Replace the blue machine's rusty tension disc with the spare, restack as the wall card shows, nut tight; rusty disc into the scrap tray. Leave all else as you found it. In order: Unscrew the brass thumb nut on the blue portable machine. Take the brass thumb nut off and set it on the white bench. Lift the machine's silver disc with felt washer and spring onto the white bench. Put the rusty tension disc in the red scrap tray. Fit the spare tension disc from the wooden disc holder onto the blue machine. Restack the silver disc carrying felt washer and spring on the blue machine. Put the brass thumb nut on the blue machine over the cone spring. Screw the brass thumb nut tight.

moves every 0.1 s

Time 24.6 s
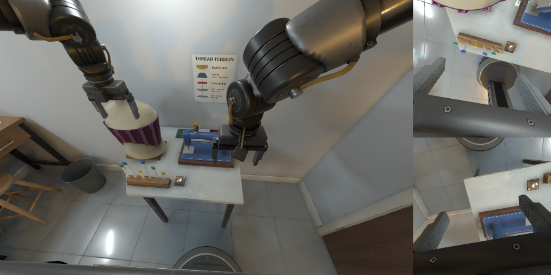C545 R523589312500600500400500504110e573483295 L422579355500600500600500496110e391500302

hold
B503500505
B512500517
B524501534
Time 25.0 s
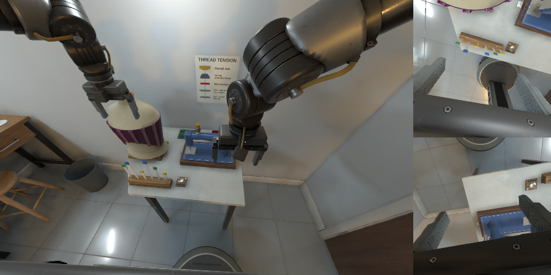C545 R522589313500600501400500504110e574483294 L422578356500600500600500496110e392500303

L497502503 B535502550
R497502505 B543502561
L496503503 B548503567
R498500501 B550503571
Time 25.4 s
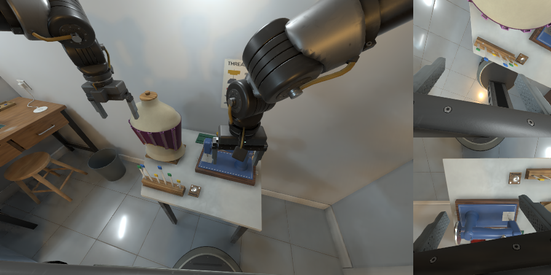C545 R522590312500600500400500504110e575483290 L422579355500600500600500496110e393500301

B548503569
B543503561
B534502549
B524501534
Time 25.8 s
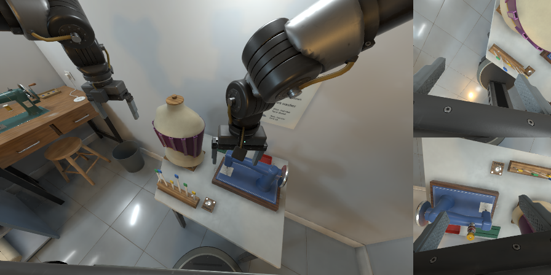C545 R522590312500600500400500504110e574483292 L422579355500600500600500496110e392500300

L502498498 B512501516
hold
R503498495 L504497496
R503499497
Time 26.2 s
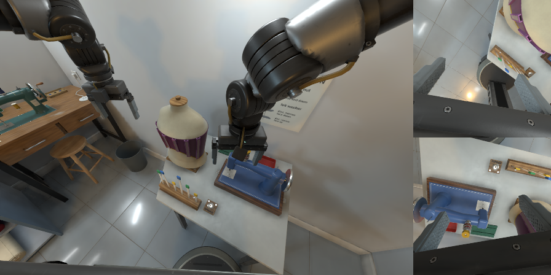C545 R522589312500600500400500504110e573483296 L422578355500600500600500496110e391500302

hold
hold
L499501502
hold
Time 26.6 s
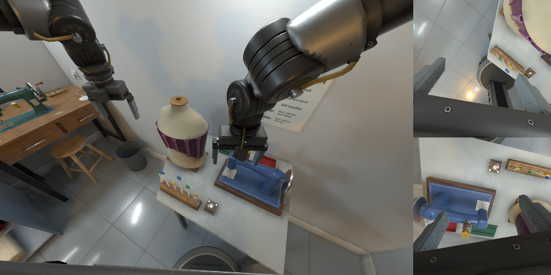C545 R523589312500600500400500504110e574483294 L422579355500600500600500496110e392500301

hold
hold
hold
hold
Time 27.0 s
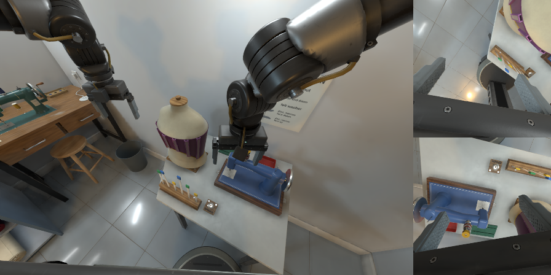C545 R523589312500600500400500504110e573483295 L422579355500600500600500496110e391500302

R500500501500503500460 B500500500
R501500501500507500460
R502500502500513500460
R503501504500520500460
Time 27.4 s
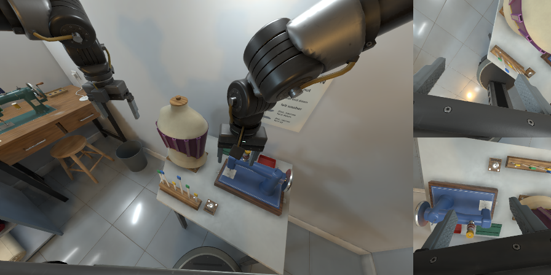C545 R523589313500600500401500516075e574483295 L422579355500600500600500496110e391500302

R504501506500528500460
R505502508500535500468
R505502509500543500500e505504503
R507502511500551500500e505504504
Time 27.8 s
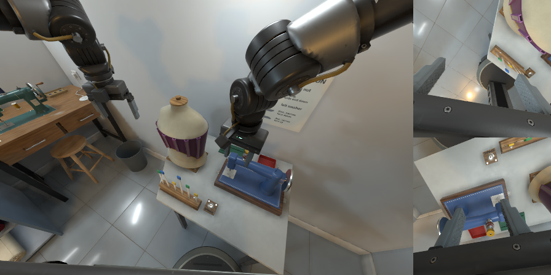C545 R525590316500600500420500560049e576485297 L422579355500600500600500496110e391500302

R508502512500557500500e506505505
R508502513500560500500e508507506
R508503513500562500500e508508507
R508502513500562500500e508508506
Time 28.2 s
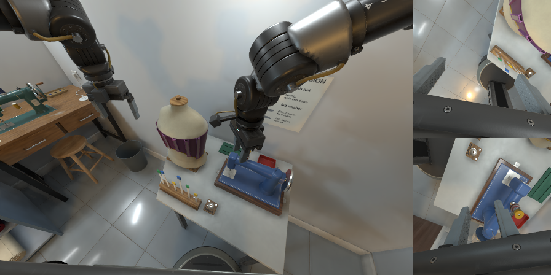C545 R528591321500600500487500599038e578488299 L422579355500600500600500496110e391500302

R508502513500562500500
R508502512500562500500
R508502513500562499500
R508502513500562499500e506508506
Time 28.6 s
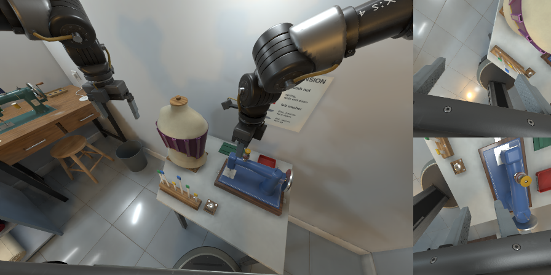C545 R531592326500600499563500578038e582491302 L422579355500600500600500496110e391500302

R507503513500562500500e506508505
R508503513501562500500e507508505
R508503513501562500500e508510507
R508502513500563500500e507510507
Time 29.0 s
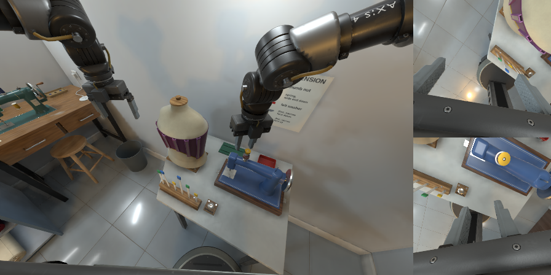C545 R534593331500600500600500507038e585495304 L422579355500600500600500496110e391500302

R508502513500562500500
R508502513500562500500
R508502513500562500500
R507503513500562500500e505510506
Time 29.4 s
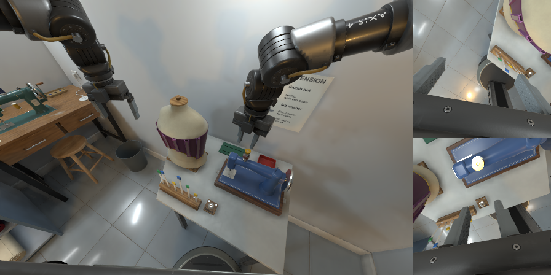C545 R537594336499600500573500432038e588499307 L422579355500600500600500496110e391500302

R508503513500562500500
R508503513500562499500
R508502512500562500500
R508502513500562500500e505510505
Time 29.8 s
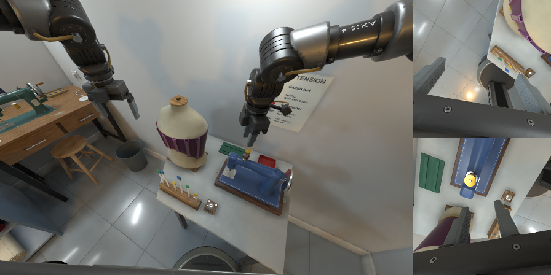C545 R540595341500600500500500400038e590504309 L422579355500600500600500496110e391500302

R508502513500562500500
R508502513500561500500
R507502511500557500500
R507502511500552500500e503509504
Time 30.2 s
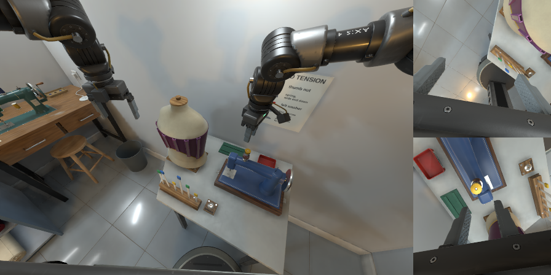C545 R543596345500600500430500429038e592508311 L422579355500600500600500496110e391500302

R506502509500543500500
R505502508500537500500
R503504505500528500500
R502507504500521500500
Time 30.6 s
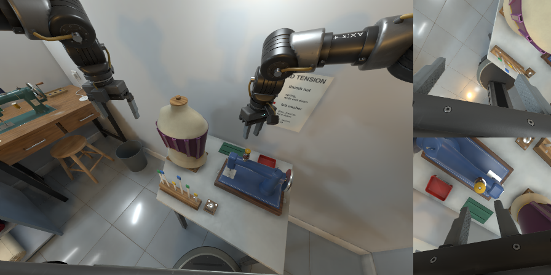C545 R545597348500600500406500467038e593511313 L422579355500600500600500496110e391500302

R501511502500512500500
R501513501
R500510500500501500500
hold
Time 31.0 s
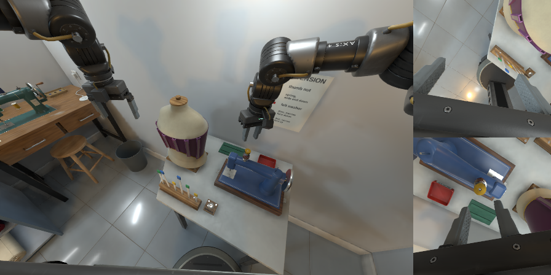C545 R545601349500600500403500475038e593514314 L422579355500600500600500496110e391500301

hold
hold
R501505498
R502512497
R503524494
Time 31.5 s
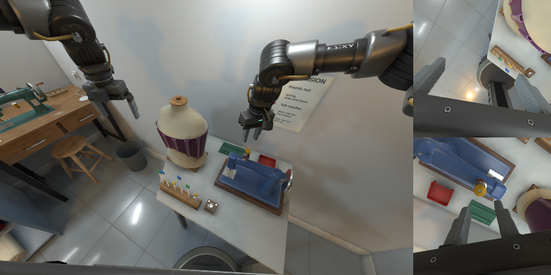C545 R545603348500600500403500474038e594516315 L422579355500600500600500496110e392500302

R504533492e505517506
R503535493
R501532496
R500523498
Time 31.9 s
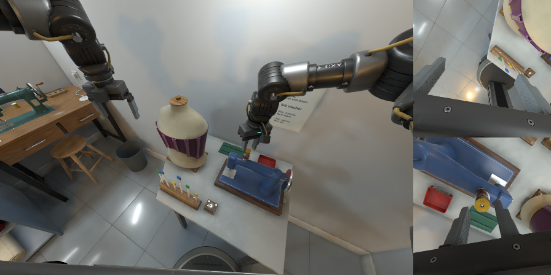C545 R546615346500600500403500475038e595523317 L422579355500600500600500496110e391500302

R500515499
R500507500
hold
hold
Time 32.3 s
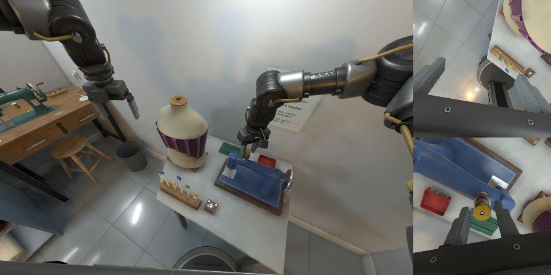C545 R546619346500600500403500474038e595526318 L422579355500600500600500496110e391500302

R500499500500500500476
hold
hold
hold
hold
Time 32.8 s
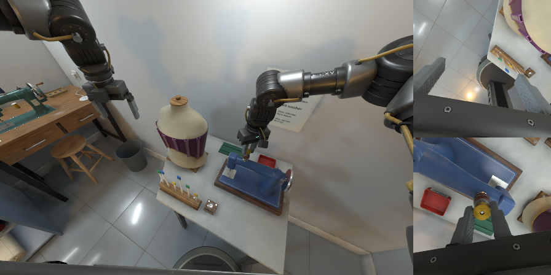C545 R546619346500600500403500474025e595525318 L422579355500600500600500496110e391500302

hold
R500500499500496500500
R500500500500477500500
R500500500500455500500e497491498
R500500500500441500500
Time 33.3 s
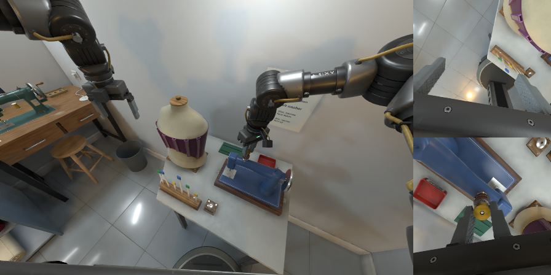C545 R546619346500600500414500450024e595524318 L422579355500600500600500496110e391500302

R500500500500437500500
R500500500500437500500e494489498
R500500500500437500500
R500500500500437500500
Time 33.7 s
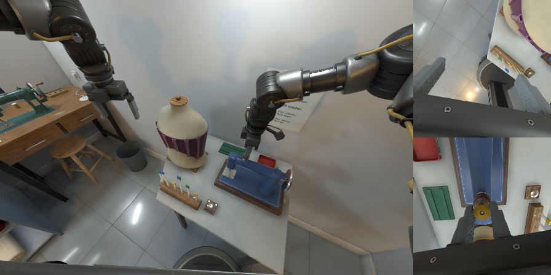C545 R546619346500600500479500402024e593520317 L422579355500600500600500496110e391500302

R500500500500437500500e494489497
R500500499500436500500e496494498
R500500499500436500500
R500500499500436500500
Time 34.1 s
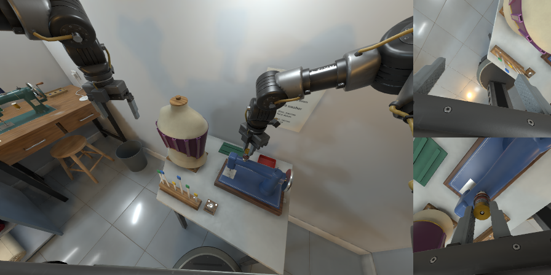C545 R546619346500600500558500419024e591517317 L422579355500600500600500496110e391500302

R500500499500437500500e502502501
R500499499500437500500
R500499499500436500500
R500499499500437500500e501501500
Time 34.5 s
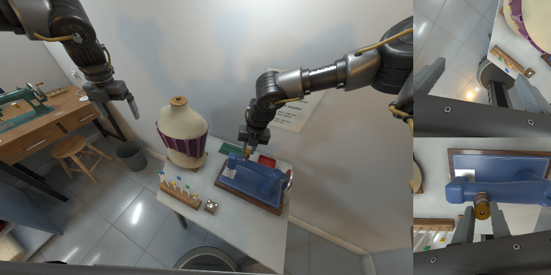C545 R546619346500600500599500488024e590517316 L422579355500600500600500496110e391500301

R500499499500436500500
R500499499500436500500e502503500
R500499499500436500500
R500499499500437500500
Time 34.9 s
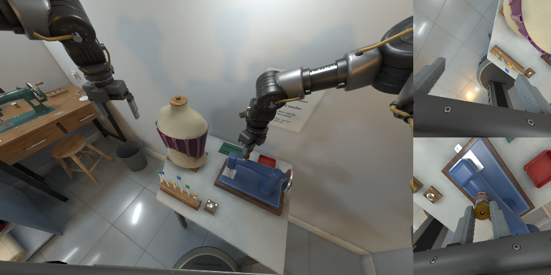C545 R546619346500600500575500566024e591517316 L422579355500600500600500496110e391500301

R500499499500437500500e501502501
R500499499500437500500
R500499499500437500500
R500499499500436500500e500501500
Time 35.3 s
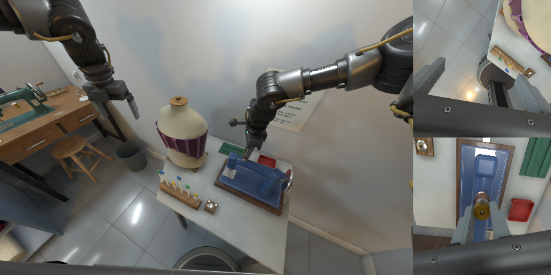C545 R546619346500600500502500600024e591517316 L422579355500600500600500496110e391500301

R500499499500437500500
R500499499500437500500
R500499500500441500500
R500499500500459500500
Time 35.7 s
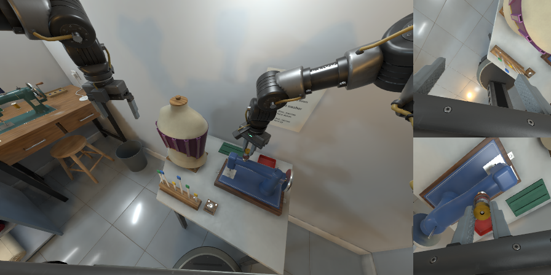C545 R546619346500600500428500570024e590516316 L422579355500600500600500496110e391500301

hold
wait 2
R500499500500500500500
hold
R500499500500500500514
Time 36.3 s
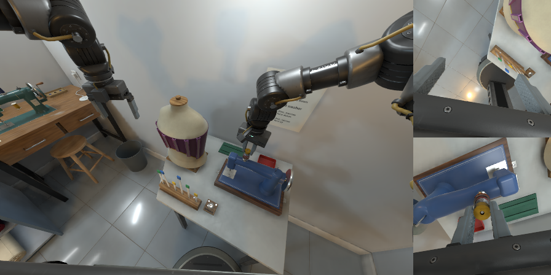C545 R546619346500600500418500557024e590515316 L422579355500600500600500496110e391500302

hold
hold
hold
R500500499500512500500
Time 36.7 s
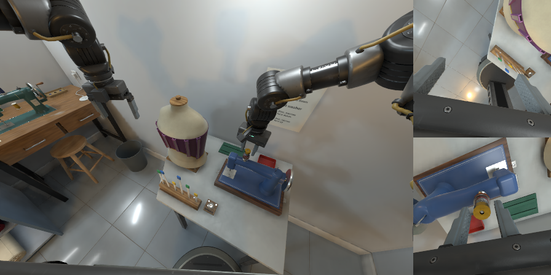C545 R546618346500600500418500557038e590515316 L422579355500600500600500496110e391500302

R500500499500534500500
R500501500500553500500
R501501500500562500500
R501500500500563500500e504507502
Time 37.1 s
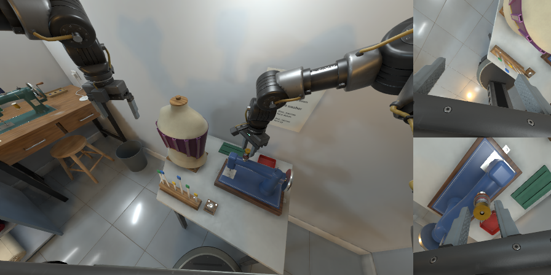C545 R546619346500600500462500593038e592518317 L422579355500600500600500496110e391500302

R500500500500563500500
R500500500500563500500
R500500499500564500500
R500499500500564500500
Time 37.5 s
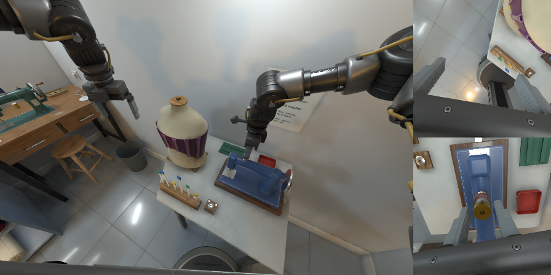C545 R546619346500600500543500590038e594522318 L422579355500600500600500496110e391500302

R500500500500563500500
R500500500500564500500e503509502
R500500499500563500500
R500500500500563500500
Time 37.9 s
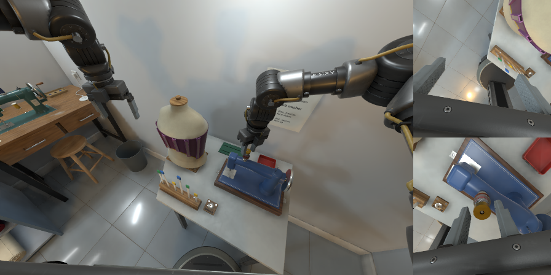C545 R546619346500600500596500528038e595526318 L422579355500600500600500496110e391500302

R500500500500563500500e502508502
R500500500500563500500e498498500
R500500500500563500500
R500500499500563500500
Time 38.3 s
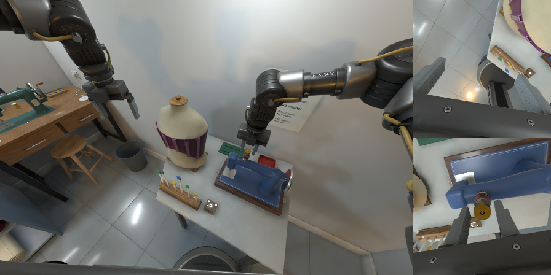C545 R546619346500600500586500449038e596527319 L422579355500600500600500496110e391500302

R500500499500564500500e499500500
R500500500500564500500
R500500500500564500500e499499500
R500500499500564500500e499498500
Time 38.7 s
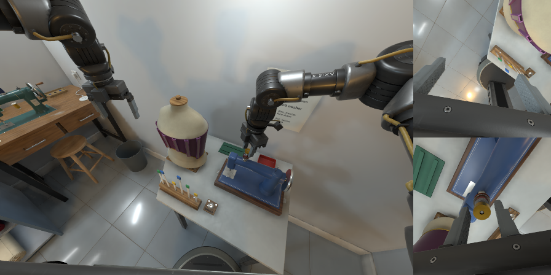C545 R546619346500600500520500402038e596528319 L422578355500600500600500496110e391500302

R500499500500564500500e498497500
R500499500500563500500
R500500500500563500500e500500500
R500500500500550500500e499496499
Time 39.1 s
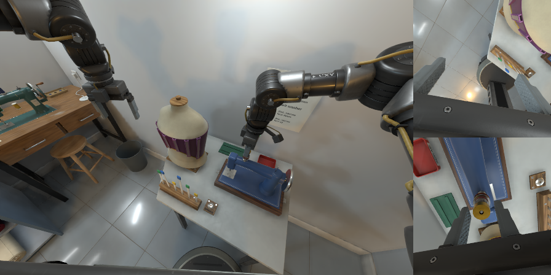C545 R546619346500600500440500420038e596528319 L422579355500600500600500496110e391500302

R500500500500528500500
hold
hold
R501500500500500500476
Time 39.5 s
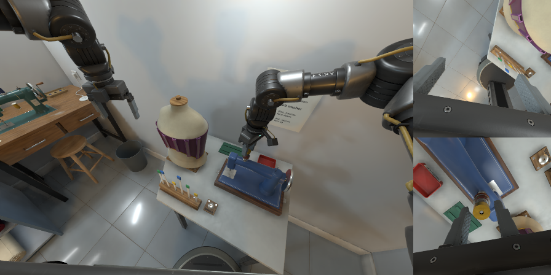C545 R546619346500600500422500437038e596527319 L422579355500600500600500496110e391500302

hold
hold
hold
hold
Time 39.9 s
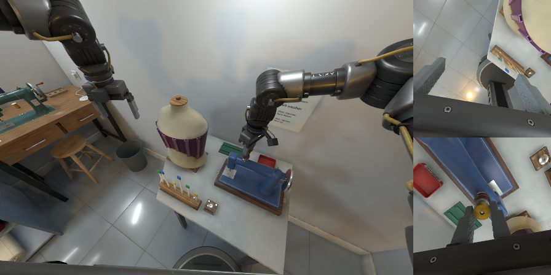C545 R546619346500600500422500437024e596527319 L422579355500600500600500496110e391500302

hold
R500500499500488500500
R500499499500465500500e497493499
R500499499500446500500
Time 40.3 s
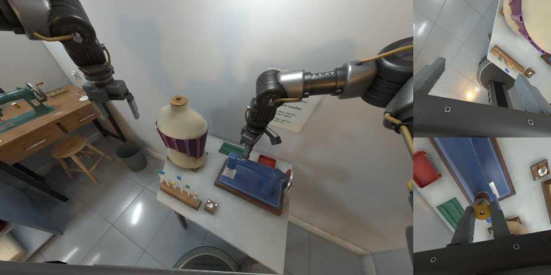C545 R546619346500600500442500419024e596526318 L422579355500600500600500496110e391500301

R500499499500438500500e494488498
R500499499499437500500
R500499499499437500500
R500499499500437500500e493490498
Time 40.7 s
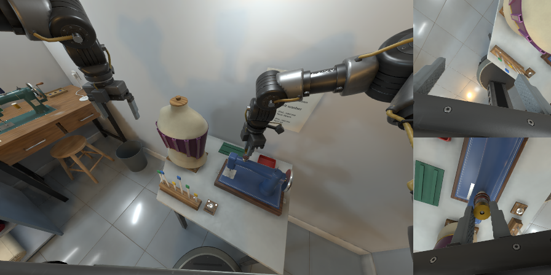C545 R546619346500600500520500402024e594523318 L422579355500600500600500496110e391500302

R500499499500436500500
R500499499500437500500e492487497
R500499499500436500500
R500499499500436500500e496495499
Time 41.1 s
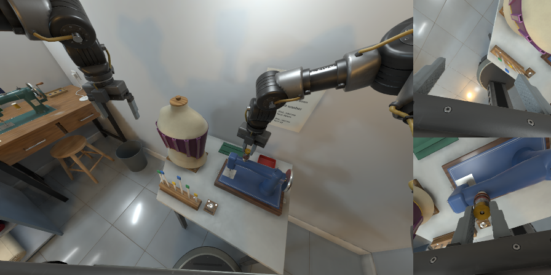C545 R546619346500600500586500449024e591518317 L422579355500600500600500496110e391500302

R500499499500436500500
R500499499500437500500
R500499499500437500500e500501500
R500499499500437500500
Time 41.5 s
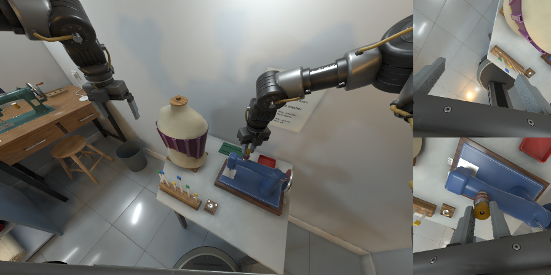C545 R546619346500600500595500530024e591517316 L422579355500600500600500496110e391500302

R500499499500436500500
R500499499500437500500e500500500
R500499499500437500500
R500499499500437500500e500502501
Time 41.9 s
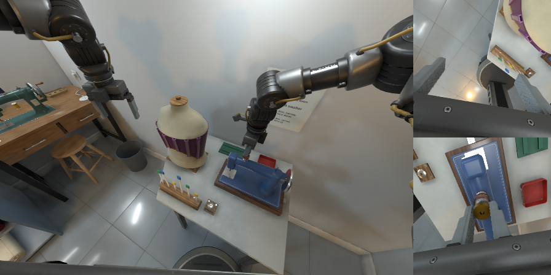C545 R546619346500600500542500591024e591517316 L422579355500600500600500496110e391500301

R500499499500436500500e500502501
R500499499500436500500
R500499499500437500500e500501500
R500499499500437500500
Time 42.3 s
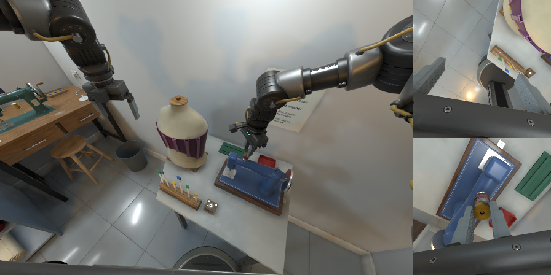C545 R546619346500600500461500592024e591517316 L422579355500600500600500496110e391500301

R500499499500437500500
R500499499500448500500
R500499500500471500500
hold
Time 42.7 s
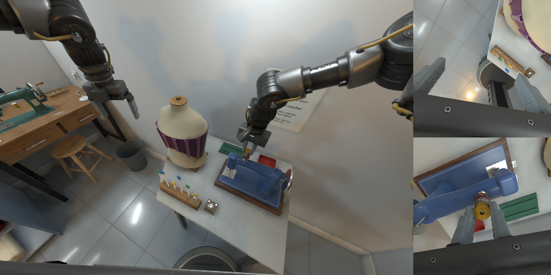C545 R546618346500600500418500557024e590515316 L422579355500600500600500496110e391500301

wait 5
R500498500
hold
hold
R500498500500500500514
hold
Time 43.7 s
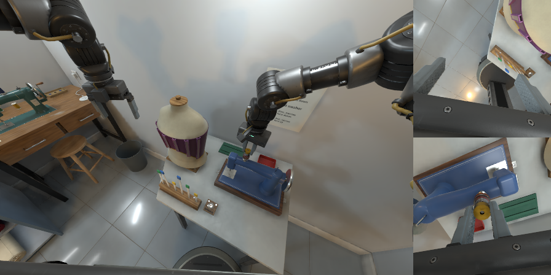C545 R546618346500600500418500557029e590515316 L422579355500600500600500496110e391500301

hold
R500500499
R500501499500512500500
R500500499500535500500
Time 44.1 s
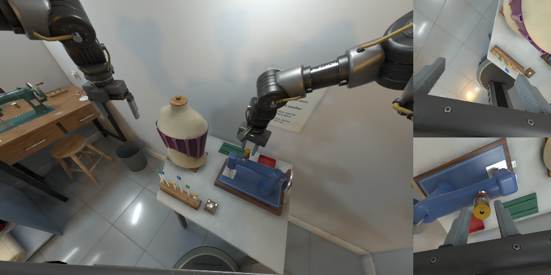C545 R546618346500600500420500560038e590515316 L422579355500600500600500496110e391500302

R500500500500554500500
R501500500500562500500
R501501500500563500500
R501500500500564500500
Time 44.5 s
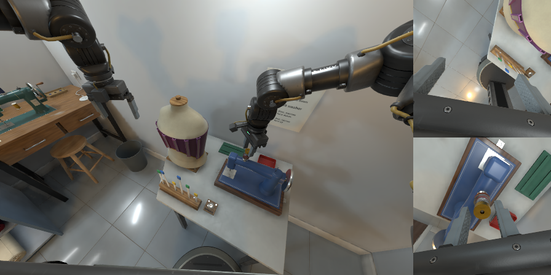C545 R546618346500600500482500598038e593519317 L422579355500600500600500496110e391500302

R500500500500563500500
R500500500500564500500e503508502
R500500499500563500500
R500500500500564500500
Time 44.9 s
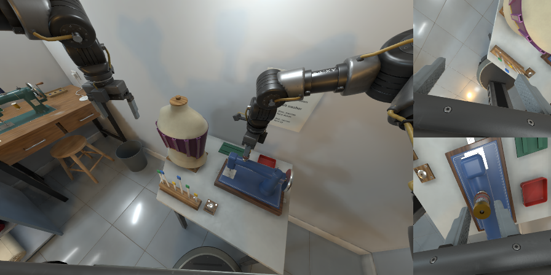C545 R546618346500600500561500579038e594523318 L422579355500600500600500496110e391500302

R500500500500563500500
R500500500500563500500
R500500500500563499500e502508502
R500500499500563500500e498500501
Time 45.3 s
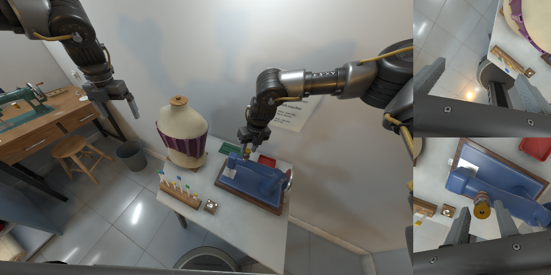C545 R546618346500600500600500508038e596527319 L422579355500600500600500496110e391500302

R499500499500563500500e498497500
R499499499500563500500
R500500499500563500500e499499500
R501500500500564500500e500497499
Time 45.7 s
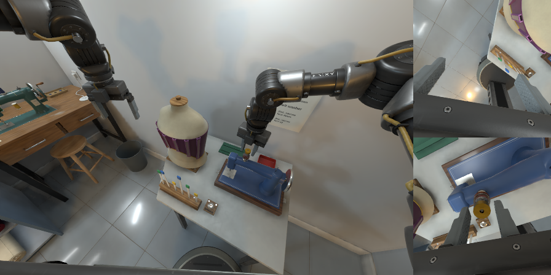C545 R546618346500600500573500432038e596527319 L422579355500600500600500496110e391500302

R501499500500564500500
R500500500500563500500e499500500
R500500500500564500500e499499500
R500500500500564500500
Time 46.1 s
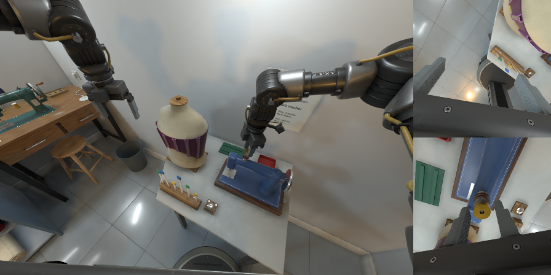C545 R546618346500600500499500400038e596526318 L422579355500600500600500496110e391500302

R500500499500563500500e501504501
R500500500500563500500e499499500
R500499500500551500500
R500499500500529500500
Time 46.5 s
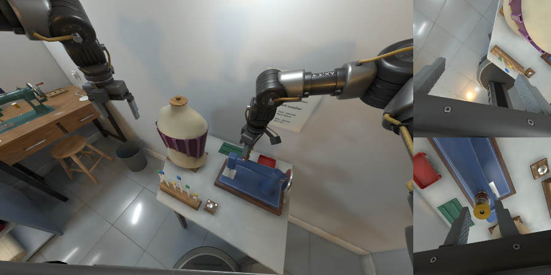C545 R546618346500600500428500431038e596527319 L422579355500600500600500496110e391500302

hold
R500500500
R500500500500500500476
hold
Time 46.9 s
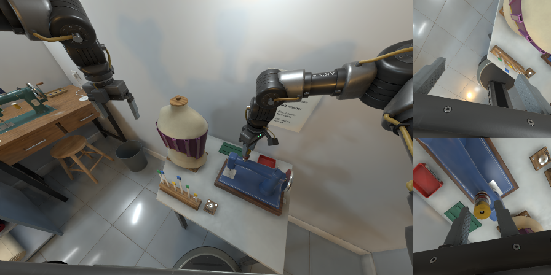C545 R546618346500600500422500438038e596527319 L422579355500600500600500496110e391500302

hold
hold
hold
hold
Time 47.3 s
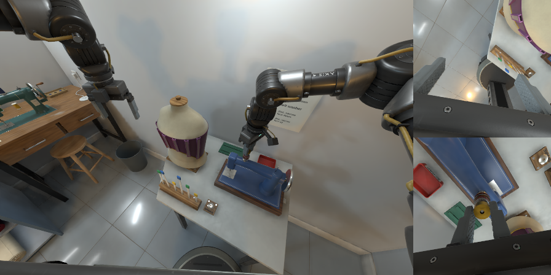C545 R546618346500600500422500438024e596527319 L422579355500600500600500496110e391500302

R500500499500487500500
R500500499500465500500e498492498
R500500499500447500500
R500500499500439500500
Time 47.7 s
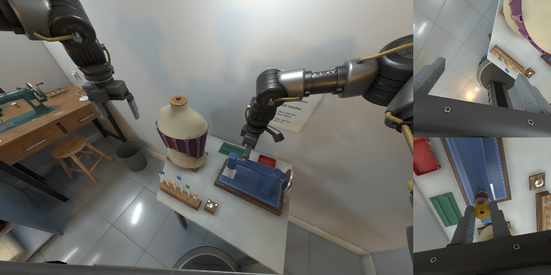C545 R546618346500600500459500409024e595525318 L422579355500600500600500496110e391500302

R500500499499437500500e495490498
R500500499499436500500
R500500499500436500500
R500500499500437500500e493489498
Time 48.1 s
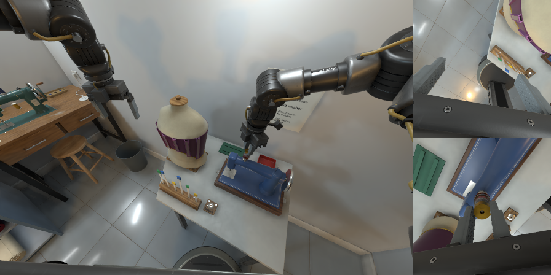C545 R546618346500600500541500409024e594522317 L422579355500600500600500496110e391500302

R500500499500437500500
R500500499500437500500
R500500499500437500500e492488497
R500500499500437500500e496495499
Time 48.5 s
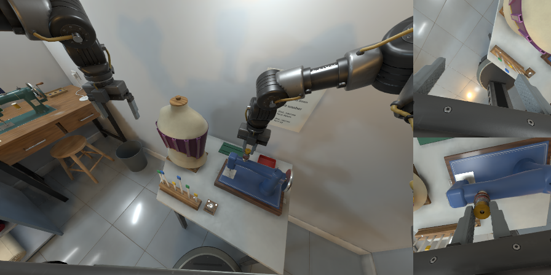C545 R546618346500600500595500468024e591517316 L422579355500600500600500496110e391500302

R500500499500436500500
R500500499500437500500
R500500499500436500500e500503501
R500500499500437500500
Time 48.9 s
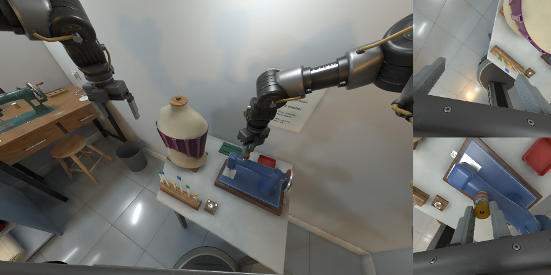C545 R546618346500600500587500549024e591516316 L422579355500600500600500496110e391500302

R500500499500437500500e500503501
R500500499500437500500e500500500
R500500499500437500500
R500500499500437500500e501503501
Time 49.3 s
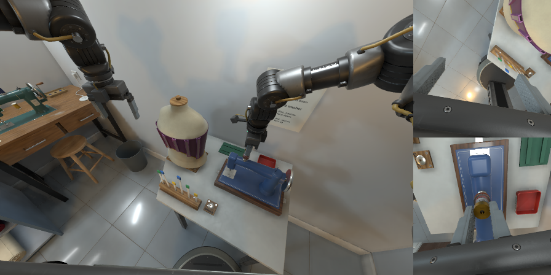C545 R546618346500600500522500597024e591516316 L422579355500600500600500496110e391500302

R500500499500437500500
R500500500500437500500
R500500500500436500500e500502501
R500500500500436500500
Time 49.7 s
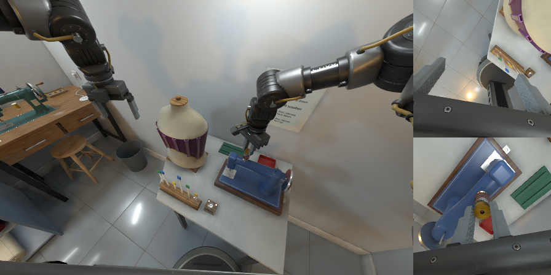C545 R546618346500600500443500582024e591516316 L422579355500600500600500496110e392500302

R500500500500449500500
R500500500500471500500
hold
hold
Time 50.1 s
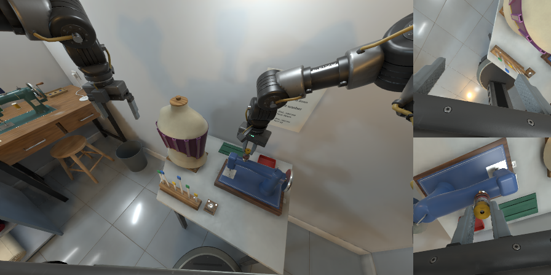C545 R546618346500600500418500557024e591516316 L422579355500600500600500496110e391500302

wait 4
R500501500
hold
hold
R500501500500500500514
hold
hold
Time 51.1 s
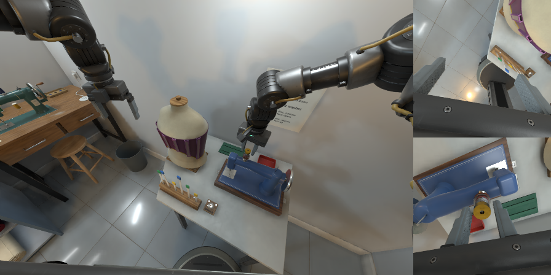C545 R546618346500600500418500557038e590516316 L422579355500600500600500496110e391500302

hold
R500499499500512500500
R500499499500534500500
R500500500500554500500
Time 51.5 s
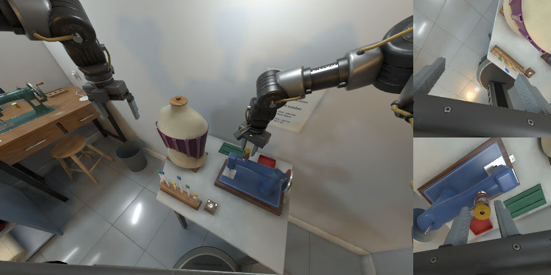C545 R546618346500600500436500577038e591517316 L422579355500600500600500496110e391500302

R501500500500562500500
R500500500500563500500
R500500500500563500500
R500500500500564500500
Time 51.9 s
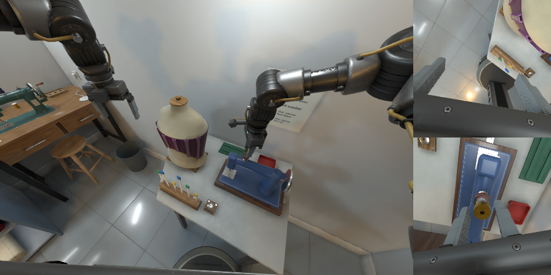C545 R546618346500600500513500599038e594522317 L422579355500600500600500496110e391500302

R500500500500564500500e503508502
R500500500500563500500
R500500500500563499500
R500500500500563499500
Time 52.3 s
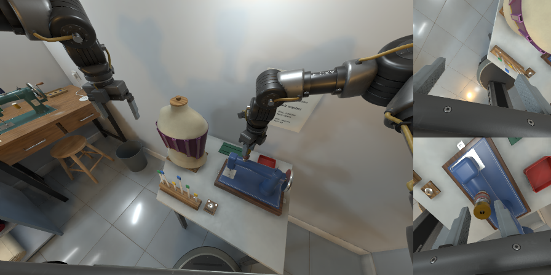C545 R546618346500600500582500557038e595525318 L422579355500600500600500496110e391500302

R500500500500563500500
R500500499500563500500e501501500
R500500499500564500500e499496499
R500499500500564499500
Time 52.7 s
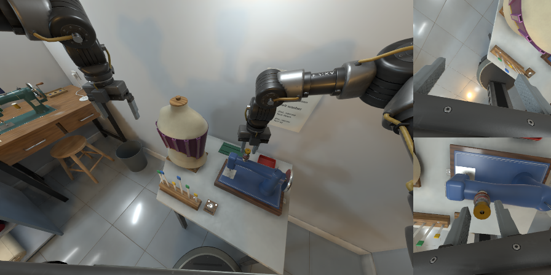C545 R546618346500600500597500477038e595527319 L422579355500600500600500496110e391500302

R500500500500564500500e499500500
R500500500500563500500e500498499
R500500500500563500500
R500500499500563499500e500503501
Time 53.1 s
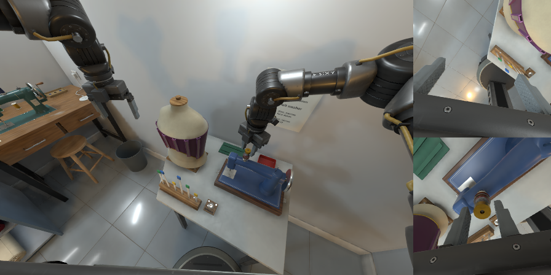C545 R546618346500600499549499413038e596527318 L422579355500600500600500496110e391500302

R500500499500564499500e500499500
R500499500500563500500
R500500500500563500500e501501500
R500500500500564500500e500497499
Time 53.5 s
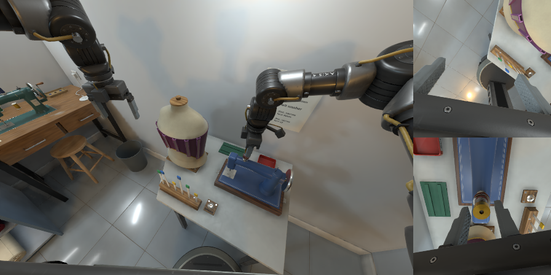C545 R546618346500600499468499405038e596528319 L422579355500600500600500496110e391500302

R500500500500564500500
R500499500500551500500
R501500500500528500500
R500500500500510500500
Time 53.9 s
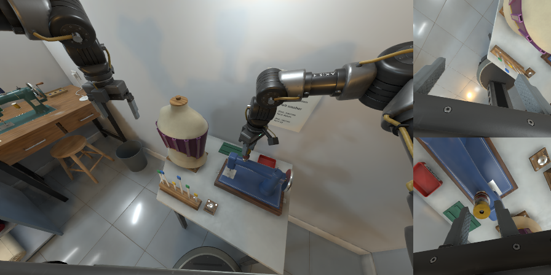C545 R546618346500600500422500437038e597528319 L422579355500600500600500496110e391500302

hold
R500500499500500500476
hold
hold
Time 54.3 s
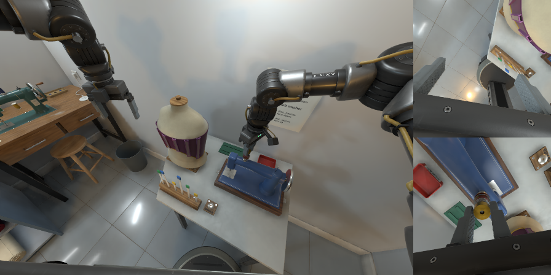C545 R546618346500600500422500438024e597528319 L422579355500600500600500496110e391500302

hold
hold
hold
R500500500500487500500
R500500500500465500500e496492499
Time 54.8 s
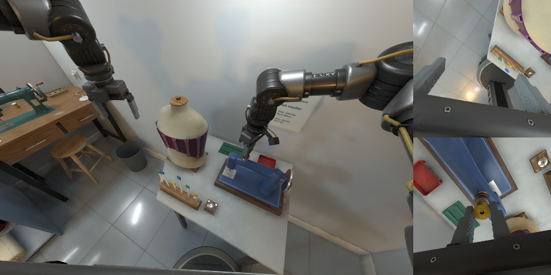C545 R546618346500600500429500430024e597528319 L422579355500600500600500496110e391500302

R500500500500446500500
R500500500500438500500
R500500500500437500500e495489498
R500500499500437500500
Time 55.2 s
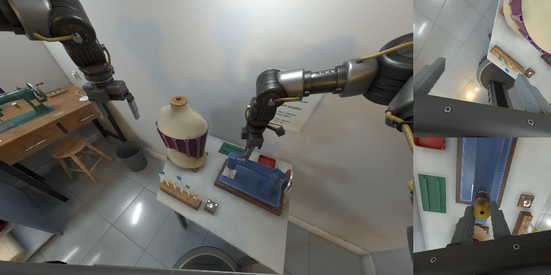C545 R546618346500600500500500400024e595524318 L422579355500600500600500496110e391500302

R500500499500437500500
R500500499500437500500
R500500499500437500500e493488497
R500500499500436500500
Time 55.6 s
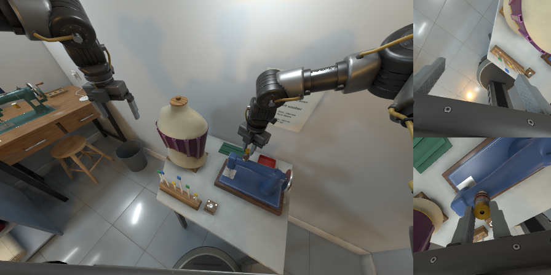C545 R546618346500600500574500433024e593520317 L422579355500600500600500496110e391500302

R500499499500437500500
R500499499500437500500
R500499499500437500500
R500499499500437500500e499497499
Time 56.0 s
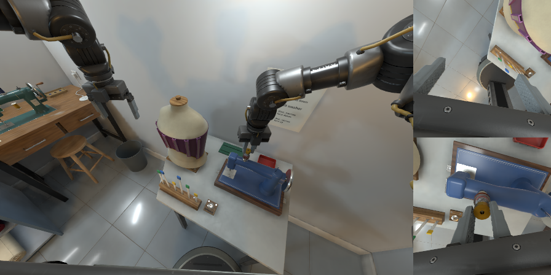C545 R546618346500600500600500510024e591517316 L422579355500600500600500496110e391500301

R500499499500437500500
R500499499500437500500e501502501
R500499499500437500500
R500499499500436500500e500501500
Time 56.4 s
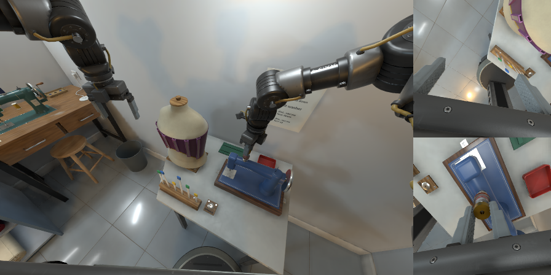C545 R546618346500600500560500580024e591517316 L422579355500600500600500496110e391500302

R500499499500436500500e500502500
R500499500500436500500
R500499500500437500500e500502501
R500499500500437500500
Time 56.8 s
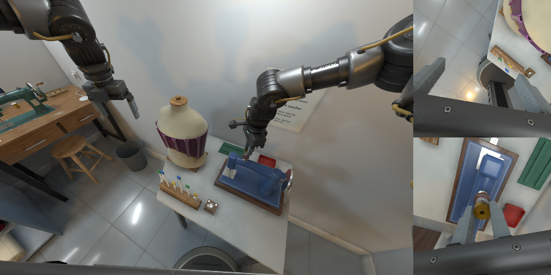C545 R546618346500600500481500598024e591516316 L422579355500600500600500496110e391500302

R500499500500437500500
R500499500500436500500
R500499500500449500500
R500499500500471500500
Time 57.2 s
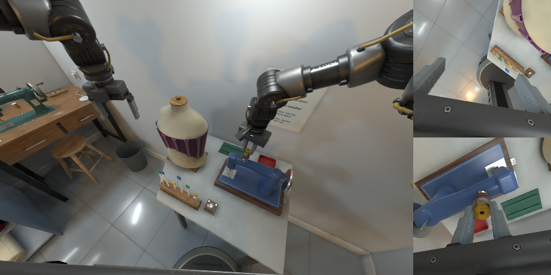C545 R546618346500600500420500560024e590515316 L422579355500600500600500496110e391500302

hold
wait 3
R500499500500500500514
hold
hold
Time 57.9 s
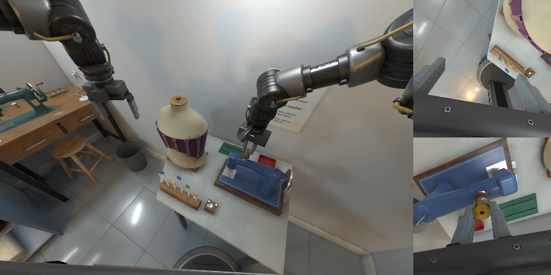C545 R546618346500600500418500557024e589514316 L422579355500600500600500496110e391500302

hold
R500500499
hold
R500500499500504500500
R500500500500523500500
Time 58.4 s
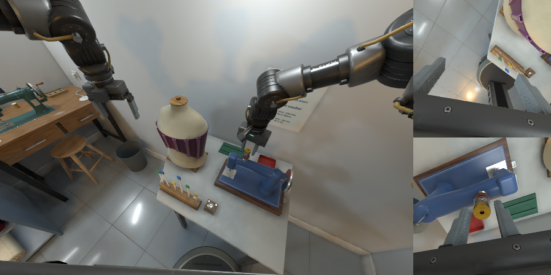C545 R546618346500600500418500558038e589514315 L422579355500600500600500496110e391500302

R500500500500545500500
R500500500500559500500
R501500500500563500500
R501500500500563500500
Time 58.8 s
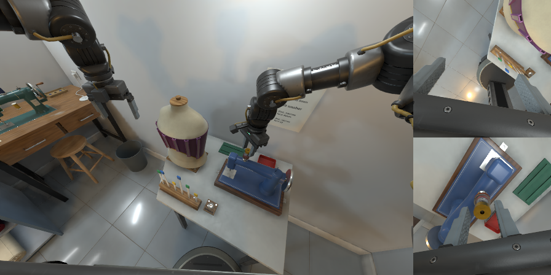C545 R546618346500600500472500596038e592518316 L422579355500600500600500496110e391500302

R500500500500563500500e504508502
R499500500500563500500
R499500500500563499500
R500500500500563499500
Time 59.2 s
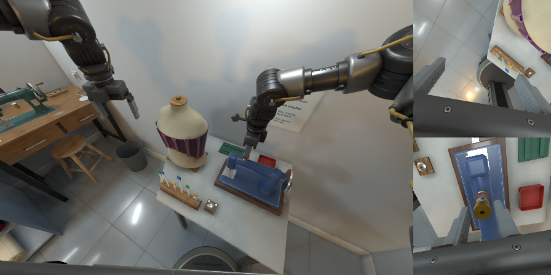C545 R546618346500600500551500586038e594521317 L422579355500600500600500496110e391500302

R500500500500563500500
R501500500500563500500e505509502
R501500499500563500500
R500500499500563500500
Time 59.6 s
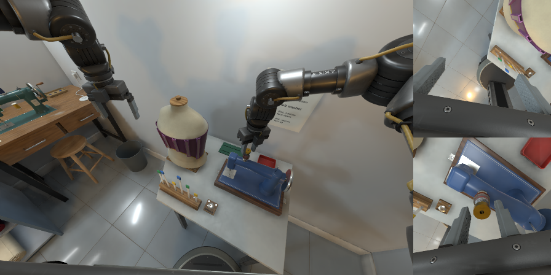C545 R546618346500600499598500520038e595526318 L422579355500600500600500496110e391500302

R499500500501563500500e502506501
R500500500500563499500e498498500
R500499500500562499500
R500500499500562500500e500501500
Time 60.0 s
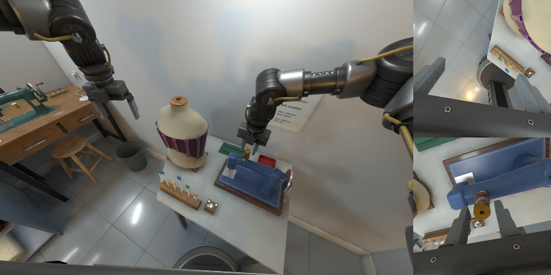C545 R546618346501600500581499442038e596527319 L422579355500600500600500496110e391500302

R500501499500563500500e500498499
R500500500500563500500
R500499500500563500500e501503501
R500500500500563500500e500499500
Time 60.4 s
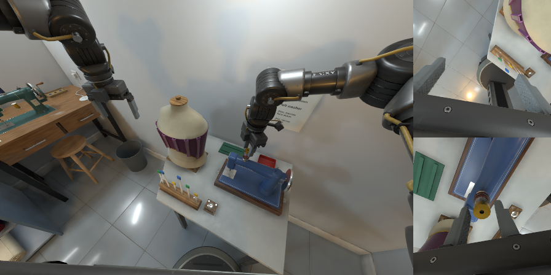C545 R546618346500600499512499401038e596527319 L422579355500600500600500496110e391500302

R500500500500563500500
R500500500500563500500e501501500
R500500499500563500500e500498499
R500499500500563500500
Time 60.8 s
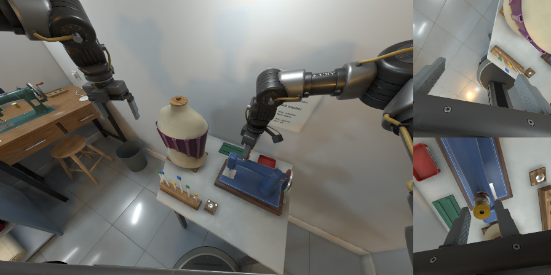C545 R546618346500600500435500424038e596527318 L422579355500600500600500496110e391500302

R500499500500559500500e500501500
R500500500500540500500
R500500500500518500500
hold
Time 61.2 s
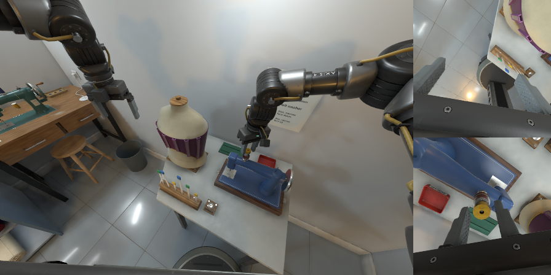C545 R546618346500600500405500470038e596527319 L422579355500600500600500496110e391500302

R500500500500500500476
R500500500500500500500
hold
hold
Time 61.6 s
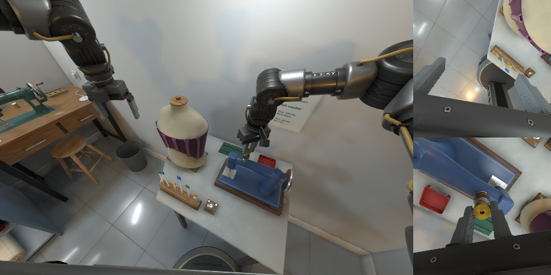C545 R546618346500600500404500471025e596527319 L422579355500600500600500496110e391500302

R500500499500496500500
R500500499500477500500
R500500499500455500500
R500499499500441500500e495489498
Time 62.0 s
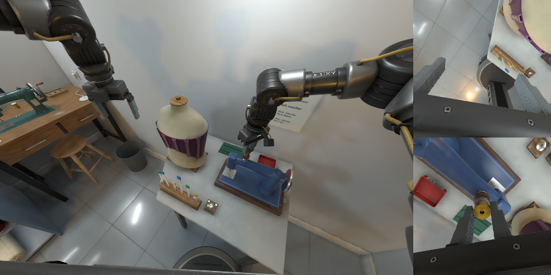C545 R546618346500600500416500446025e596527318 L422579355500600500600500496110e391500302

R500499499500438500500
R500499499500437500500
R500499499500437500500
R500499499500437500500e494489498
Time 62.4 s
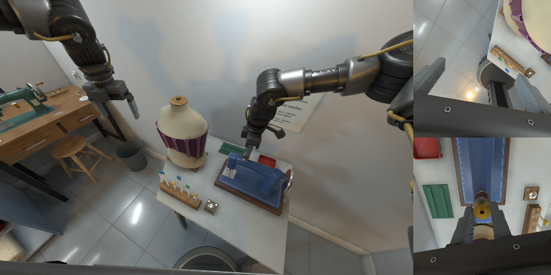C545 R546618346500600500482500402025e594523318 L422579355500600500600500496110e391500301

R500499499500437500500
R500499499500437500500e492487497
R500499500500437500500
R500499500500437500500
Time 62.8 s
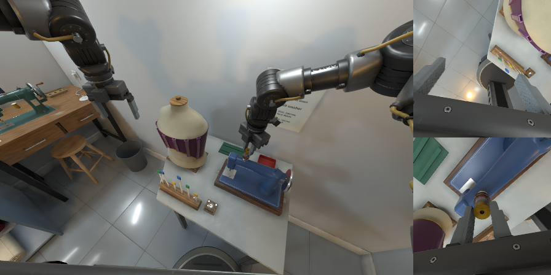C545 R546618346500600500560500420025e592518317 L422579355500600500600500496110e391500302

R500499500500437500500
R500499500500437500500e498497499
R500499500500437500500
R500499500500437500500e500500500
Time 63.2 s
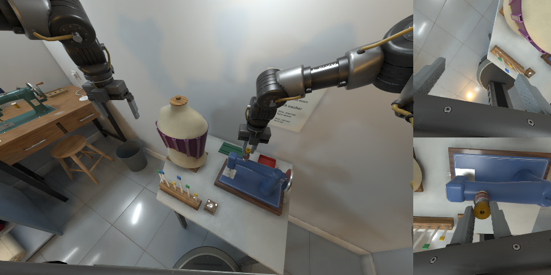C545 R546618346500600500600500490025e591517316 L422579355500600500600500496110e391500302

R500499500500437500500
R500499500500437500500
R500499500500437500500e501500500
R500499500500437500500
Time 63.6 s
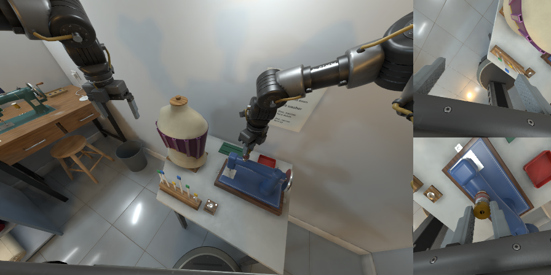C545 R546618346500600500575500567025e590516316 L422579355500600500600500496110e391500302

R500499500500437500500e501501500
R500499500500436500500e501503501
R500499500500437500500
R500499500500437500500e501501500
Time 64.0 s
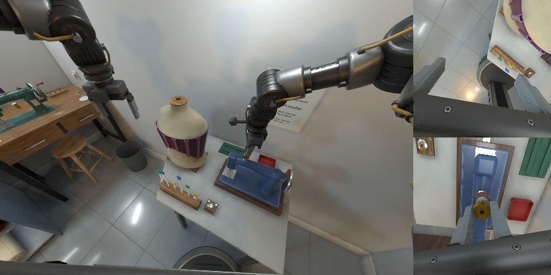C545 R546618346500600500502500600025e591517316 L422579355500600500600500496110e391500302

R500499500500437500500
R500499500500436500500
R500499500500441500500
R500498499500460500500
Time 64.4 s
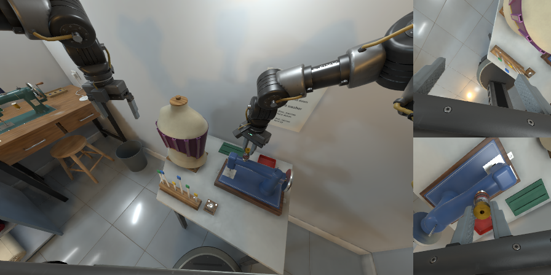C545 R546617346500600500428500569025e590515316 L422579355500600500600500496110e391500302

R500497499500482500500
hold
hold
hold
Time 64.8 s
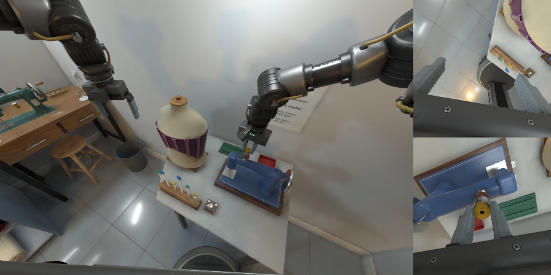C545 R546617346500600500418500557025e590514315 L422579355500600500600500496110e391500302

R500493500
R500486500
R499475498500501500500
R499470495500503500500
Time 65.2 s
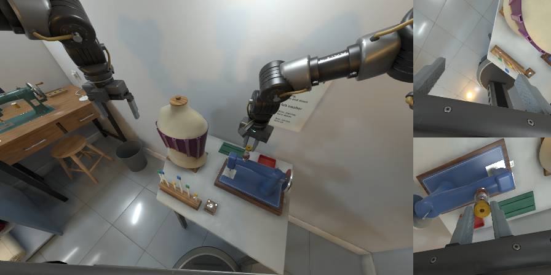C545 R546610345500600500418499558026e590511313 L422579355500600500600500496110e391500301

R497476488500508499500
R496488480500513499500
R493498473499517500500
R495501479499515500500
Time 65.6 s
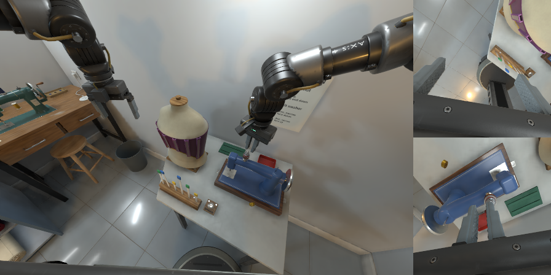C545 R544606338500600500430500571014e592507311 L422579355500600500600500496110e392500302

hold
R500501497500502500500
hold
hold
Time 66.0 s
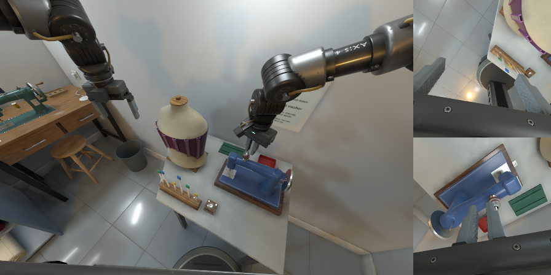C545 R544606336500600500433500574014e592507311 L422579355500600500600500496110e391500302

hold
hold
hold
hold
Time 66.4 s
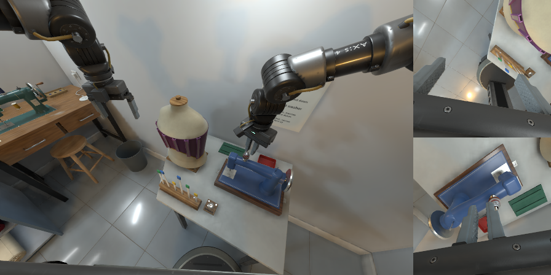C545 R544606336500600500433500574014e592507311 L422579355500600500600500496110e391500302

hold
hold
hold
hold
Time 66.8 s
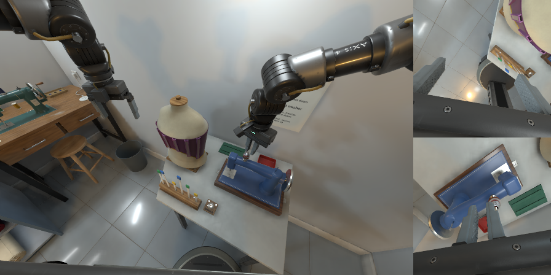C545 R544606336500600500432500574014e592507311 L422579355500600500600500496110e391500302

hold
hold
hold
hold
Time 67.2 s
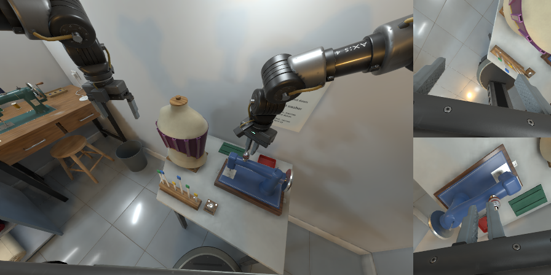C545 R544606336500600500432500574014e592507311 L422579355500600500600500496110e391500302

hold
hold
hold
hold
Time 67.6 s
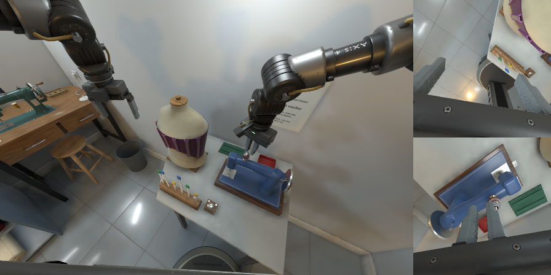C545 R544606336500600500432500574014e592507311 L422579355500600500600500496110e391500302

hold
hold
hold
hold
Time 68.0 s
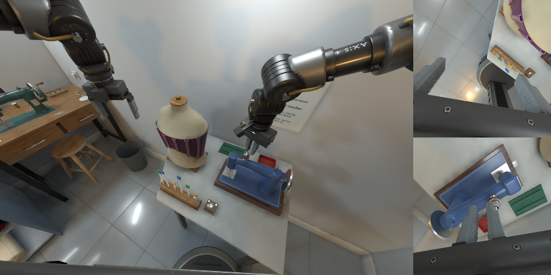C545 R544606336500600500432500574014e592507311 L422579355500600500600500496110e391500302

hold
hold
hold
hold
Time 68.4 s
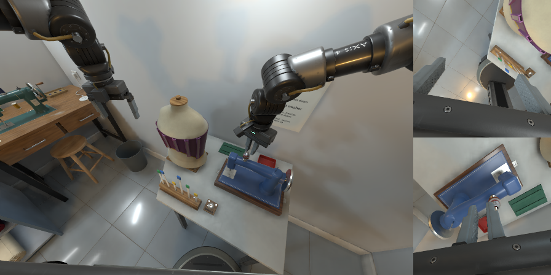C545 R544606336500600500432500574014e592507311 L422579355500600500600500496110e391500302

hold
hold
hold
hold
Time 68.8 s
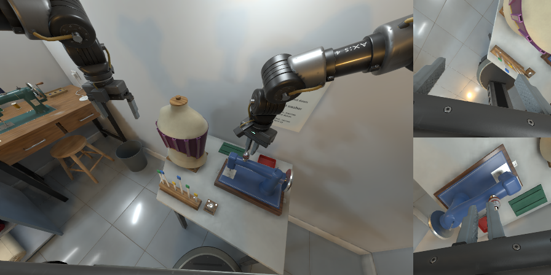C545 R544606336500600500432500574014e592507311 L422579355500600500600500496110e391500302

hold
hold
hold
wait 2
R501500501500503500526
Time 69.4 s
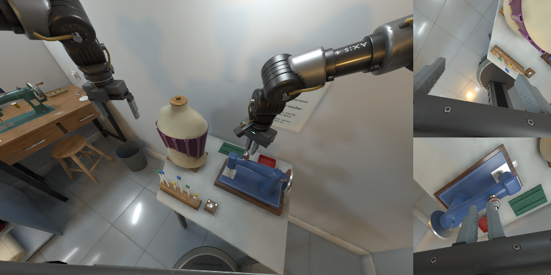C545 R544606336500600500432500574014e592507311 L422579355500600500600500496110e391500302

R502500502500506500500
R504499504500512500500
R505499506500517500500
R507499509500525500500
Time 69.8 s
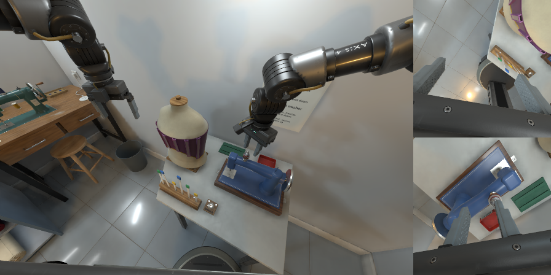C545 R545606338500600500443500582040e593508311 L422579355500600500600500496110e391500302

R509499511500531500500
R511498513500537500500
R513498514500540500500
R513499515500541500500
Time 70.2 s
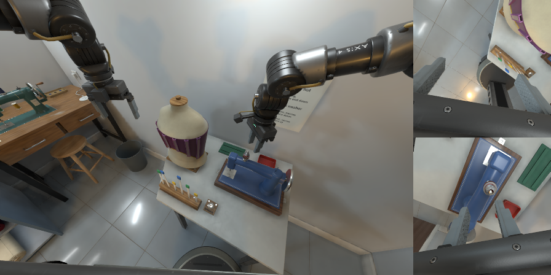C545 R549606343500600500485500599040e596510311 L422579355500600500600500496110e391500302

R513499515501542500500e505505501
R513500515501543500500
R513500515500543499500
R513503515500542500500
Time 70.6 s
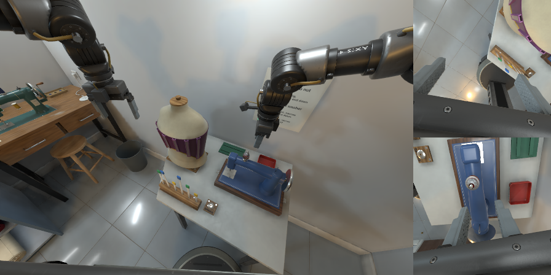C545 R554606348500600500541500591040e598513312 L422579355500600500600500496110e391500302

R513504516500542500500
R515505515500543500500
R515505515500543500500
R514505515501543499500
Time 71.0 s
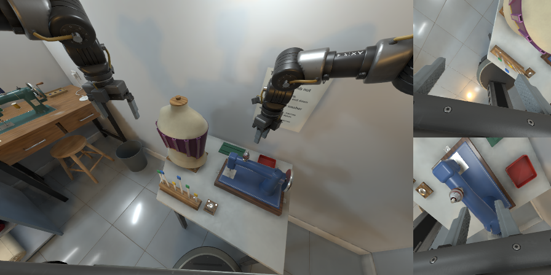C545 R559607354500600499583500556040e601518313 L422579355500600500600500496110e391500302

R513505516501542499500
R513505516500542500500e501509503
R514505516500542500500
R513504515500539500500
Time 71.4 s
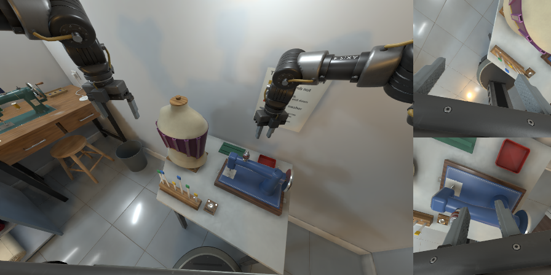C545 R564609360500600500600500503040e601522315 L422579355500600500600500496110e391500302

R512504513501536499500
R509504510501529500500e499504502
R508503508500523500500e497498501
R505501506500516500500
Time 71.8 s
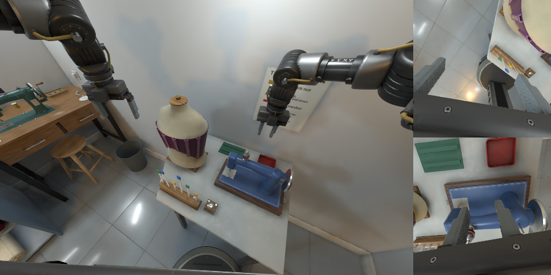C545 R568611365500600500593500463040e601524315 L422578355500600500600500496110e391500301

R503500504500510500500
R501500501500505500500
R501500500
hold
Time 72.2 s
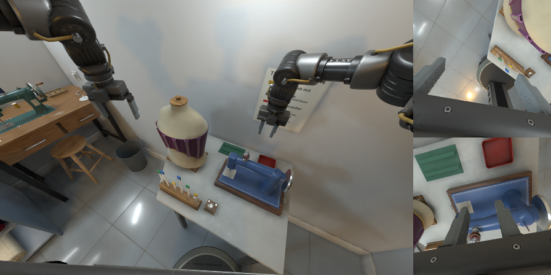C545 R569611366500600500589500454040e601524316 L422579355500600500600500496110e391500302

hold
hold
R499499495
R499498488
R499496476
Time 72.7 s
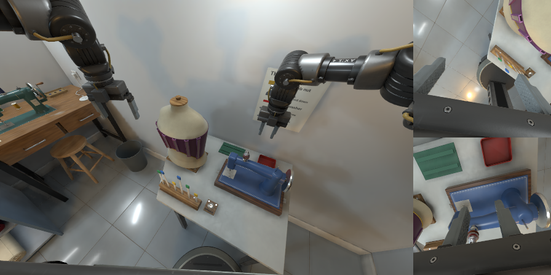C545 R569611363500600500589500454040e602524315 L422579355500600500600500496110e391500301

R500494465
R499492454
R499491447e526484478
R498490443500500500500e522478476
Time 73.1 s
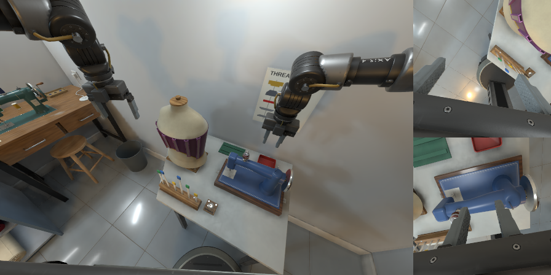C545 R568608346500600500589500454040e611520309 L422579355500600500600500496110e391500302

R498491443e519480477
R498492447
R499493455
R500495468
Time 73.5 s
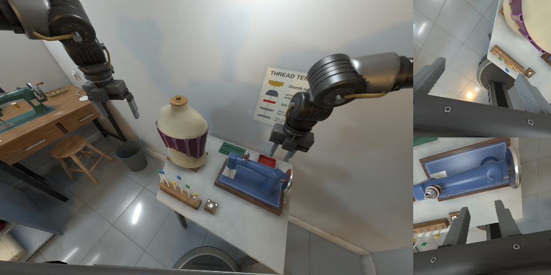C545 R568604327500600501589500454040e619514301 L422578355500600500600500496110e391500302

R500497480
R499499490
hold
hold
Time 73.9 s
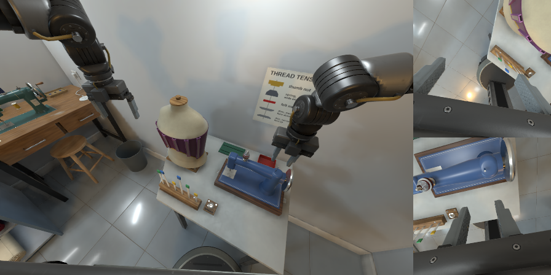C545 R567604323500600500589500454040e620514299 L422578355500600500600500496110e391500302

hold
hold
B498500500
B493500500
B486500500
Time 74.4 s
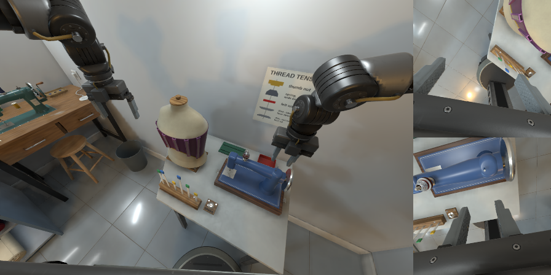C545 R567604323500600500589500454040e620514299 L422579355500600500600500496110e391500301

B478500500
B471500500
B464500500
B457500499
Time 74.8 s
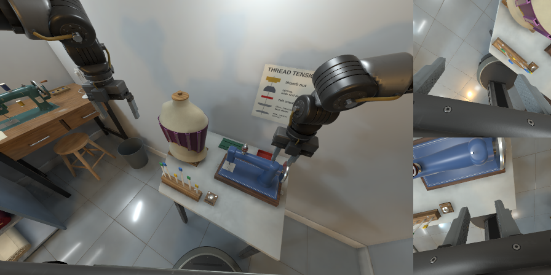C545 R567604323500600500589500454040e620514299 L422578355500600500600500496110e391500301

B450500499
B445500499
B440500500
B436500500
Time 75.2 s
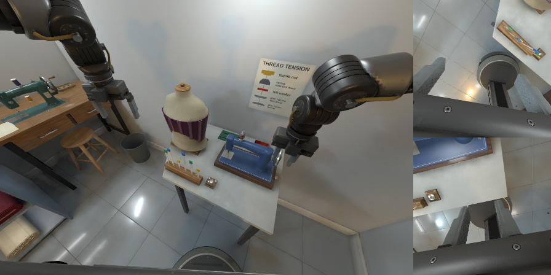C545 R567604323500600500589500454040e620514299 L422579355500600500600500496110e391500301

B432500500
B430500499
B428500499
B426500499
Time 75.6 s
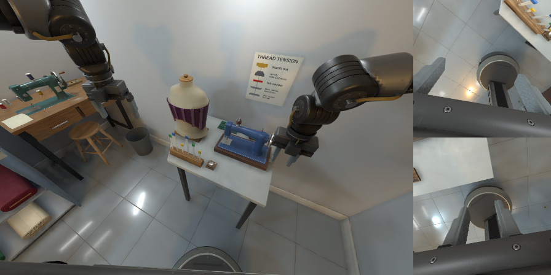C545 R567604323500600500589500454040e620514299 L422578355500600500600500496110e391500301

B425500499
B426500499
B428500499
B429500500
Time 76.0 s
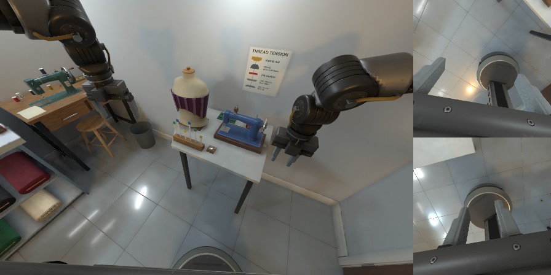C545 R567604323500600500589500454040e620514300 L422578355500600500600500496110e391500302

B432500500
B435500500
B439500499
B445500499
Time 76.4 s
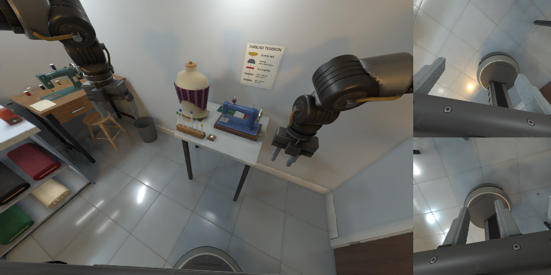C545 R567604323500600500589500454040e620514300 L422578355500600500600500496110e391500302

B449500499
B455500500
B462500500
B470500500
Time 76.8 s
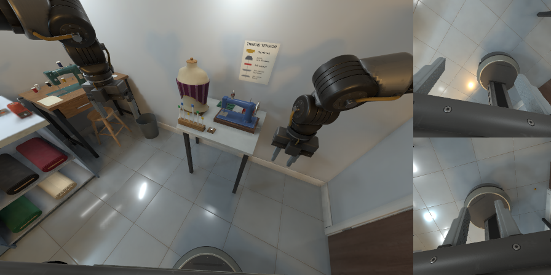C545 R567604323500600500589500454040e620514300 L422578355500600500600500496110e391500302

B477500500
B484500500
B492500500
B498500498
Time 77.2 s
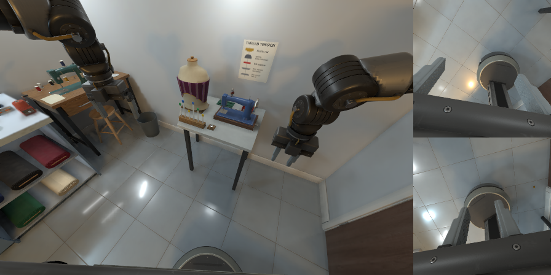C545 R567604323500600500589500454040e620514300 L422578355500600500600500496110e391500302

B501500493
B501500486
B502500478
R502499498 L502499499 B503500471
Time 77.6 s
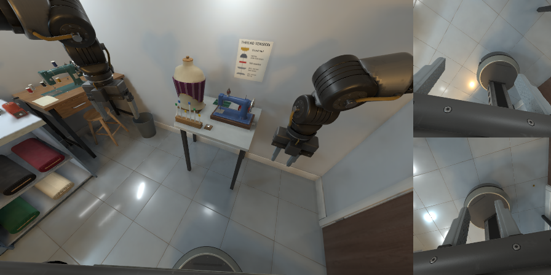C545 R567604323500600500589500454040e620514299 L422579355500600500600500496110e392500301

B504500463
B504500457
L501500501 B504500451
B505500446
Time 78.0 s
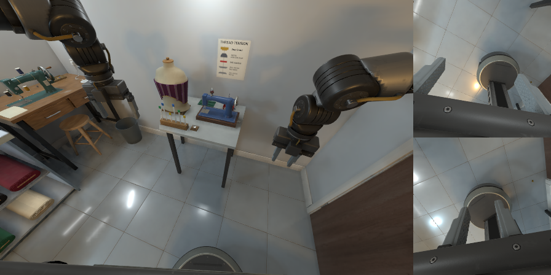C545 R568604323500600500589500454040e620514299 L422579355500600500600500496110e392500301

R501500499 B506500439
B506500434
L502500501 B506500429
B507500426
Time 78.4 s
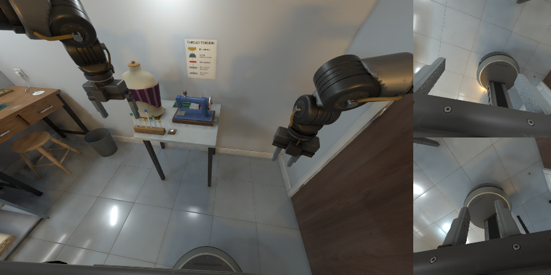C545 R568604323500600500589500454040e621514299 L422578356500600500600500496110e392500302

B507499422
B507499420
B508499417
B508499415
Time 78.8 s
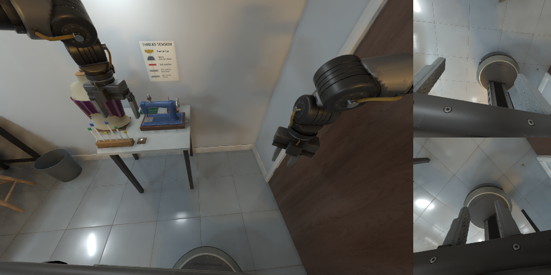C545 R568604323500600500589500454040e621514299 L423578356500600500600500496110e392500302

B508499414
B508499413
B508499413
B508499413
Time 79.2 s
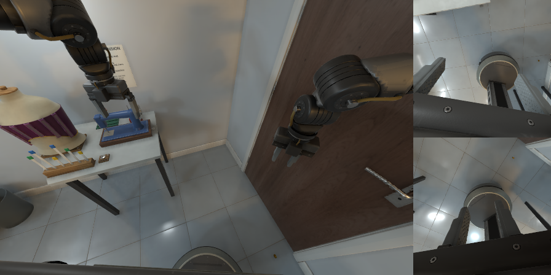C545 R568604323500600500589500454040e621514299 L423579356500600500600500496110e392500302

B508499414
B508499417
B507499420
B507499423
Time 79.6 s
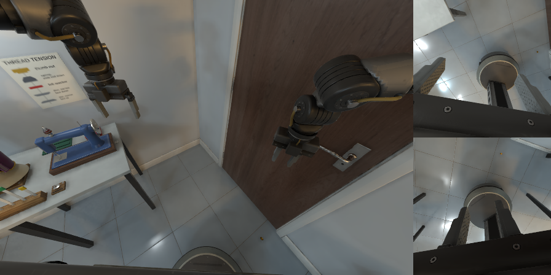C545 R568604323500600500589500454040e620514299 L423578356500600500600500496110e392500302

B506499426
B506499432
B506499435
B506499440
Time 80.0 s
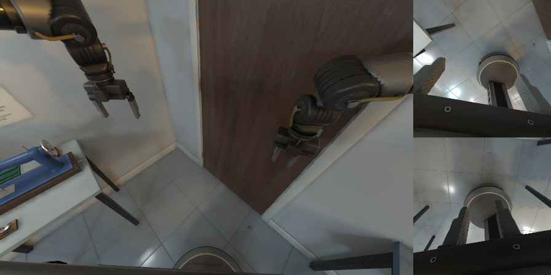C545 R568604323500600500589500454040e620514299 L423578356500600500600500496110e392500302

L499500499 B505499446
B504499452
B503499459
B503499465
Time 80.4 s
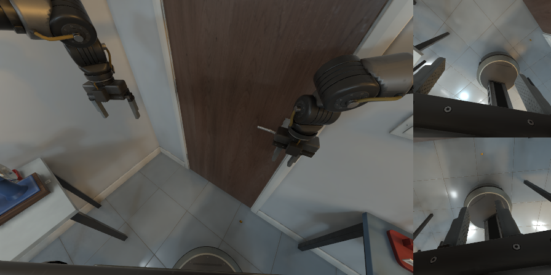C545 R568604323500600500589500454040e620514299 L422578355500600500600500496110e392500302

B503500472
R499500500 L499500500 B502500479
R499500501 B501500487
R498500500 L498500499 B500500493
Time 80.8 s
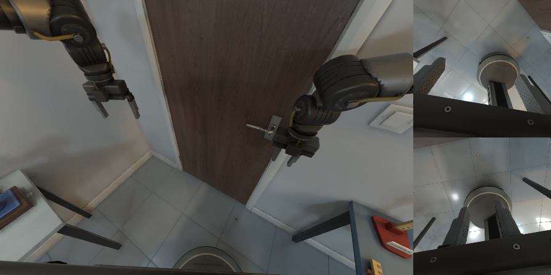C545 R568604323500600500589500454040e620514299 L422578355500600500600500496110e391500301

R498499500
hold
hold
hold
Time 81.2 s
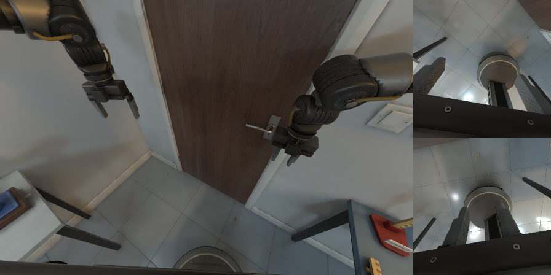C545 R567604323500600500589500454040e620514300 L422578355500600500600500496110e392500302

hold
R500501500 L500501500
R500504499e500505500 L500504499e500505500
R500509499e500509500 L500509499e500509500
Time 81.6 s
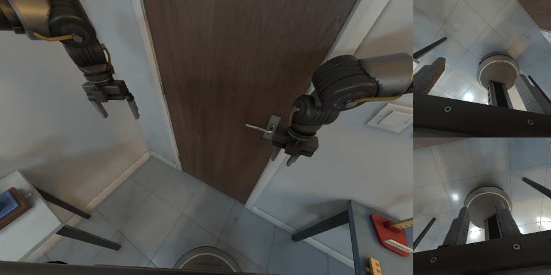C545 R567604323500600500589500454040e620514300 L422579355500600500600500496110e391500302

R500514500e500514500 L500514500e500514500
R500517501e500517500 L500517501e500517500
R500521500e500521500 L500521500e500521500
R500525500e500525501 L500525500e499524500
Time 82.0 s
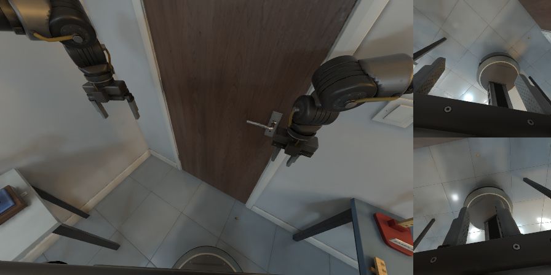C545 R567604323500600500589500454040e620514300 L422579355500600500600500496110e391500302

R500528500e500527502 L500528500e499526501
R500528500e500527502 L500528500e499526501
R500525500e500524500 L500524500e500524500
R500524500e500524500 L500524500e500524500
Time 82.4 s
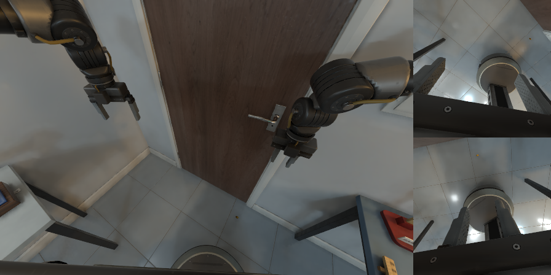C545 R567606323500600500589500454040e620515300 L422580355500600500600500496110e391501302

R500523499e500524500 L500523499e500524500
R500524499e500524500 L500524499e500524500
R500524500e500524500 L500524500e500524500
R500523500e500523499 L500523500e500524500
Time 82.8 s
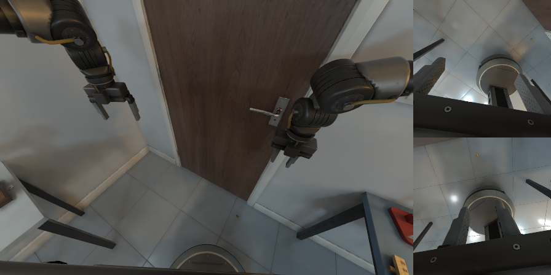C545 R567606323500600500589500454040e620515300 L422580355500600500600500496110e391501302

R500523500e500523500 L500523500e500524500
R500522500e500523500 L500522500e500523500
R500522500e500523500 L500522500e500523500
R500522500e500522499 L500522500e500522500
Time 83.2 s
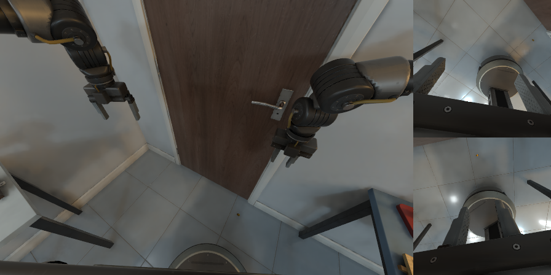C545 R567606323500600500589500454040e620515300 L422580355500600500600500496110e391501302

R500524500e500523500 L500524500e500523500
R500524500e500523500 L500524499e500523500
R500523500e500523500 L500523499e500523500
R500521500e500523499 L500521500e500523500
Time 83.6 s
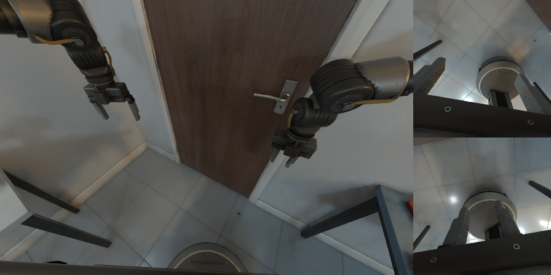C545 R567606323500600500589500454040e620515300 L422580355500600500600500496110e391501302

R500523499e500524500 L500523500e500524500
R500523500e500524500 L500523500e500523500
R500524500e500524500 L500524500e500523500
R500524500e500524500 L500524500e500524500
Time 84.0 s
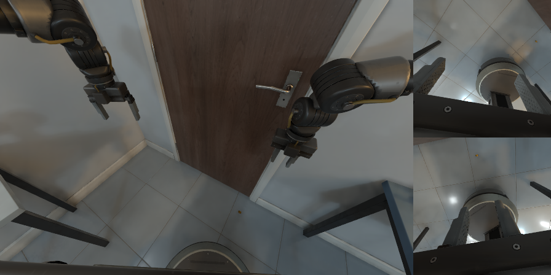C545 R567606323500600500589500454040e620515300 L422580355500600500600500496110e391501302

R500523500e500523499 L500523500e500523500
R500522500e500523499 L500522500e500523500
R500523500e500524500 L500523500e500524500
R500524500e500524500 L500523500e500524500
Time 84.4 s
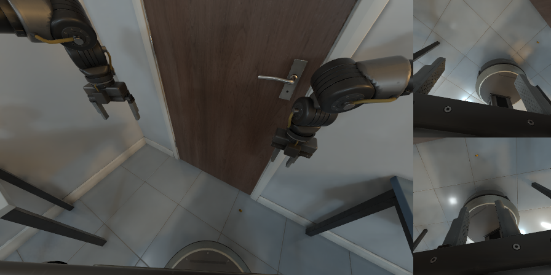C545 R567605323500600500589500454040e620515300 L422580355500600500600500496110e391501302

R500524500e500524500 L500524500e500524500
R500524500e500524500 L500524500e500524500
R500524499e500524500 L500524499e500524500
R500523499e500524500 L500523499e500524500
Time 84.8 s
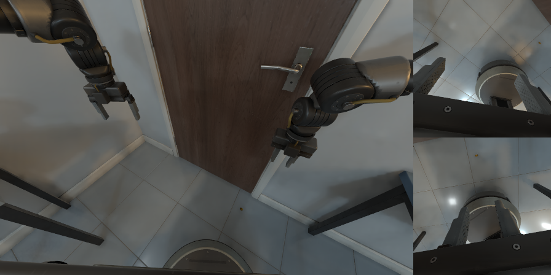C545 R567605323500600500589500454040e620515300 L422580355500600500600500496110e391501302

R500523500e500523500 L500523500e500523500
R500521500e500522499 L500521500e501522500
R500519500e500520498 L500519500e502520499
R500514500e500516497 L500514500e502517498
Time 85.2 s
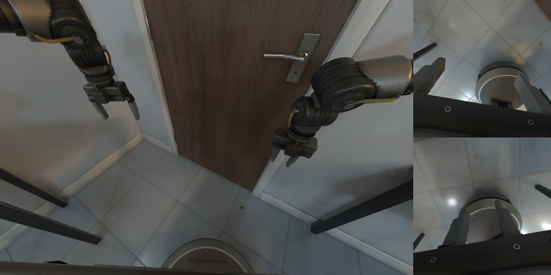C545 R567605323500600500589500454040e620514300 L422579355500600500600500496110e391500302

R500509500e500511498 L500509500e501512499
R500505500 L500505500
hold
hold
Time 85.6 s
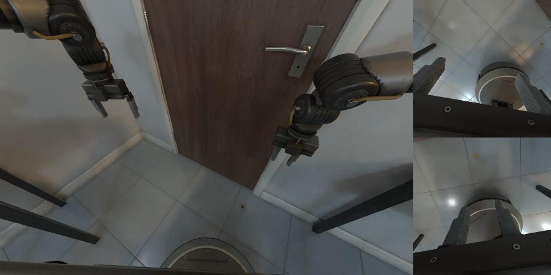C545 R567603323500600500589500454040e620513299 L422578355500600500600500496110e392500302

hold
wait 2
R500503500 L500503500
R500506500e500506500 L500506500e500506500
R500511500e500511500 L500511500e500511499
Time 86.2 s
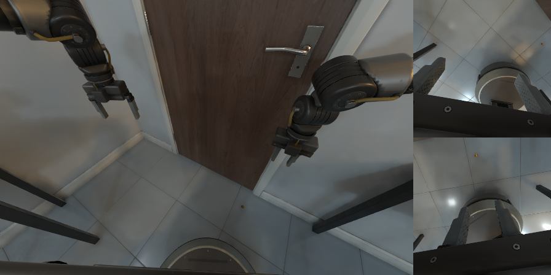C545 R567604323500600500589500454040e620514300 L422579355500600500600500496110e391500302

R500515500e500515499 L500515500e501515499
R500518500e500519500 L500518500e500518499
R500522500e500522500 L500522499e500522500
R500526500e500526501 L500526499e499526501
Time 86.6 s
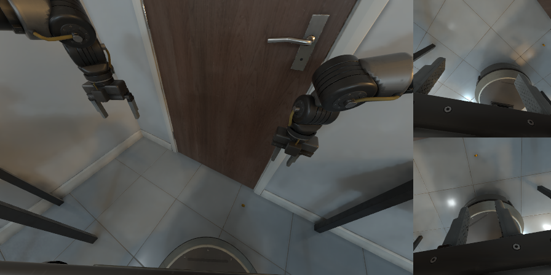C545 R567604323500600500589500454040e620514300 L422579355500600500600500496110e391500302

R500530500e500528502 L500530500e498528502
R500529500e500527502 L500529500e499527502
R500526500e500525501 L500525500e500524500
R500524499e500524500 L500524500e500524500
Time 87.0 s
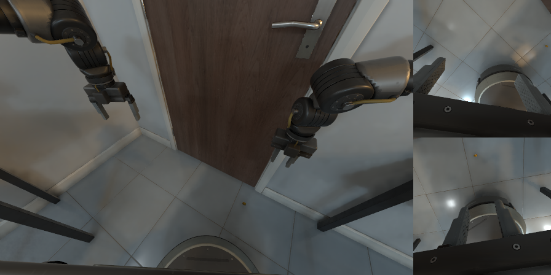C545 R567606323500600500589500454040e620515300 L422580355500600500600500496110e391501302

R500524499e500524500 L500524500e500524500
R500523500e500523500 L500523500e500524500
R500523500e500524500 L500523500e500523500
R500522500e500523500 L500522500e500523500
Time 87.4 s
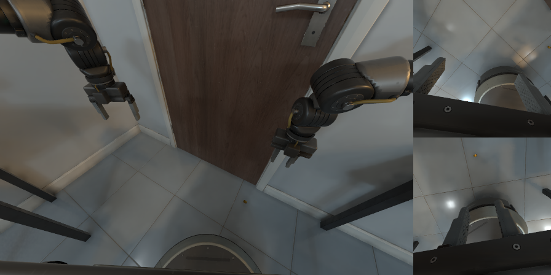C545 R567606323500600500589500454040e620515300 L422580355500600500600500496110e391501302

R500522500e500522500 L500522500e500522500
R500522500e500522499 L500522500e500522500
R500523500e500523500 L500523500e500523500
R500523500e500524500 L500523499e500523500
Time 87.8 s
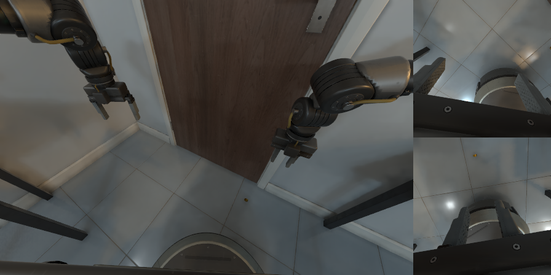C545 R567606323500600500589500454040e620515300 L422580355500600500600500496110e391501302

R500523500e500523500 L500523500e500523500
R500522500e500522499 L500522500e500523500
R500524500e500524500 L500524500e500524500
R500524500e500524500 L500524500e500524500
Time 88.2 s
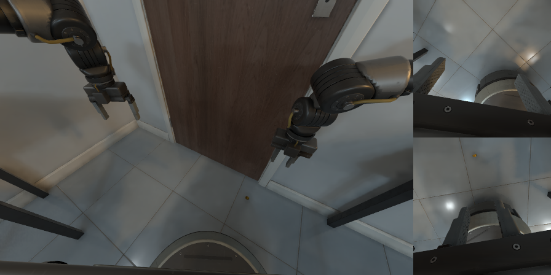C545 R567605323500600500589500454040e620515300 L422580355500600500600500496110e391501302

R500525500e500525500 L500525500e500524500
R500523500e500523499 L500522500e500523500
R500523499e500524500 L500523499e500524500
R500523500e500524500 L500523500e500524500
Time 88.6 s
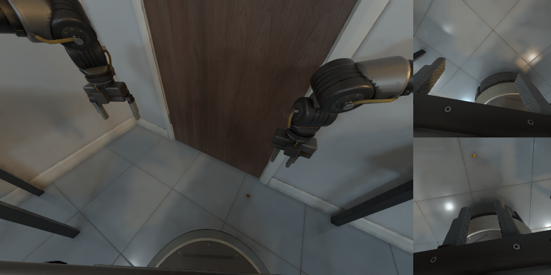C545 R567605323500600500589500454040e620515300 L422580355500600500600500496110e391501302

R500524500e500525500 L500525500e500524500
R500524500e500524500 L500524500e500524500
R500523500e500523500 L500523500e500523500
R500523500e500523500 L500523500e500523500
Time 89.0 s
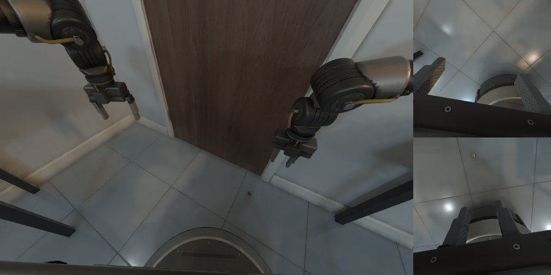C545 R567605323500600500589500454040e620515300 L422580355500600500600500496110e391501302

R500524500e500524500 L500524500e500524500
R500523500e500524499 L500523500e500524500
R500524500e500524500 L500523500e500524500
R500523500e500524500 L500523500e500524500
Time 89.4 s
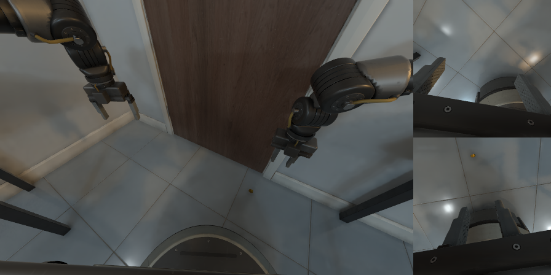C545 R567605323500600500589500454040e620515300 L422580355500600500600500496110e391501302

R500523500e500523500 L500523500e500523500
R500521500e500521499 L500521500e501522499
R500517500e500519497 L500517500e502520498
R500513500e500515498 L500513500e501515498
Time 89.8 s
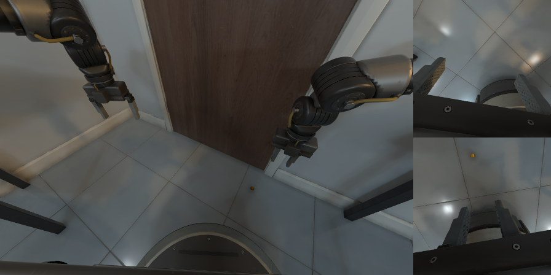C545 R567604323500600500589500454040e620514300 L422579355500600500600500496110e391500302

R500508500e500509499 L500508500e500509499
hold
hold
hold
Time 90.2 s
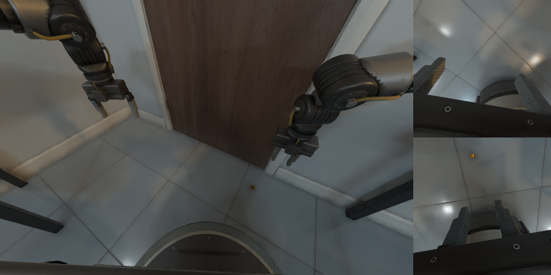C545 R567604323500600500589500454040e620513299 L422578355500600500600500496110e392500302

R500506501500500500503
R500513502
R501527506499500500500
R501538509499500501500
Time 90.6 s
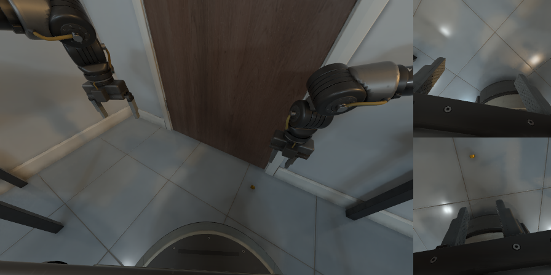C545 R567610325500600499589500454043e620517302 L422578355500600500600500496110e392500302

R501550511498499501500
R501556512498499501500
R501559513498499501500e492540519
R502559513e493539516
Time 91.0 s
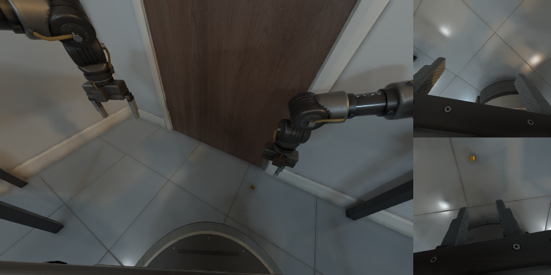C545 R568631329499600496589499455043e618531309 L422578355500600500600500496110e392500302

R501560514499500501500e492541515
R501559514499499501500e492542513
R501559514499499501500e489542512
R501559514499499501500e488542510 Le500500500
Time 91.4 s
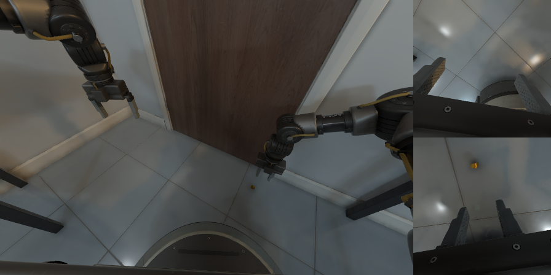C545 R568654334498600494590500456043e614547314 L422578355500600500600500496110e392500302

R501559513499500501500e486543509
R501558513499500501500e485542507
R501553513499500501500e486540504
R501546511499499501500e490541500
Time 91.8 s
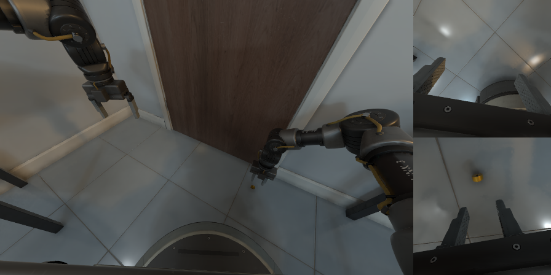C545 R569676339497600492590499456043e608563317 L422578355500600500600500496110e392500302

R501533508
R500522505500500501500 L500500499
R500510503
R500504501
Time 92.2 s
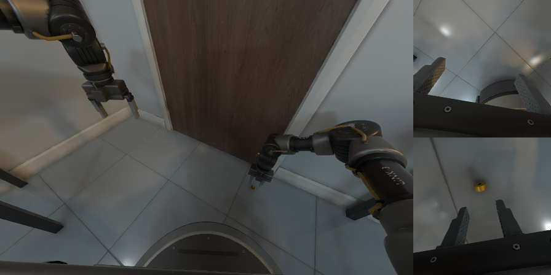C545 R569683341495599491590500456043e606572317 L422578355500600500600500496110e391500302

hold
hold
hold
R501505502
R502511504499501500500
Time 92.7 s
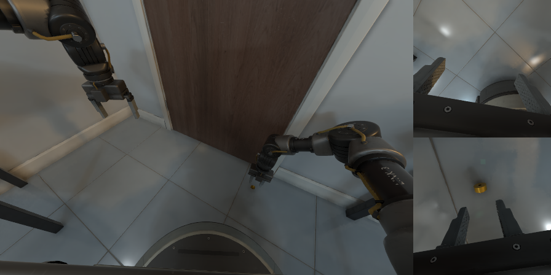C545 R569684341495600491590500456043e606573317 L422578355500600500600500496110e391500302

R504523507498502500500
R505532510498502500500
R503535507499502501500
R501530504
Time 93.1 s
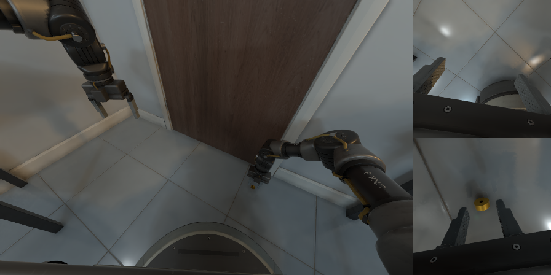C545 R571696344495599489589500454043e600581317 L422578355500600500600500496110e391500301

R501520501
R500512501
R500506500
hold
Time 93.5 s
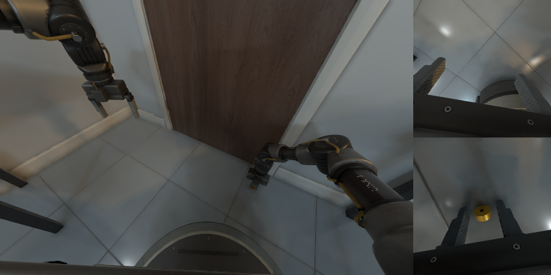C545 R571700344494599489589500454043e598586316 L422578355500600500600500496110e391500302

hold
R500499500500500500471
hold
hold
R500500500
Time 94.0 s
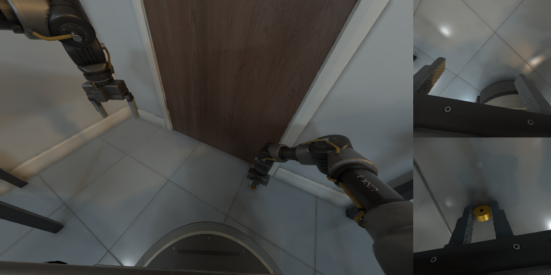C545 R571700344494599489589500454025e598586316 L422578355500600500600500496110e391500302

hold
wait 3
R500495500
R499487499
R499474497
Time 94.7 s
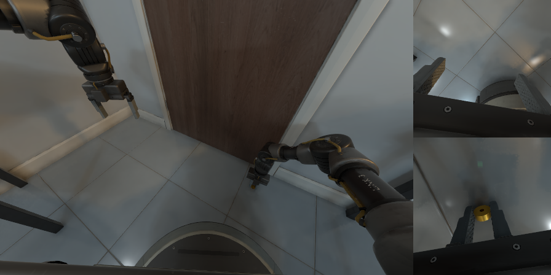C545 R571699344494599489589500454025e599584317 L422578355500600500600500496110e391500301

R498462495500500499500
R498452492
R497445489501500499500e523458499
R498442486e523456497
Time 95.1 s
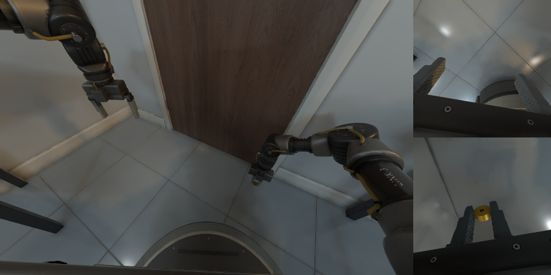C545 R569682341495599491589500454025e607572317 L422578355500600500600500496110e391500301

R499442485502500499500e522457495
R498442484502500499500e519459494
R498443484
R497442485501500499500
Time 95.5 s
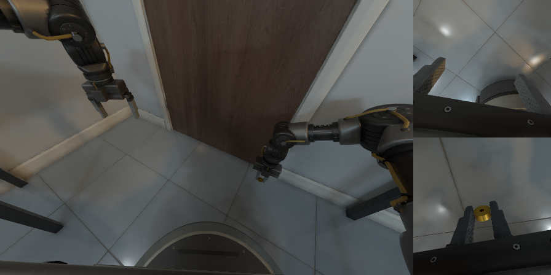C545 R569660336497600494589500454025e615556314 L422578355500600500600500496110e392499301

R498442485501500499500
R498442484502500498500
R498442484e506457490
R498442485502500499500
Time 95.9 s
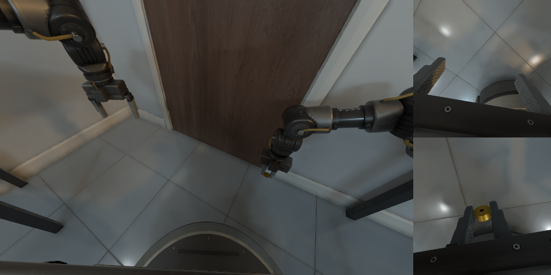C545 R568638330498600497589500454025e619541310 L422578355500600500600500496110e391500302

R498443485502500499500
R498448486
R498455488501500499500e499463487
R499467491500500499500e497467489
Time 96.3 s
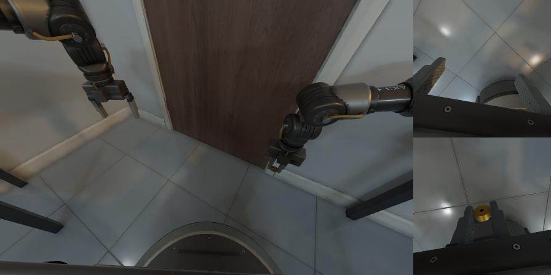C545 R567618324499600500589500454025e621526305 L422578355500600500600500496110e391500302

R499478494e496475492
R499490497e497488496
R499497499500500500500
R500500500
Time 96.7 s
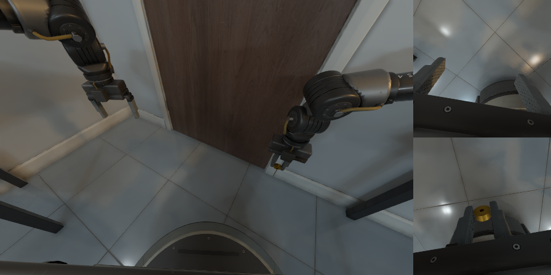C545 R567612323500600499589499454025e620520303 L422578355500600500600500496110e392499301

hold
hold
R500499500 L500499500
R500496500e500496500 L500497500e500497501
R500492500e500492500 L500493500e500493501
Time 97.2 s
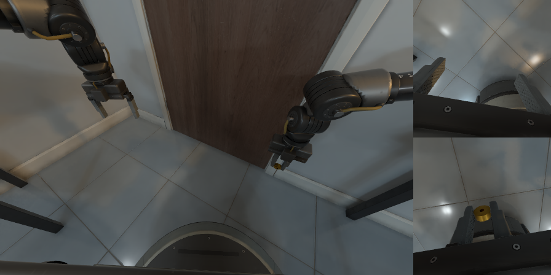C545 R567612323500600500589499454025e620520303 L422578355500600500600500496110e392500301

R500488500e500488501 L500488500e500488501
R500485500e500484501 L500484500e500484500
R500481500e500480500 L500480500e500480500
R500477500e500477500 L500477500e500477500
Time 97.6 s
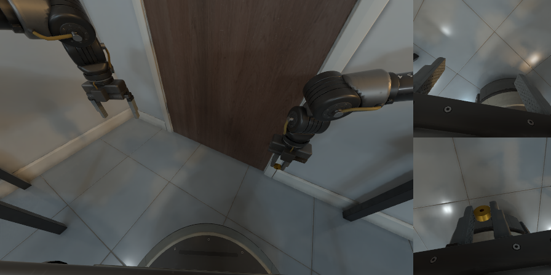C545 R567612323500600500589500454025e620521303 L422578355500600500600500496110e392501302

R500473500e500474499 L500473500e500475500
R500470500e500472498 L500470500e501473499
R500471500e500473498 L500471500e501474499
R500474500e500476500 L500475500e501476499
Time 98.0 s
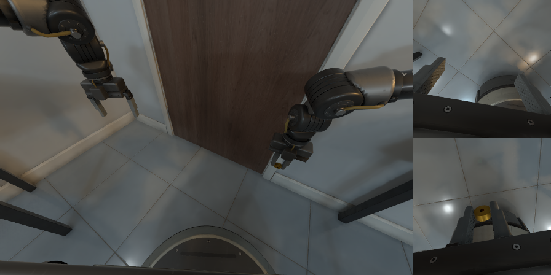C545 R567610323500600500589500454025e620520302 L422577355500600500600500496110e392500301

R500477500e500478500 L500478500e500477500
R500477500e500477500 L500477500e500477500
R500477500e500477500 L500476499e500477500
R500477500e500477500 L500477500e500477500
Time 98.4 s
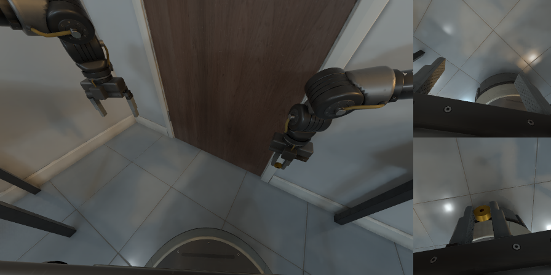C545 R567610323500600500589500454025e620520302 L422576355500600500600500496110e392500301

R500477500e500477500 L500477500e500477500
R500477500e500477500 L500477500e500477500
R500477500e500477500 L500477500e500477500
R500478500e500478501 L500478500e500478500
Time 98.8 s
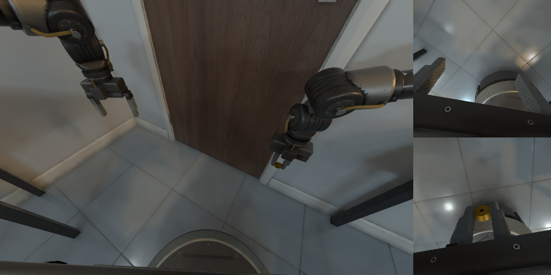C545 R567610323500600500589500454025e620520302 L422577355500600500600500496110e392500301

R500478500e500478501 L500478500e500478500
R500476500e500477500 L500476500e500477500
R500476499e500476500 L500476499e500476500
R500477499e500476500 L500477499e500476500
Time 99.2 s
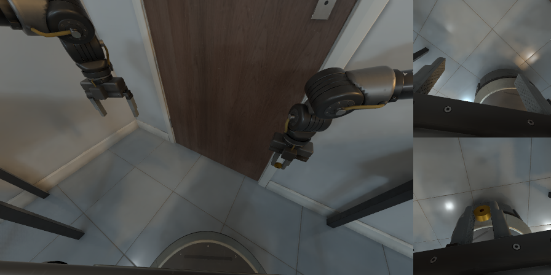C545 R567610323500600500589500454025e620520302 L422577355500600500600500496110e392500301

R500476500e500476500 L500477500e500476500
R500476500e500476500 L500477500e500477500
R500476500e500477500 L500477500e500477500
R500477500e500477500 L500476500e500477500
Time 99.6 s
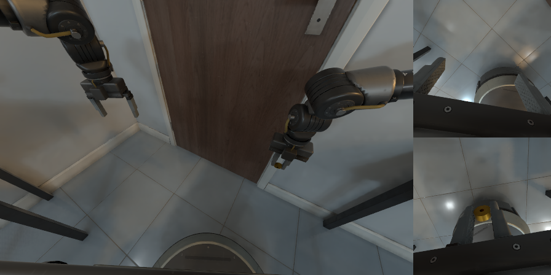C545 R567610323500600500589500454025e620520302 L422577355500600500600500496110e392500301

R500477500e500477501 L500476500e500477500
R500476500e500476500 L500476500e500476500
R500476500e500476500 L500476500e500476500
R500475500e500476500 L500476500e500476500
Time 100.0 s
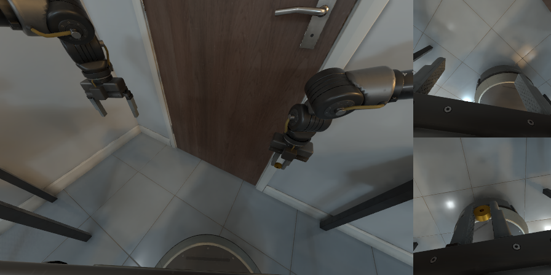C545 R567610323500600500589500454025e620520302 L422577355500600500600500496110e392500301

R500476500e500476500 L500476500e500476500
R500477500e500477501 L500477499e500477500
R500477500e500477500 L500477500e500477500
R500477500e500477500 L500477500e500477500
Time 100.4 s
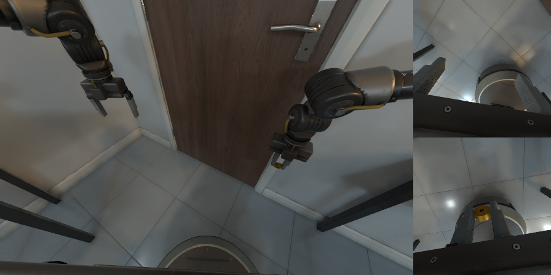C545 R567610323500600500589500454025e620520302 L422577355500600500600500496110e392500301

R500477500e500477500 L500477500e500477500
R500476500e500476500 L500476500e500476500
R500476500e500476500 L500476500e500476500
R500477500e500476500 L500477500e500477500
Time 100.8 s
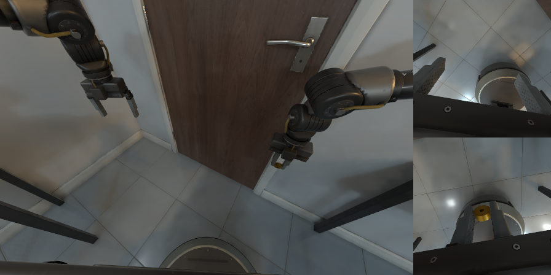C545 R567610323500600500589500454025e620520302 L422577355500600500600500496110e392500301

R500479499e500479501 L500480500e499479501
R500483500e499481502 L500483500e498480502
R500487500e500485502 L500487500e498484501
R500491500e499490501 L500491499e499490500
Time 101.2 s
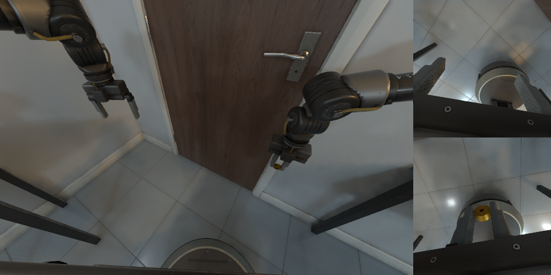C545 R567612323500600500589500454025e620520303 L422579355500600500600500496110e391500302

hold
hold
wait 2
R500498500 L500498500
R500496500e500497500 L500496500e501496500
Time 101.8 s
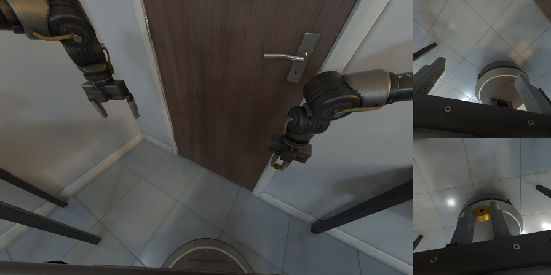C545 R567612323500600500589499454025e620520303 L422578355500600500600500496110e391500302

R500493500e500493500 L500493500e500493500
R500489500e500489501 L500489500e500489501
R500485500e500485500 L500485500e500485501
R500481500e500481500 L500481500e500481500
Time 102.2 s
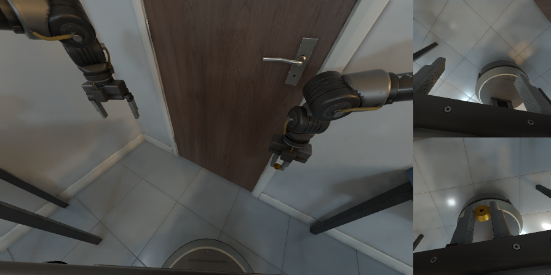C545 R567612323500600500589500454025e620520303 L422578355500600500600500496110e391500302

R500477499e500478500 L500477500e500478500
R500474499e500475499 L500474500e501475500
R500470500e500472498 L500470500e501473499
R500470500e500472498 L500471499e502473499
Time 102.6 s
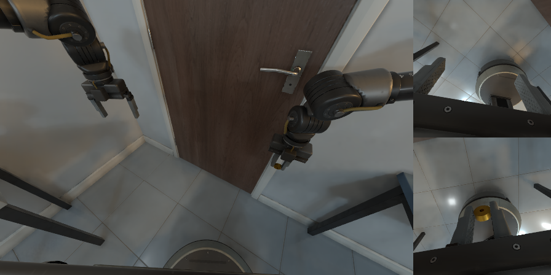C545 R567611323500600500589500454025e620519303 L422577355500600500600500496110e392499301

R500473500e500474499 L500473499e501475499
R500476500e500477500 L500476500e500477500
R500477500e500477501 L500477500e500477500
R500476500e500476501 L500477500e500476500
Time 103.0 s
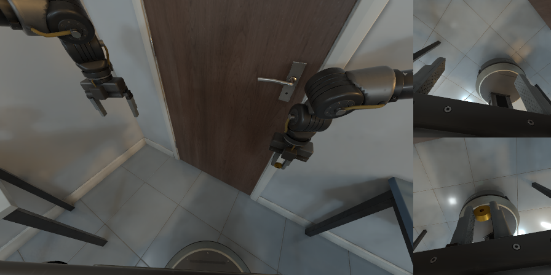C545 R567610323500600500589500454025e620519302 L422577355500600500600500496110e392499301

R500476499e500476500 L500476499e500476500
R500477499e500477500 L500476500e500477500
R500478500e500478501 L500477500e500477500
R500477500e500477501 L500477500e500477500
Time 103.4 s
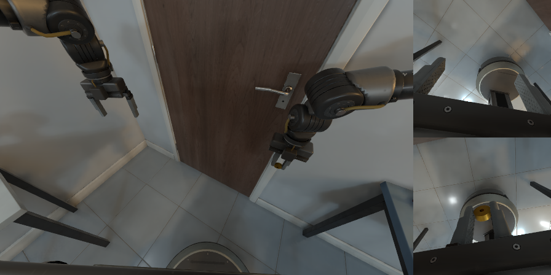C545 R567610323500600500589500454025e620519302 L422577355500600500600500496110e392499301

R500475500e500475500 L500475500e500476500
R500475500e499475500 L500476500e500476500
R500474500e500475500 L500475499e501475500
R500476500e500476500 L500476499e500476500
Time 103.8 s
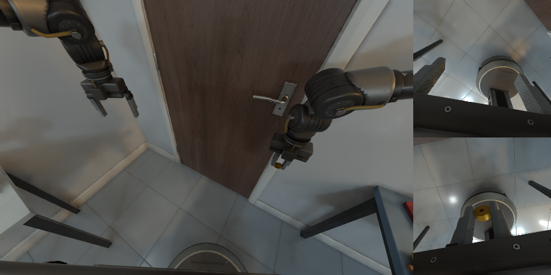C545 R567610323500600500589499454025e620519302 L422577355500600500600500496110e392499301

R500477500e500476500 L500476500e500476500
R500476500e500476500 L500476500e500476500
R499475500e500476500 L500476500e500476500
R500476500e500477500 L500477500e500477500
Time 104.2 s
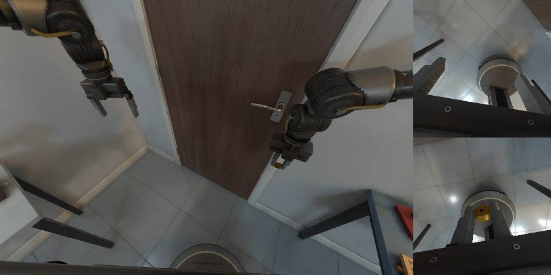C545 R567610323500600500589500454025e620519302 L422577355500600500600500496110e392499301

R500477500e500477500 L500476500e500477500
R500477500e500477500 L500477500e500477500
R500476500e500476500 L501476500e500476500
R500476499e500476500 L500476500e500476500
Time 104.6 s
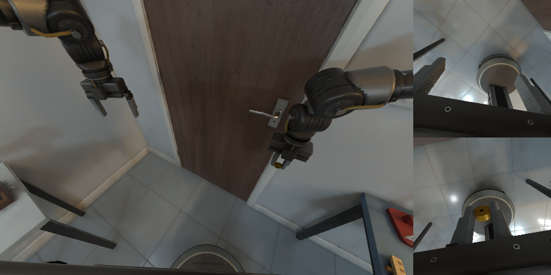C545 R567610323500600500589500454025e620519302 L422577355500600500600500496110e392499301

R500476499e500476500 L500476500e500476500
R500476500e500476500 L500476499e500477500
R500477500e500477500 L500477499e500477500
R500477500e500477500 L500477500e500477500
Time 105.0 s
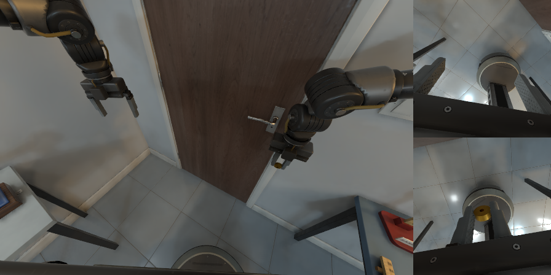C545 R567610323500600500589500454025e620519302 L422577355500600500600500496110e392499301

R500477500e500477500 L500477500e500477500
R500477500e500477500 L500477500e500477500
R500477500e500477500 L500478500e500477500
R500477500e500477500 L500478500e500477500
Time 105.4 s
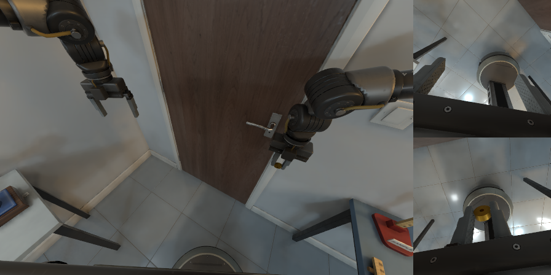C545 R567610323500600500589500454025e620519302 L422577355500600500600500496110e392499301

R500477500e500477501 L500477500e500477500
R500479500e500478501 L500479500e499478501
R500483499e500481502 L500483500e498480502
R500487500e500485502 L500487499e498485501
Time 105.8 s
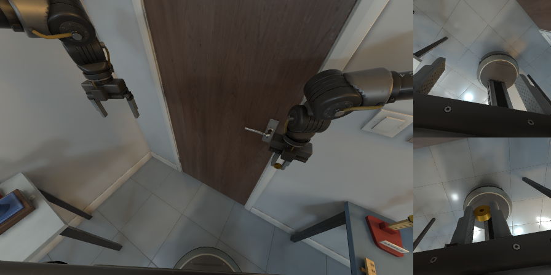C545 R567612323500600500589500454025e620519303 L422578355500600500600500496110e392499302

R500491500 L500491500e499490500
hold
hold
hold
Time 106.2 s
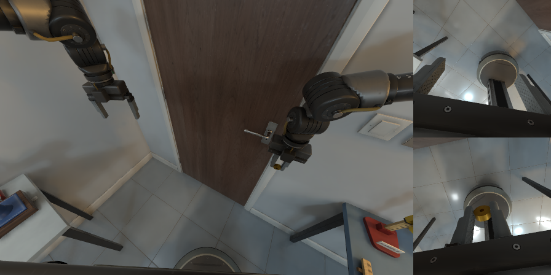C545 R567612323500600500589500454025e620520303 L422579355500600500600500496110e391500302

B500500501
B500500507
B500500516
B500500526
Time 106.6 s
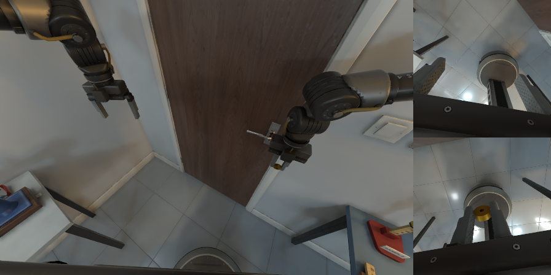C545 R567612323500600500589500454025e620520302 L422578355500600500600500496110e392500303

R498499500 L497500499 B500500535
B500500544
R498499500 B500500552
L499499499 B500500558
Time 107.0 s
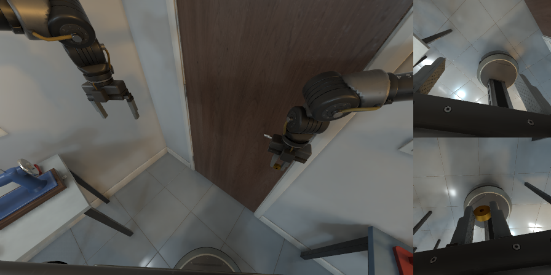C545 R567612323500600500589500454025e621520300 L422579355500600500600500496110e393500304

R499499500 L499499499 B500500565
B500500571
B500500576
L499500499 B500500580
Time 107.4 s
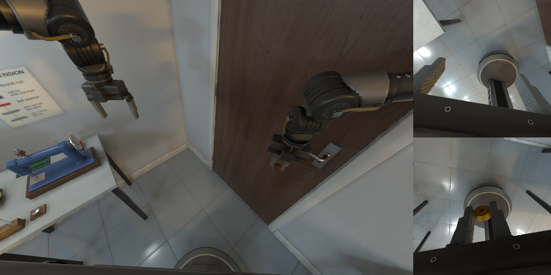C545 R567612323500600500589500454025e622520299 L422578355500600500600500496110e393500304

B500500583
B500500583
B500500584
B500500584
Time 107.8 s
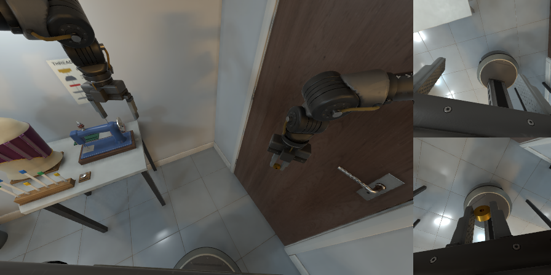C545 R567612323500600500589499454025e622520299 L422579355500600500600500496110e393500304

B500500582
B500500580
B500500575
B500500571
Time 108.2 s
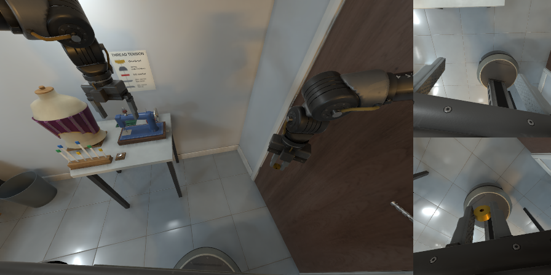C545 R567612323500600500589499454025e622520300 L422579355500600500600500496110e393500304

B500500565
B500500558
L501499500 B500500550
B500500542
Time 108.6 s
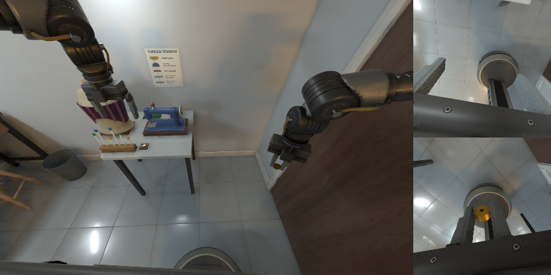C545 R567612323500600500589499454025e621520301 L422578355500600500600500496110e392500303

B500500534
L502500500 B500500525
R501500499 B500500515
R502500499 L502500501 B501500506
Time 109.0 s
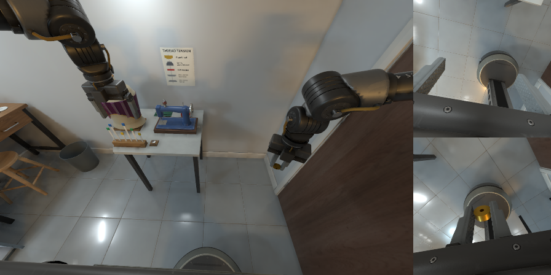C545 R567612323501600500589499454025e620520303 L422579355500600500600500496110e392500302

B505500505
B513500511
B522500520
L498502503 B531501528
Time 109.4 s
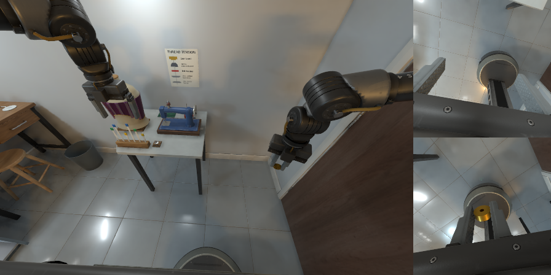C545 R567612323500600500589500454025e620520301 L422578356500600500600500496110e392500302

B539501536
R498500503 B547502543
L499501501 B553502547
R499500501 L499500500 B559503553
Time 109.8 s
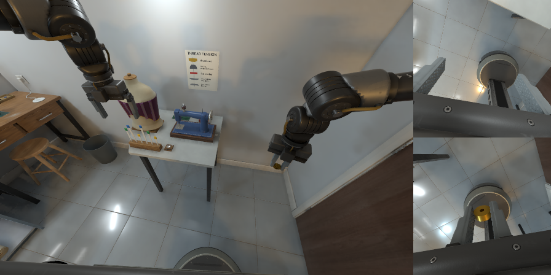C545 R567612323500600500589500454025e621520298 L422578355500600500600500496110e392500301

B563503556
B567504561
L498501501 B570504563
B572505565
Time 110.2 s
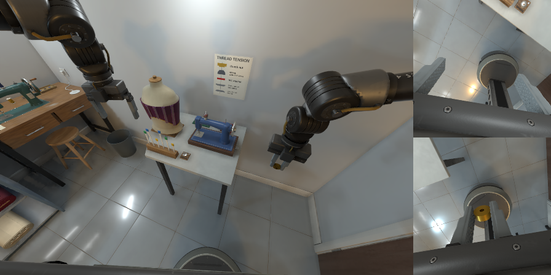C545 R567612323500600500589500454025e621520297 L422578355500600500600500496110e392500300

B572504564
B570504563
B568504561
B565504559
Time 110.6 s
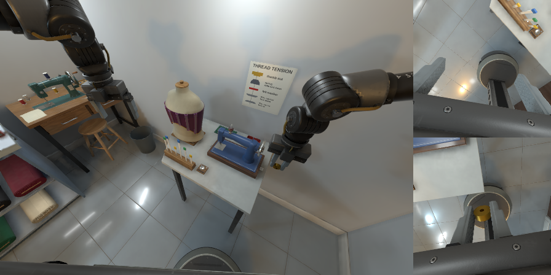C545 R567612323500600499589500454025e621520297 L422578355500600500600500496110e392500300

B560504553
B555503548
B549503543
B542502537
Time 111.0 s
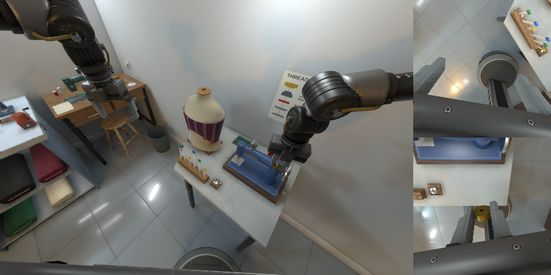C545 R567612323500600499589499454025e621520298 L422579355500600500600500496110e392500300

B534502530
B526501521
L501498498 B517501514
R502499497 L502498498
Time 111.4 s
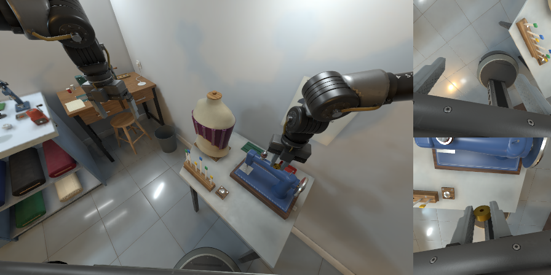C545 R567612323501600499589499454025e620520301 L422579355500600500600500496110e392500300

hold
hold
hold
L499501501
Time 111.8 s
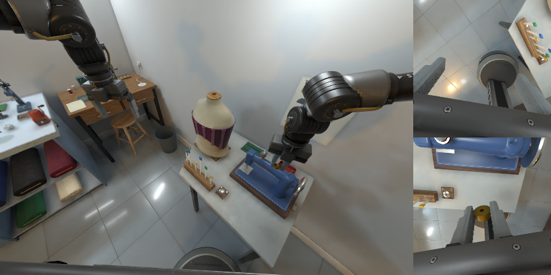C545 R567612323500600500589500454025e620520304 L422578355500600500600500496110e391500302

hold
hold
hold
hold
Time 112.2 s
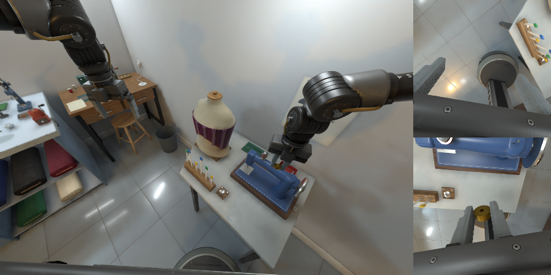C545 R567612323500600500589499454025e620520303 L422578355500600500600500496110e391500302

R499503498501498500500
R498507498502496501500
R495514495503492502500
R494521493505489503500
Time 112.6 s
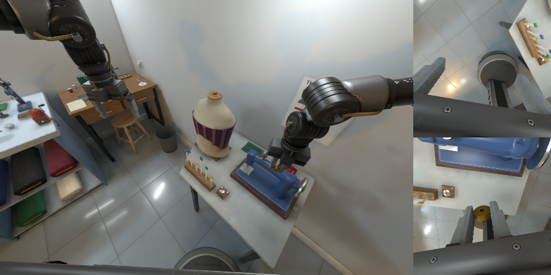C545 R566616322499600502592502460025e621522303 L422579355500600500600500496110e392500301

R492531489507483503500
R490538486509479503500
R487545484511476503500
R485549483513474503500e499546513
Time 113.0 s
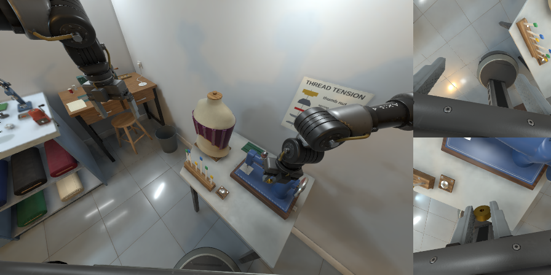C545 R562631317493599514599509488025e621533307 L422578355500600500600500496110e391500302

R485551483516473502500e501555510
R486550484518474502500e503563505
R489545489518479503500e515568491 Le500501500
R493538494518485505500e529568473
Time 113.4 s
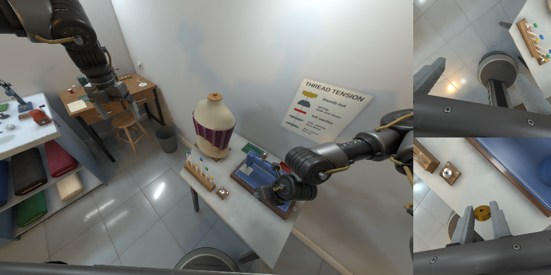C545 R557650312483593531597511521025e622556309 L422580355500600500600500496110e391500302

R495533498518489506500e544572451
R496525500517491505500e548569435
R498521501515494504500e546566423
R499518503514496504500e539559418
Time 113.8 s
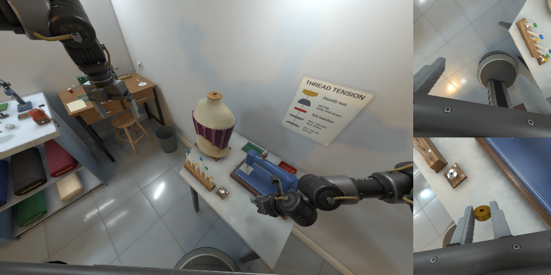C545 R555660311473584546593511534025e637581290 L422579355500600500600500496110e391500302

R501516504514496504500e528552419
R502516505514496504500e516546426
R502519506517496505500
R501524507520496505500
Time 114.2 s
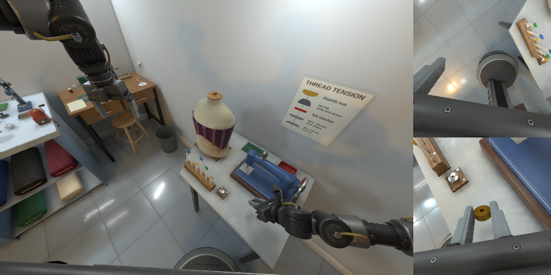C545 R554667312466574559591510541025e644599263 L422579355500600500600500496110e391500302

R502526507523495505500
R502527506524495505500
R501528505523496504500
R500530503517498503500
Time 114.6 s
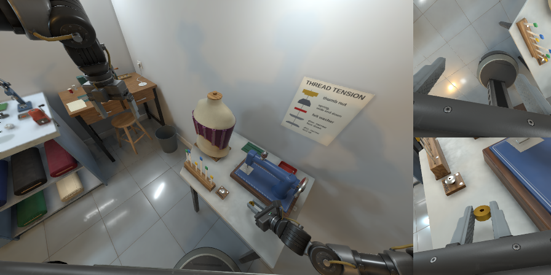C545 R555678314458552574588502548025e640612249 L422579355500600500600500496110e391500302

R499531502510499502500
R500527501
R500520500
R500512500
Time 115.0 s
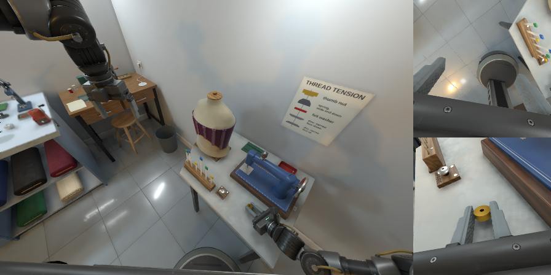C545 R555688314457548577588500548025e634619247 L422579355500600500600500496110e391500302

R500507500
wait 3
R500500500
R500501500500500500513
hold
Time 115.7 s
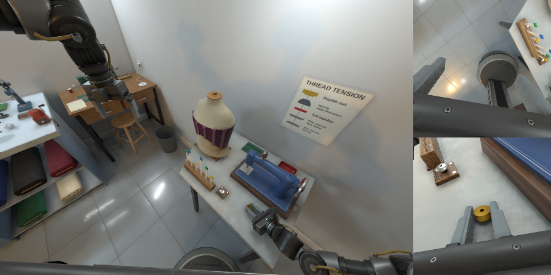C545 R555689314457548577588500548025e634620247 L422579355500600500600500496110e391500302

hold
hold
R500499500
R500494500
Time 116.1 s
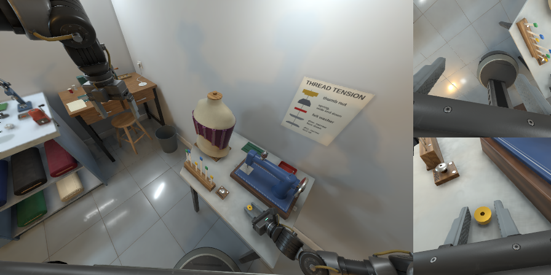C545 R555689314457548577588500548038e634620247 L422579355500600500600500496110e391500302

R500487500
R500478500498500498500
R500472499494499496500e514482509
R500472499488499493500e517476516
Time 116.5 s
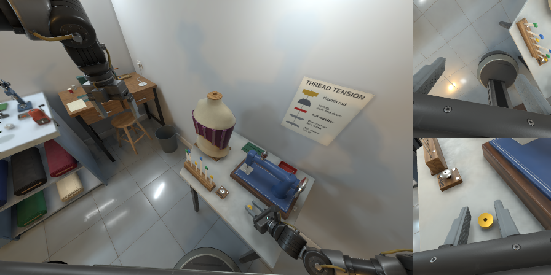C545 R555682314458551575587500549038e637616248 L422579355500600500600500496110e391500302

R501475498483499490500e516473523
R501480497481499489500
R501482496483499490500
R500484496484499491500e506470540
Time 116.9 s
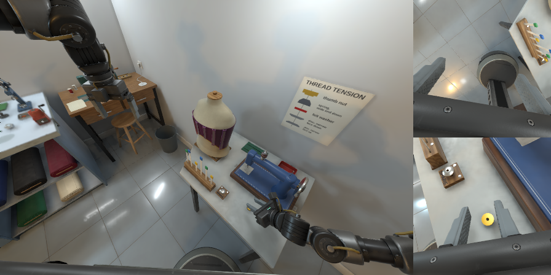C545 R555673313465571561587500550038e642606257 L422578355500600500600500496110e391500302

R500484496484499491500e500463555
R500483498485499491500e491455571
R502483499486499491500e479450579
R504482501486499491500e469448580
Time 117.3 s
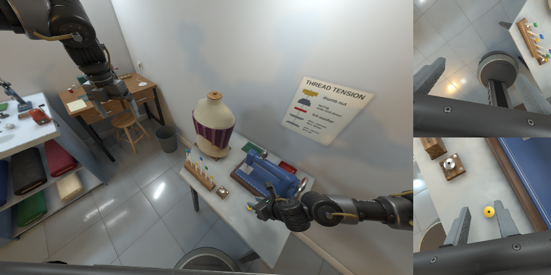C545 R554667312473584546586500551038e640591280 L422578355500600500600500496110e391500302

R506482502486500491500
R506481502485500490506
R504472506485499490500
R503459514484498489500
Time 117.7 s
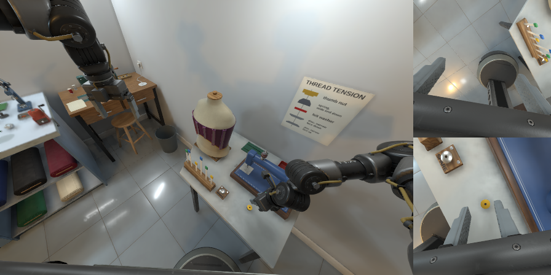C545 R556658313482593531585499552041e627572303 L422578355500600500600500496110e391500302

R502448521485498490500
R500445524487498491500
R499444525488497492500e480437512
R500445526489497493500e478436507
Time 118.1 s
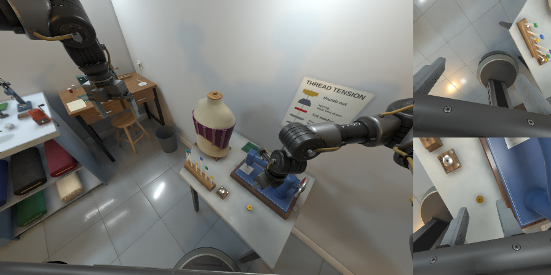C545 R557638321492599514583498555044e619549312 L422578355500600500600500496110e391500302

R503448531490497494500e481443502
R508454536491497495500e483450498
R515464543493497496500e488460496
R522473548495496497500
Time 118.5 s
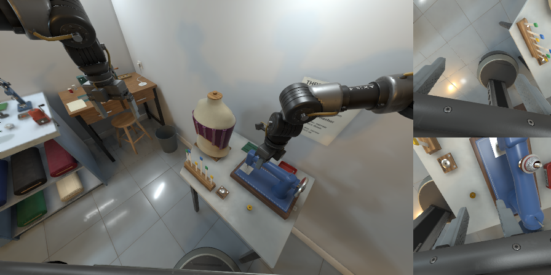C545 R560620335499600502581499559044e612528312 L422578355500600500600500496110e392500302

R526484548
R526491544499497500500
R521496535
R515498524
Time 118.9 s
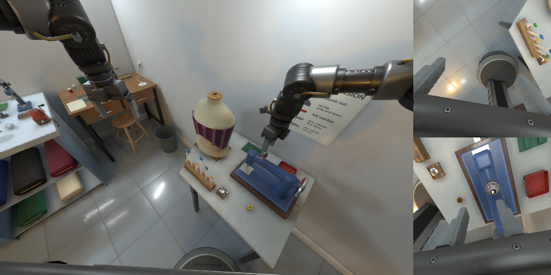C545 R569616351499600499578501562044e610526312 L422578355500600500600500496110e391500302

R508500512
R503500504501500499500
hold
R500500500
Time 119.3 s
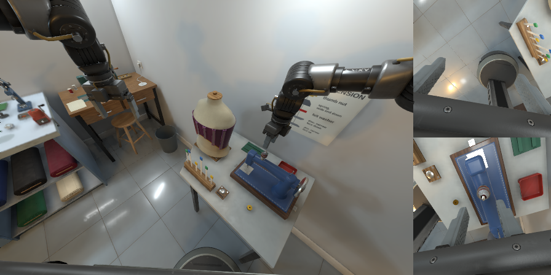C545 R571616355500600500578500562044e610526312 L422578355500600500600500496110e391500302

hold
R500501500
R501505500
R501511499
R502520499
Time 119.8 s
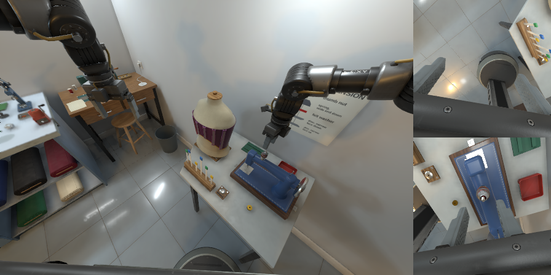C545 R571618355500600500578500562044e610527312 L422578355500600500600500496110e391500302

R502526499
R502531500
R502529500
R501525500
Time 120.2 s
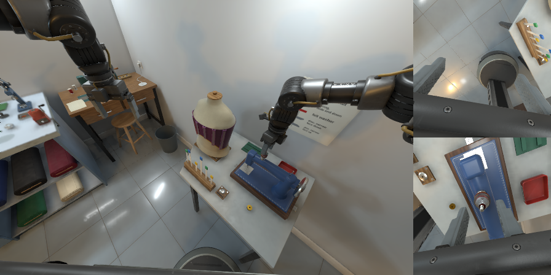C545 R572628354500600500578500562044e610534314 L422578355500600500600500496110e391500302

R500518500
R499512500
R499508499e499502501
hold
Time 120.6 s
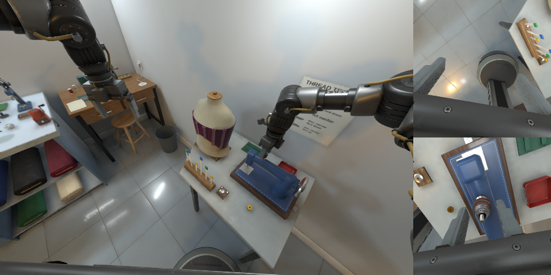C545 R572634354500600500578500562044e610538315 L422578355500600500600500496110e391500302

R500501500
hold
R500500500500500500474
hold
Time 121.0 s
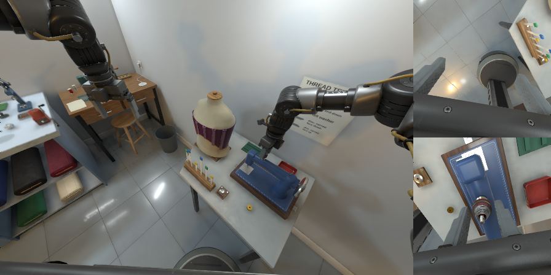C545 R572634355500600500578500562032e610538315 L422579355500600500600500496110e391500302

hold
hold
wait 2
R500495500
R500489500
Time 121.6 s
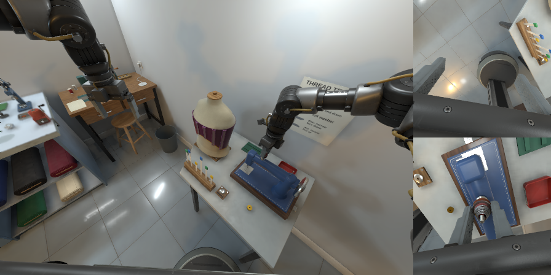C545 R572633354500600500578500562028e610537315 L422579355500600500600500496110e391500302

R500479500
R500471500
R500464500
R499463498
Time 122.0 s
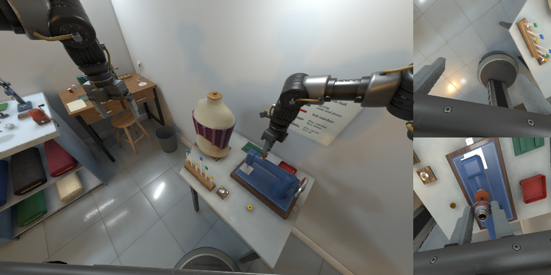C545 R572622355500600500578499562028e610531313 L422579355500600500600500496110e391500302

R495469494
R490479488499500500500
R482491482
R477499476
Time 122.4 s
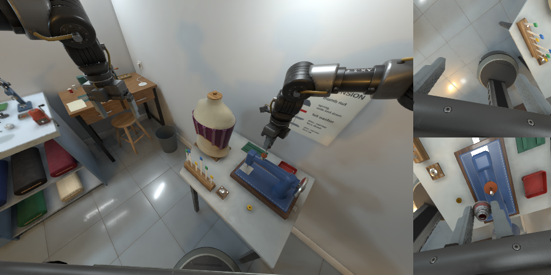C545 R567615350500600500578500562028e610526312 L422578355500600500600500496110e391500302

R474505473
R473507472e493500504
R475512474e491503506
R477515476
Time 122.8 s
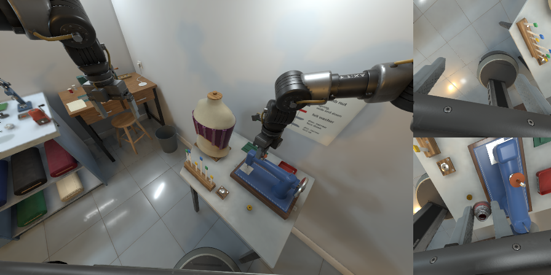C545 R557619340501600500578500562028e608526313 L422579355500600500600500496110e391500302

R481520481
R485522485500500501500
R490526489
R493527491
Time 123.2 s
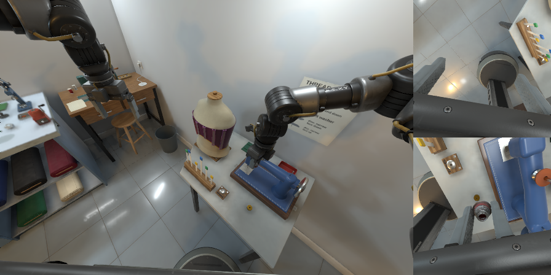C545 R552627334500600500578500562028e605532316 L422579355500600500600500496110e391500302

R494528494
R495528495
R496529495
R496529495
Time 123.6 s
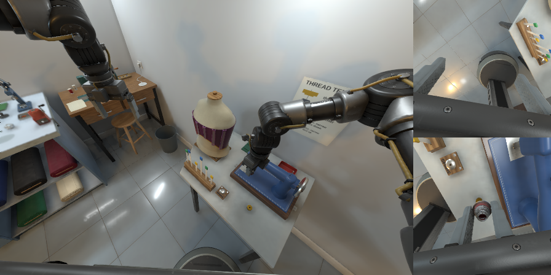C545 R550638332500600499578501562028e603540319 L422579355500600500600500496110e391500302

R496529496e494519505
R496529496e493519505
R496529495
R496529495
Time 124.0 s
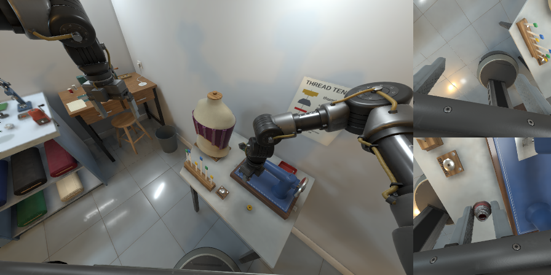C545 R548650330500600499578501562028e600548321 L422578355500600500600500496110e391500302

R496529495
R496529496
R496529496
R496529496
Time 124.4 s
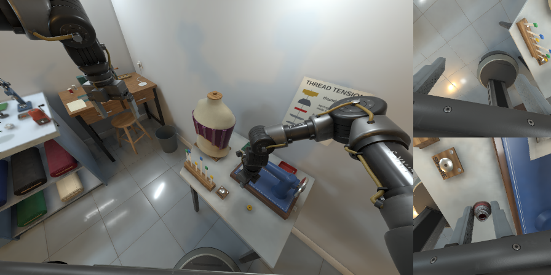C545 R547661329500600499578501562028e598557322 L422579355500600500600500496110e391500302

R496529496
R497529496
R498529497
R499529498
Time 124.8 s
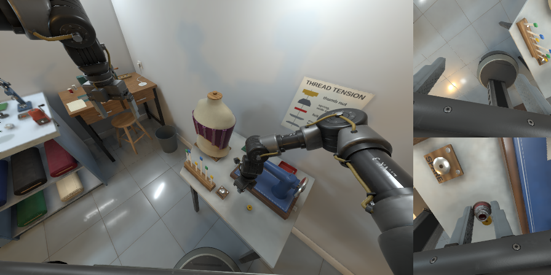C545 R546672327500600499578501562028e595566322 L422579355500600500600500496110e391500302

R499529499e494519499
R500530499
R500529500
R500528500
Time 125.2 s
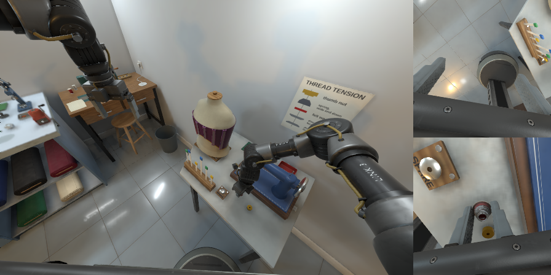C545 R546684327500600499578501562028e593574322 L422579355500600500600500496110e391500302

R500524500
R500519499
R500512500
R500507499
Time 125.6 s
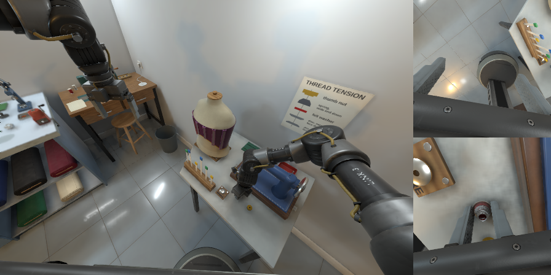C545 R545690327500600500578501562028e591580321 L422579355500600500600500496110e391500302

R499503500
hold
R500500500
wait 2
R500499500500500500516
hold
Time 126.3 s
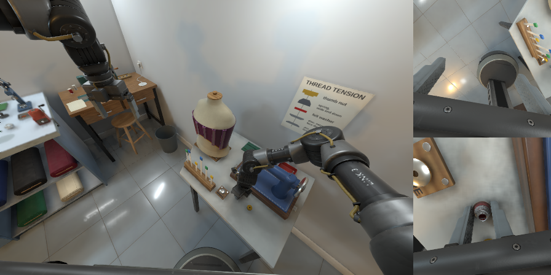C545 R545691327500600500578501562028e591580321 L422579355500600500600500496110e391500302

hold
hold
hold
hold
R500497500
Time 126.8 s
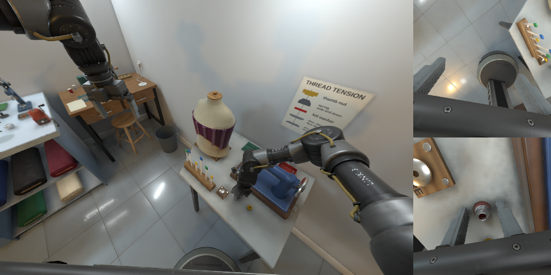C545 R545691327500600500578501562044e591580321 L422579355500600500600500496110e391500302

R500491500
R500479500
R500465500
R501453501
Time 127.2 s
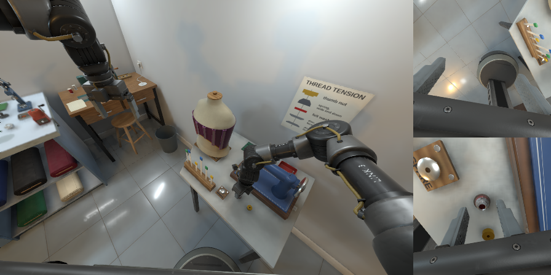C545 R545681327500600500578500562044e593575321 L422579355500600500600500496110e391500302

R502443502e509455505
R504439504
R506438506
R507438508
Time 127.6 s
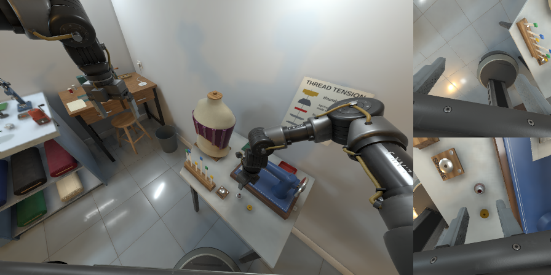C545 R547658329499600500578500562044e597558322 L422578355500600500600500496110e391500302

R509438509
R509438509
R510438509e511451489
R511440511
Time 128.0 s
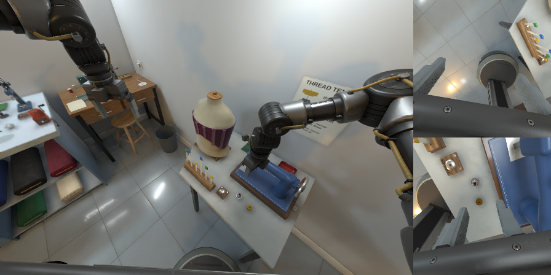C545 R550635333499600500578500562044e603540319 L422578355500600500600500496110e391500302

R515444516
R522454524
R532467533
R537481538
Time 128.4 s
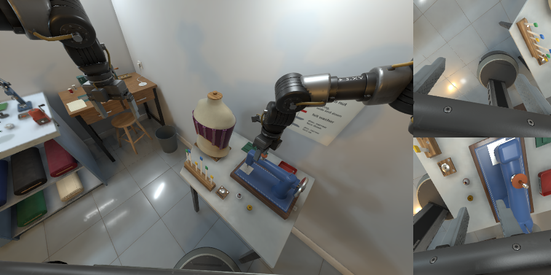C545 R560618343499600500578501562044e608528314 L422578355500600500600500496110e391500302

R539493540
R532504533
R523514524
R513524513
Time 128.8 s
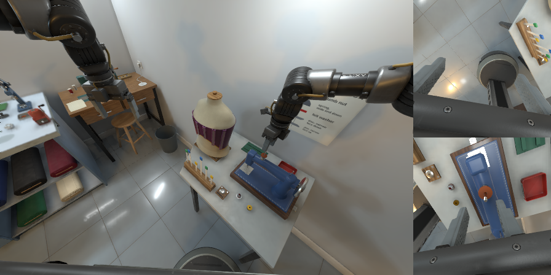C545 R571620354499600499578501562044e611529312 L422578355500600500600500496110e391500302

R505533505
R501535501
R500532500
R500524500e497512504
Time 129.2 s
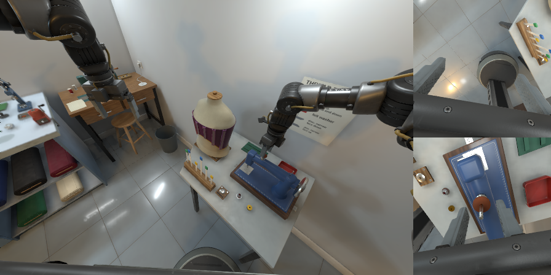C545 R572633355500600499578501562044e610537315 L422578355500600500600500496110e391500302

R500516500
R499508500
hold
R500501499
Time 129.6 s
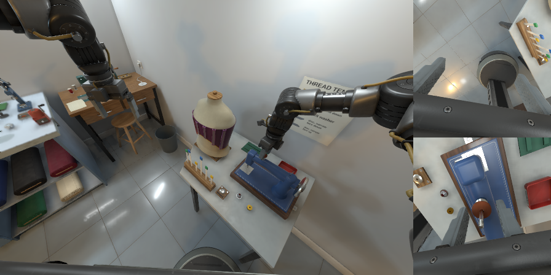C545 R572636355500600500578500562044e610539316 L422578355500600500600500496110e391500302

hold
R500500500500500500474
hold
hold
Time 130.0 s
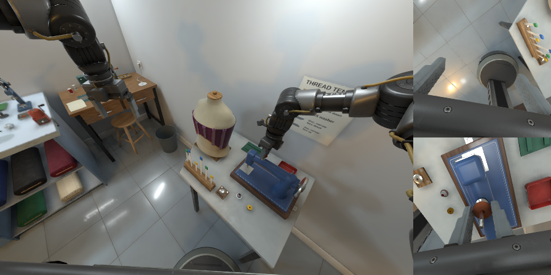C545 R572636355500600500578501562028e610539316 L422578355500600500600500496110e391500302

hold
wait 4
R501495500
R501487500
R501475500
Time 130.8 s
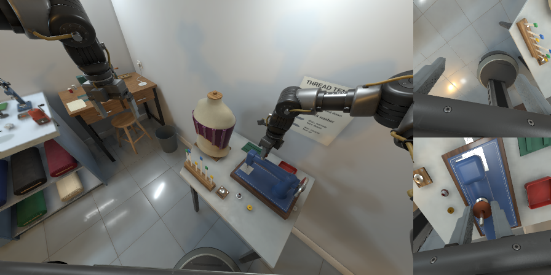C545 R572634355499600499578501562028e610538315 L422578355500600500600500496110e391500302

R501466500
R501460500
R503460501
R510468503
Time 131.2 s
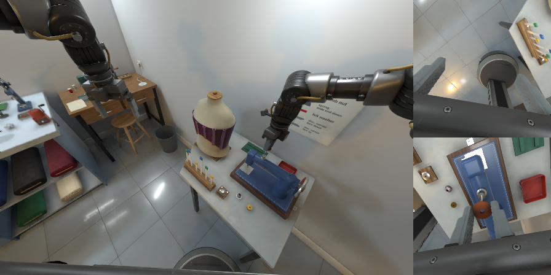C545 R572620355500600500578500562028e611529313 L422578355500600500600500496110e391500302

R519479505
R533492508
R545501511
R554507513
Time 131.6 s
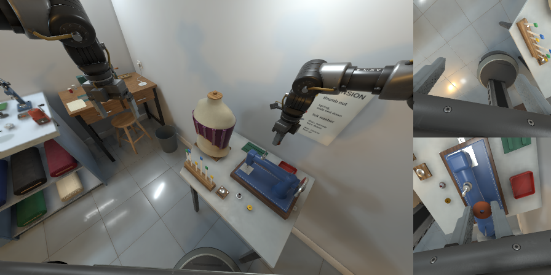C545 R583615358500600499578501562028e616527309 L422578355500600500600500496110e392500302

R557510514e515505492
R557516513
R555522511
R550532508
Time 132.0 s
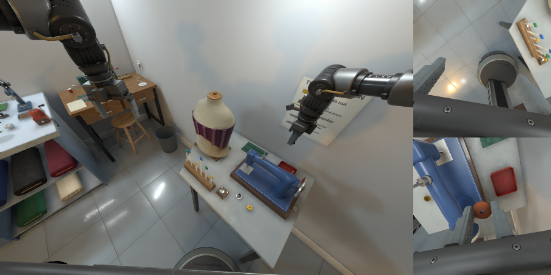C545 R604621362499600499578501562028e620531307 L422578355500600500600500496110e391500302

R544539506e511532500
R538547503e510539501
R532551502e507543502
R522555501e502542504
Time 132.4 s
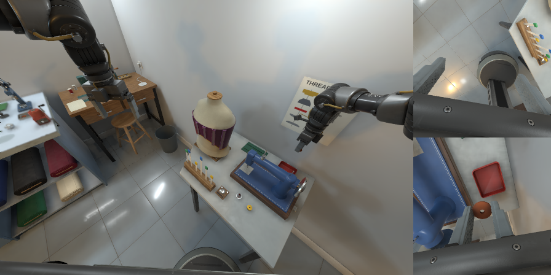C545 R619638364499600499578501562028e623545308 L422578355500600500600500496110e391500302

R514557500
R507559500
R503559500
R500555501
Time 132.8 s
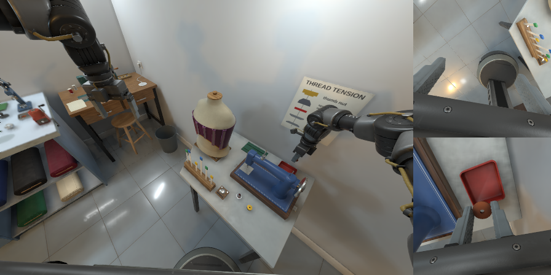C545 R624660364500600499578501562028e621561310 L422578355500600500600500496110e391500302

R499548500
R499534500
R500522499
R500510500
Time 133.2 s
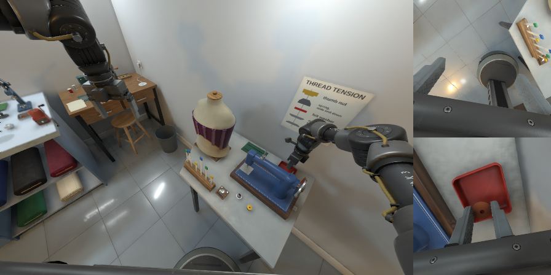C545 R623675364500600500578501562028e616572312 L422579355500600500600500496110e391500302

hold
hold
hold
hold
R499504500
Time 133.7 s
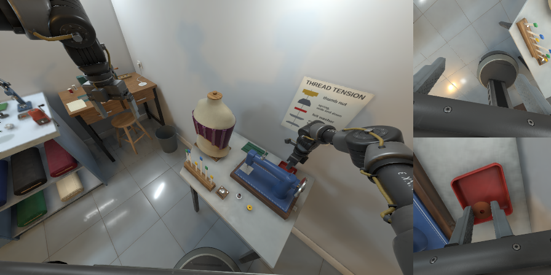C545 R623676364500600500578500562028e615573312 L422578355500600500600500496110e391500302

R499510501
R498520501
R498527502
R499529501
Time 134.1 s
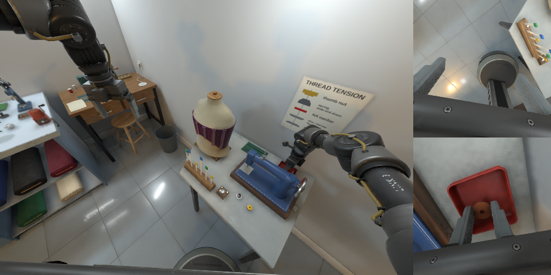C545 R623684365499600499578501562028e611579313 L422578355500600500600500496110e391500302

R500523501e481527500
R500516500e486520498
R500510499e491513499
Re496505500
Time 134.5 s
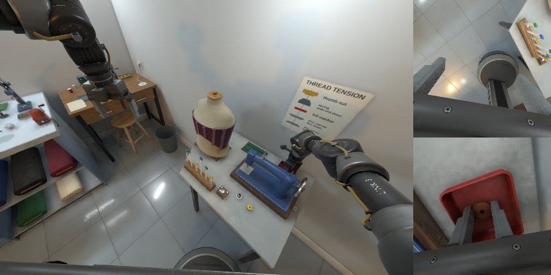C545 R623690365500600500578501562028e605587313 L422578355500600500600500496110e391500302

R500501500
hold
hold
hold
R500500500500500500510
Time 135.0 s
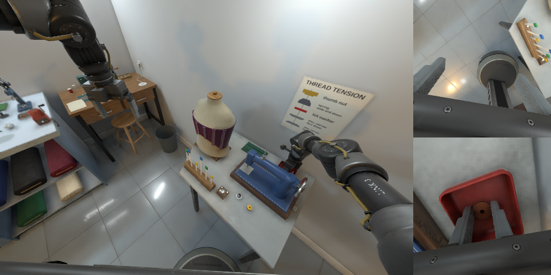C545 R623690365500600500578500562028e604587313 L422578355500600500600500496110e391500302

hold
hold
hold
R500497500
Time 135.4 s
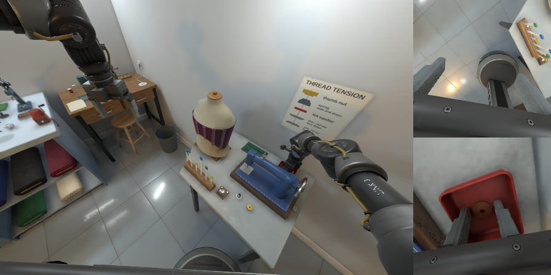C545 R623690365500600500578500562038e604587313 L422578355500600500600500496110e391500302

R500491500
R501480500
R500467500
R500454499
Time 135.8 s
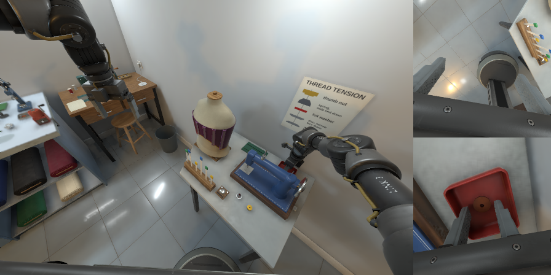C545 R623684365500600500578500562038e610580313 L422578355500600500600500496110e391500302

R500445499500500500500
R500440499
R500439500
R498439500
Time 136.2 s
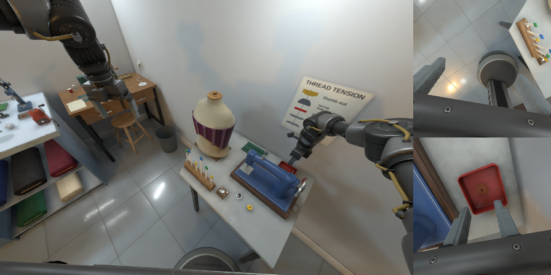C545 R623662365500600500578500562038e621563310 L422578355500600500600500496110e391500302

R496440500
R490440499
R483443498
R474446497
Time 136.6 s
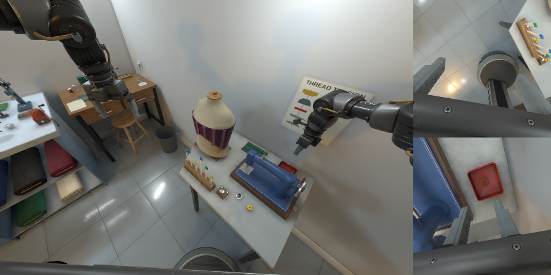C545 R619639365500600500578500562038e624548307 L422578355500600500600500496110e391500302

R466450497e495465499
R459457494500500500506e492465500
R453465490e489466501
R449476484
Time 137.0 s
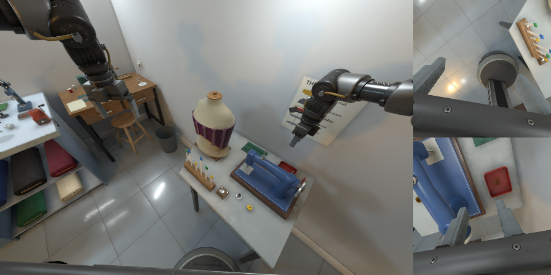C545 R605622363500600501578499562044e623535306 L422579355500600500600500496110e391500302

R446485481499500500500
R445494478e486486506
R443497477e482486508
R443499476e480490510
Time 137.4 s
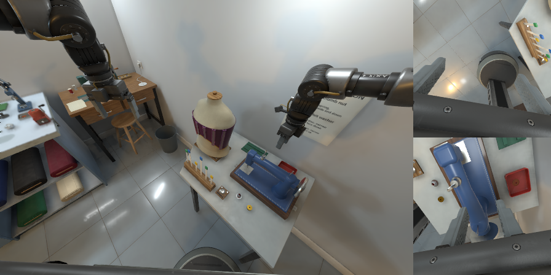C545 R584618355501600500578499562044e617529308 L422578355500600500600500496110e391500302

R443499476e480496511
R444500476
R444503476
R445510477
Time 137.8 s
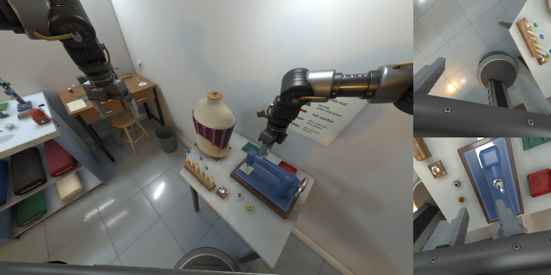C545 R562618346501600500578499562044e609528313 L422578355500600500600500496110e391500302

R448519479
R453530482
R460540486
R466548489e469532517
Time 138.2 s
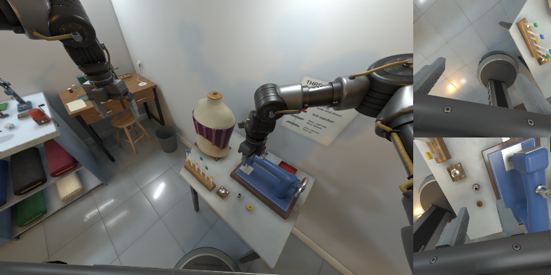C545 R544628339501600500578500562044e597535321 L422578355500600500600500496110e392500302

R471552491
R474554492
R475555492e476548510
R475554492
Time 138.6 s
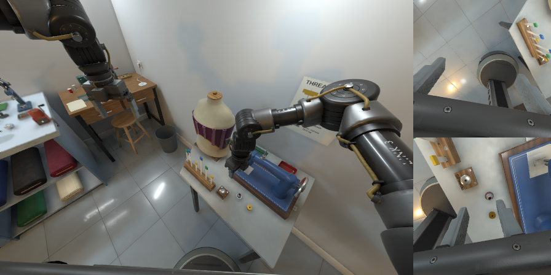C545 R533649336500600499578500562044e585550326 L422578355500600500600500496110e391500302

R475555492
R478552493
R483549494
R490539497
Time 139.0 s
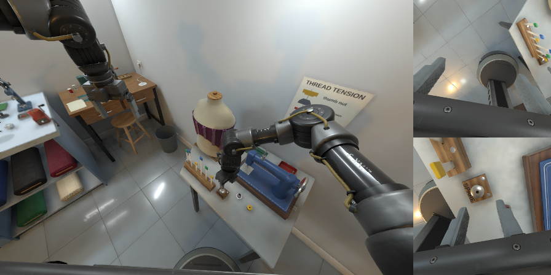C545 R525669333500600499578500562044e576567326 L422579355500600500600500496110e391500302

R496528498
R499516500
hold
hold
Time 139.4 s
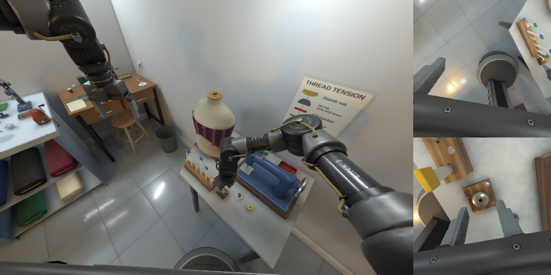C545 R524677333500600500578500562044e573573325 L422579355500600500600500496110e391500302

hold
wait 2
R500506499
R499513499
R499521498
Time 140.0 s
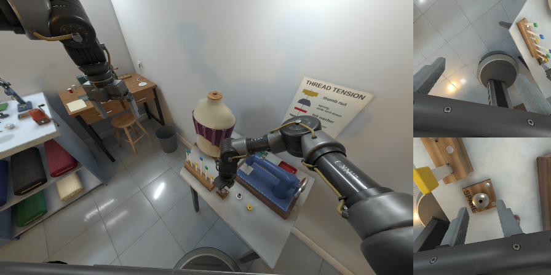C545 R523679332500600500578500562044e573575325 L422579355500600500600500496110e391500302

R499523499
R499520499
R499513500
R500506500
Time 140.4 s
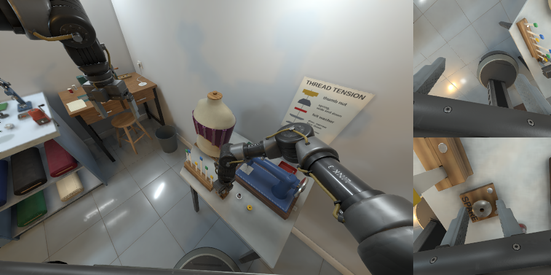C545 R523687332500600500578500562044e571580324 L422579355500600500600500496110e391500302

hold
hold
R500500500500500500474
hold
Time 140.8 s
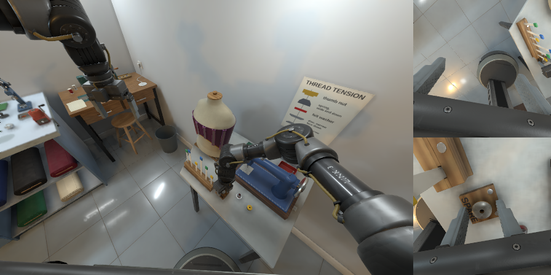C545 R523687332500600500578500562040e571581324 L422579355500600500600500496110e391500302

hold
hold
hold
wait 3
R500494500
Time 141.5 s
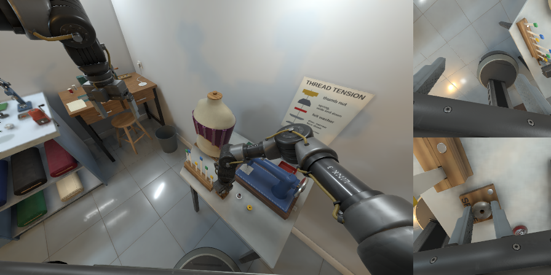C545 R523687332500600500578500562028e571581324 L422579355500600500600500496110e391500302

R501485500
R501471500
R502458501e508467507
R506447502
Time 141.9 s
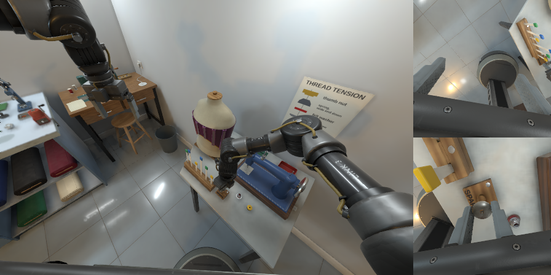C545 R524675332500600500578500562028e573574325 L422579355500600500600500496110e391500302

R513441504500500500500
R519440505
R525442507
R527442508
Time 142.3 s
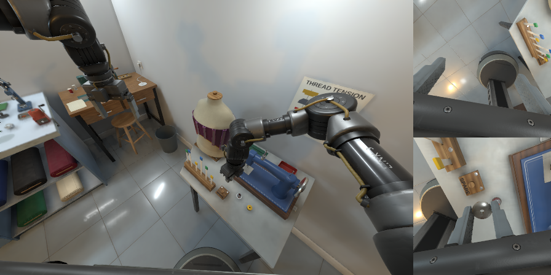C545 R531653335500600501578500562028e583557326 L422579355500600500600500496110e391500302

R528443508
R528443508e529455489
R529444509e529455486
R532447512e526453483
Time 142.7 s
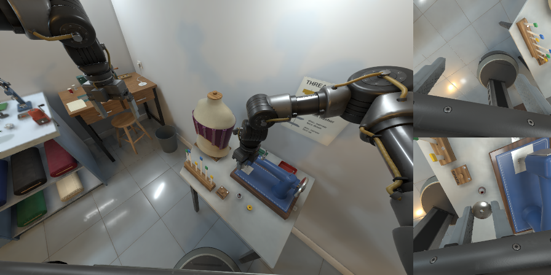C545 R542631338500600500578500562028e594540322 L422578355500600500600500496110e391500302

R536452515e525456481
R542463521e526467481
R548475526e526481483
R550488530e524493486
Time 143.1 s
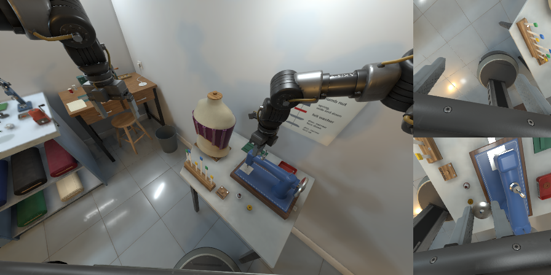C545 R558618346500600500578500562028e605527315 L422578355500600500600500496110e391500302

R548497530e520500490
R536508523e513506495
R525516515
R512519507
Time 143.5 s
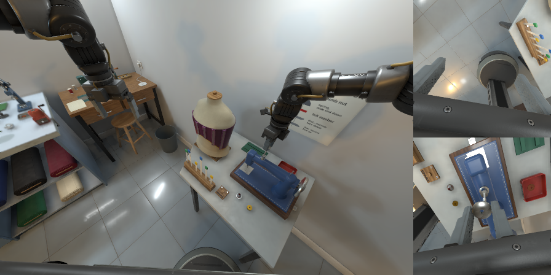C545 R571621354500600500578500562028e610528313 L422578355500600500600500496110e391500302

R504516503
R500511500
hold
hold
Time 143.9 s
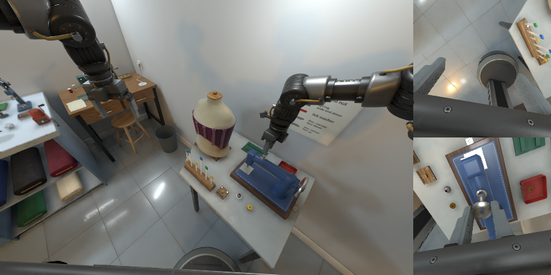C545 R572625355500600500578500562028e610531313 L422578355500600500600500496110e391500302

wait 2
R499501500
R499503500
R499505500
R500506499
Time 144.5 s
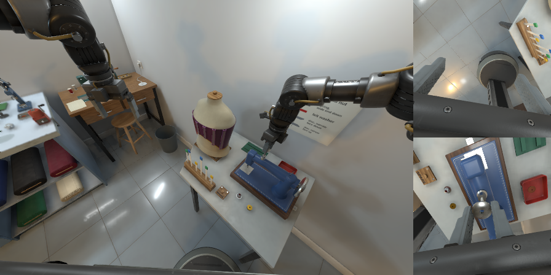C545 R572626355500600500578500562028e610532314 L422578355500600500600500496110e391500302

R500506499
R500506500
R500506500
R500506500
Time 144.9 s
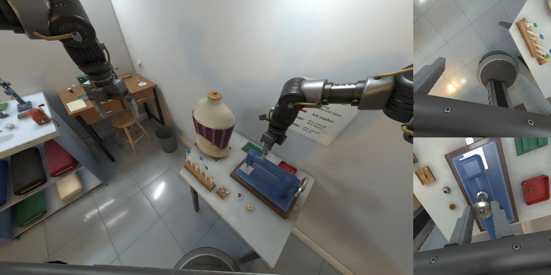C545 R572628354500600500578500562028e610533314 L422578355500600500600500496110e391500302

R500506500
R500506500
R500506500
R500506500
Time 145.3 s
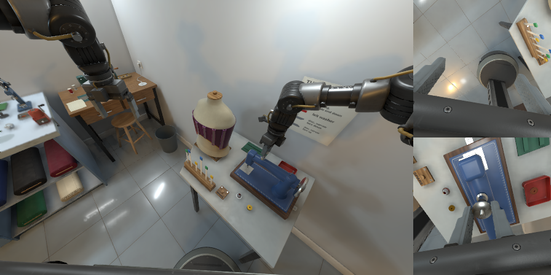C545 R572630354500600500578500562028e610535315 L422578355500600500600500496110e391500302

R500506500
R500506500
R500506499
R500506499
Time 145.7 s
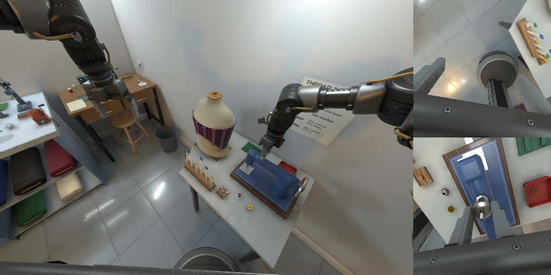C545 R572633354500600500578500562028e610536315 L422578355500600500600500496110e391500302

R500507500
R500507500
R499506500
R499505500
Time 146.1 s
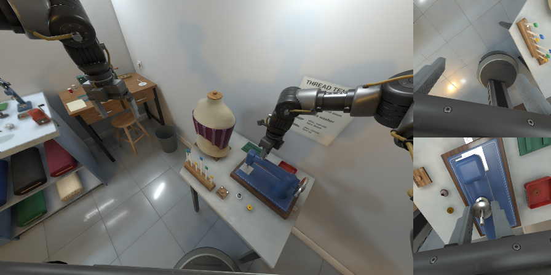C545 R572635354500600500578500562028e610538315 L422578355500600500600500496110e391500302

hold
R500502500
hold
hold
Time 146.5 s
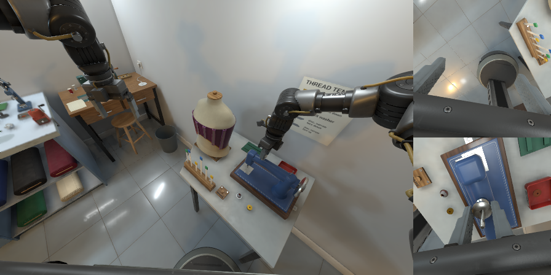C545 R571636354500600500578500562028e610539316 L422578355500600500600500496110e391500302

hold
R500500500500500500516
hold
hold
hold
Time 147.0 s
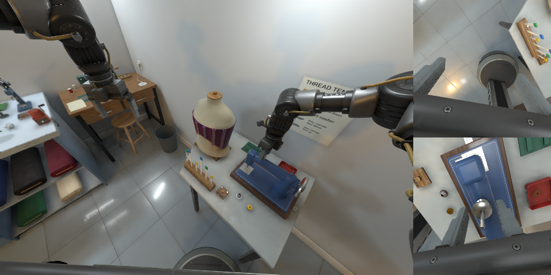C545 R571636355500600500578500562044e610539316 L422578355500600500600500496110e391500302

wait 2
R500496499
R500491499
R500481500
R500470500
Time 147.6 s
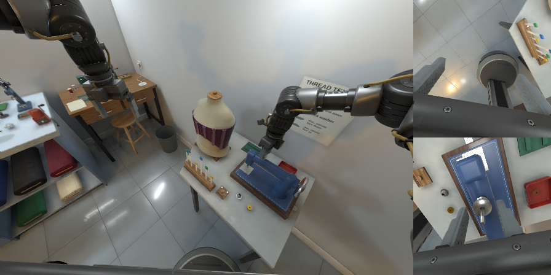C545 R571633354500600500578500562044e610537315 L422578355500600500600500496110e391500302

R500462500
R500459499
R497464496
R491473490e499480494
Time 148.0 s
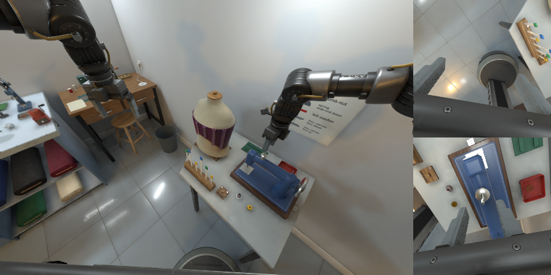C545 R571619354500600500578500562044e611528312 L422578355500600500600500496110e391500302

R481486480e497486497
R471496471
R465508464
R463518461
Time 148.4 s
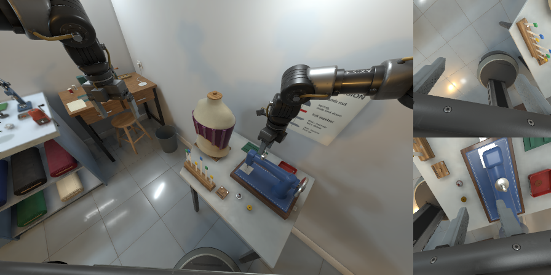C545 R562616344500600500578500562044e609525312 L422578355500600500600500496110e391500302

R467530465
R474543473
R482553481
R487558487e486540515
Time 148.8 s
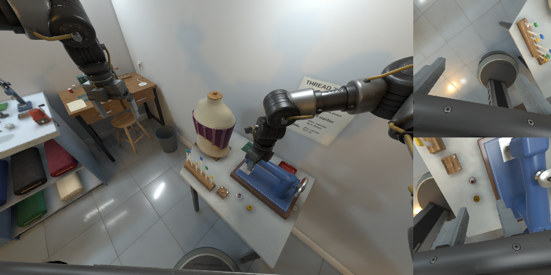C545 R551631333500600500578500562044e604535318 L422578355500600500600500496110e392500302

R491559490e488541512
R492559491e487542510
R491560490
R491560491
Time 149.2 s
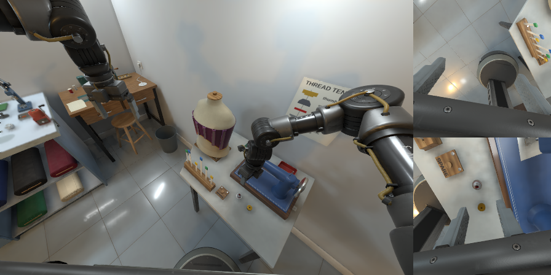C545 R547654330500600500578500562044e598552322 L422579355500600500600500496110e391500302

R493558492
R495552495
R497541497
R499528498
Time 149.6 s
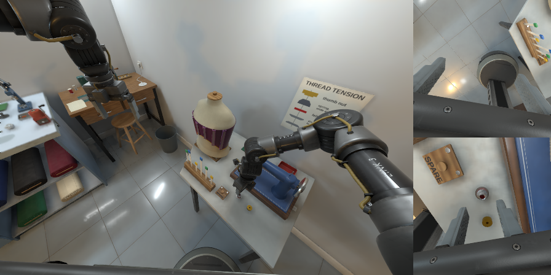C545 R545675327500600500578500562044e594568322 L422579355500600500600500496110e391500302

R500516499
hold
hold
hold
hold
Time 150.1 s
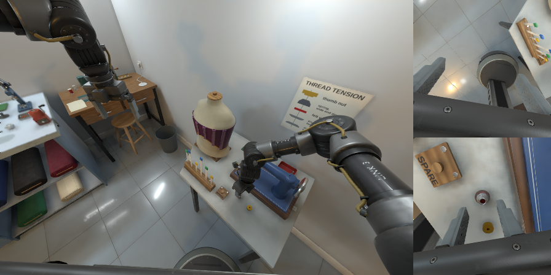C545 R545679327500600500578500562044e593572322 L422579355500600500600500496110e391500302

hold
R500504500
R500510500
R500519499
R500525500
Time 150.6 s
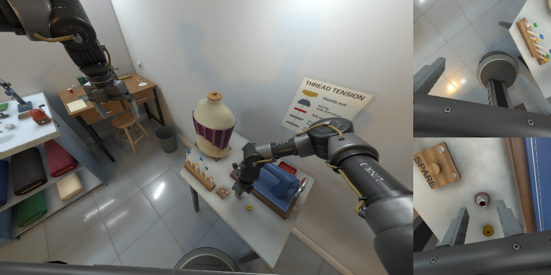C545 R545682327500600500578500562044e593574322 L422579355500600500600500496110e391500302

R500524500
R500520500
R500514499
R501510499
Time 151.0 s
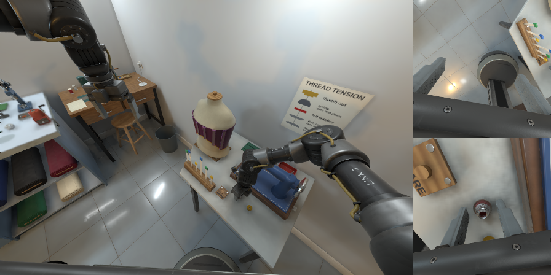C545 R545690327500600500578500562044e591580321 L422579355500600500600500496110e391500302

hold
hold
R500500500
R500500500500500500474
hold
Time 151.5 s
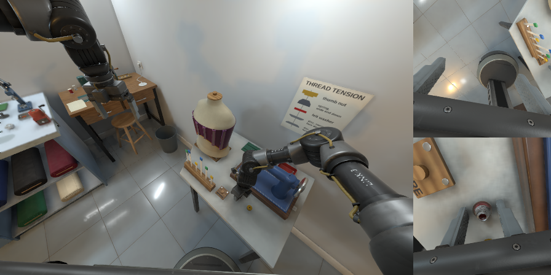C545 R545692327500600500578500562044e591581320 L422579355500600500600500496110e391500302

hold
hold
hold
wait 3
R500496500
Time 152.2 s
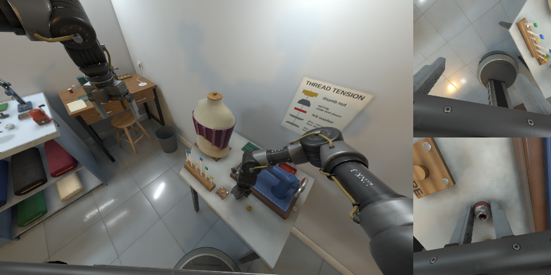C545 R545692327500600500578500562028e591581320 L422579355500600500600500496110e391500302

R500490500
R500480500e504484504
R500471500e506476505
R501464500e507471505
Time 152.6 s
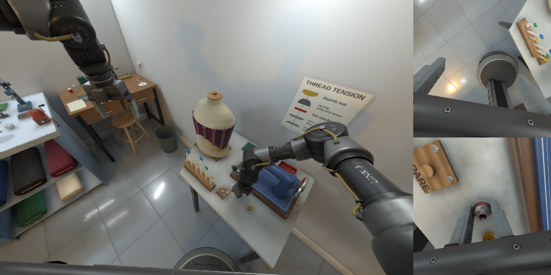C545 R545685327500600500578500562028e592576321 L422579355500600500600500496110e391500302

R501460501e507469504
R501459501499500500500
R502458503
R504459503
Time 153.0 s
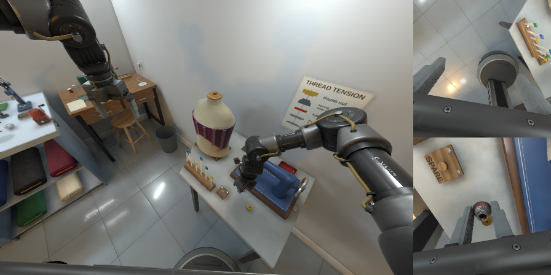C545 R546669328500600500578500562028e595564323 L422578355500600500600500496110e391500302

R504460504
R505460505
R506459506
R506459507
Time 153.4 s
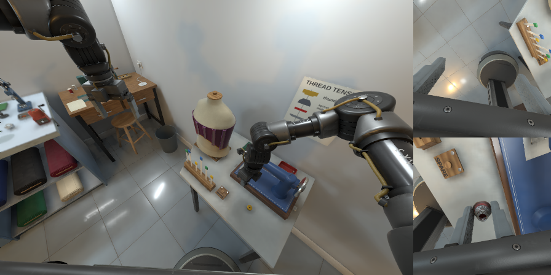C545 R548653330500600500578501562028e599552322 L422578355500600500600500496110e391500302

R506460507e507467495
R506460507e506466494
R506459506
R506460506
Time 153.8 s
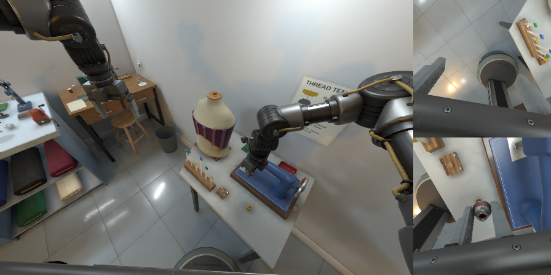C545 R550638332500600500578500562028e602540319 L422579355500600500600500496110e391500302

R507460507
R510462511
R514466514
R519472519
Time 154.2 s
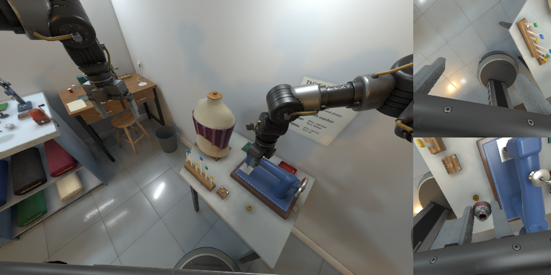C545 R554624336500600500578500562028e606530316 L422578355500600500600500496110e391500302

R523479524
R526487527
R528494529
R528498529
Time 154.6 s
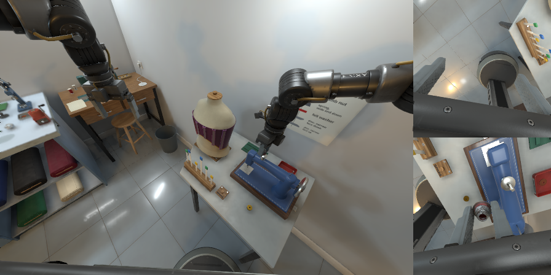C545 R563618346499600499578501562028e610527313 L422578355500600500600500496110e391500302

R526502527
R520508520
R514514513e500507502
R507516507e499507503
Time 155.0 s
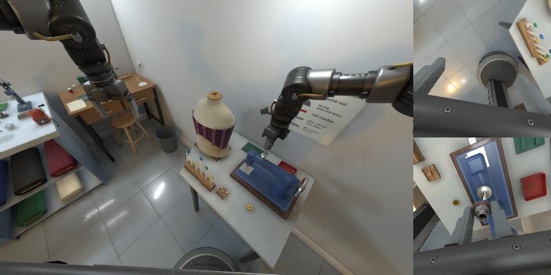C545 R571620354500600499578501562028e611529313 L422578355500600500600500496110e391500302

R502513503
R500507500
hold
hold
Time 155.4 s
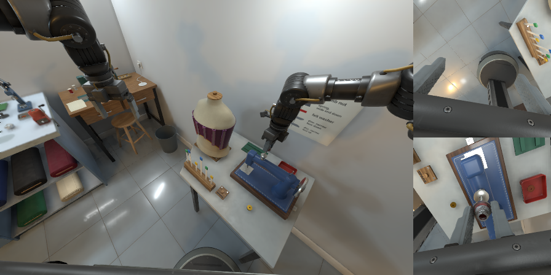C545 R572624355500600499578501562028e610531313 L422579355500600500600500496110e391500302

R500500500
hold
R499501500
R499502499
R498504499
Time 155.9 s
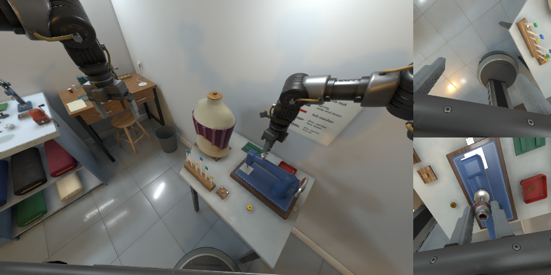C545 R572624355500600499578500562028e610531313 L422579355500600500600500496110e391500302

R499505500
R500506500
R500506500
R500500500
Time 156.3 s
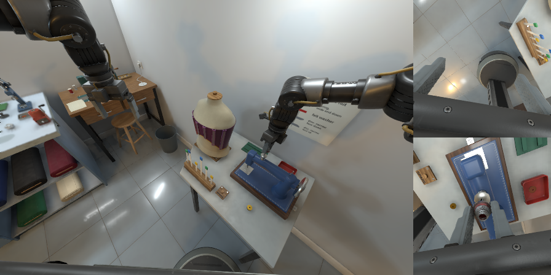C545 R571627355500600499578501562028e610533314 L422579355500600500600500496110e391500302

hold
R500496500
hold
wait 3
R500499500
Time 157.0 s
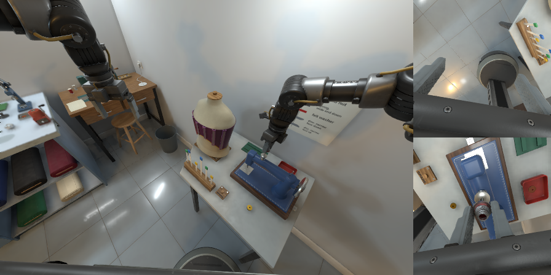C545 R571626355500600499578501562028e610532314 L422579355500600500600500496110e391500302

R501498500
R501499499
R500503499
R500505499
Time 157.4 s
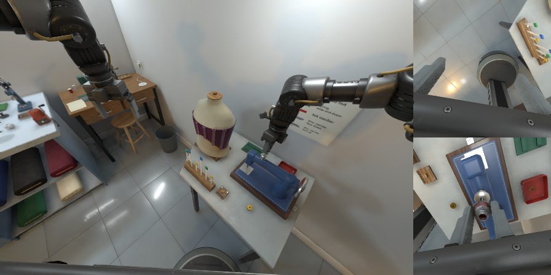C545 R572626354500600499578501562028e610532314 L422579355500600500600500496110e391500302

R500506500
R500506500
R500506500
R500506500
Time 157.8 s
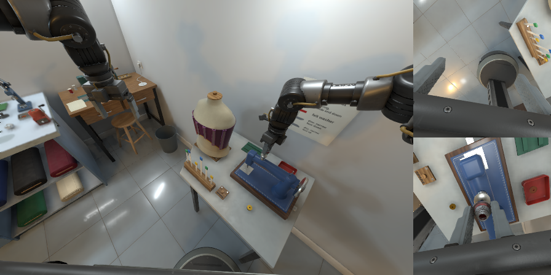C545 R572628354500600499578501562028e610534314 L422579355500600500600500496110e391500302

R500506500
R500507500
R500506500
R500506500
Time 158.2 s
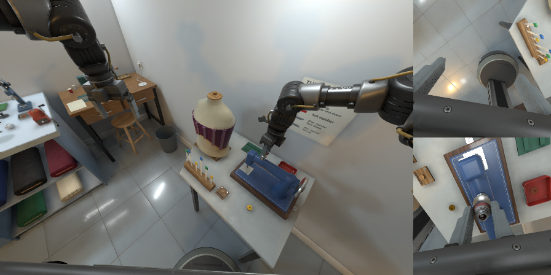C545 R572631355500600499578501562028e610535315 L422579355500600500600500496110e391500302

R500505499
R500506499
R500506500
R500506500
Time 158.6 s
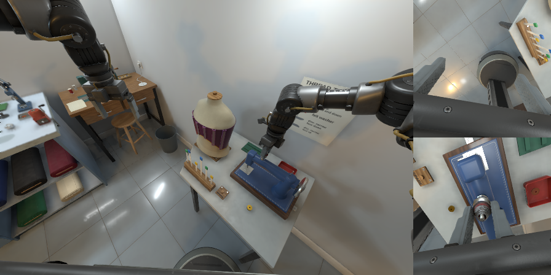C545 R572633355500600499578501562028e610537315 L422579355500600500600500496110e391500302

R500506500
hold
R500502500
hold
hold
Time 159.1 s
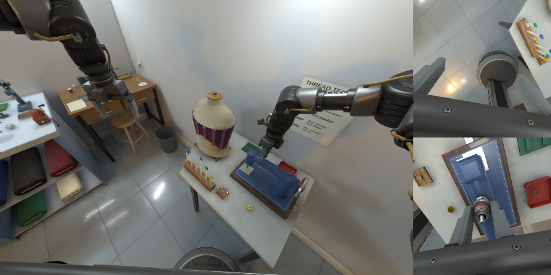C545 R572634355500600499578500562028e610538315 L422579355500600500600500496110e391500302

R500500500500500500516
hold
hold
hold
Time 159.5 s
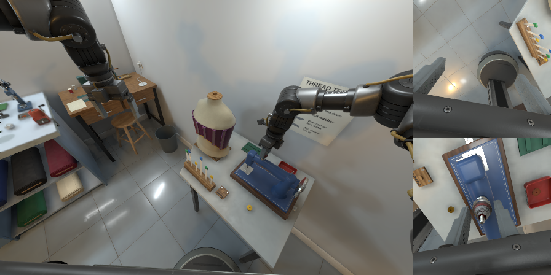C545 R572634355500600499578500562043e610538315 L422579355500600500600500496110e391500302

hold
hold
R500498499
R500492499
R500483500
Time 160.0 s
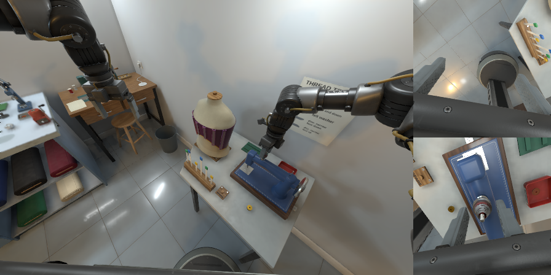C545 R571633354500600499578501562044e610537315 L422579355500600500600500496110e391500302

R500472500
R500465499
R499461498
R496466493
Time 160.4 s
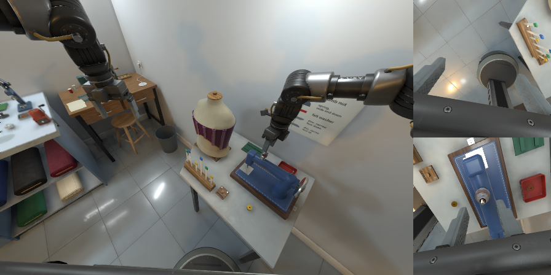C545 R571620354500600500578500562044e611530313 L422579355500600500600500496110e391500302

R491477484
R484490473e503490495
R478501462e502495497
R474510454
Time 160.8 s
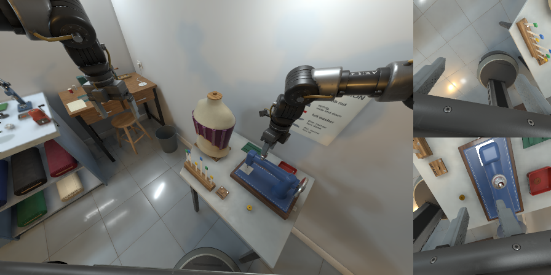C545 R565616343500600500578500562044e612526311 L422579355500600500600500496110e391500302

R474520452
R478531456500500500494
R485543463
R492551471
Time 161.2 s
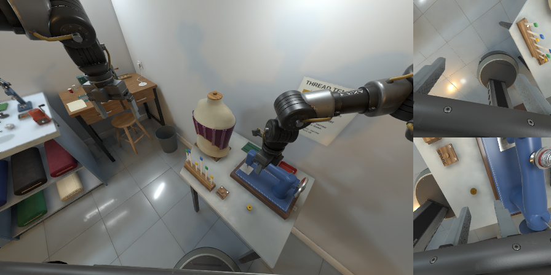C545 R557629327500600500578500562038e611532314 L422579355500600500600500496110e391500302

R497556476e496540511
R499557479e496542509
R499557479e496544507
R499557479e496546505
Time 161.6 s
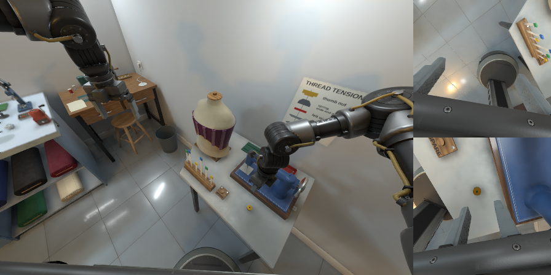C545 R556651319500600500578500562038e609548317 L422579355500600500600500496110e391500302

R499557480
R500555482
R500552486
R500544491
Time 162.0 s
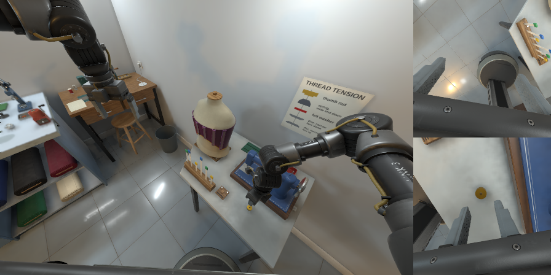C545 R556672313500600500578500562038e607566318 L422579355500600500600500496110e391500302

R500531496
R499519499
hold
R500502500
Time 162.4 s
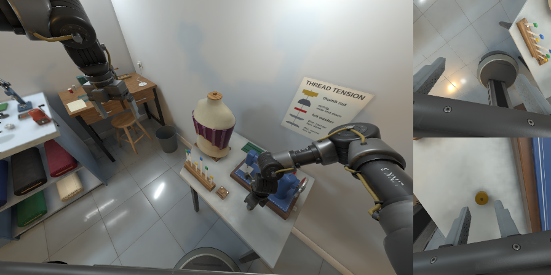C545 R556679312500600500578500562038e606574317 L422579355500600500600500496110e391500302

hold
hold
R500504500
R500509500
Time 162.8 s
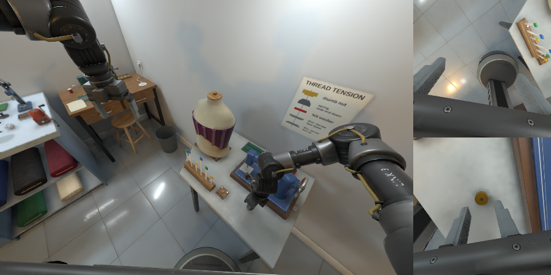C545 R556679312500600500578500562038e606574316 L422579355500600500600500496110e391500302

R499519499
R500525499
R500525499e495516498
R500520500
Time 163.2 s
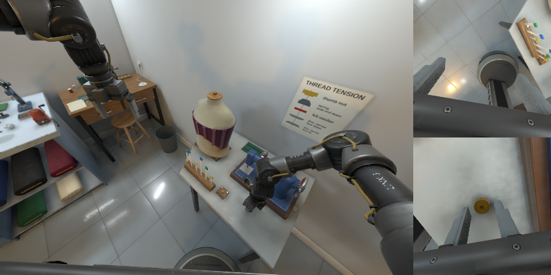C545 R556688312500600500578500562038e605580315 L422579355500600500600500496110e391500302

R500514500
R500509500
R500504500
hold
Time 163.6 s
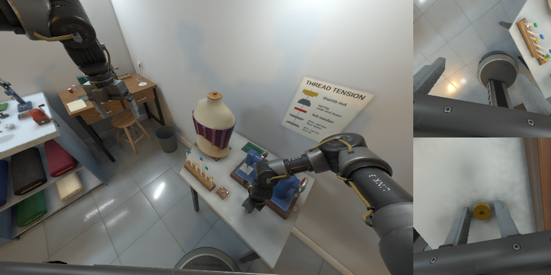C545 R556691312500600500578500562038e604582315 L422579355500600500600500496110e391500302

hold
R500500500500501501476
hold
R500500500500500500500
hold
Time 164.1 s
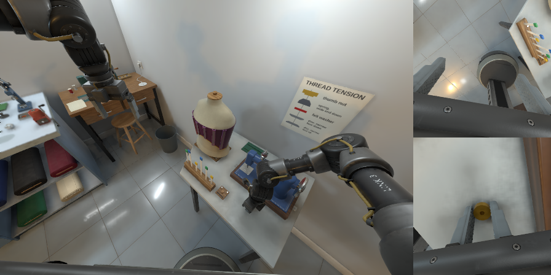C545 R556691312499600500579501562025e605582315 L422579355500600500600500496110e391500302

hold
hold
hold
hold
R500494499
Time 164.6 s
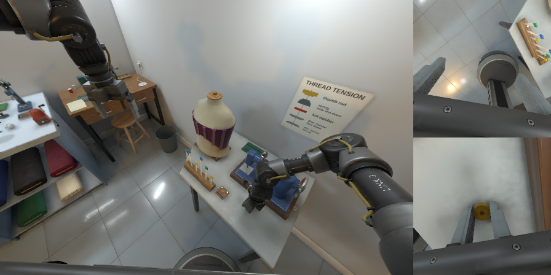C545 R556691312500600500578500562024e604582315 L422579355500600500600500496110e391500302

R500486499
R500472500
R500459501
R501448502500496500500
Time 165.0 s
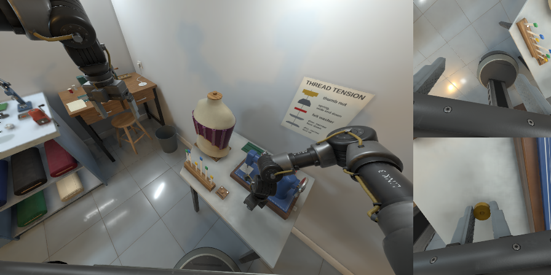C545 R556679312499600500578500562024e606576316 L422579355500600500600500496110e391500302

R501443504499492500500e505454506
R501446508499486500500e503453505
R501453511499482500500e501457503
R501460512500480500500
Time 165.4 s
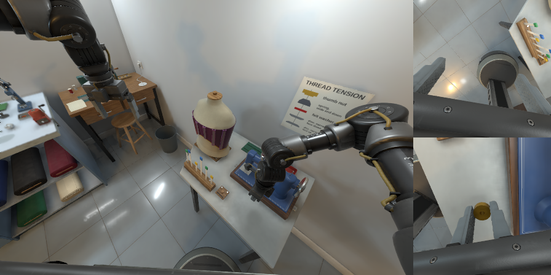C545 R557659315499600500565501576024e608559318 L422578355500600500600500496110e391500302

R501463513500479500500
R501464513500479500500
R501465513500478500500
R501465513500479500500
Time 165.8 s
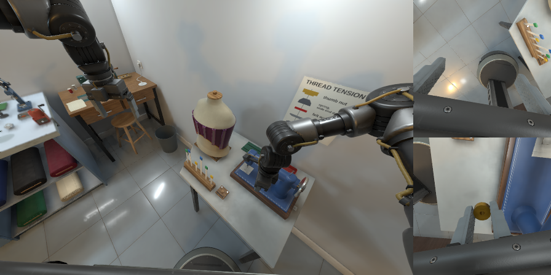C545 R557645320499600500541501591024e609546317 L422578355500600500600500496110e391500302

R500465513500479500500
R500465513500479500500
R501465513500478500500
R501465513500479500500e499471494
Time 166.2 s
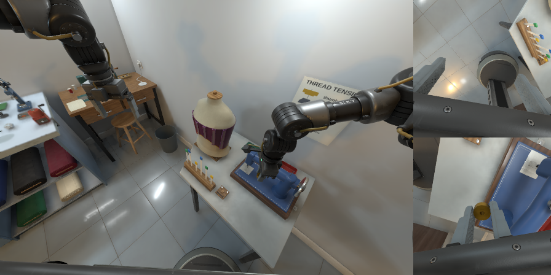C545 R557632325499600500514500599024e610536315 L422578355500600500600500496110e392500302

R502465514500479500500e499470493
R504469516500479500500
R507473519500479500500
R510479523500479500500
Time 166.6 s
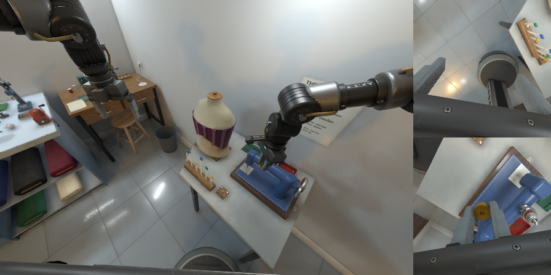C545 R559621332499600499486501599024e611527312 L422579355500600500600500496110e391500302

R513484528500479500500
R517491532500479500500
R520494535501478500500
R521498536501479500500
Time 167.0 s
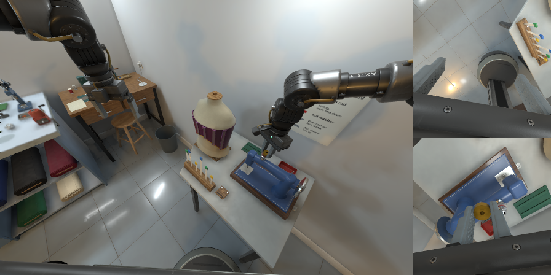C545 R566618344499600499459500591024e611524311 L422579355500600500600500496110e391500302

R521500534501481500500
R517506528500484500500
R512512520500488499500
R506516511
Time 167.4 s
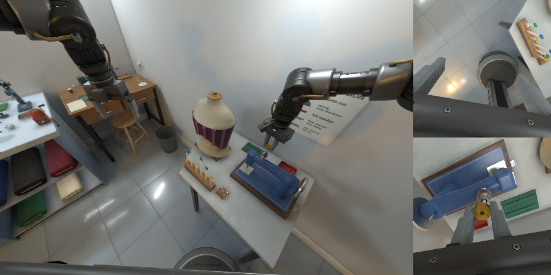C545 R572621354500600499442501582024e610526312 L422579355500600500600500496110e391500302

R502515505501497500500
R500510500
hold
R500500499
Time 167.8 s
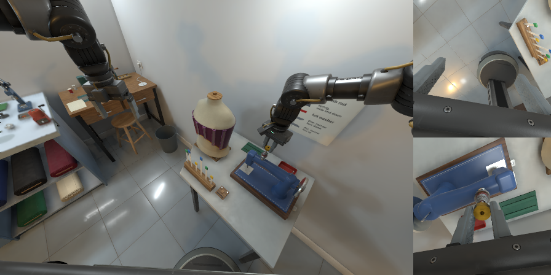C545 R572624355499600500441500581024e610529313 L422579355500600500600500496110e391500302

hold
hold
R499501500
R499502500
R499503500
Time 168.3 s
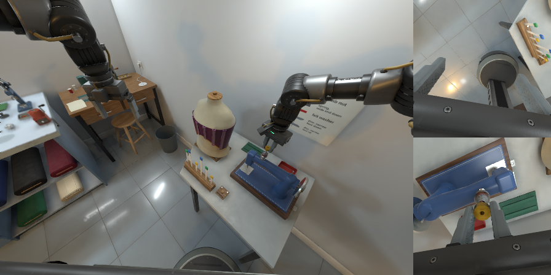C545 R572624355499600500441500581024e610529313 L422579355500600500600500496110e391500302

R499504500
R499505500
R500506500
R500506500
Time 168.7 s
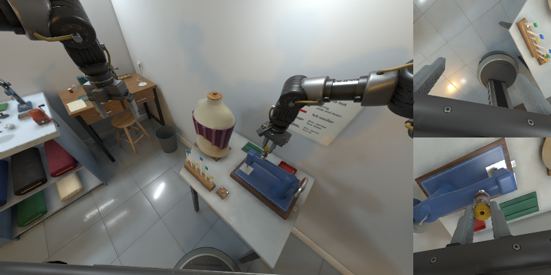C545 R571626355500600500441500581024e609530314 L422579355500600500600500496110e391500302

R500507500
R500505501
hold
hold
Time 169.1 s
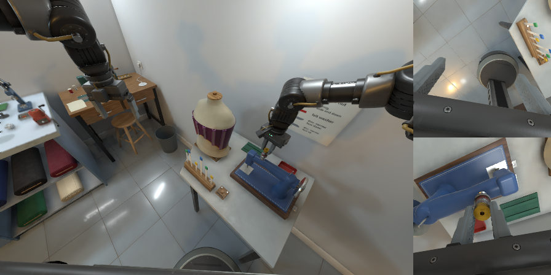C545 R571628355500600499441500581024e609531314 L422579355500600500600500496110e391500302

R500501501500524500500e501502500
R500501501500547500500
R500501501500561500500
R500501501500563500500
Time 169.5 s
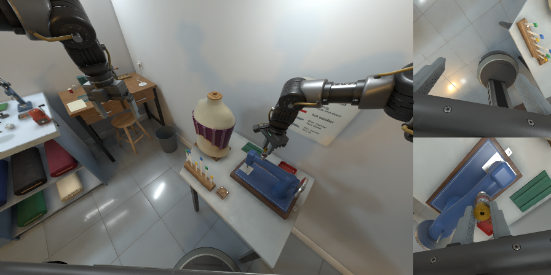C545 R571628354499600500484500599024e610533314 L422579355500600500600500496110e391500302

R500501501500564499500
R500501501500564499500
R500501500500564500500e502506500
R500501500500564500500e500500500
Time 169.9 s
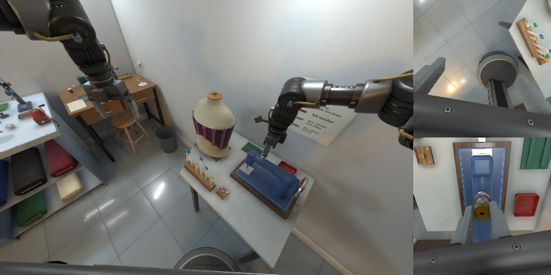C545 R571628355500600500563500578024e612537314 L422579355500600500600500496110e391500302

R500501500500564500500
R500501500500564499500e499501501
R500501500500564499500e498499501
R499501500500563500500e497498501
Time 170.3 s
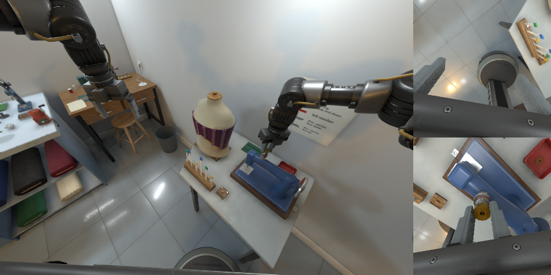C545 R571628355500600500600500505024e611537314 L422579355500600500600500496110e391500302

R499501500500563500500e499498500
R499501499500564500500
R499501499500564500500e498500501
R499501499500563500500e498499501
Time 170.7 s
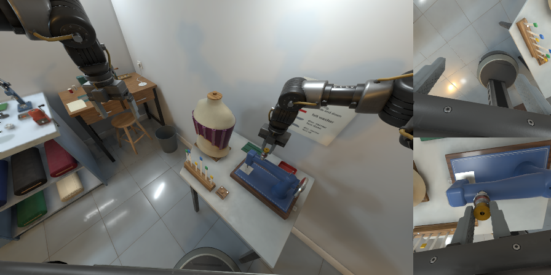C545 R572628355500600500571500430024e612537314 L422579355500600500600500496110e391500302

R499501499500563500500
R498501500499564500500e498500501
R498501500499564500500
R498501500500563500500e498501501
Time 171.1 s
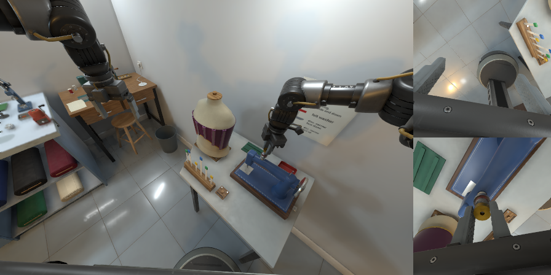C545 R572628355500600500495500400024e611536315 L422579355500600500600500496110e391500302

R498501500500563500500e500499500
R498501500500563500500
R498501500500564500500e500499500
R498501500500563500500e500500500
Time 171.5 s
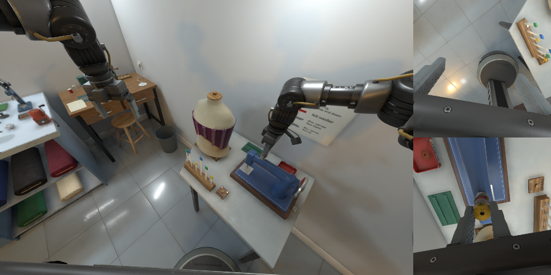C545 R572628354500600499423500436024e611537314 L422579355500600500600500496110e391500302

R498501500500563500500
R498501500500559500500e503508500
R499501501500541500500
hold
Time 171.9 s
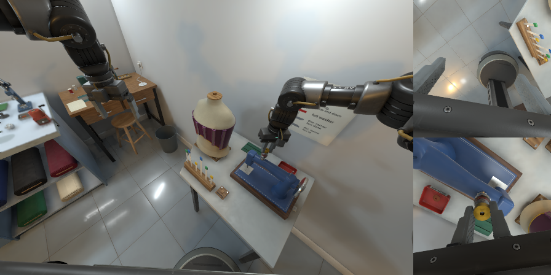C545 R571628354500600499400500504024e612538314 L422579355500600500600500496110e391500302

R499501501500504500500
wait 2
R500500501 B500500500
hold
R500500500500500500500
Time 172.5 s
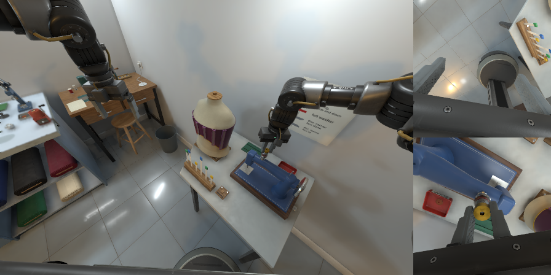C545 R572628354500600499400500508024e612538314 L422579355500600500600500496110e391500302

hold
hold
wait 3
R500500500500500500514
hold
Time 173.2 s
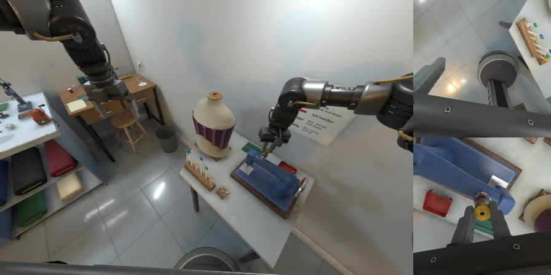C545 R572628354500600499400500509029e612538314 L422579355500600500600500496110e391500302

hold
R500500500
R500500500500494500500
R499501500500474500500
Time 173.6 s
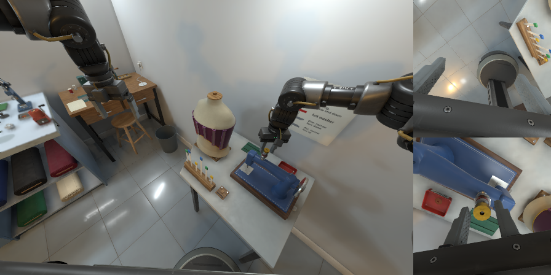C545 R572628354500600499400500503038e612538314 L422579355500600500600500496110e391500302

R499501500500453500500
R499500500500441500500e496490500
R500500500500437500500
R500499500500436500500
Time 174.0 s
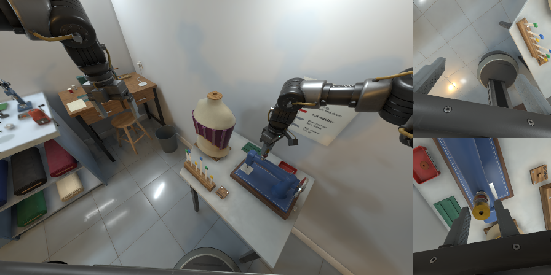C545 R571628354500600499425500434038e611535314 L422579355500600500600500496110e391500302

R500500500500436500500e495488500
R500499500500436500500
R501499500500437500500
R500499500500437500500
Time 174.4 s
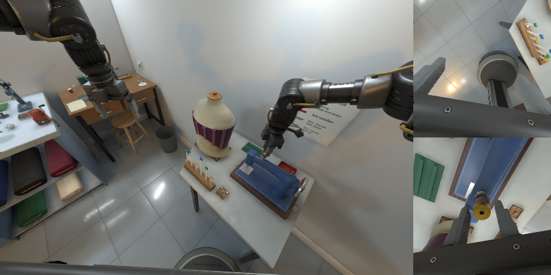C545 R571628354501600500499500400038e609532314 L422579355500600500600500496110e391500302

R500500500500437501500
R500500500500436500500e499496499
R500499500500436500500e502501499
R500499500500437500500
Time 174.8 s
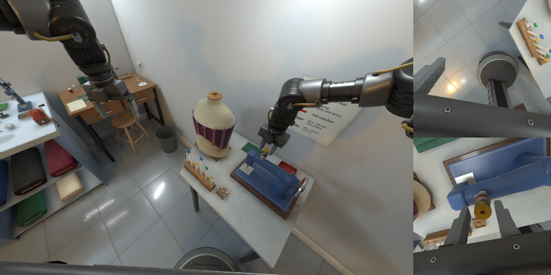C545 R571628354501600500573499432038e608530314 L422579355500600500600500496110e391500302

R500500500500437500500e502503500
R500500500500436500500
R500500500500436500500e502500499
R500499500500437501500e502500499
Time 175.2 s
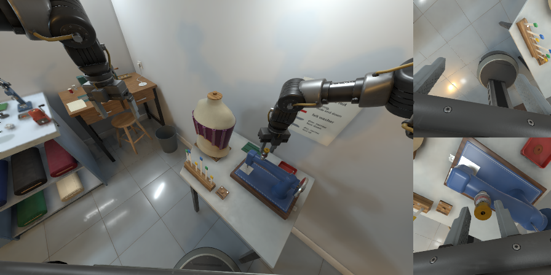C545 R571628354500600500600500509038e608530314 L422579355500600500600500496110e391500302

R500499500500437501500
R500500499500437500500e500500500
R500500500500436500500
R500500499500436500500e500500500
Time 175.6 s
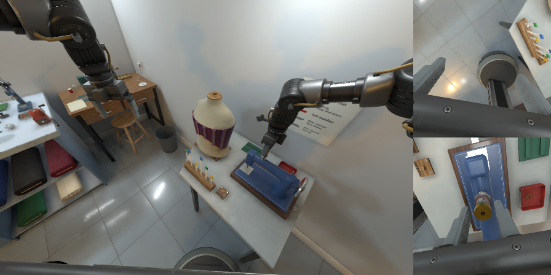C545 R571628354500600500561500580038e608530314 L422579355500600500600500496110e391500302

R500499500500436500500e501501500
R500500499500437500500
R500500500500442500500e501502500
R500499500500462500500
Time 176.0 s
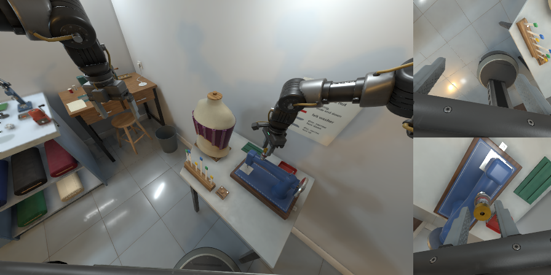C545 R571628354500600500487500599038e608530314 L422579355500600500600500496110e391500302

hold
hold
R500500500500500500476
hold
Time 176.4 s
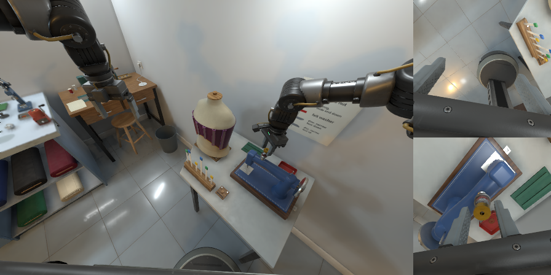C545 R571627354500600500479500598037e609530314 L422579355500600500600500496110e391500302

hold
hold
hold
hold
R500500500500505500500
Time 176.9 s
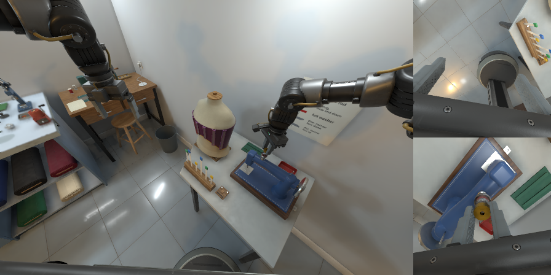C545 R571628354500600500479500598024e609530314 L422579355500600500600500496110e391500302

R500500500500525500500
R500500500500547500500
R500500500500560500500
R500500500500563500500
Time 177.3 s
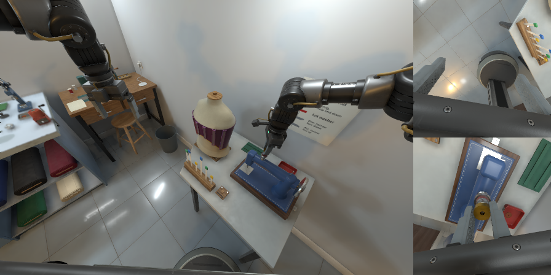C545 R571628354500600500529500596024e610533314 L422579355500600500600500496110e391500302

R500500500500563500500
R500500500500563500500
R500500499500563500500e501502500
R500500499500563500500
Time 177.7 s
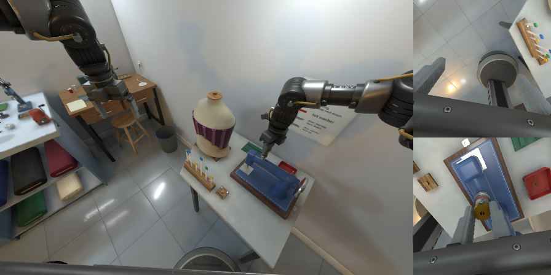C545 R571628355500600500590500543024e612537314 L422579355500600500600500496110e391500302

R499500499500563500500e499498500
R499500499500564500500e499498500
R499500499500563499500
R499500499500563500500e498500501
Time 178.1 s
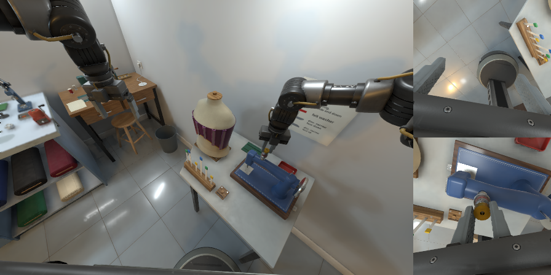C545 R572628355500600500593500463024e611536314 L422579355500600500600500496110e391500302

R499500499500564500500e498500501
R498500499500564500500
R498500499500564500500e498499501
R498500499500563500500
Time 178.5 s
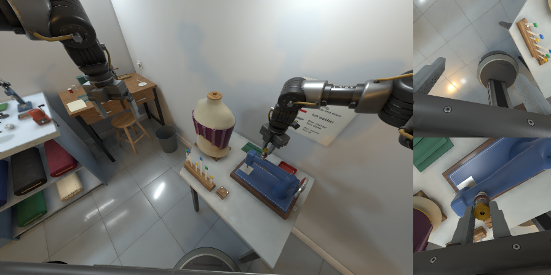C545 R572628354501600500534500406024e611537314 L422579355500600500600500496110e391500302

R498500499500563500500e498500501
R498500500500563500500e500500500
R498500500500563500500
R498500500500563500500e500500500
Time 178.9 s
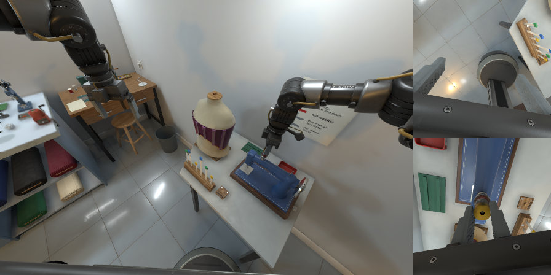C545 R572628354501600500454500411024e611537314 L422579355500600500600500496110e391500302

R498500500500563500500e499498500
R498500500500563500500
R498500501500563500500e500499500
R498500501500558500500
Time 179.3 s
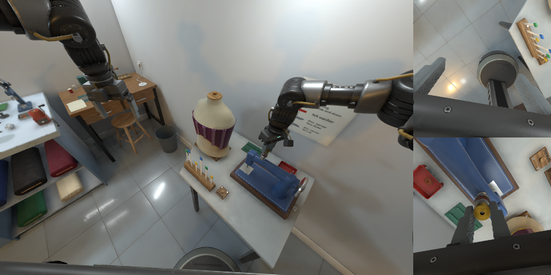C545 R571628354500600499403500475024e611537314 L422579355500600500600500496110e391500302

R499500501501538500500e499498500
hold
R499500501
R499500501500500500500
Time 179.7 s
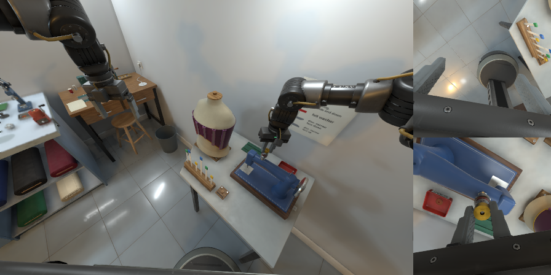C545 R571628354500600499400500508024e611536314 L422579355500600500600500496110e391500302

hold
hold
R499500501500500500514
hold
hold
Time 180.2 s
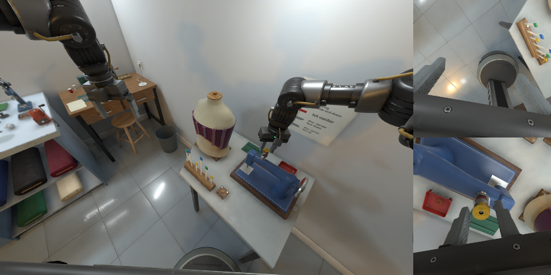C545 R571628354500600499400500509038e611536314 L422579355500600500600500496110e391500302

hold
hold
R500500499500485500500
R500500500500463500500
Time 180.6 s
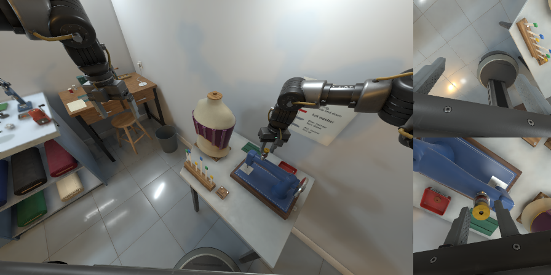C545 R571628354500600499400500497038e611536314 L422579355500600500600500496110e391500302

R500500500500445500500
R500500500500438501500e496487499
R500500499500436501500
R500499500500436500500
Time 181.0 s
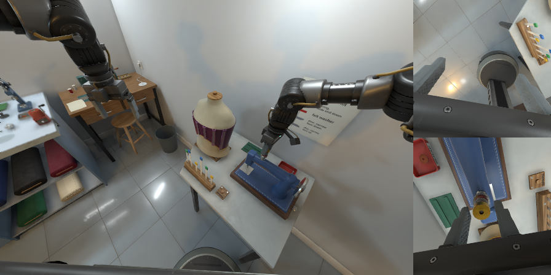C545 R571628354500600499433499426038e610532314 L422579355500600500600500496110e391500302

R500500500500436500500
R500500500500437500500
R500500500500437500500e500497499
R500499500500437501500
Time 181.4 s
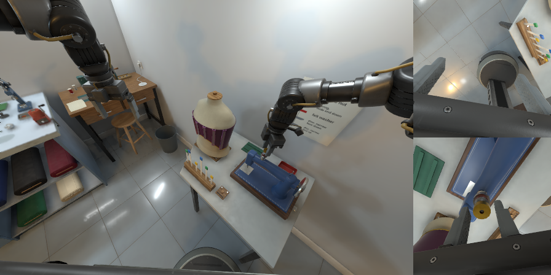C545 R571628354500600499509499400038e608530314 L422579355500600500600500496110e391500302

R501500500500437500500e502503500
R501500500500436500500
R500500500500437500500e502503500
R499499500500437501500
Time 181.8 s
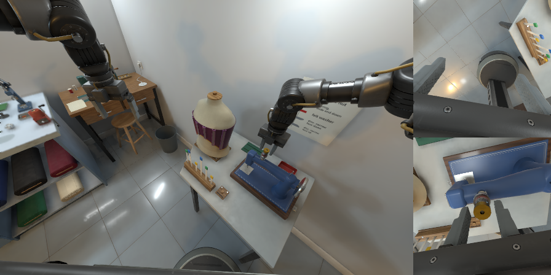C545 R571628354501600500580499440038e608530314 L422579355500600500600500496110e391500302

R499500500500437501500e503502499
R500500500500437500500
R500500500500437500500e501501500
R500499500500436500500
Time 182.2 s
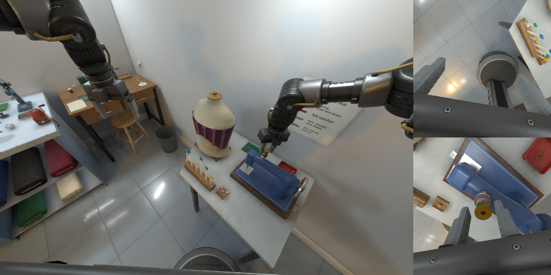C545 R571628354500600500598500519038e608530314 L422579355500600500600500496110e391500302

R500500500500436501500
R500500500500436501500e502501499
R501500499500436500500
R501500499500437500500e502503500
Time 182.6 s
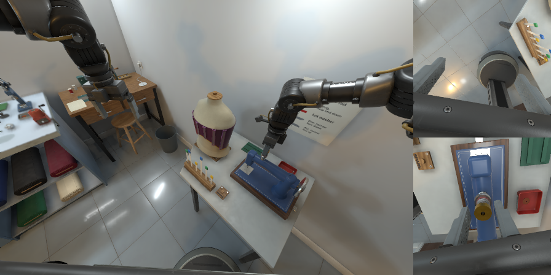C545 R571628354500600500552500586038e608530314 L422579355500600500600500496110e391500302

R500499500500437500500
R500500500500437501500e500500500
R500500500500451501500
R500500500500473500500e502504500
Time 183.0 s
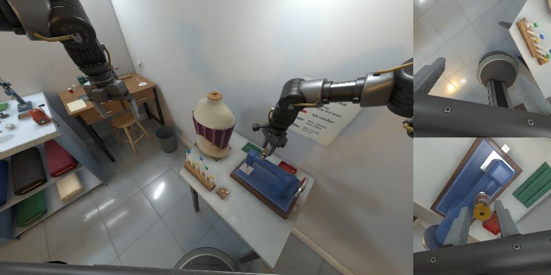C545 R571628354499600500482500598038e609529314 L422579355500600500600500496110e391500302

hold
R500500500500499500476
hold
hold
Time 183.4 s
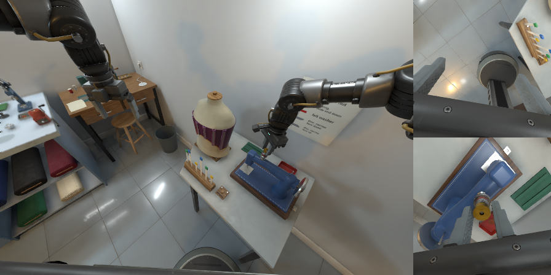C545 R571628354500600500479500598025e609531314 L422579355500600500600500496110e391500302

hold
R500500500
R500500500500515500500
R500500500500537500500
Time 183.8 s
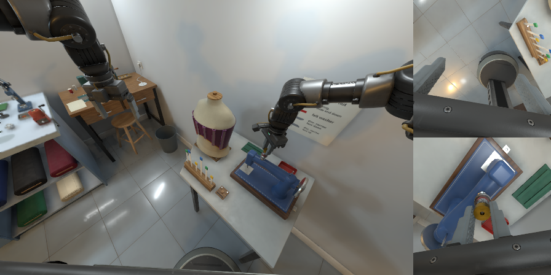C545 R571628354500600500490500600024e609531314 L422579355500600500600500496110e391500302

R500500500500556500500
R500500500500562500500e504509500
R500500500500563499500
R500500500500563499500
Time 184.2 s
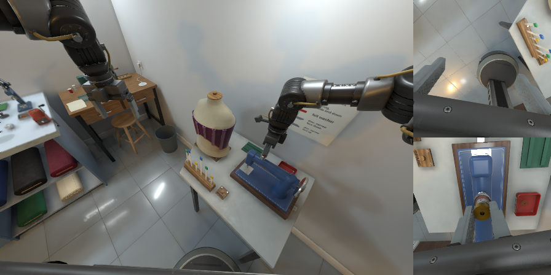C545 R571628355500600500565500576024e611534314 L422579355500600500600500496110e391500302

R500500499500563499500
R500500499500563500500e502504500
R499500499500563500500e500499500
R499500499500564500500
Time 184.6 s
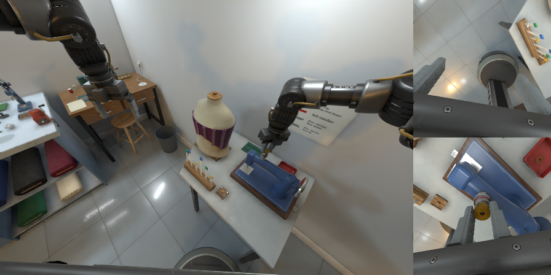C545 R571628355500600500600500503024e611536314 L422579355500600500600500496110e391500302

R499500499500563500500e497498501
R499500499500563500500
R499500499500563499500e498499501
R498500499500563500500e498499501
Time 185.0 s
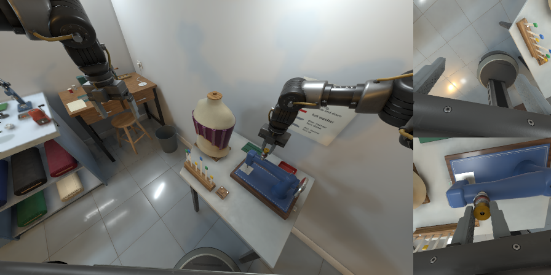C545 R572628355500600500569500428024e611537314 L422579355500600500600500496110e391500302

R498500499500563500500
R498500499500563500500e498500501
R498500499500563500500e498500501
R498500500500563500500
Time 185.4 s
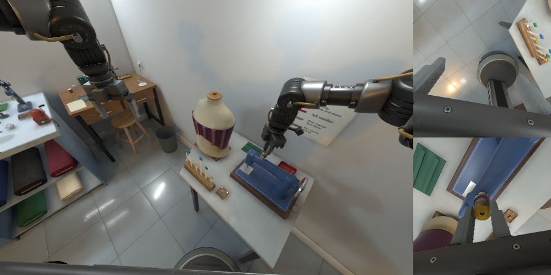C545 R572628354501600500494500400024e611536314 L422579355500600500600500496110e391500302

R498500500500563500500e499498500
R498500500500563500500
R498500500500563500500e499498500
R498500500500563500500e500500500
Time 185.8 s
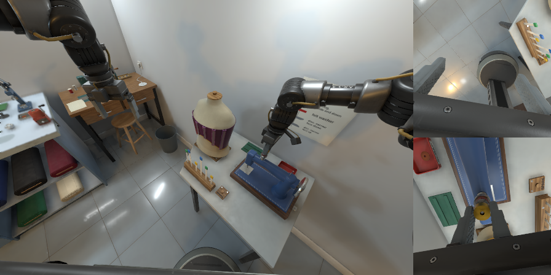C545 R572628354501600499422500438024e611537314 L422579355500600500600500496110e391500302

R498500501500564500500
R498500501500563500500e503507500
R498500501500549500500
R499500501501527500500
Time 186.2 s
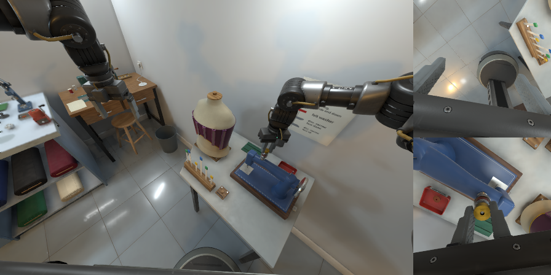C545 R571628354500600499400500505024e612538315 L422579355500600500600500496110e391500302

hold
hold
hold
R499500501500500500514
hold
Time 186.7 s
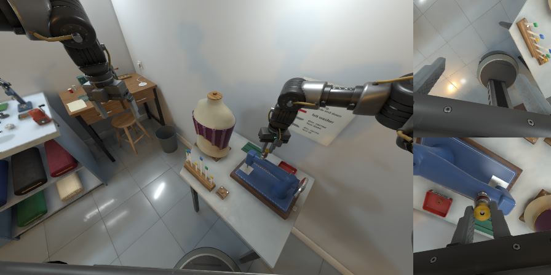C545 R571628354500600499400500508024e612539314 L422579355500600500600500496110e391500302

hold
hold
R500500500500494500500
R500500499500474500500
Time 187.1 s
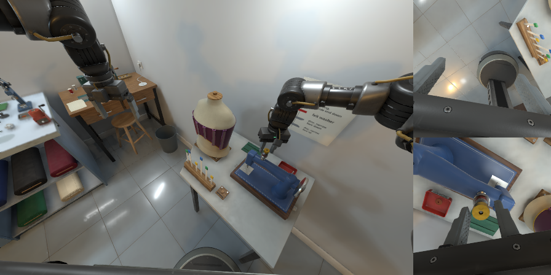C545 R571628354500600499400500507038e612539314 L422579355500600500600500496110e391500302

R500500500500453500500e497492500
R500500500500441501500
R500500500500438501500e497488499
R500500500500436500500
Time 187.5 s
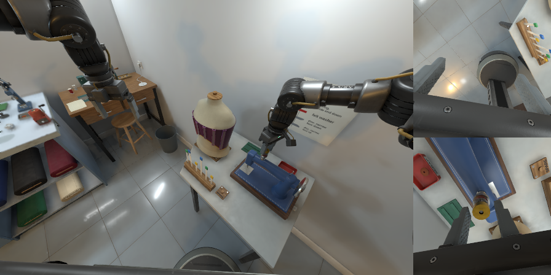C545 R571628354500600499419499442038e611536314 L422579355500600500600500496110e391500302

R500500499500436500500
R500499500500436500500e494488500
R501499500500437500500
R500499500500437500500
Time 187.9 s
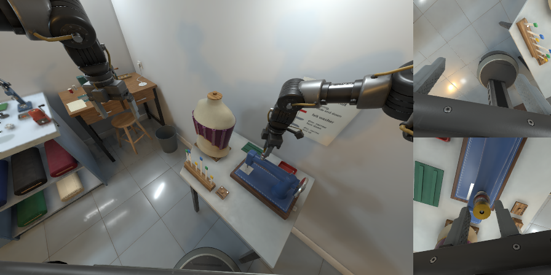C545 R571628355500600499489499401038e608531314 L422579355500600500600500496110e391500302

R500500499500437501500e500497499
R500500500500437501500
R501500500500437501500e503502499
R500500500501436500500
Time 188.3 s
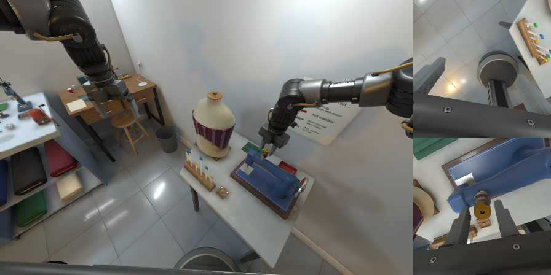C545 R571628354500600499566500425038e608530314 L422579355500600500600500496110e391500302

R500500500501437500500e502503500
R500499500500437500500
R500500500500436500500e501501500
R500500500500436500500e501501500
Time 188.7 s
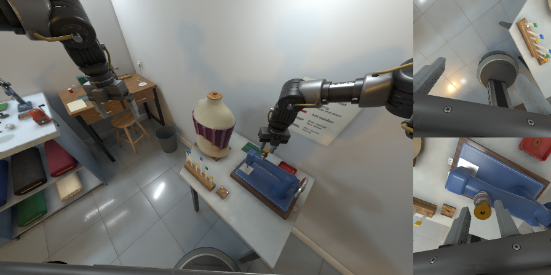C545 R571628354500600500600500499038e608530314 L422579355500600500600500496110e391500302

R500500500500437500500
R500500500500437500500e501502500
R500500500500436501500
R500500499500437501500e502501499
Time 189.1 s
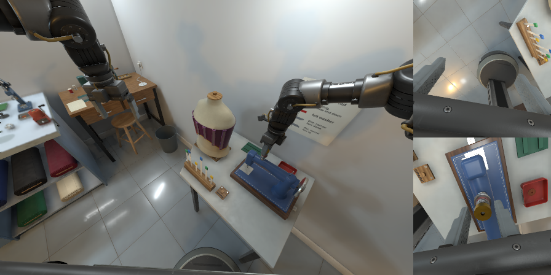C545 R571628354500600500568500573038e609531314 L422579355500600500600500496110e391500302

R500499500500437500500e500500500
R500500500500437500500
R500500500500442500500e501502500
R500500500500461500500
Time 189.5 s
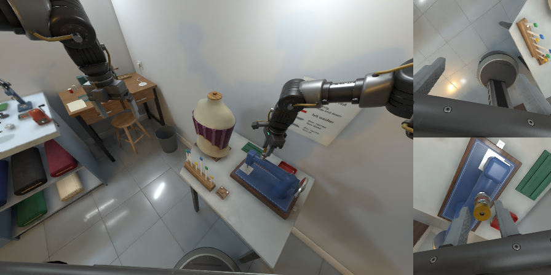C545 R571628355500600500494500600038e609530314 L422579355500600500600500496110e391500302

hold
hold
R500500500500500500476
hold
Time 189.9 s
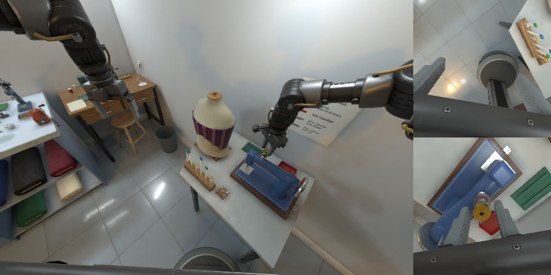C545 R571628355500600500479500598036e609531314 L422579355500600500600500496110e391500302

hold
hold
R500500500500506500500
R500500500500526500500
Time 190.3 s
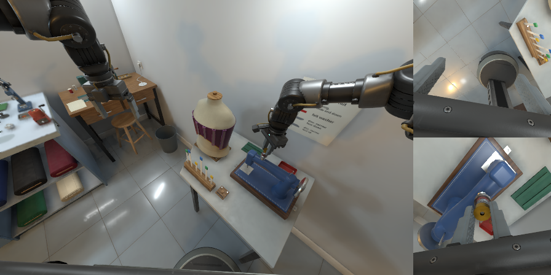C545 R571628354500600500481500598024e609531314 L422579355500600500600500496110e391500302

R500500500500547500500
R500500500500560500500
R500500500500563500500
R500500500500563500500
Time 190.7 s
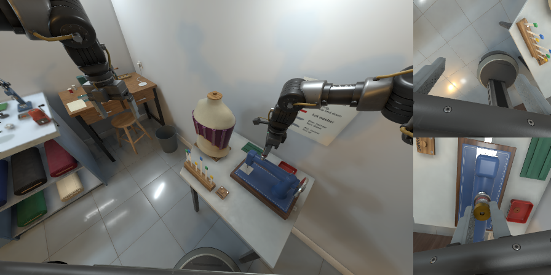C545 R571628354500600500548500588024e611535314 L422579355500600500600500496110e391500302

R500500500500563500500
R500500499500563500500e501502500
R499500499500563500500
R499500499500563499500e498500501
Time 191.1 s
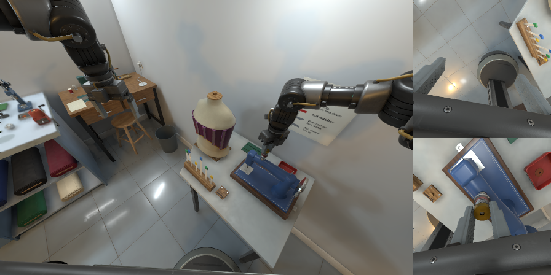C545 R571628355500600500597500524024e612537314 L422579355500600500600500496110e391500302

R499500499500563499500e497498501
R499500499500563500500
R499500499500563500500e497497501
R499500499500563500500e497497501
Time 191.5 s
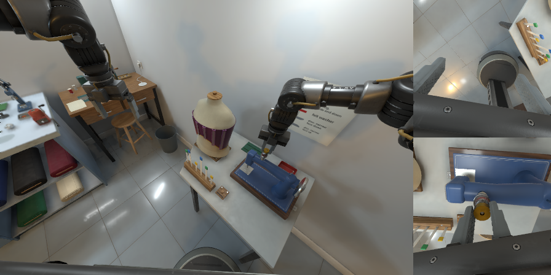C545 R572628355500600500583500444024e612537314 L422579355500600500600500496110e391500302

R499500499500563500500
R498500499500564500500e498499501
R498500499500563500500
R498500500500563500500e498500501
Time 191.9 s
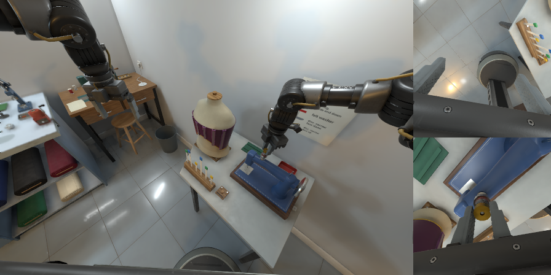C545 R572629354501600500514500401024e611537314 L422579355500600500600500496110e391500302

R498500500500563500500e499499500
R498500500500564500500
R498500500500563500500e500499500
R498500500500563500500e500499500
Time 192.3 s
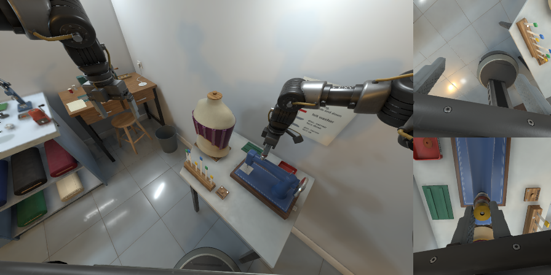C545 R572628354500600500436500423024e611537314 L422578355500600500600500496110e391500302

R498500500500563500500
R498500501500564500500e500501500
R498500501500558500500e500499500
R499500501500538500500
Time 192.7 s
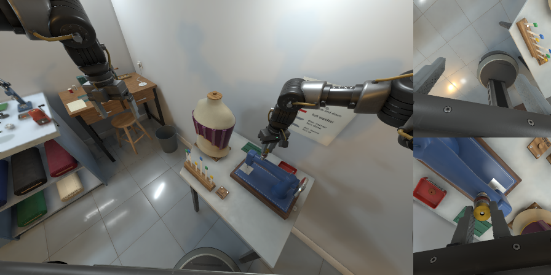C545 R571628354500600499400500493024e611537315 L422579355500600500600500496110e391500302

hold
R499500501
hold
R500500500500500500500
hold
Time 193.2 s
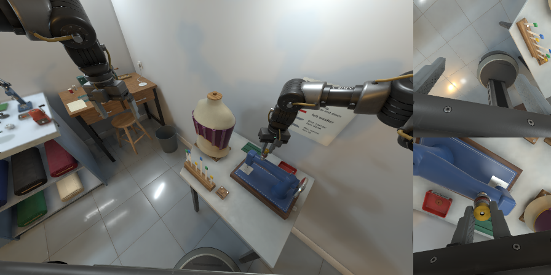C545 R571629354500600499400500509024e611537314 L422579355500600500600500496110e391500302

hold
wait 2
R500500500500500500514
hold
hold
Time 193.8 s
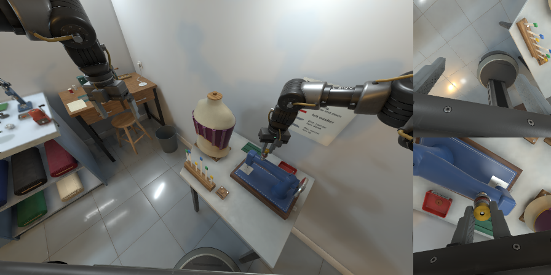C545 R572629354500600499400500509024e612537314 L422579355500600500600500496110e391500302

hold
R500500500
hold
R500500500500490500500
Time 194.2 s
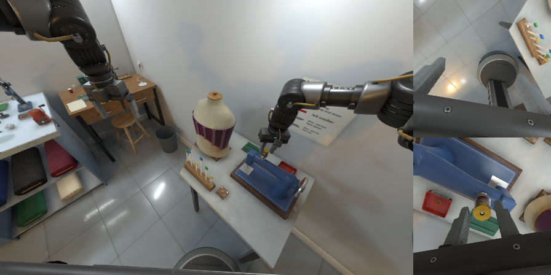C545 R572629354500600499400500508038e612537314 L422579355500600500600500496110e391500302

R499500500500470500500
R499499500500451500500
R499499500500443500500e495489500
R500500500500442500500
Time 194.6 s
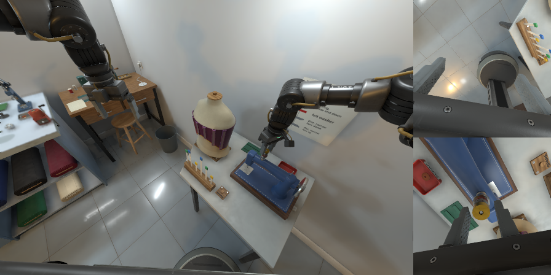C545 R571629354500600499414500449038e610535314 L422579355500600500600500496110e391500302

R500500500500441500500
R500500500500441501500e495489500
R500500500500441501500
R500499500500441500500e499494499
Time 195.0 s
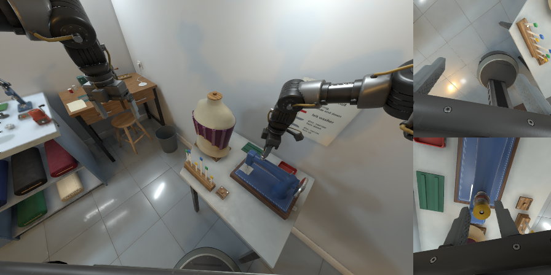C545 R571629354500600499474499403038e608531314 L422579355500600500600500496110e391500302

R500500500500441500500
R500500500500441500500
R500500500500441500500e502500499
R500499500500441501500
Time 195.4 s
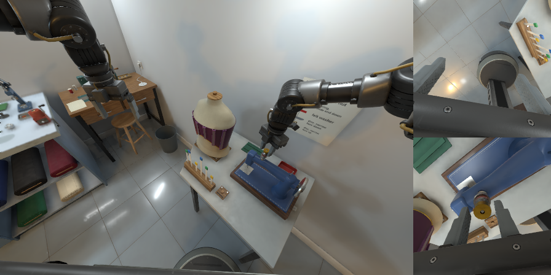C545 R571629354501600500549499413038e608530314 L422579355500600500600500496110e391500302

R501500500500442501500e503502499
R500500500500441500500
R500500500501441500500e500500500
R500499500500441500500e502503500
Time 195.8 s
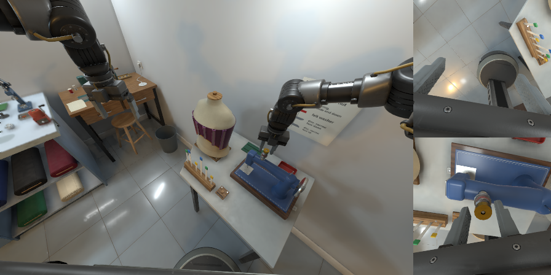C545 R571629355500600500596500472038e608530314 L422579355500600500600500496110e391500302

R500500499500441500500
R500500500500441500500e501501500
R500500500500441501500
R500500500500441501500
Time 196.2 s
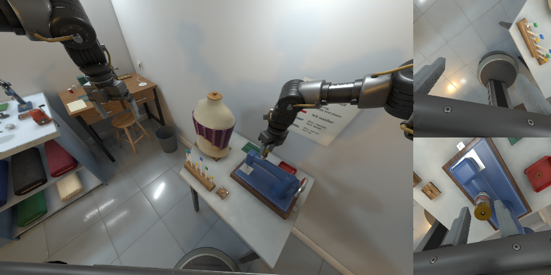C545 R571629354500600500588500547038e608531314 L422579355500600500600500496110e391500302

R500500499500441500500e502501499
R500500499500442500500
R500500500500441500500e502504500
R500499500500442500500
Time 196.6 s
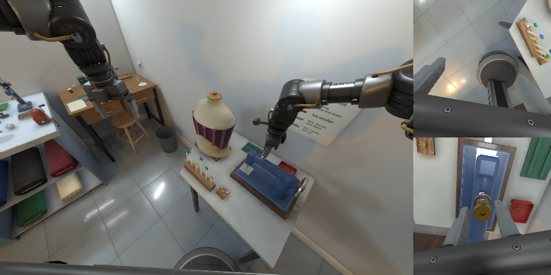C545 R571629354500600500530500595038e609531314 L422579355500600500600500496110e391500302

R500500500500441500500
R500500500500451500500e500499500
R500500500500471500500
hold
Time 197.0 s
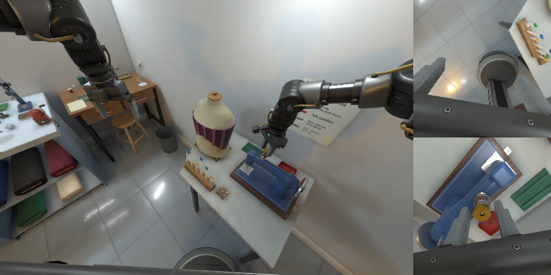C545 R571629354500600500477500597038e609531314 L422579355500600500600500496110e391500302

hold
R500500500500500500476
hold
hold
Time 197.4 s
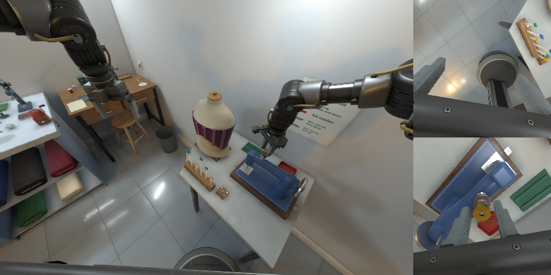C545 R571629354500600500476500597028e608531314 L422579355500600500600500496110e391500302

hold
hold
hold
R500499500500511500500
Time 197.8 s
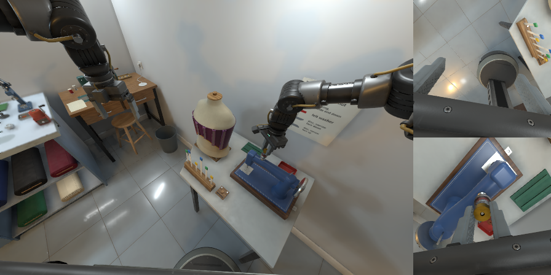C545 R571629354500600500477500597024e608531314 L422579355500600500600500496110e391500302

R500500500500533500500
R500500500500552500500
R500500500500561500500
R500500500500563500500
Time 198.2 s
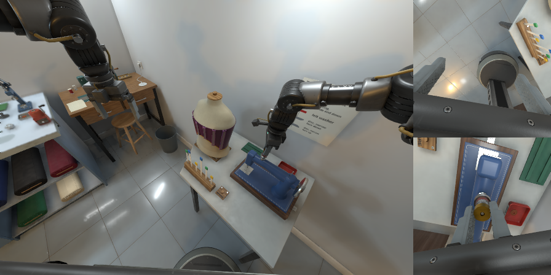C545 R571629354500600500541500591024e610534314 L422579355500600500600500496110e391500302

R500500499500564500500
R500500499500564500500
R500500499500563500500e502506500
R500500499500563500500e499498500
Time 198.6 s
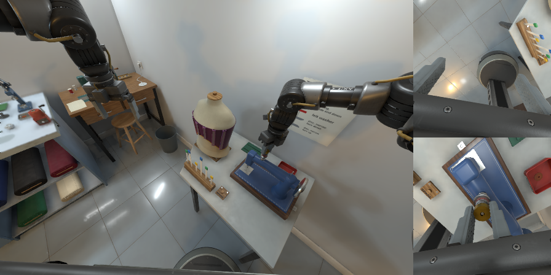C545 R571629355500600500595500530024e612538314 L422579355500600500600500496110e391500302

R499500499500563500500
R499500498500563500500e499498500
R499500498500564500500
R499500498500564499500e497497501
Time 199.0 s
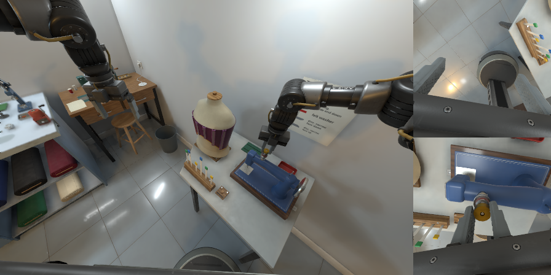C545 R572629354500600500587500450024e611537314 L422579355500600500600500496110e391500302

R498500498500564500500e497497501
R498500499499563500500
R498500499499563500500e498500501
R498500499500563500500e498500501
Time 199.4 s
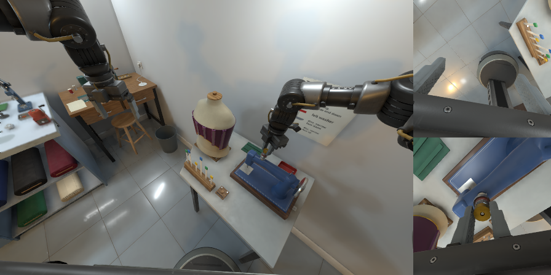C545 R572629355500600500521500402024e611537314 L422579355500600500600500496110e391500302

R498500499500563500500
R498500499500563500500e498500501
R498500500500563500500
R498500500500559500500e499502501
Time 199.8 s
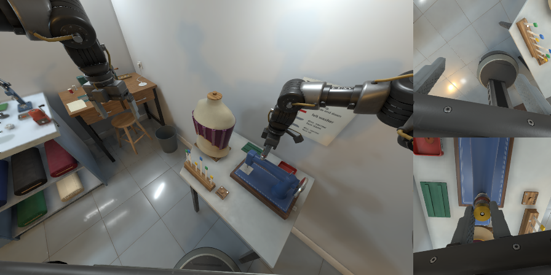C545 R572629354501600499442500418024e611537315 L422579355500600500600500496110e391500302

R498500500500551500500e499497500
R498500501500540500500
R498500501500530500500
R498500501500522500500
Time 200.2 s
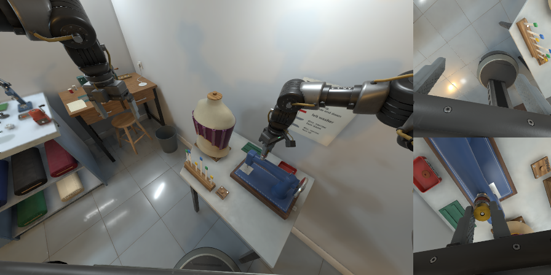C545 R572629354500600499410500456024e611537315 L422579355500600500600500496110e391500302

R498500501500517500500e500500500
R498500501500511501500
R498500501501506501500
hold
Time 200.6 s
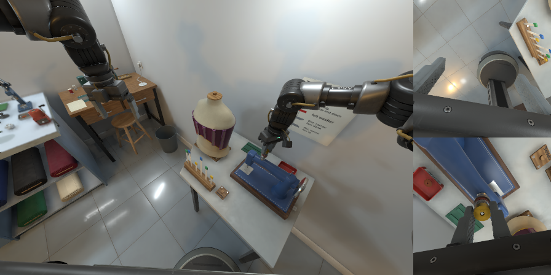C545 R572629354500600499405500468024e611537315 L422579355500600500600500496110e391500302

hold
hold
R499500501500500500514
hold
R499500500
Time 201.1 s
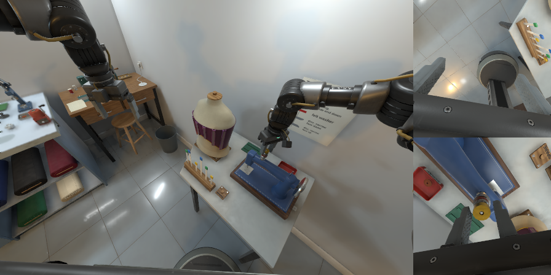C545 R571629354500600499405500468038e611537315 L422579355500600500600500496110e391500302

hold
R500498499
R500494500500498500500
R500487500500494500500
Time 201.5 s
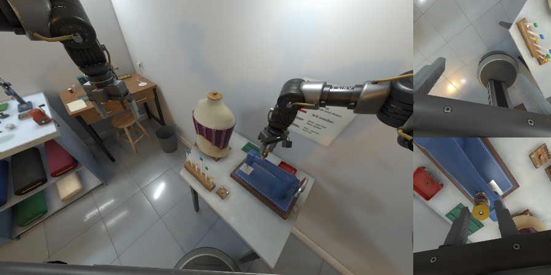C545 R571628354500600499405500468038e611537314 L422579355500600500600500496110e391500302

R500478500500489500500e499482496
R500471499500485500500e499472493
R501468497500482500500e499468491
R504472491500481500522e504473489
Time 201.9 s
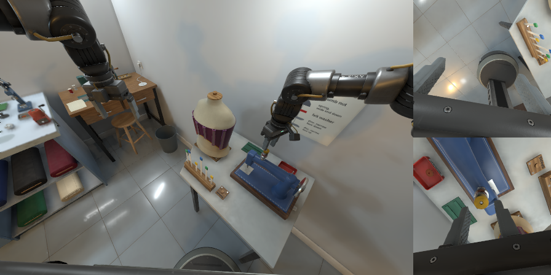C545 R571619354500600500413500452038e611528312 L422579355500600500600500496110e391500302

R509483481500480500500e513483486
R513493474500480500500e520491484
R515498470500479500500e524494482
R515499470500479501500
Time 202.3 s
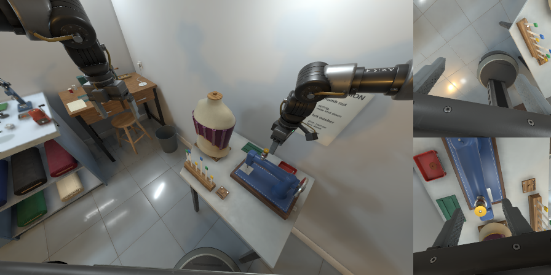C545 R576614345500600500429500430060e617523306 L422579355500600500600500496110e391500302

R513499471499481500500
R511499476499484500500
R507499483500489500500
R504500490500493500500
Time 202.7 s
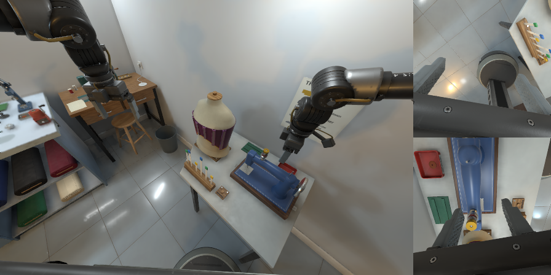C545 R580614336500600500446500416060e625523301 L422579355500600500600500496110e391500302

R502500495
hold
hold
hold
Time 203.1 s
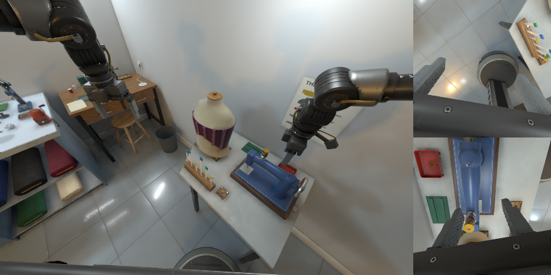C545 R580614335500600500448500415060e625523300 L422579355500600500600500496110e391500302

hold
hold
hold
hold
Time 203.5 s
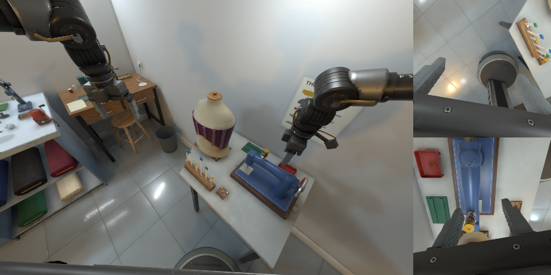C545 R580614335500600500448500415060e625523300 L422579355500600500600500496110e391500302

hold
hold
hold
hold
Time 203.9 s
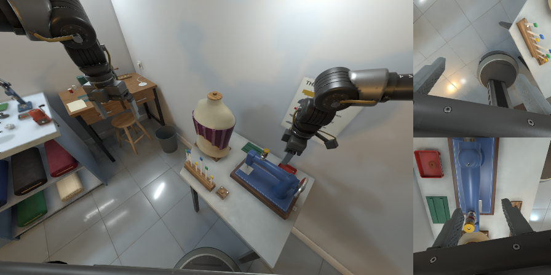C545 R580614335500600500448500415060e625523300 L422579355500600500600500496110e391500302

done
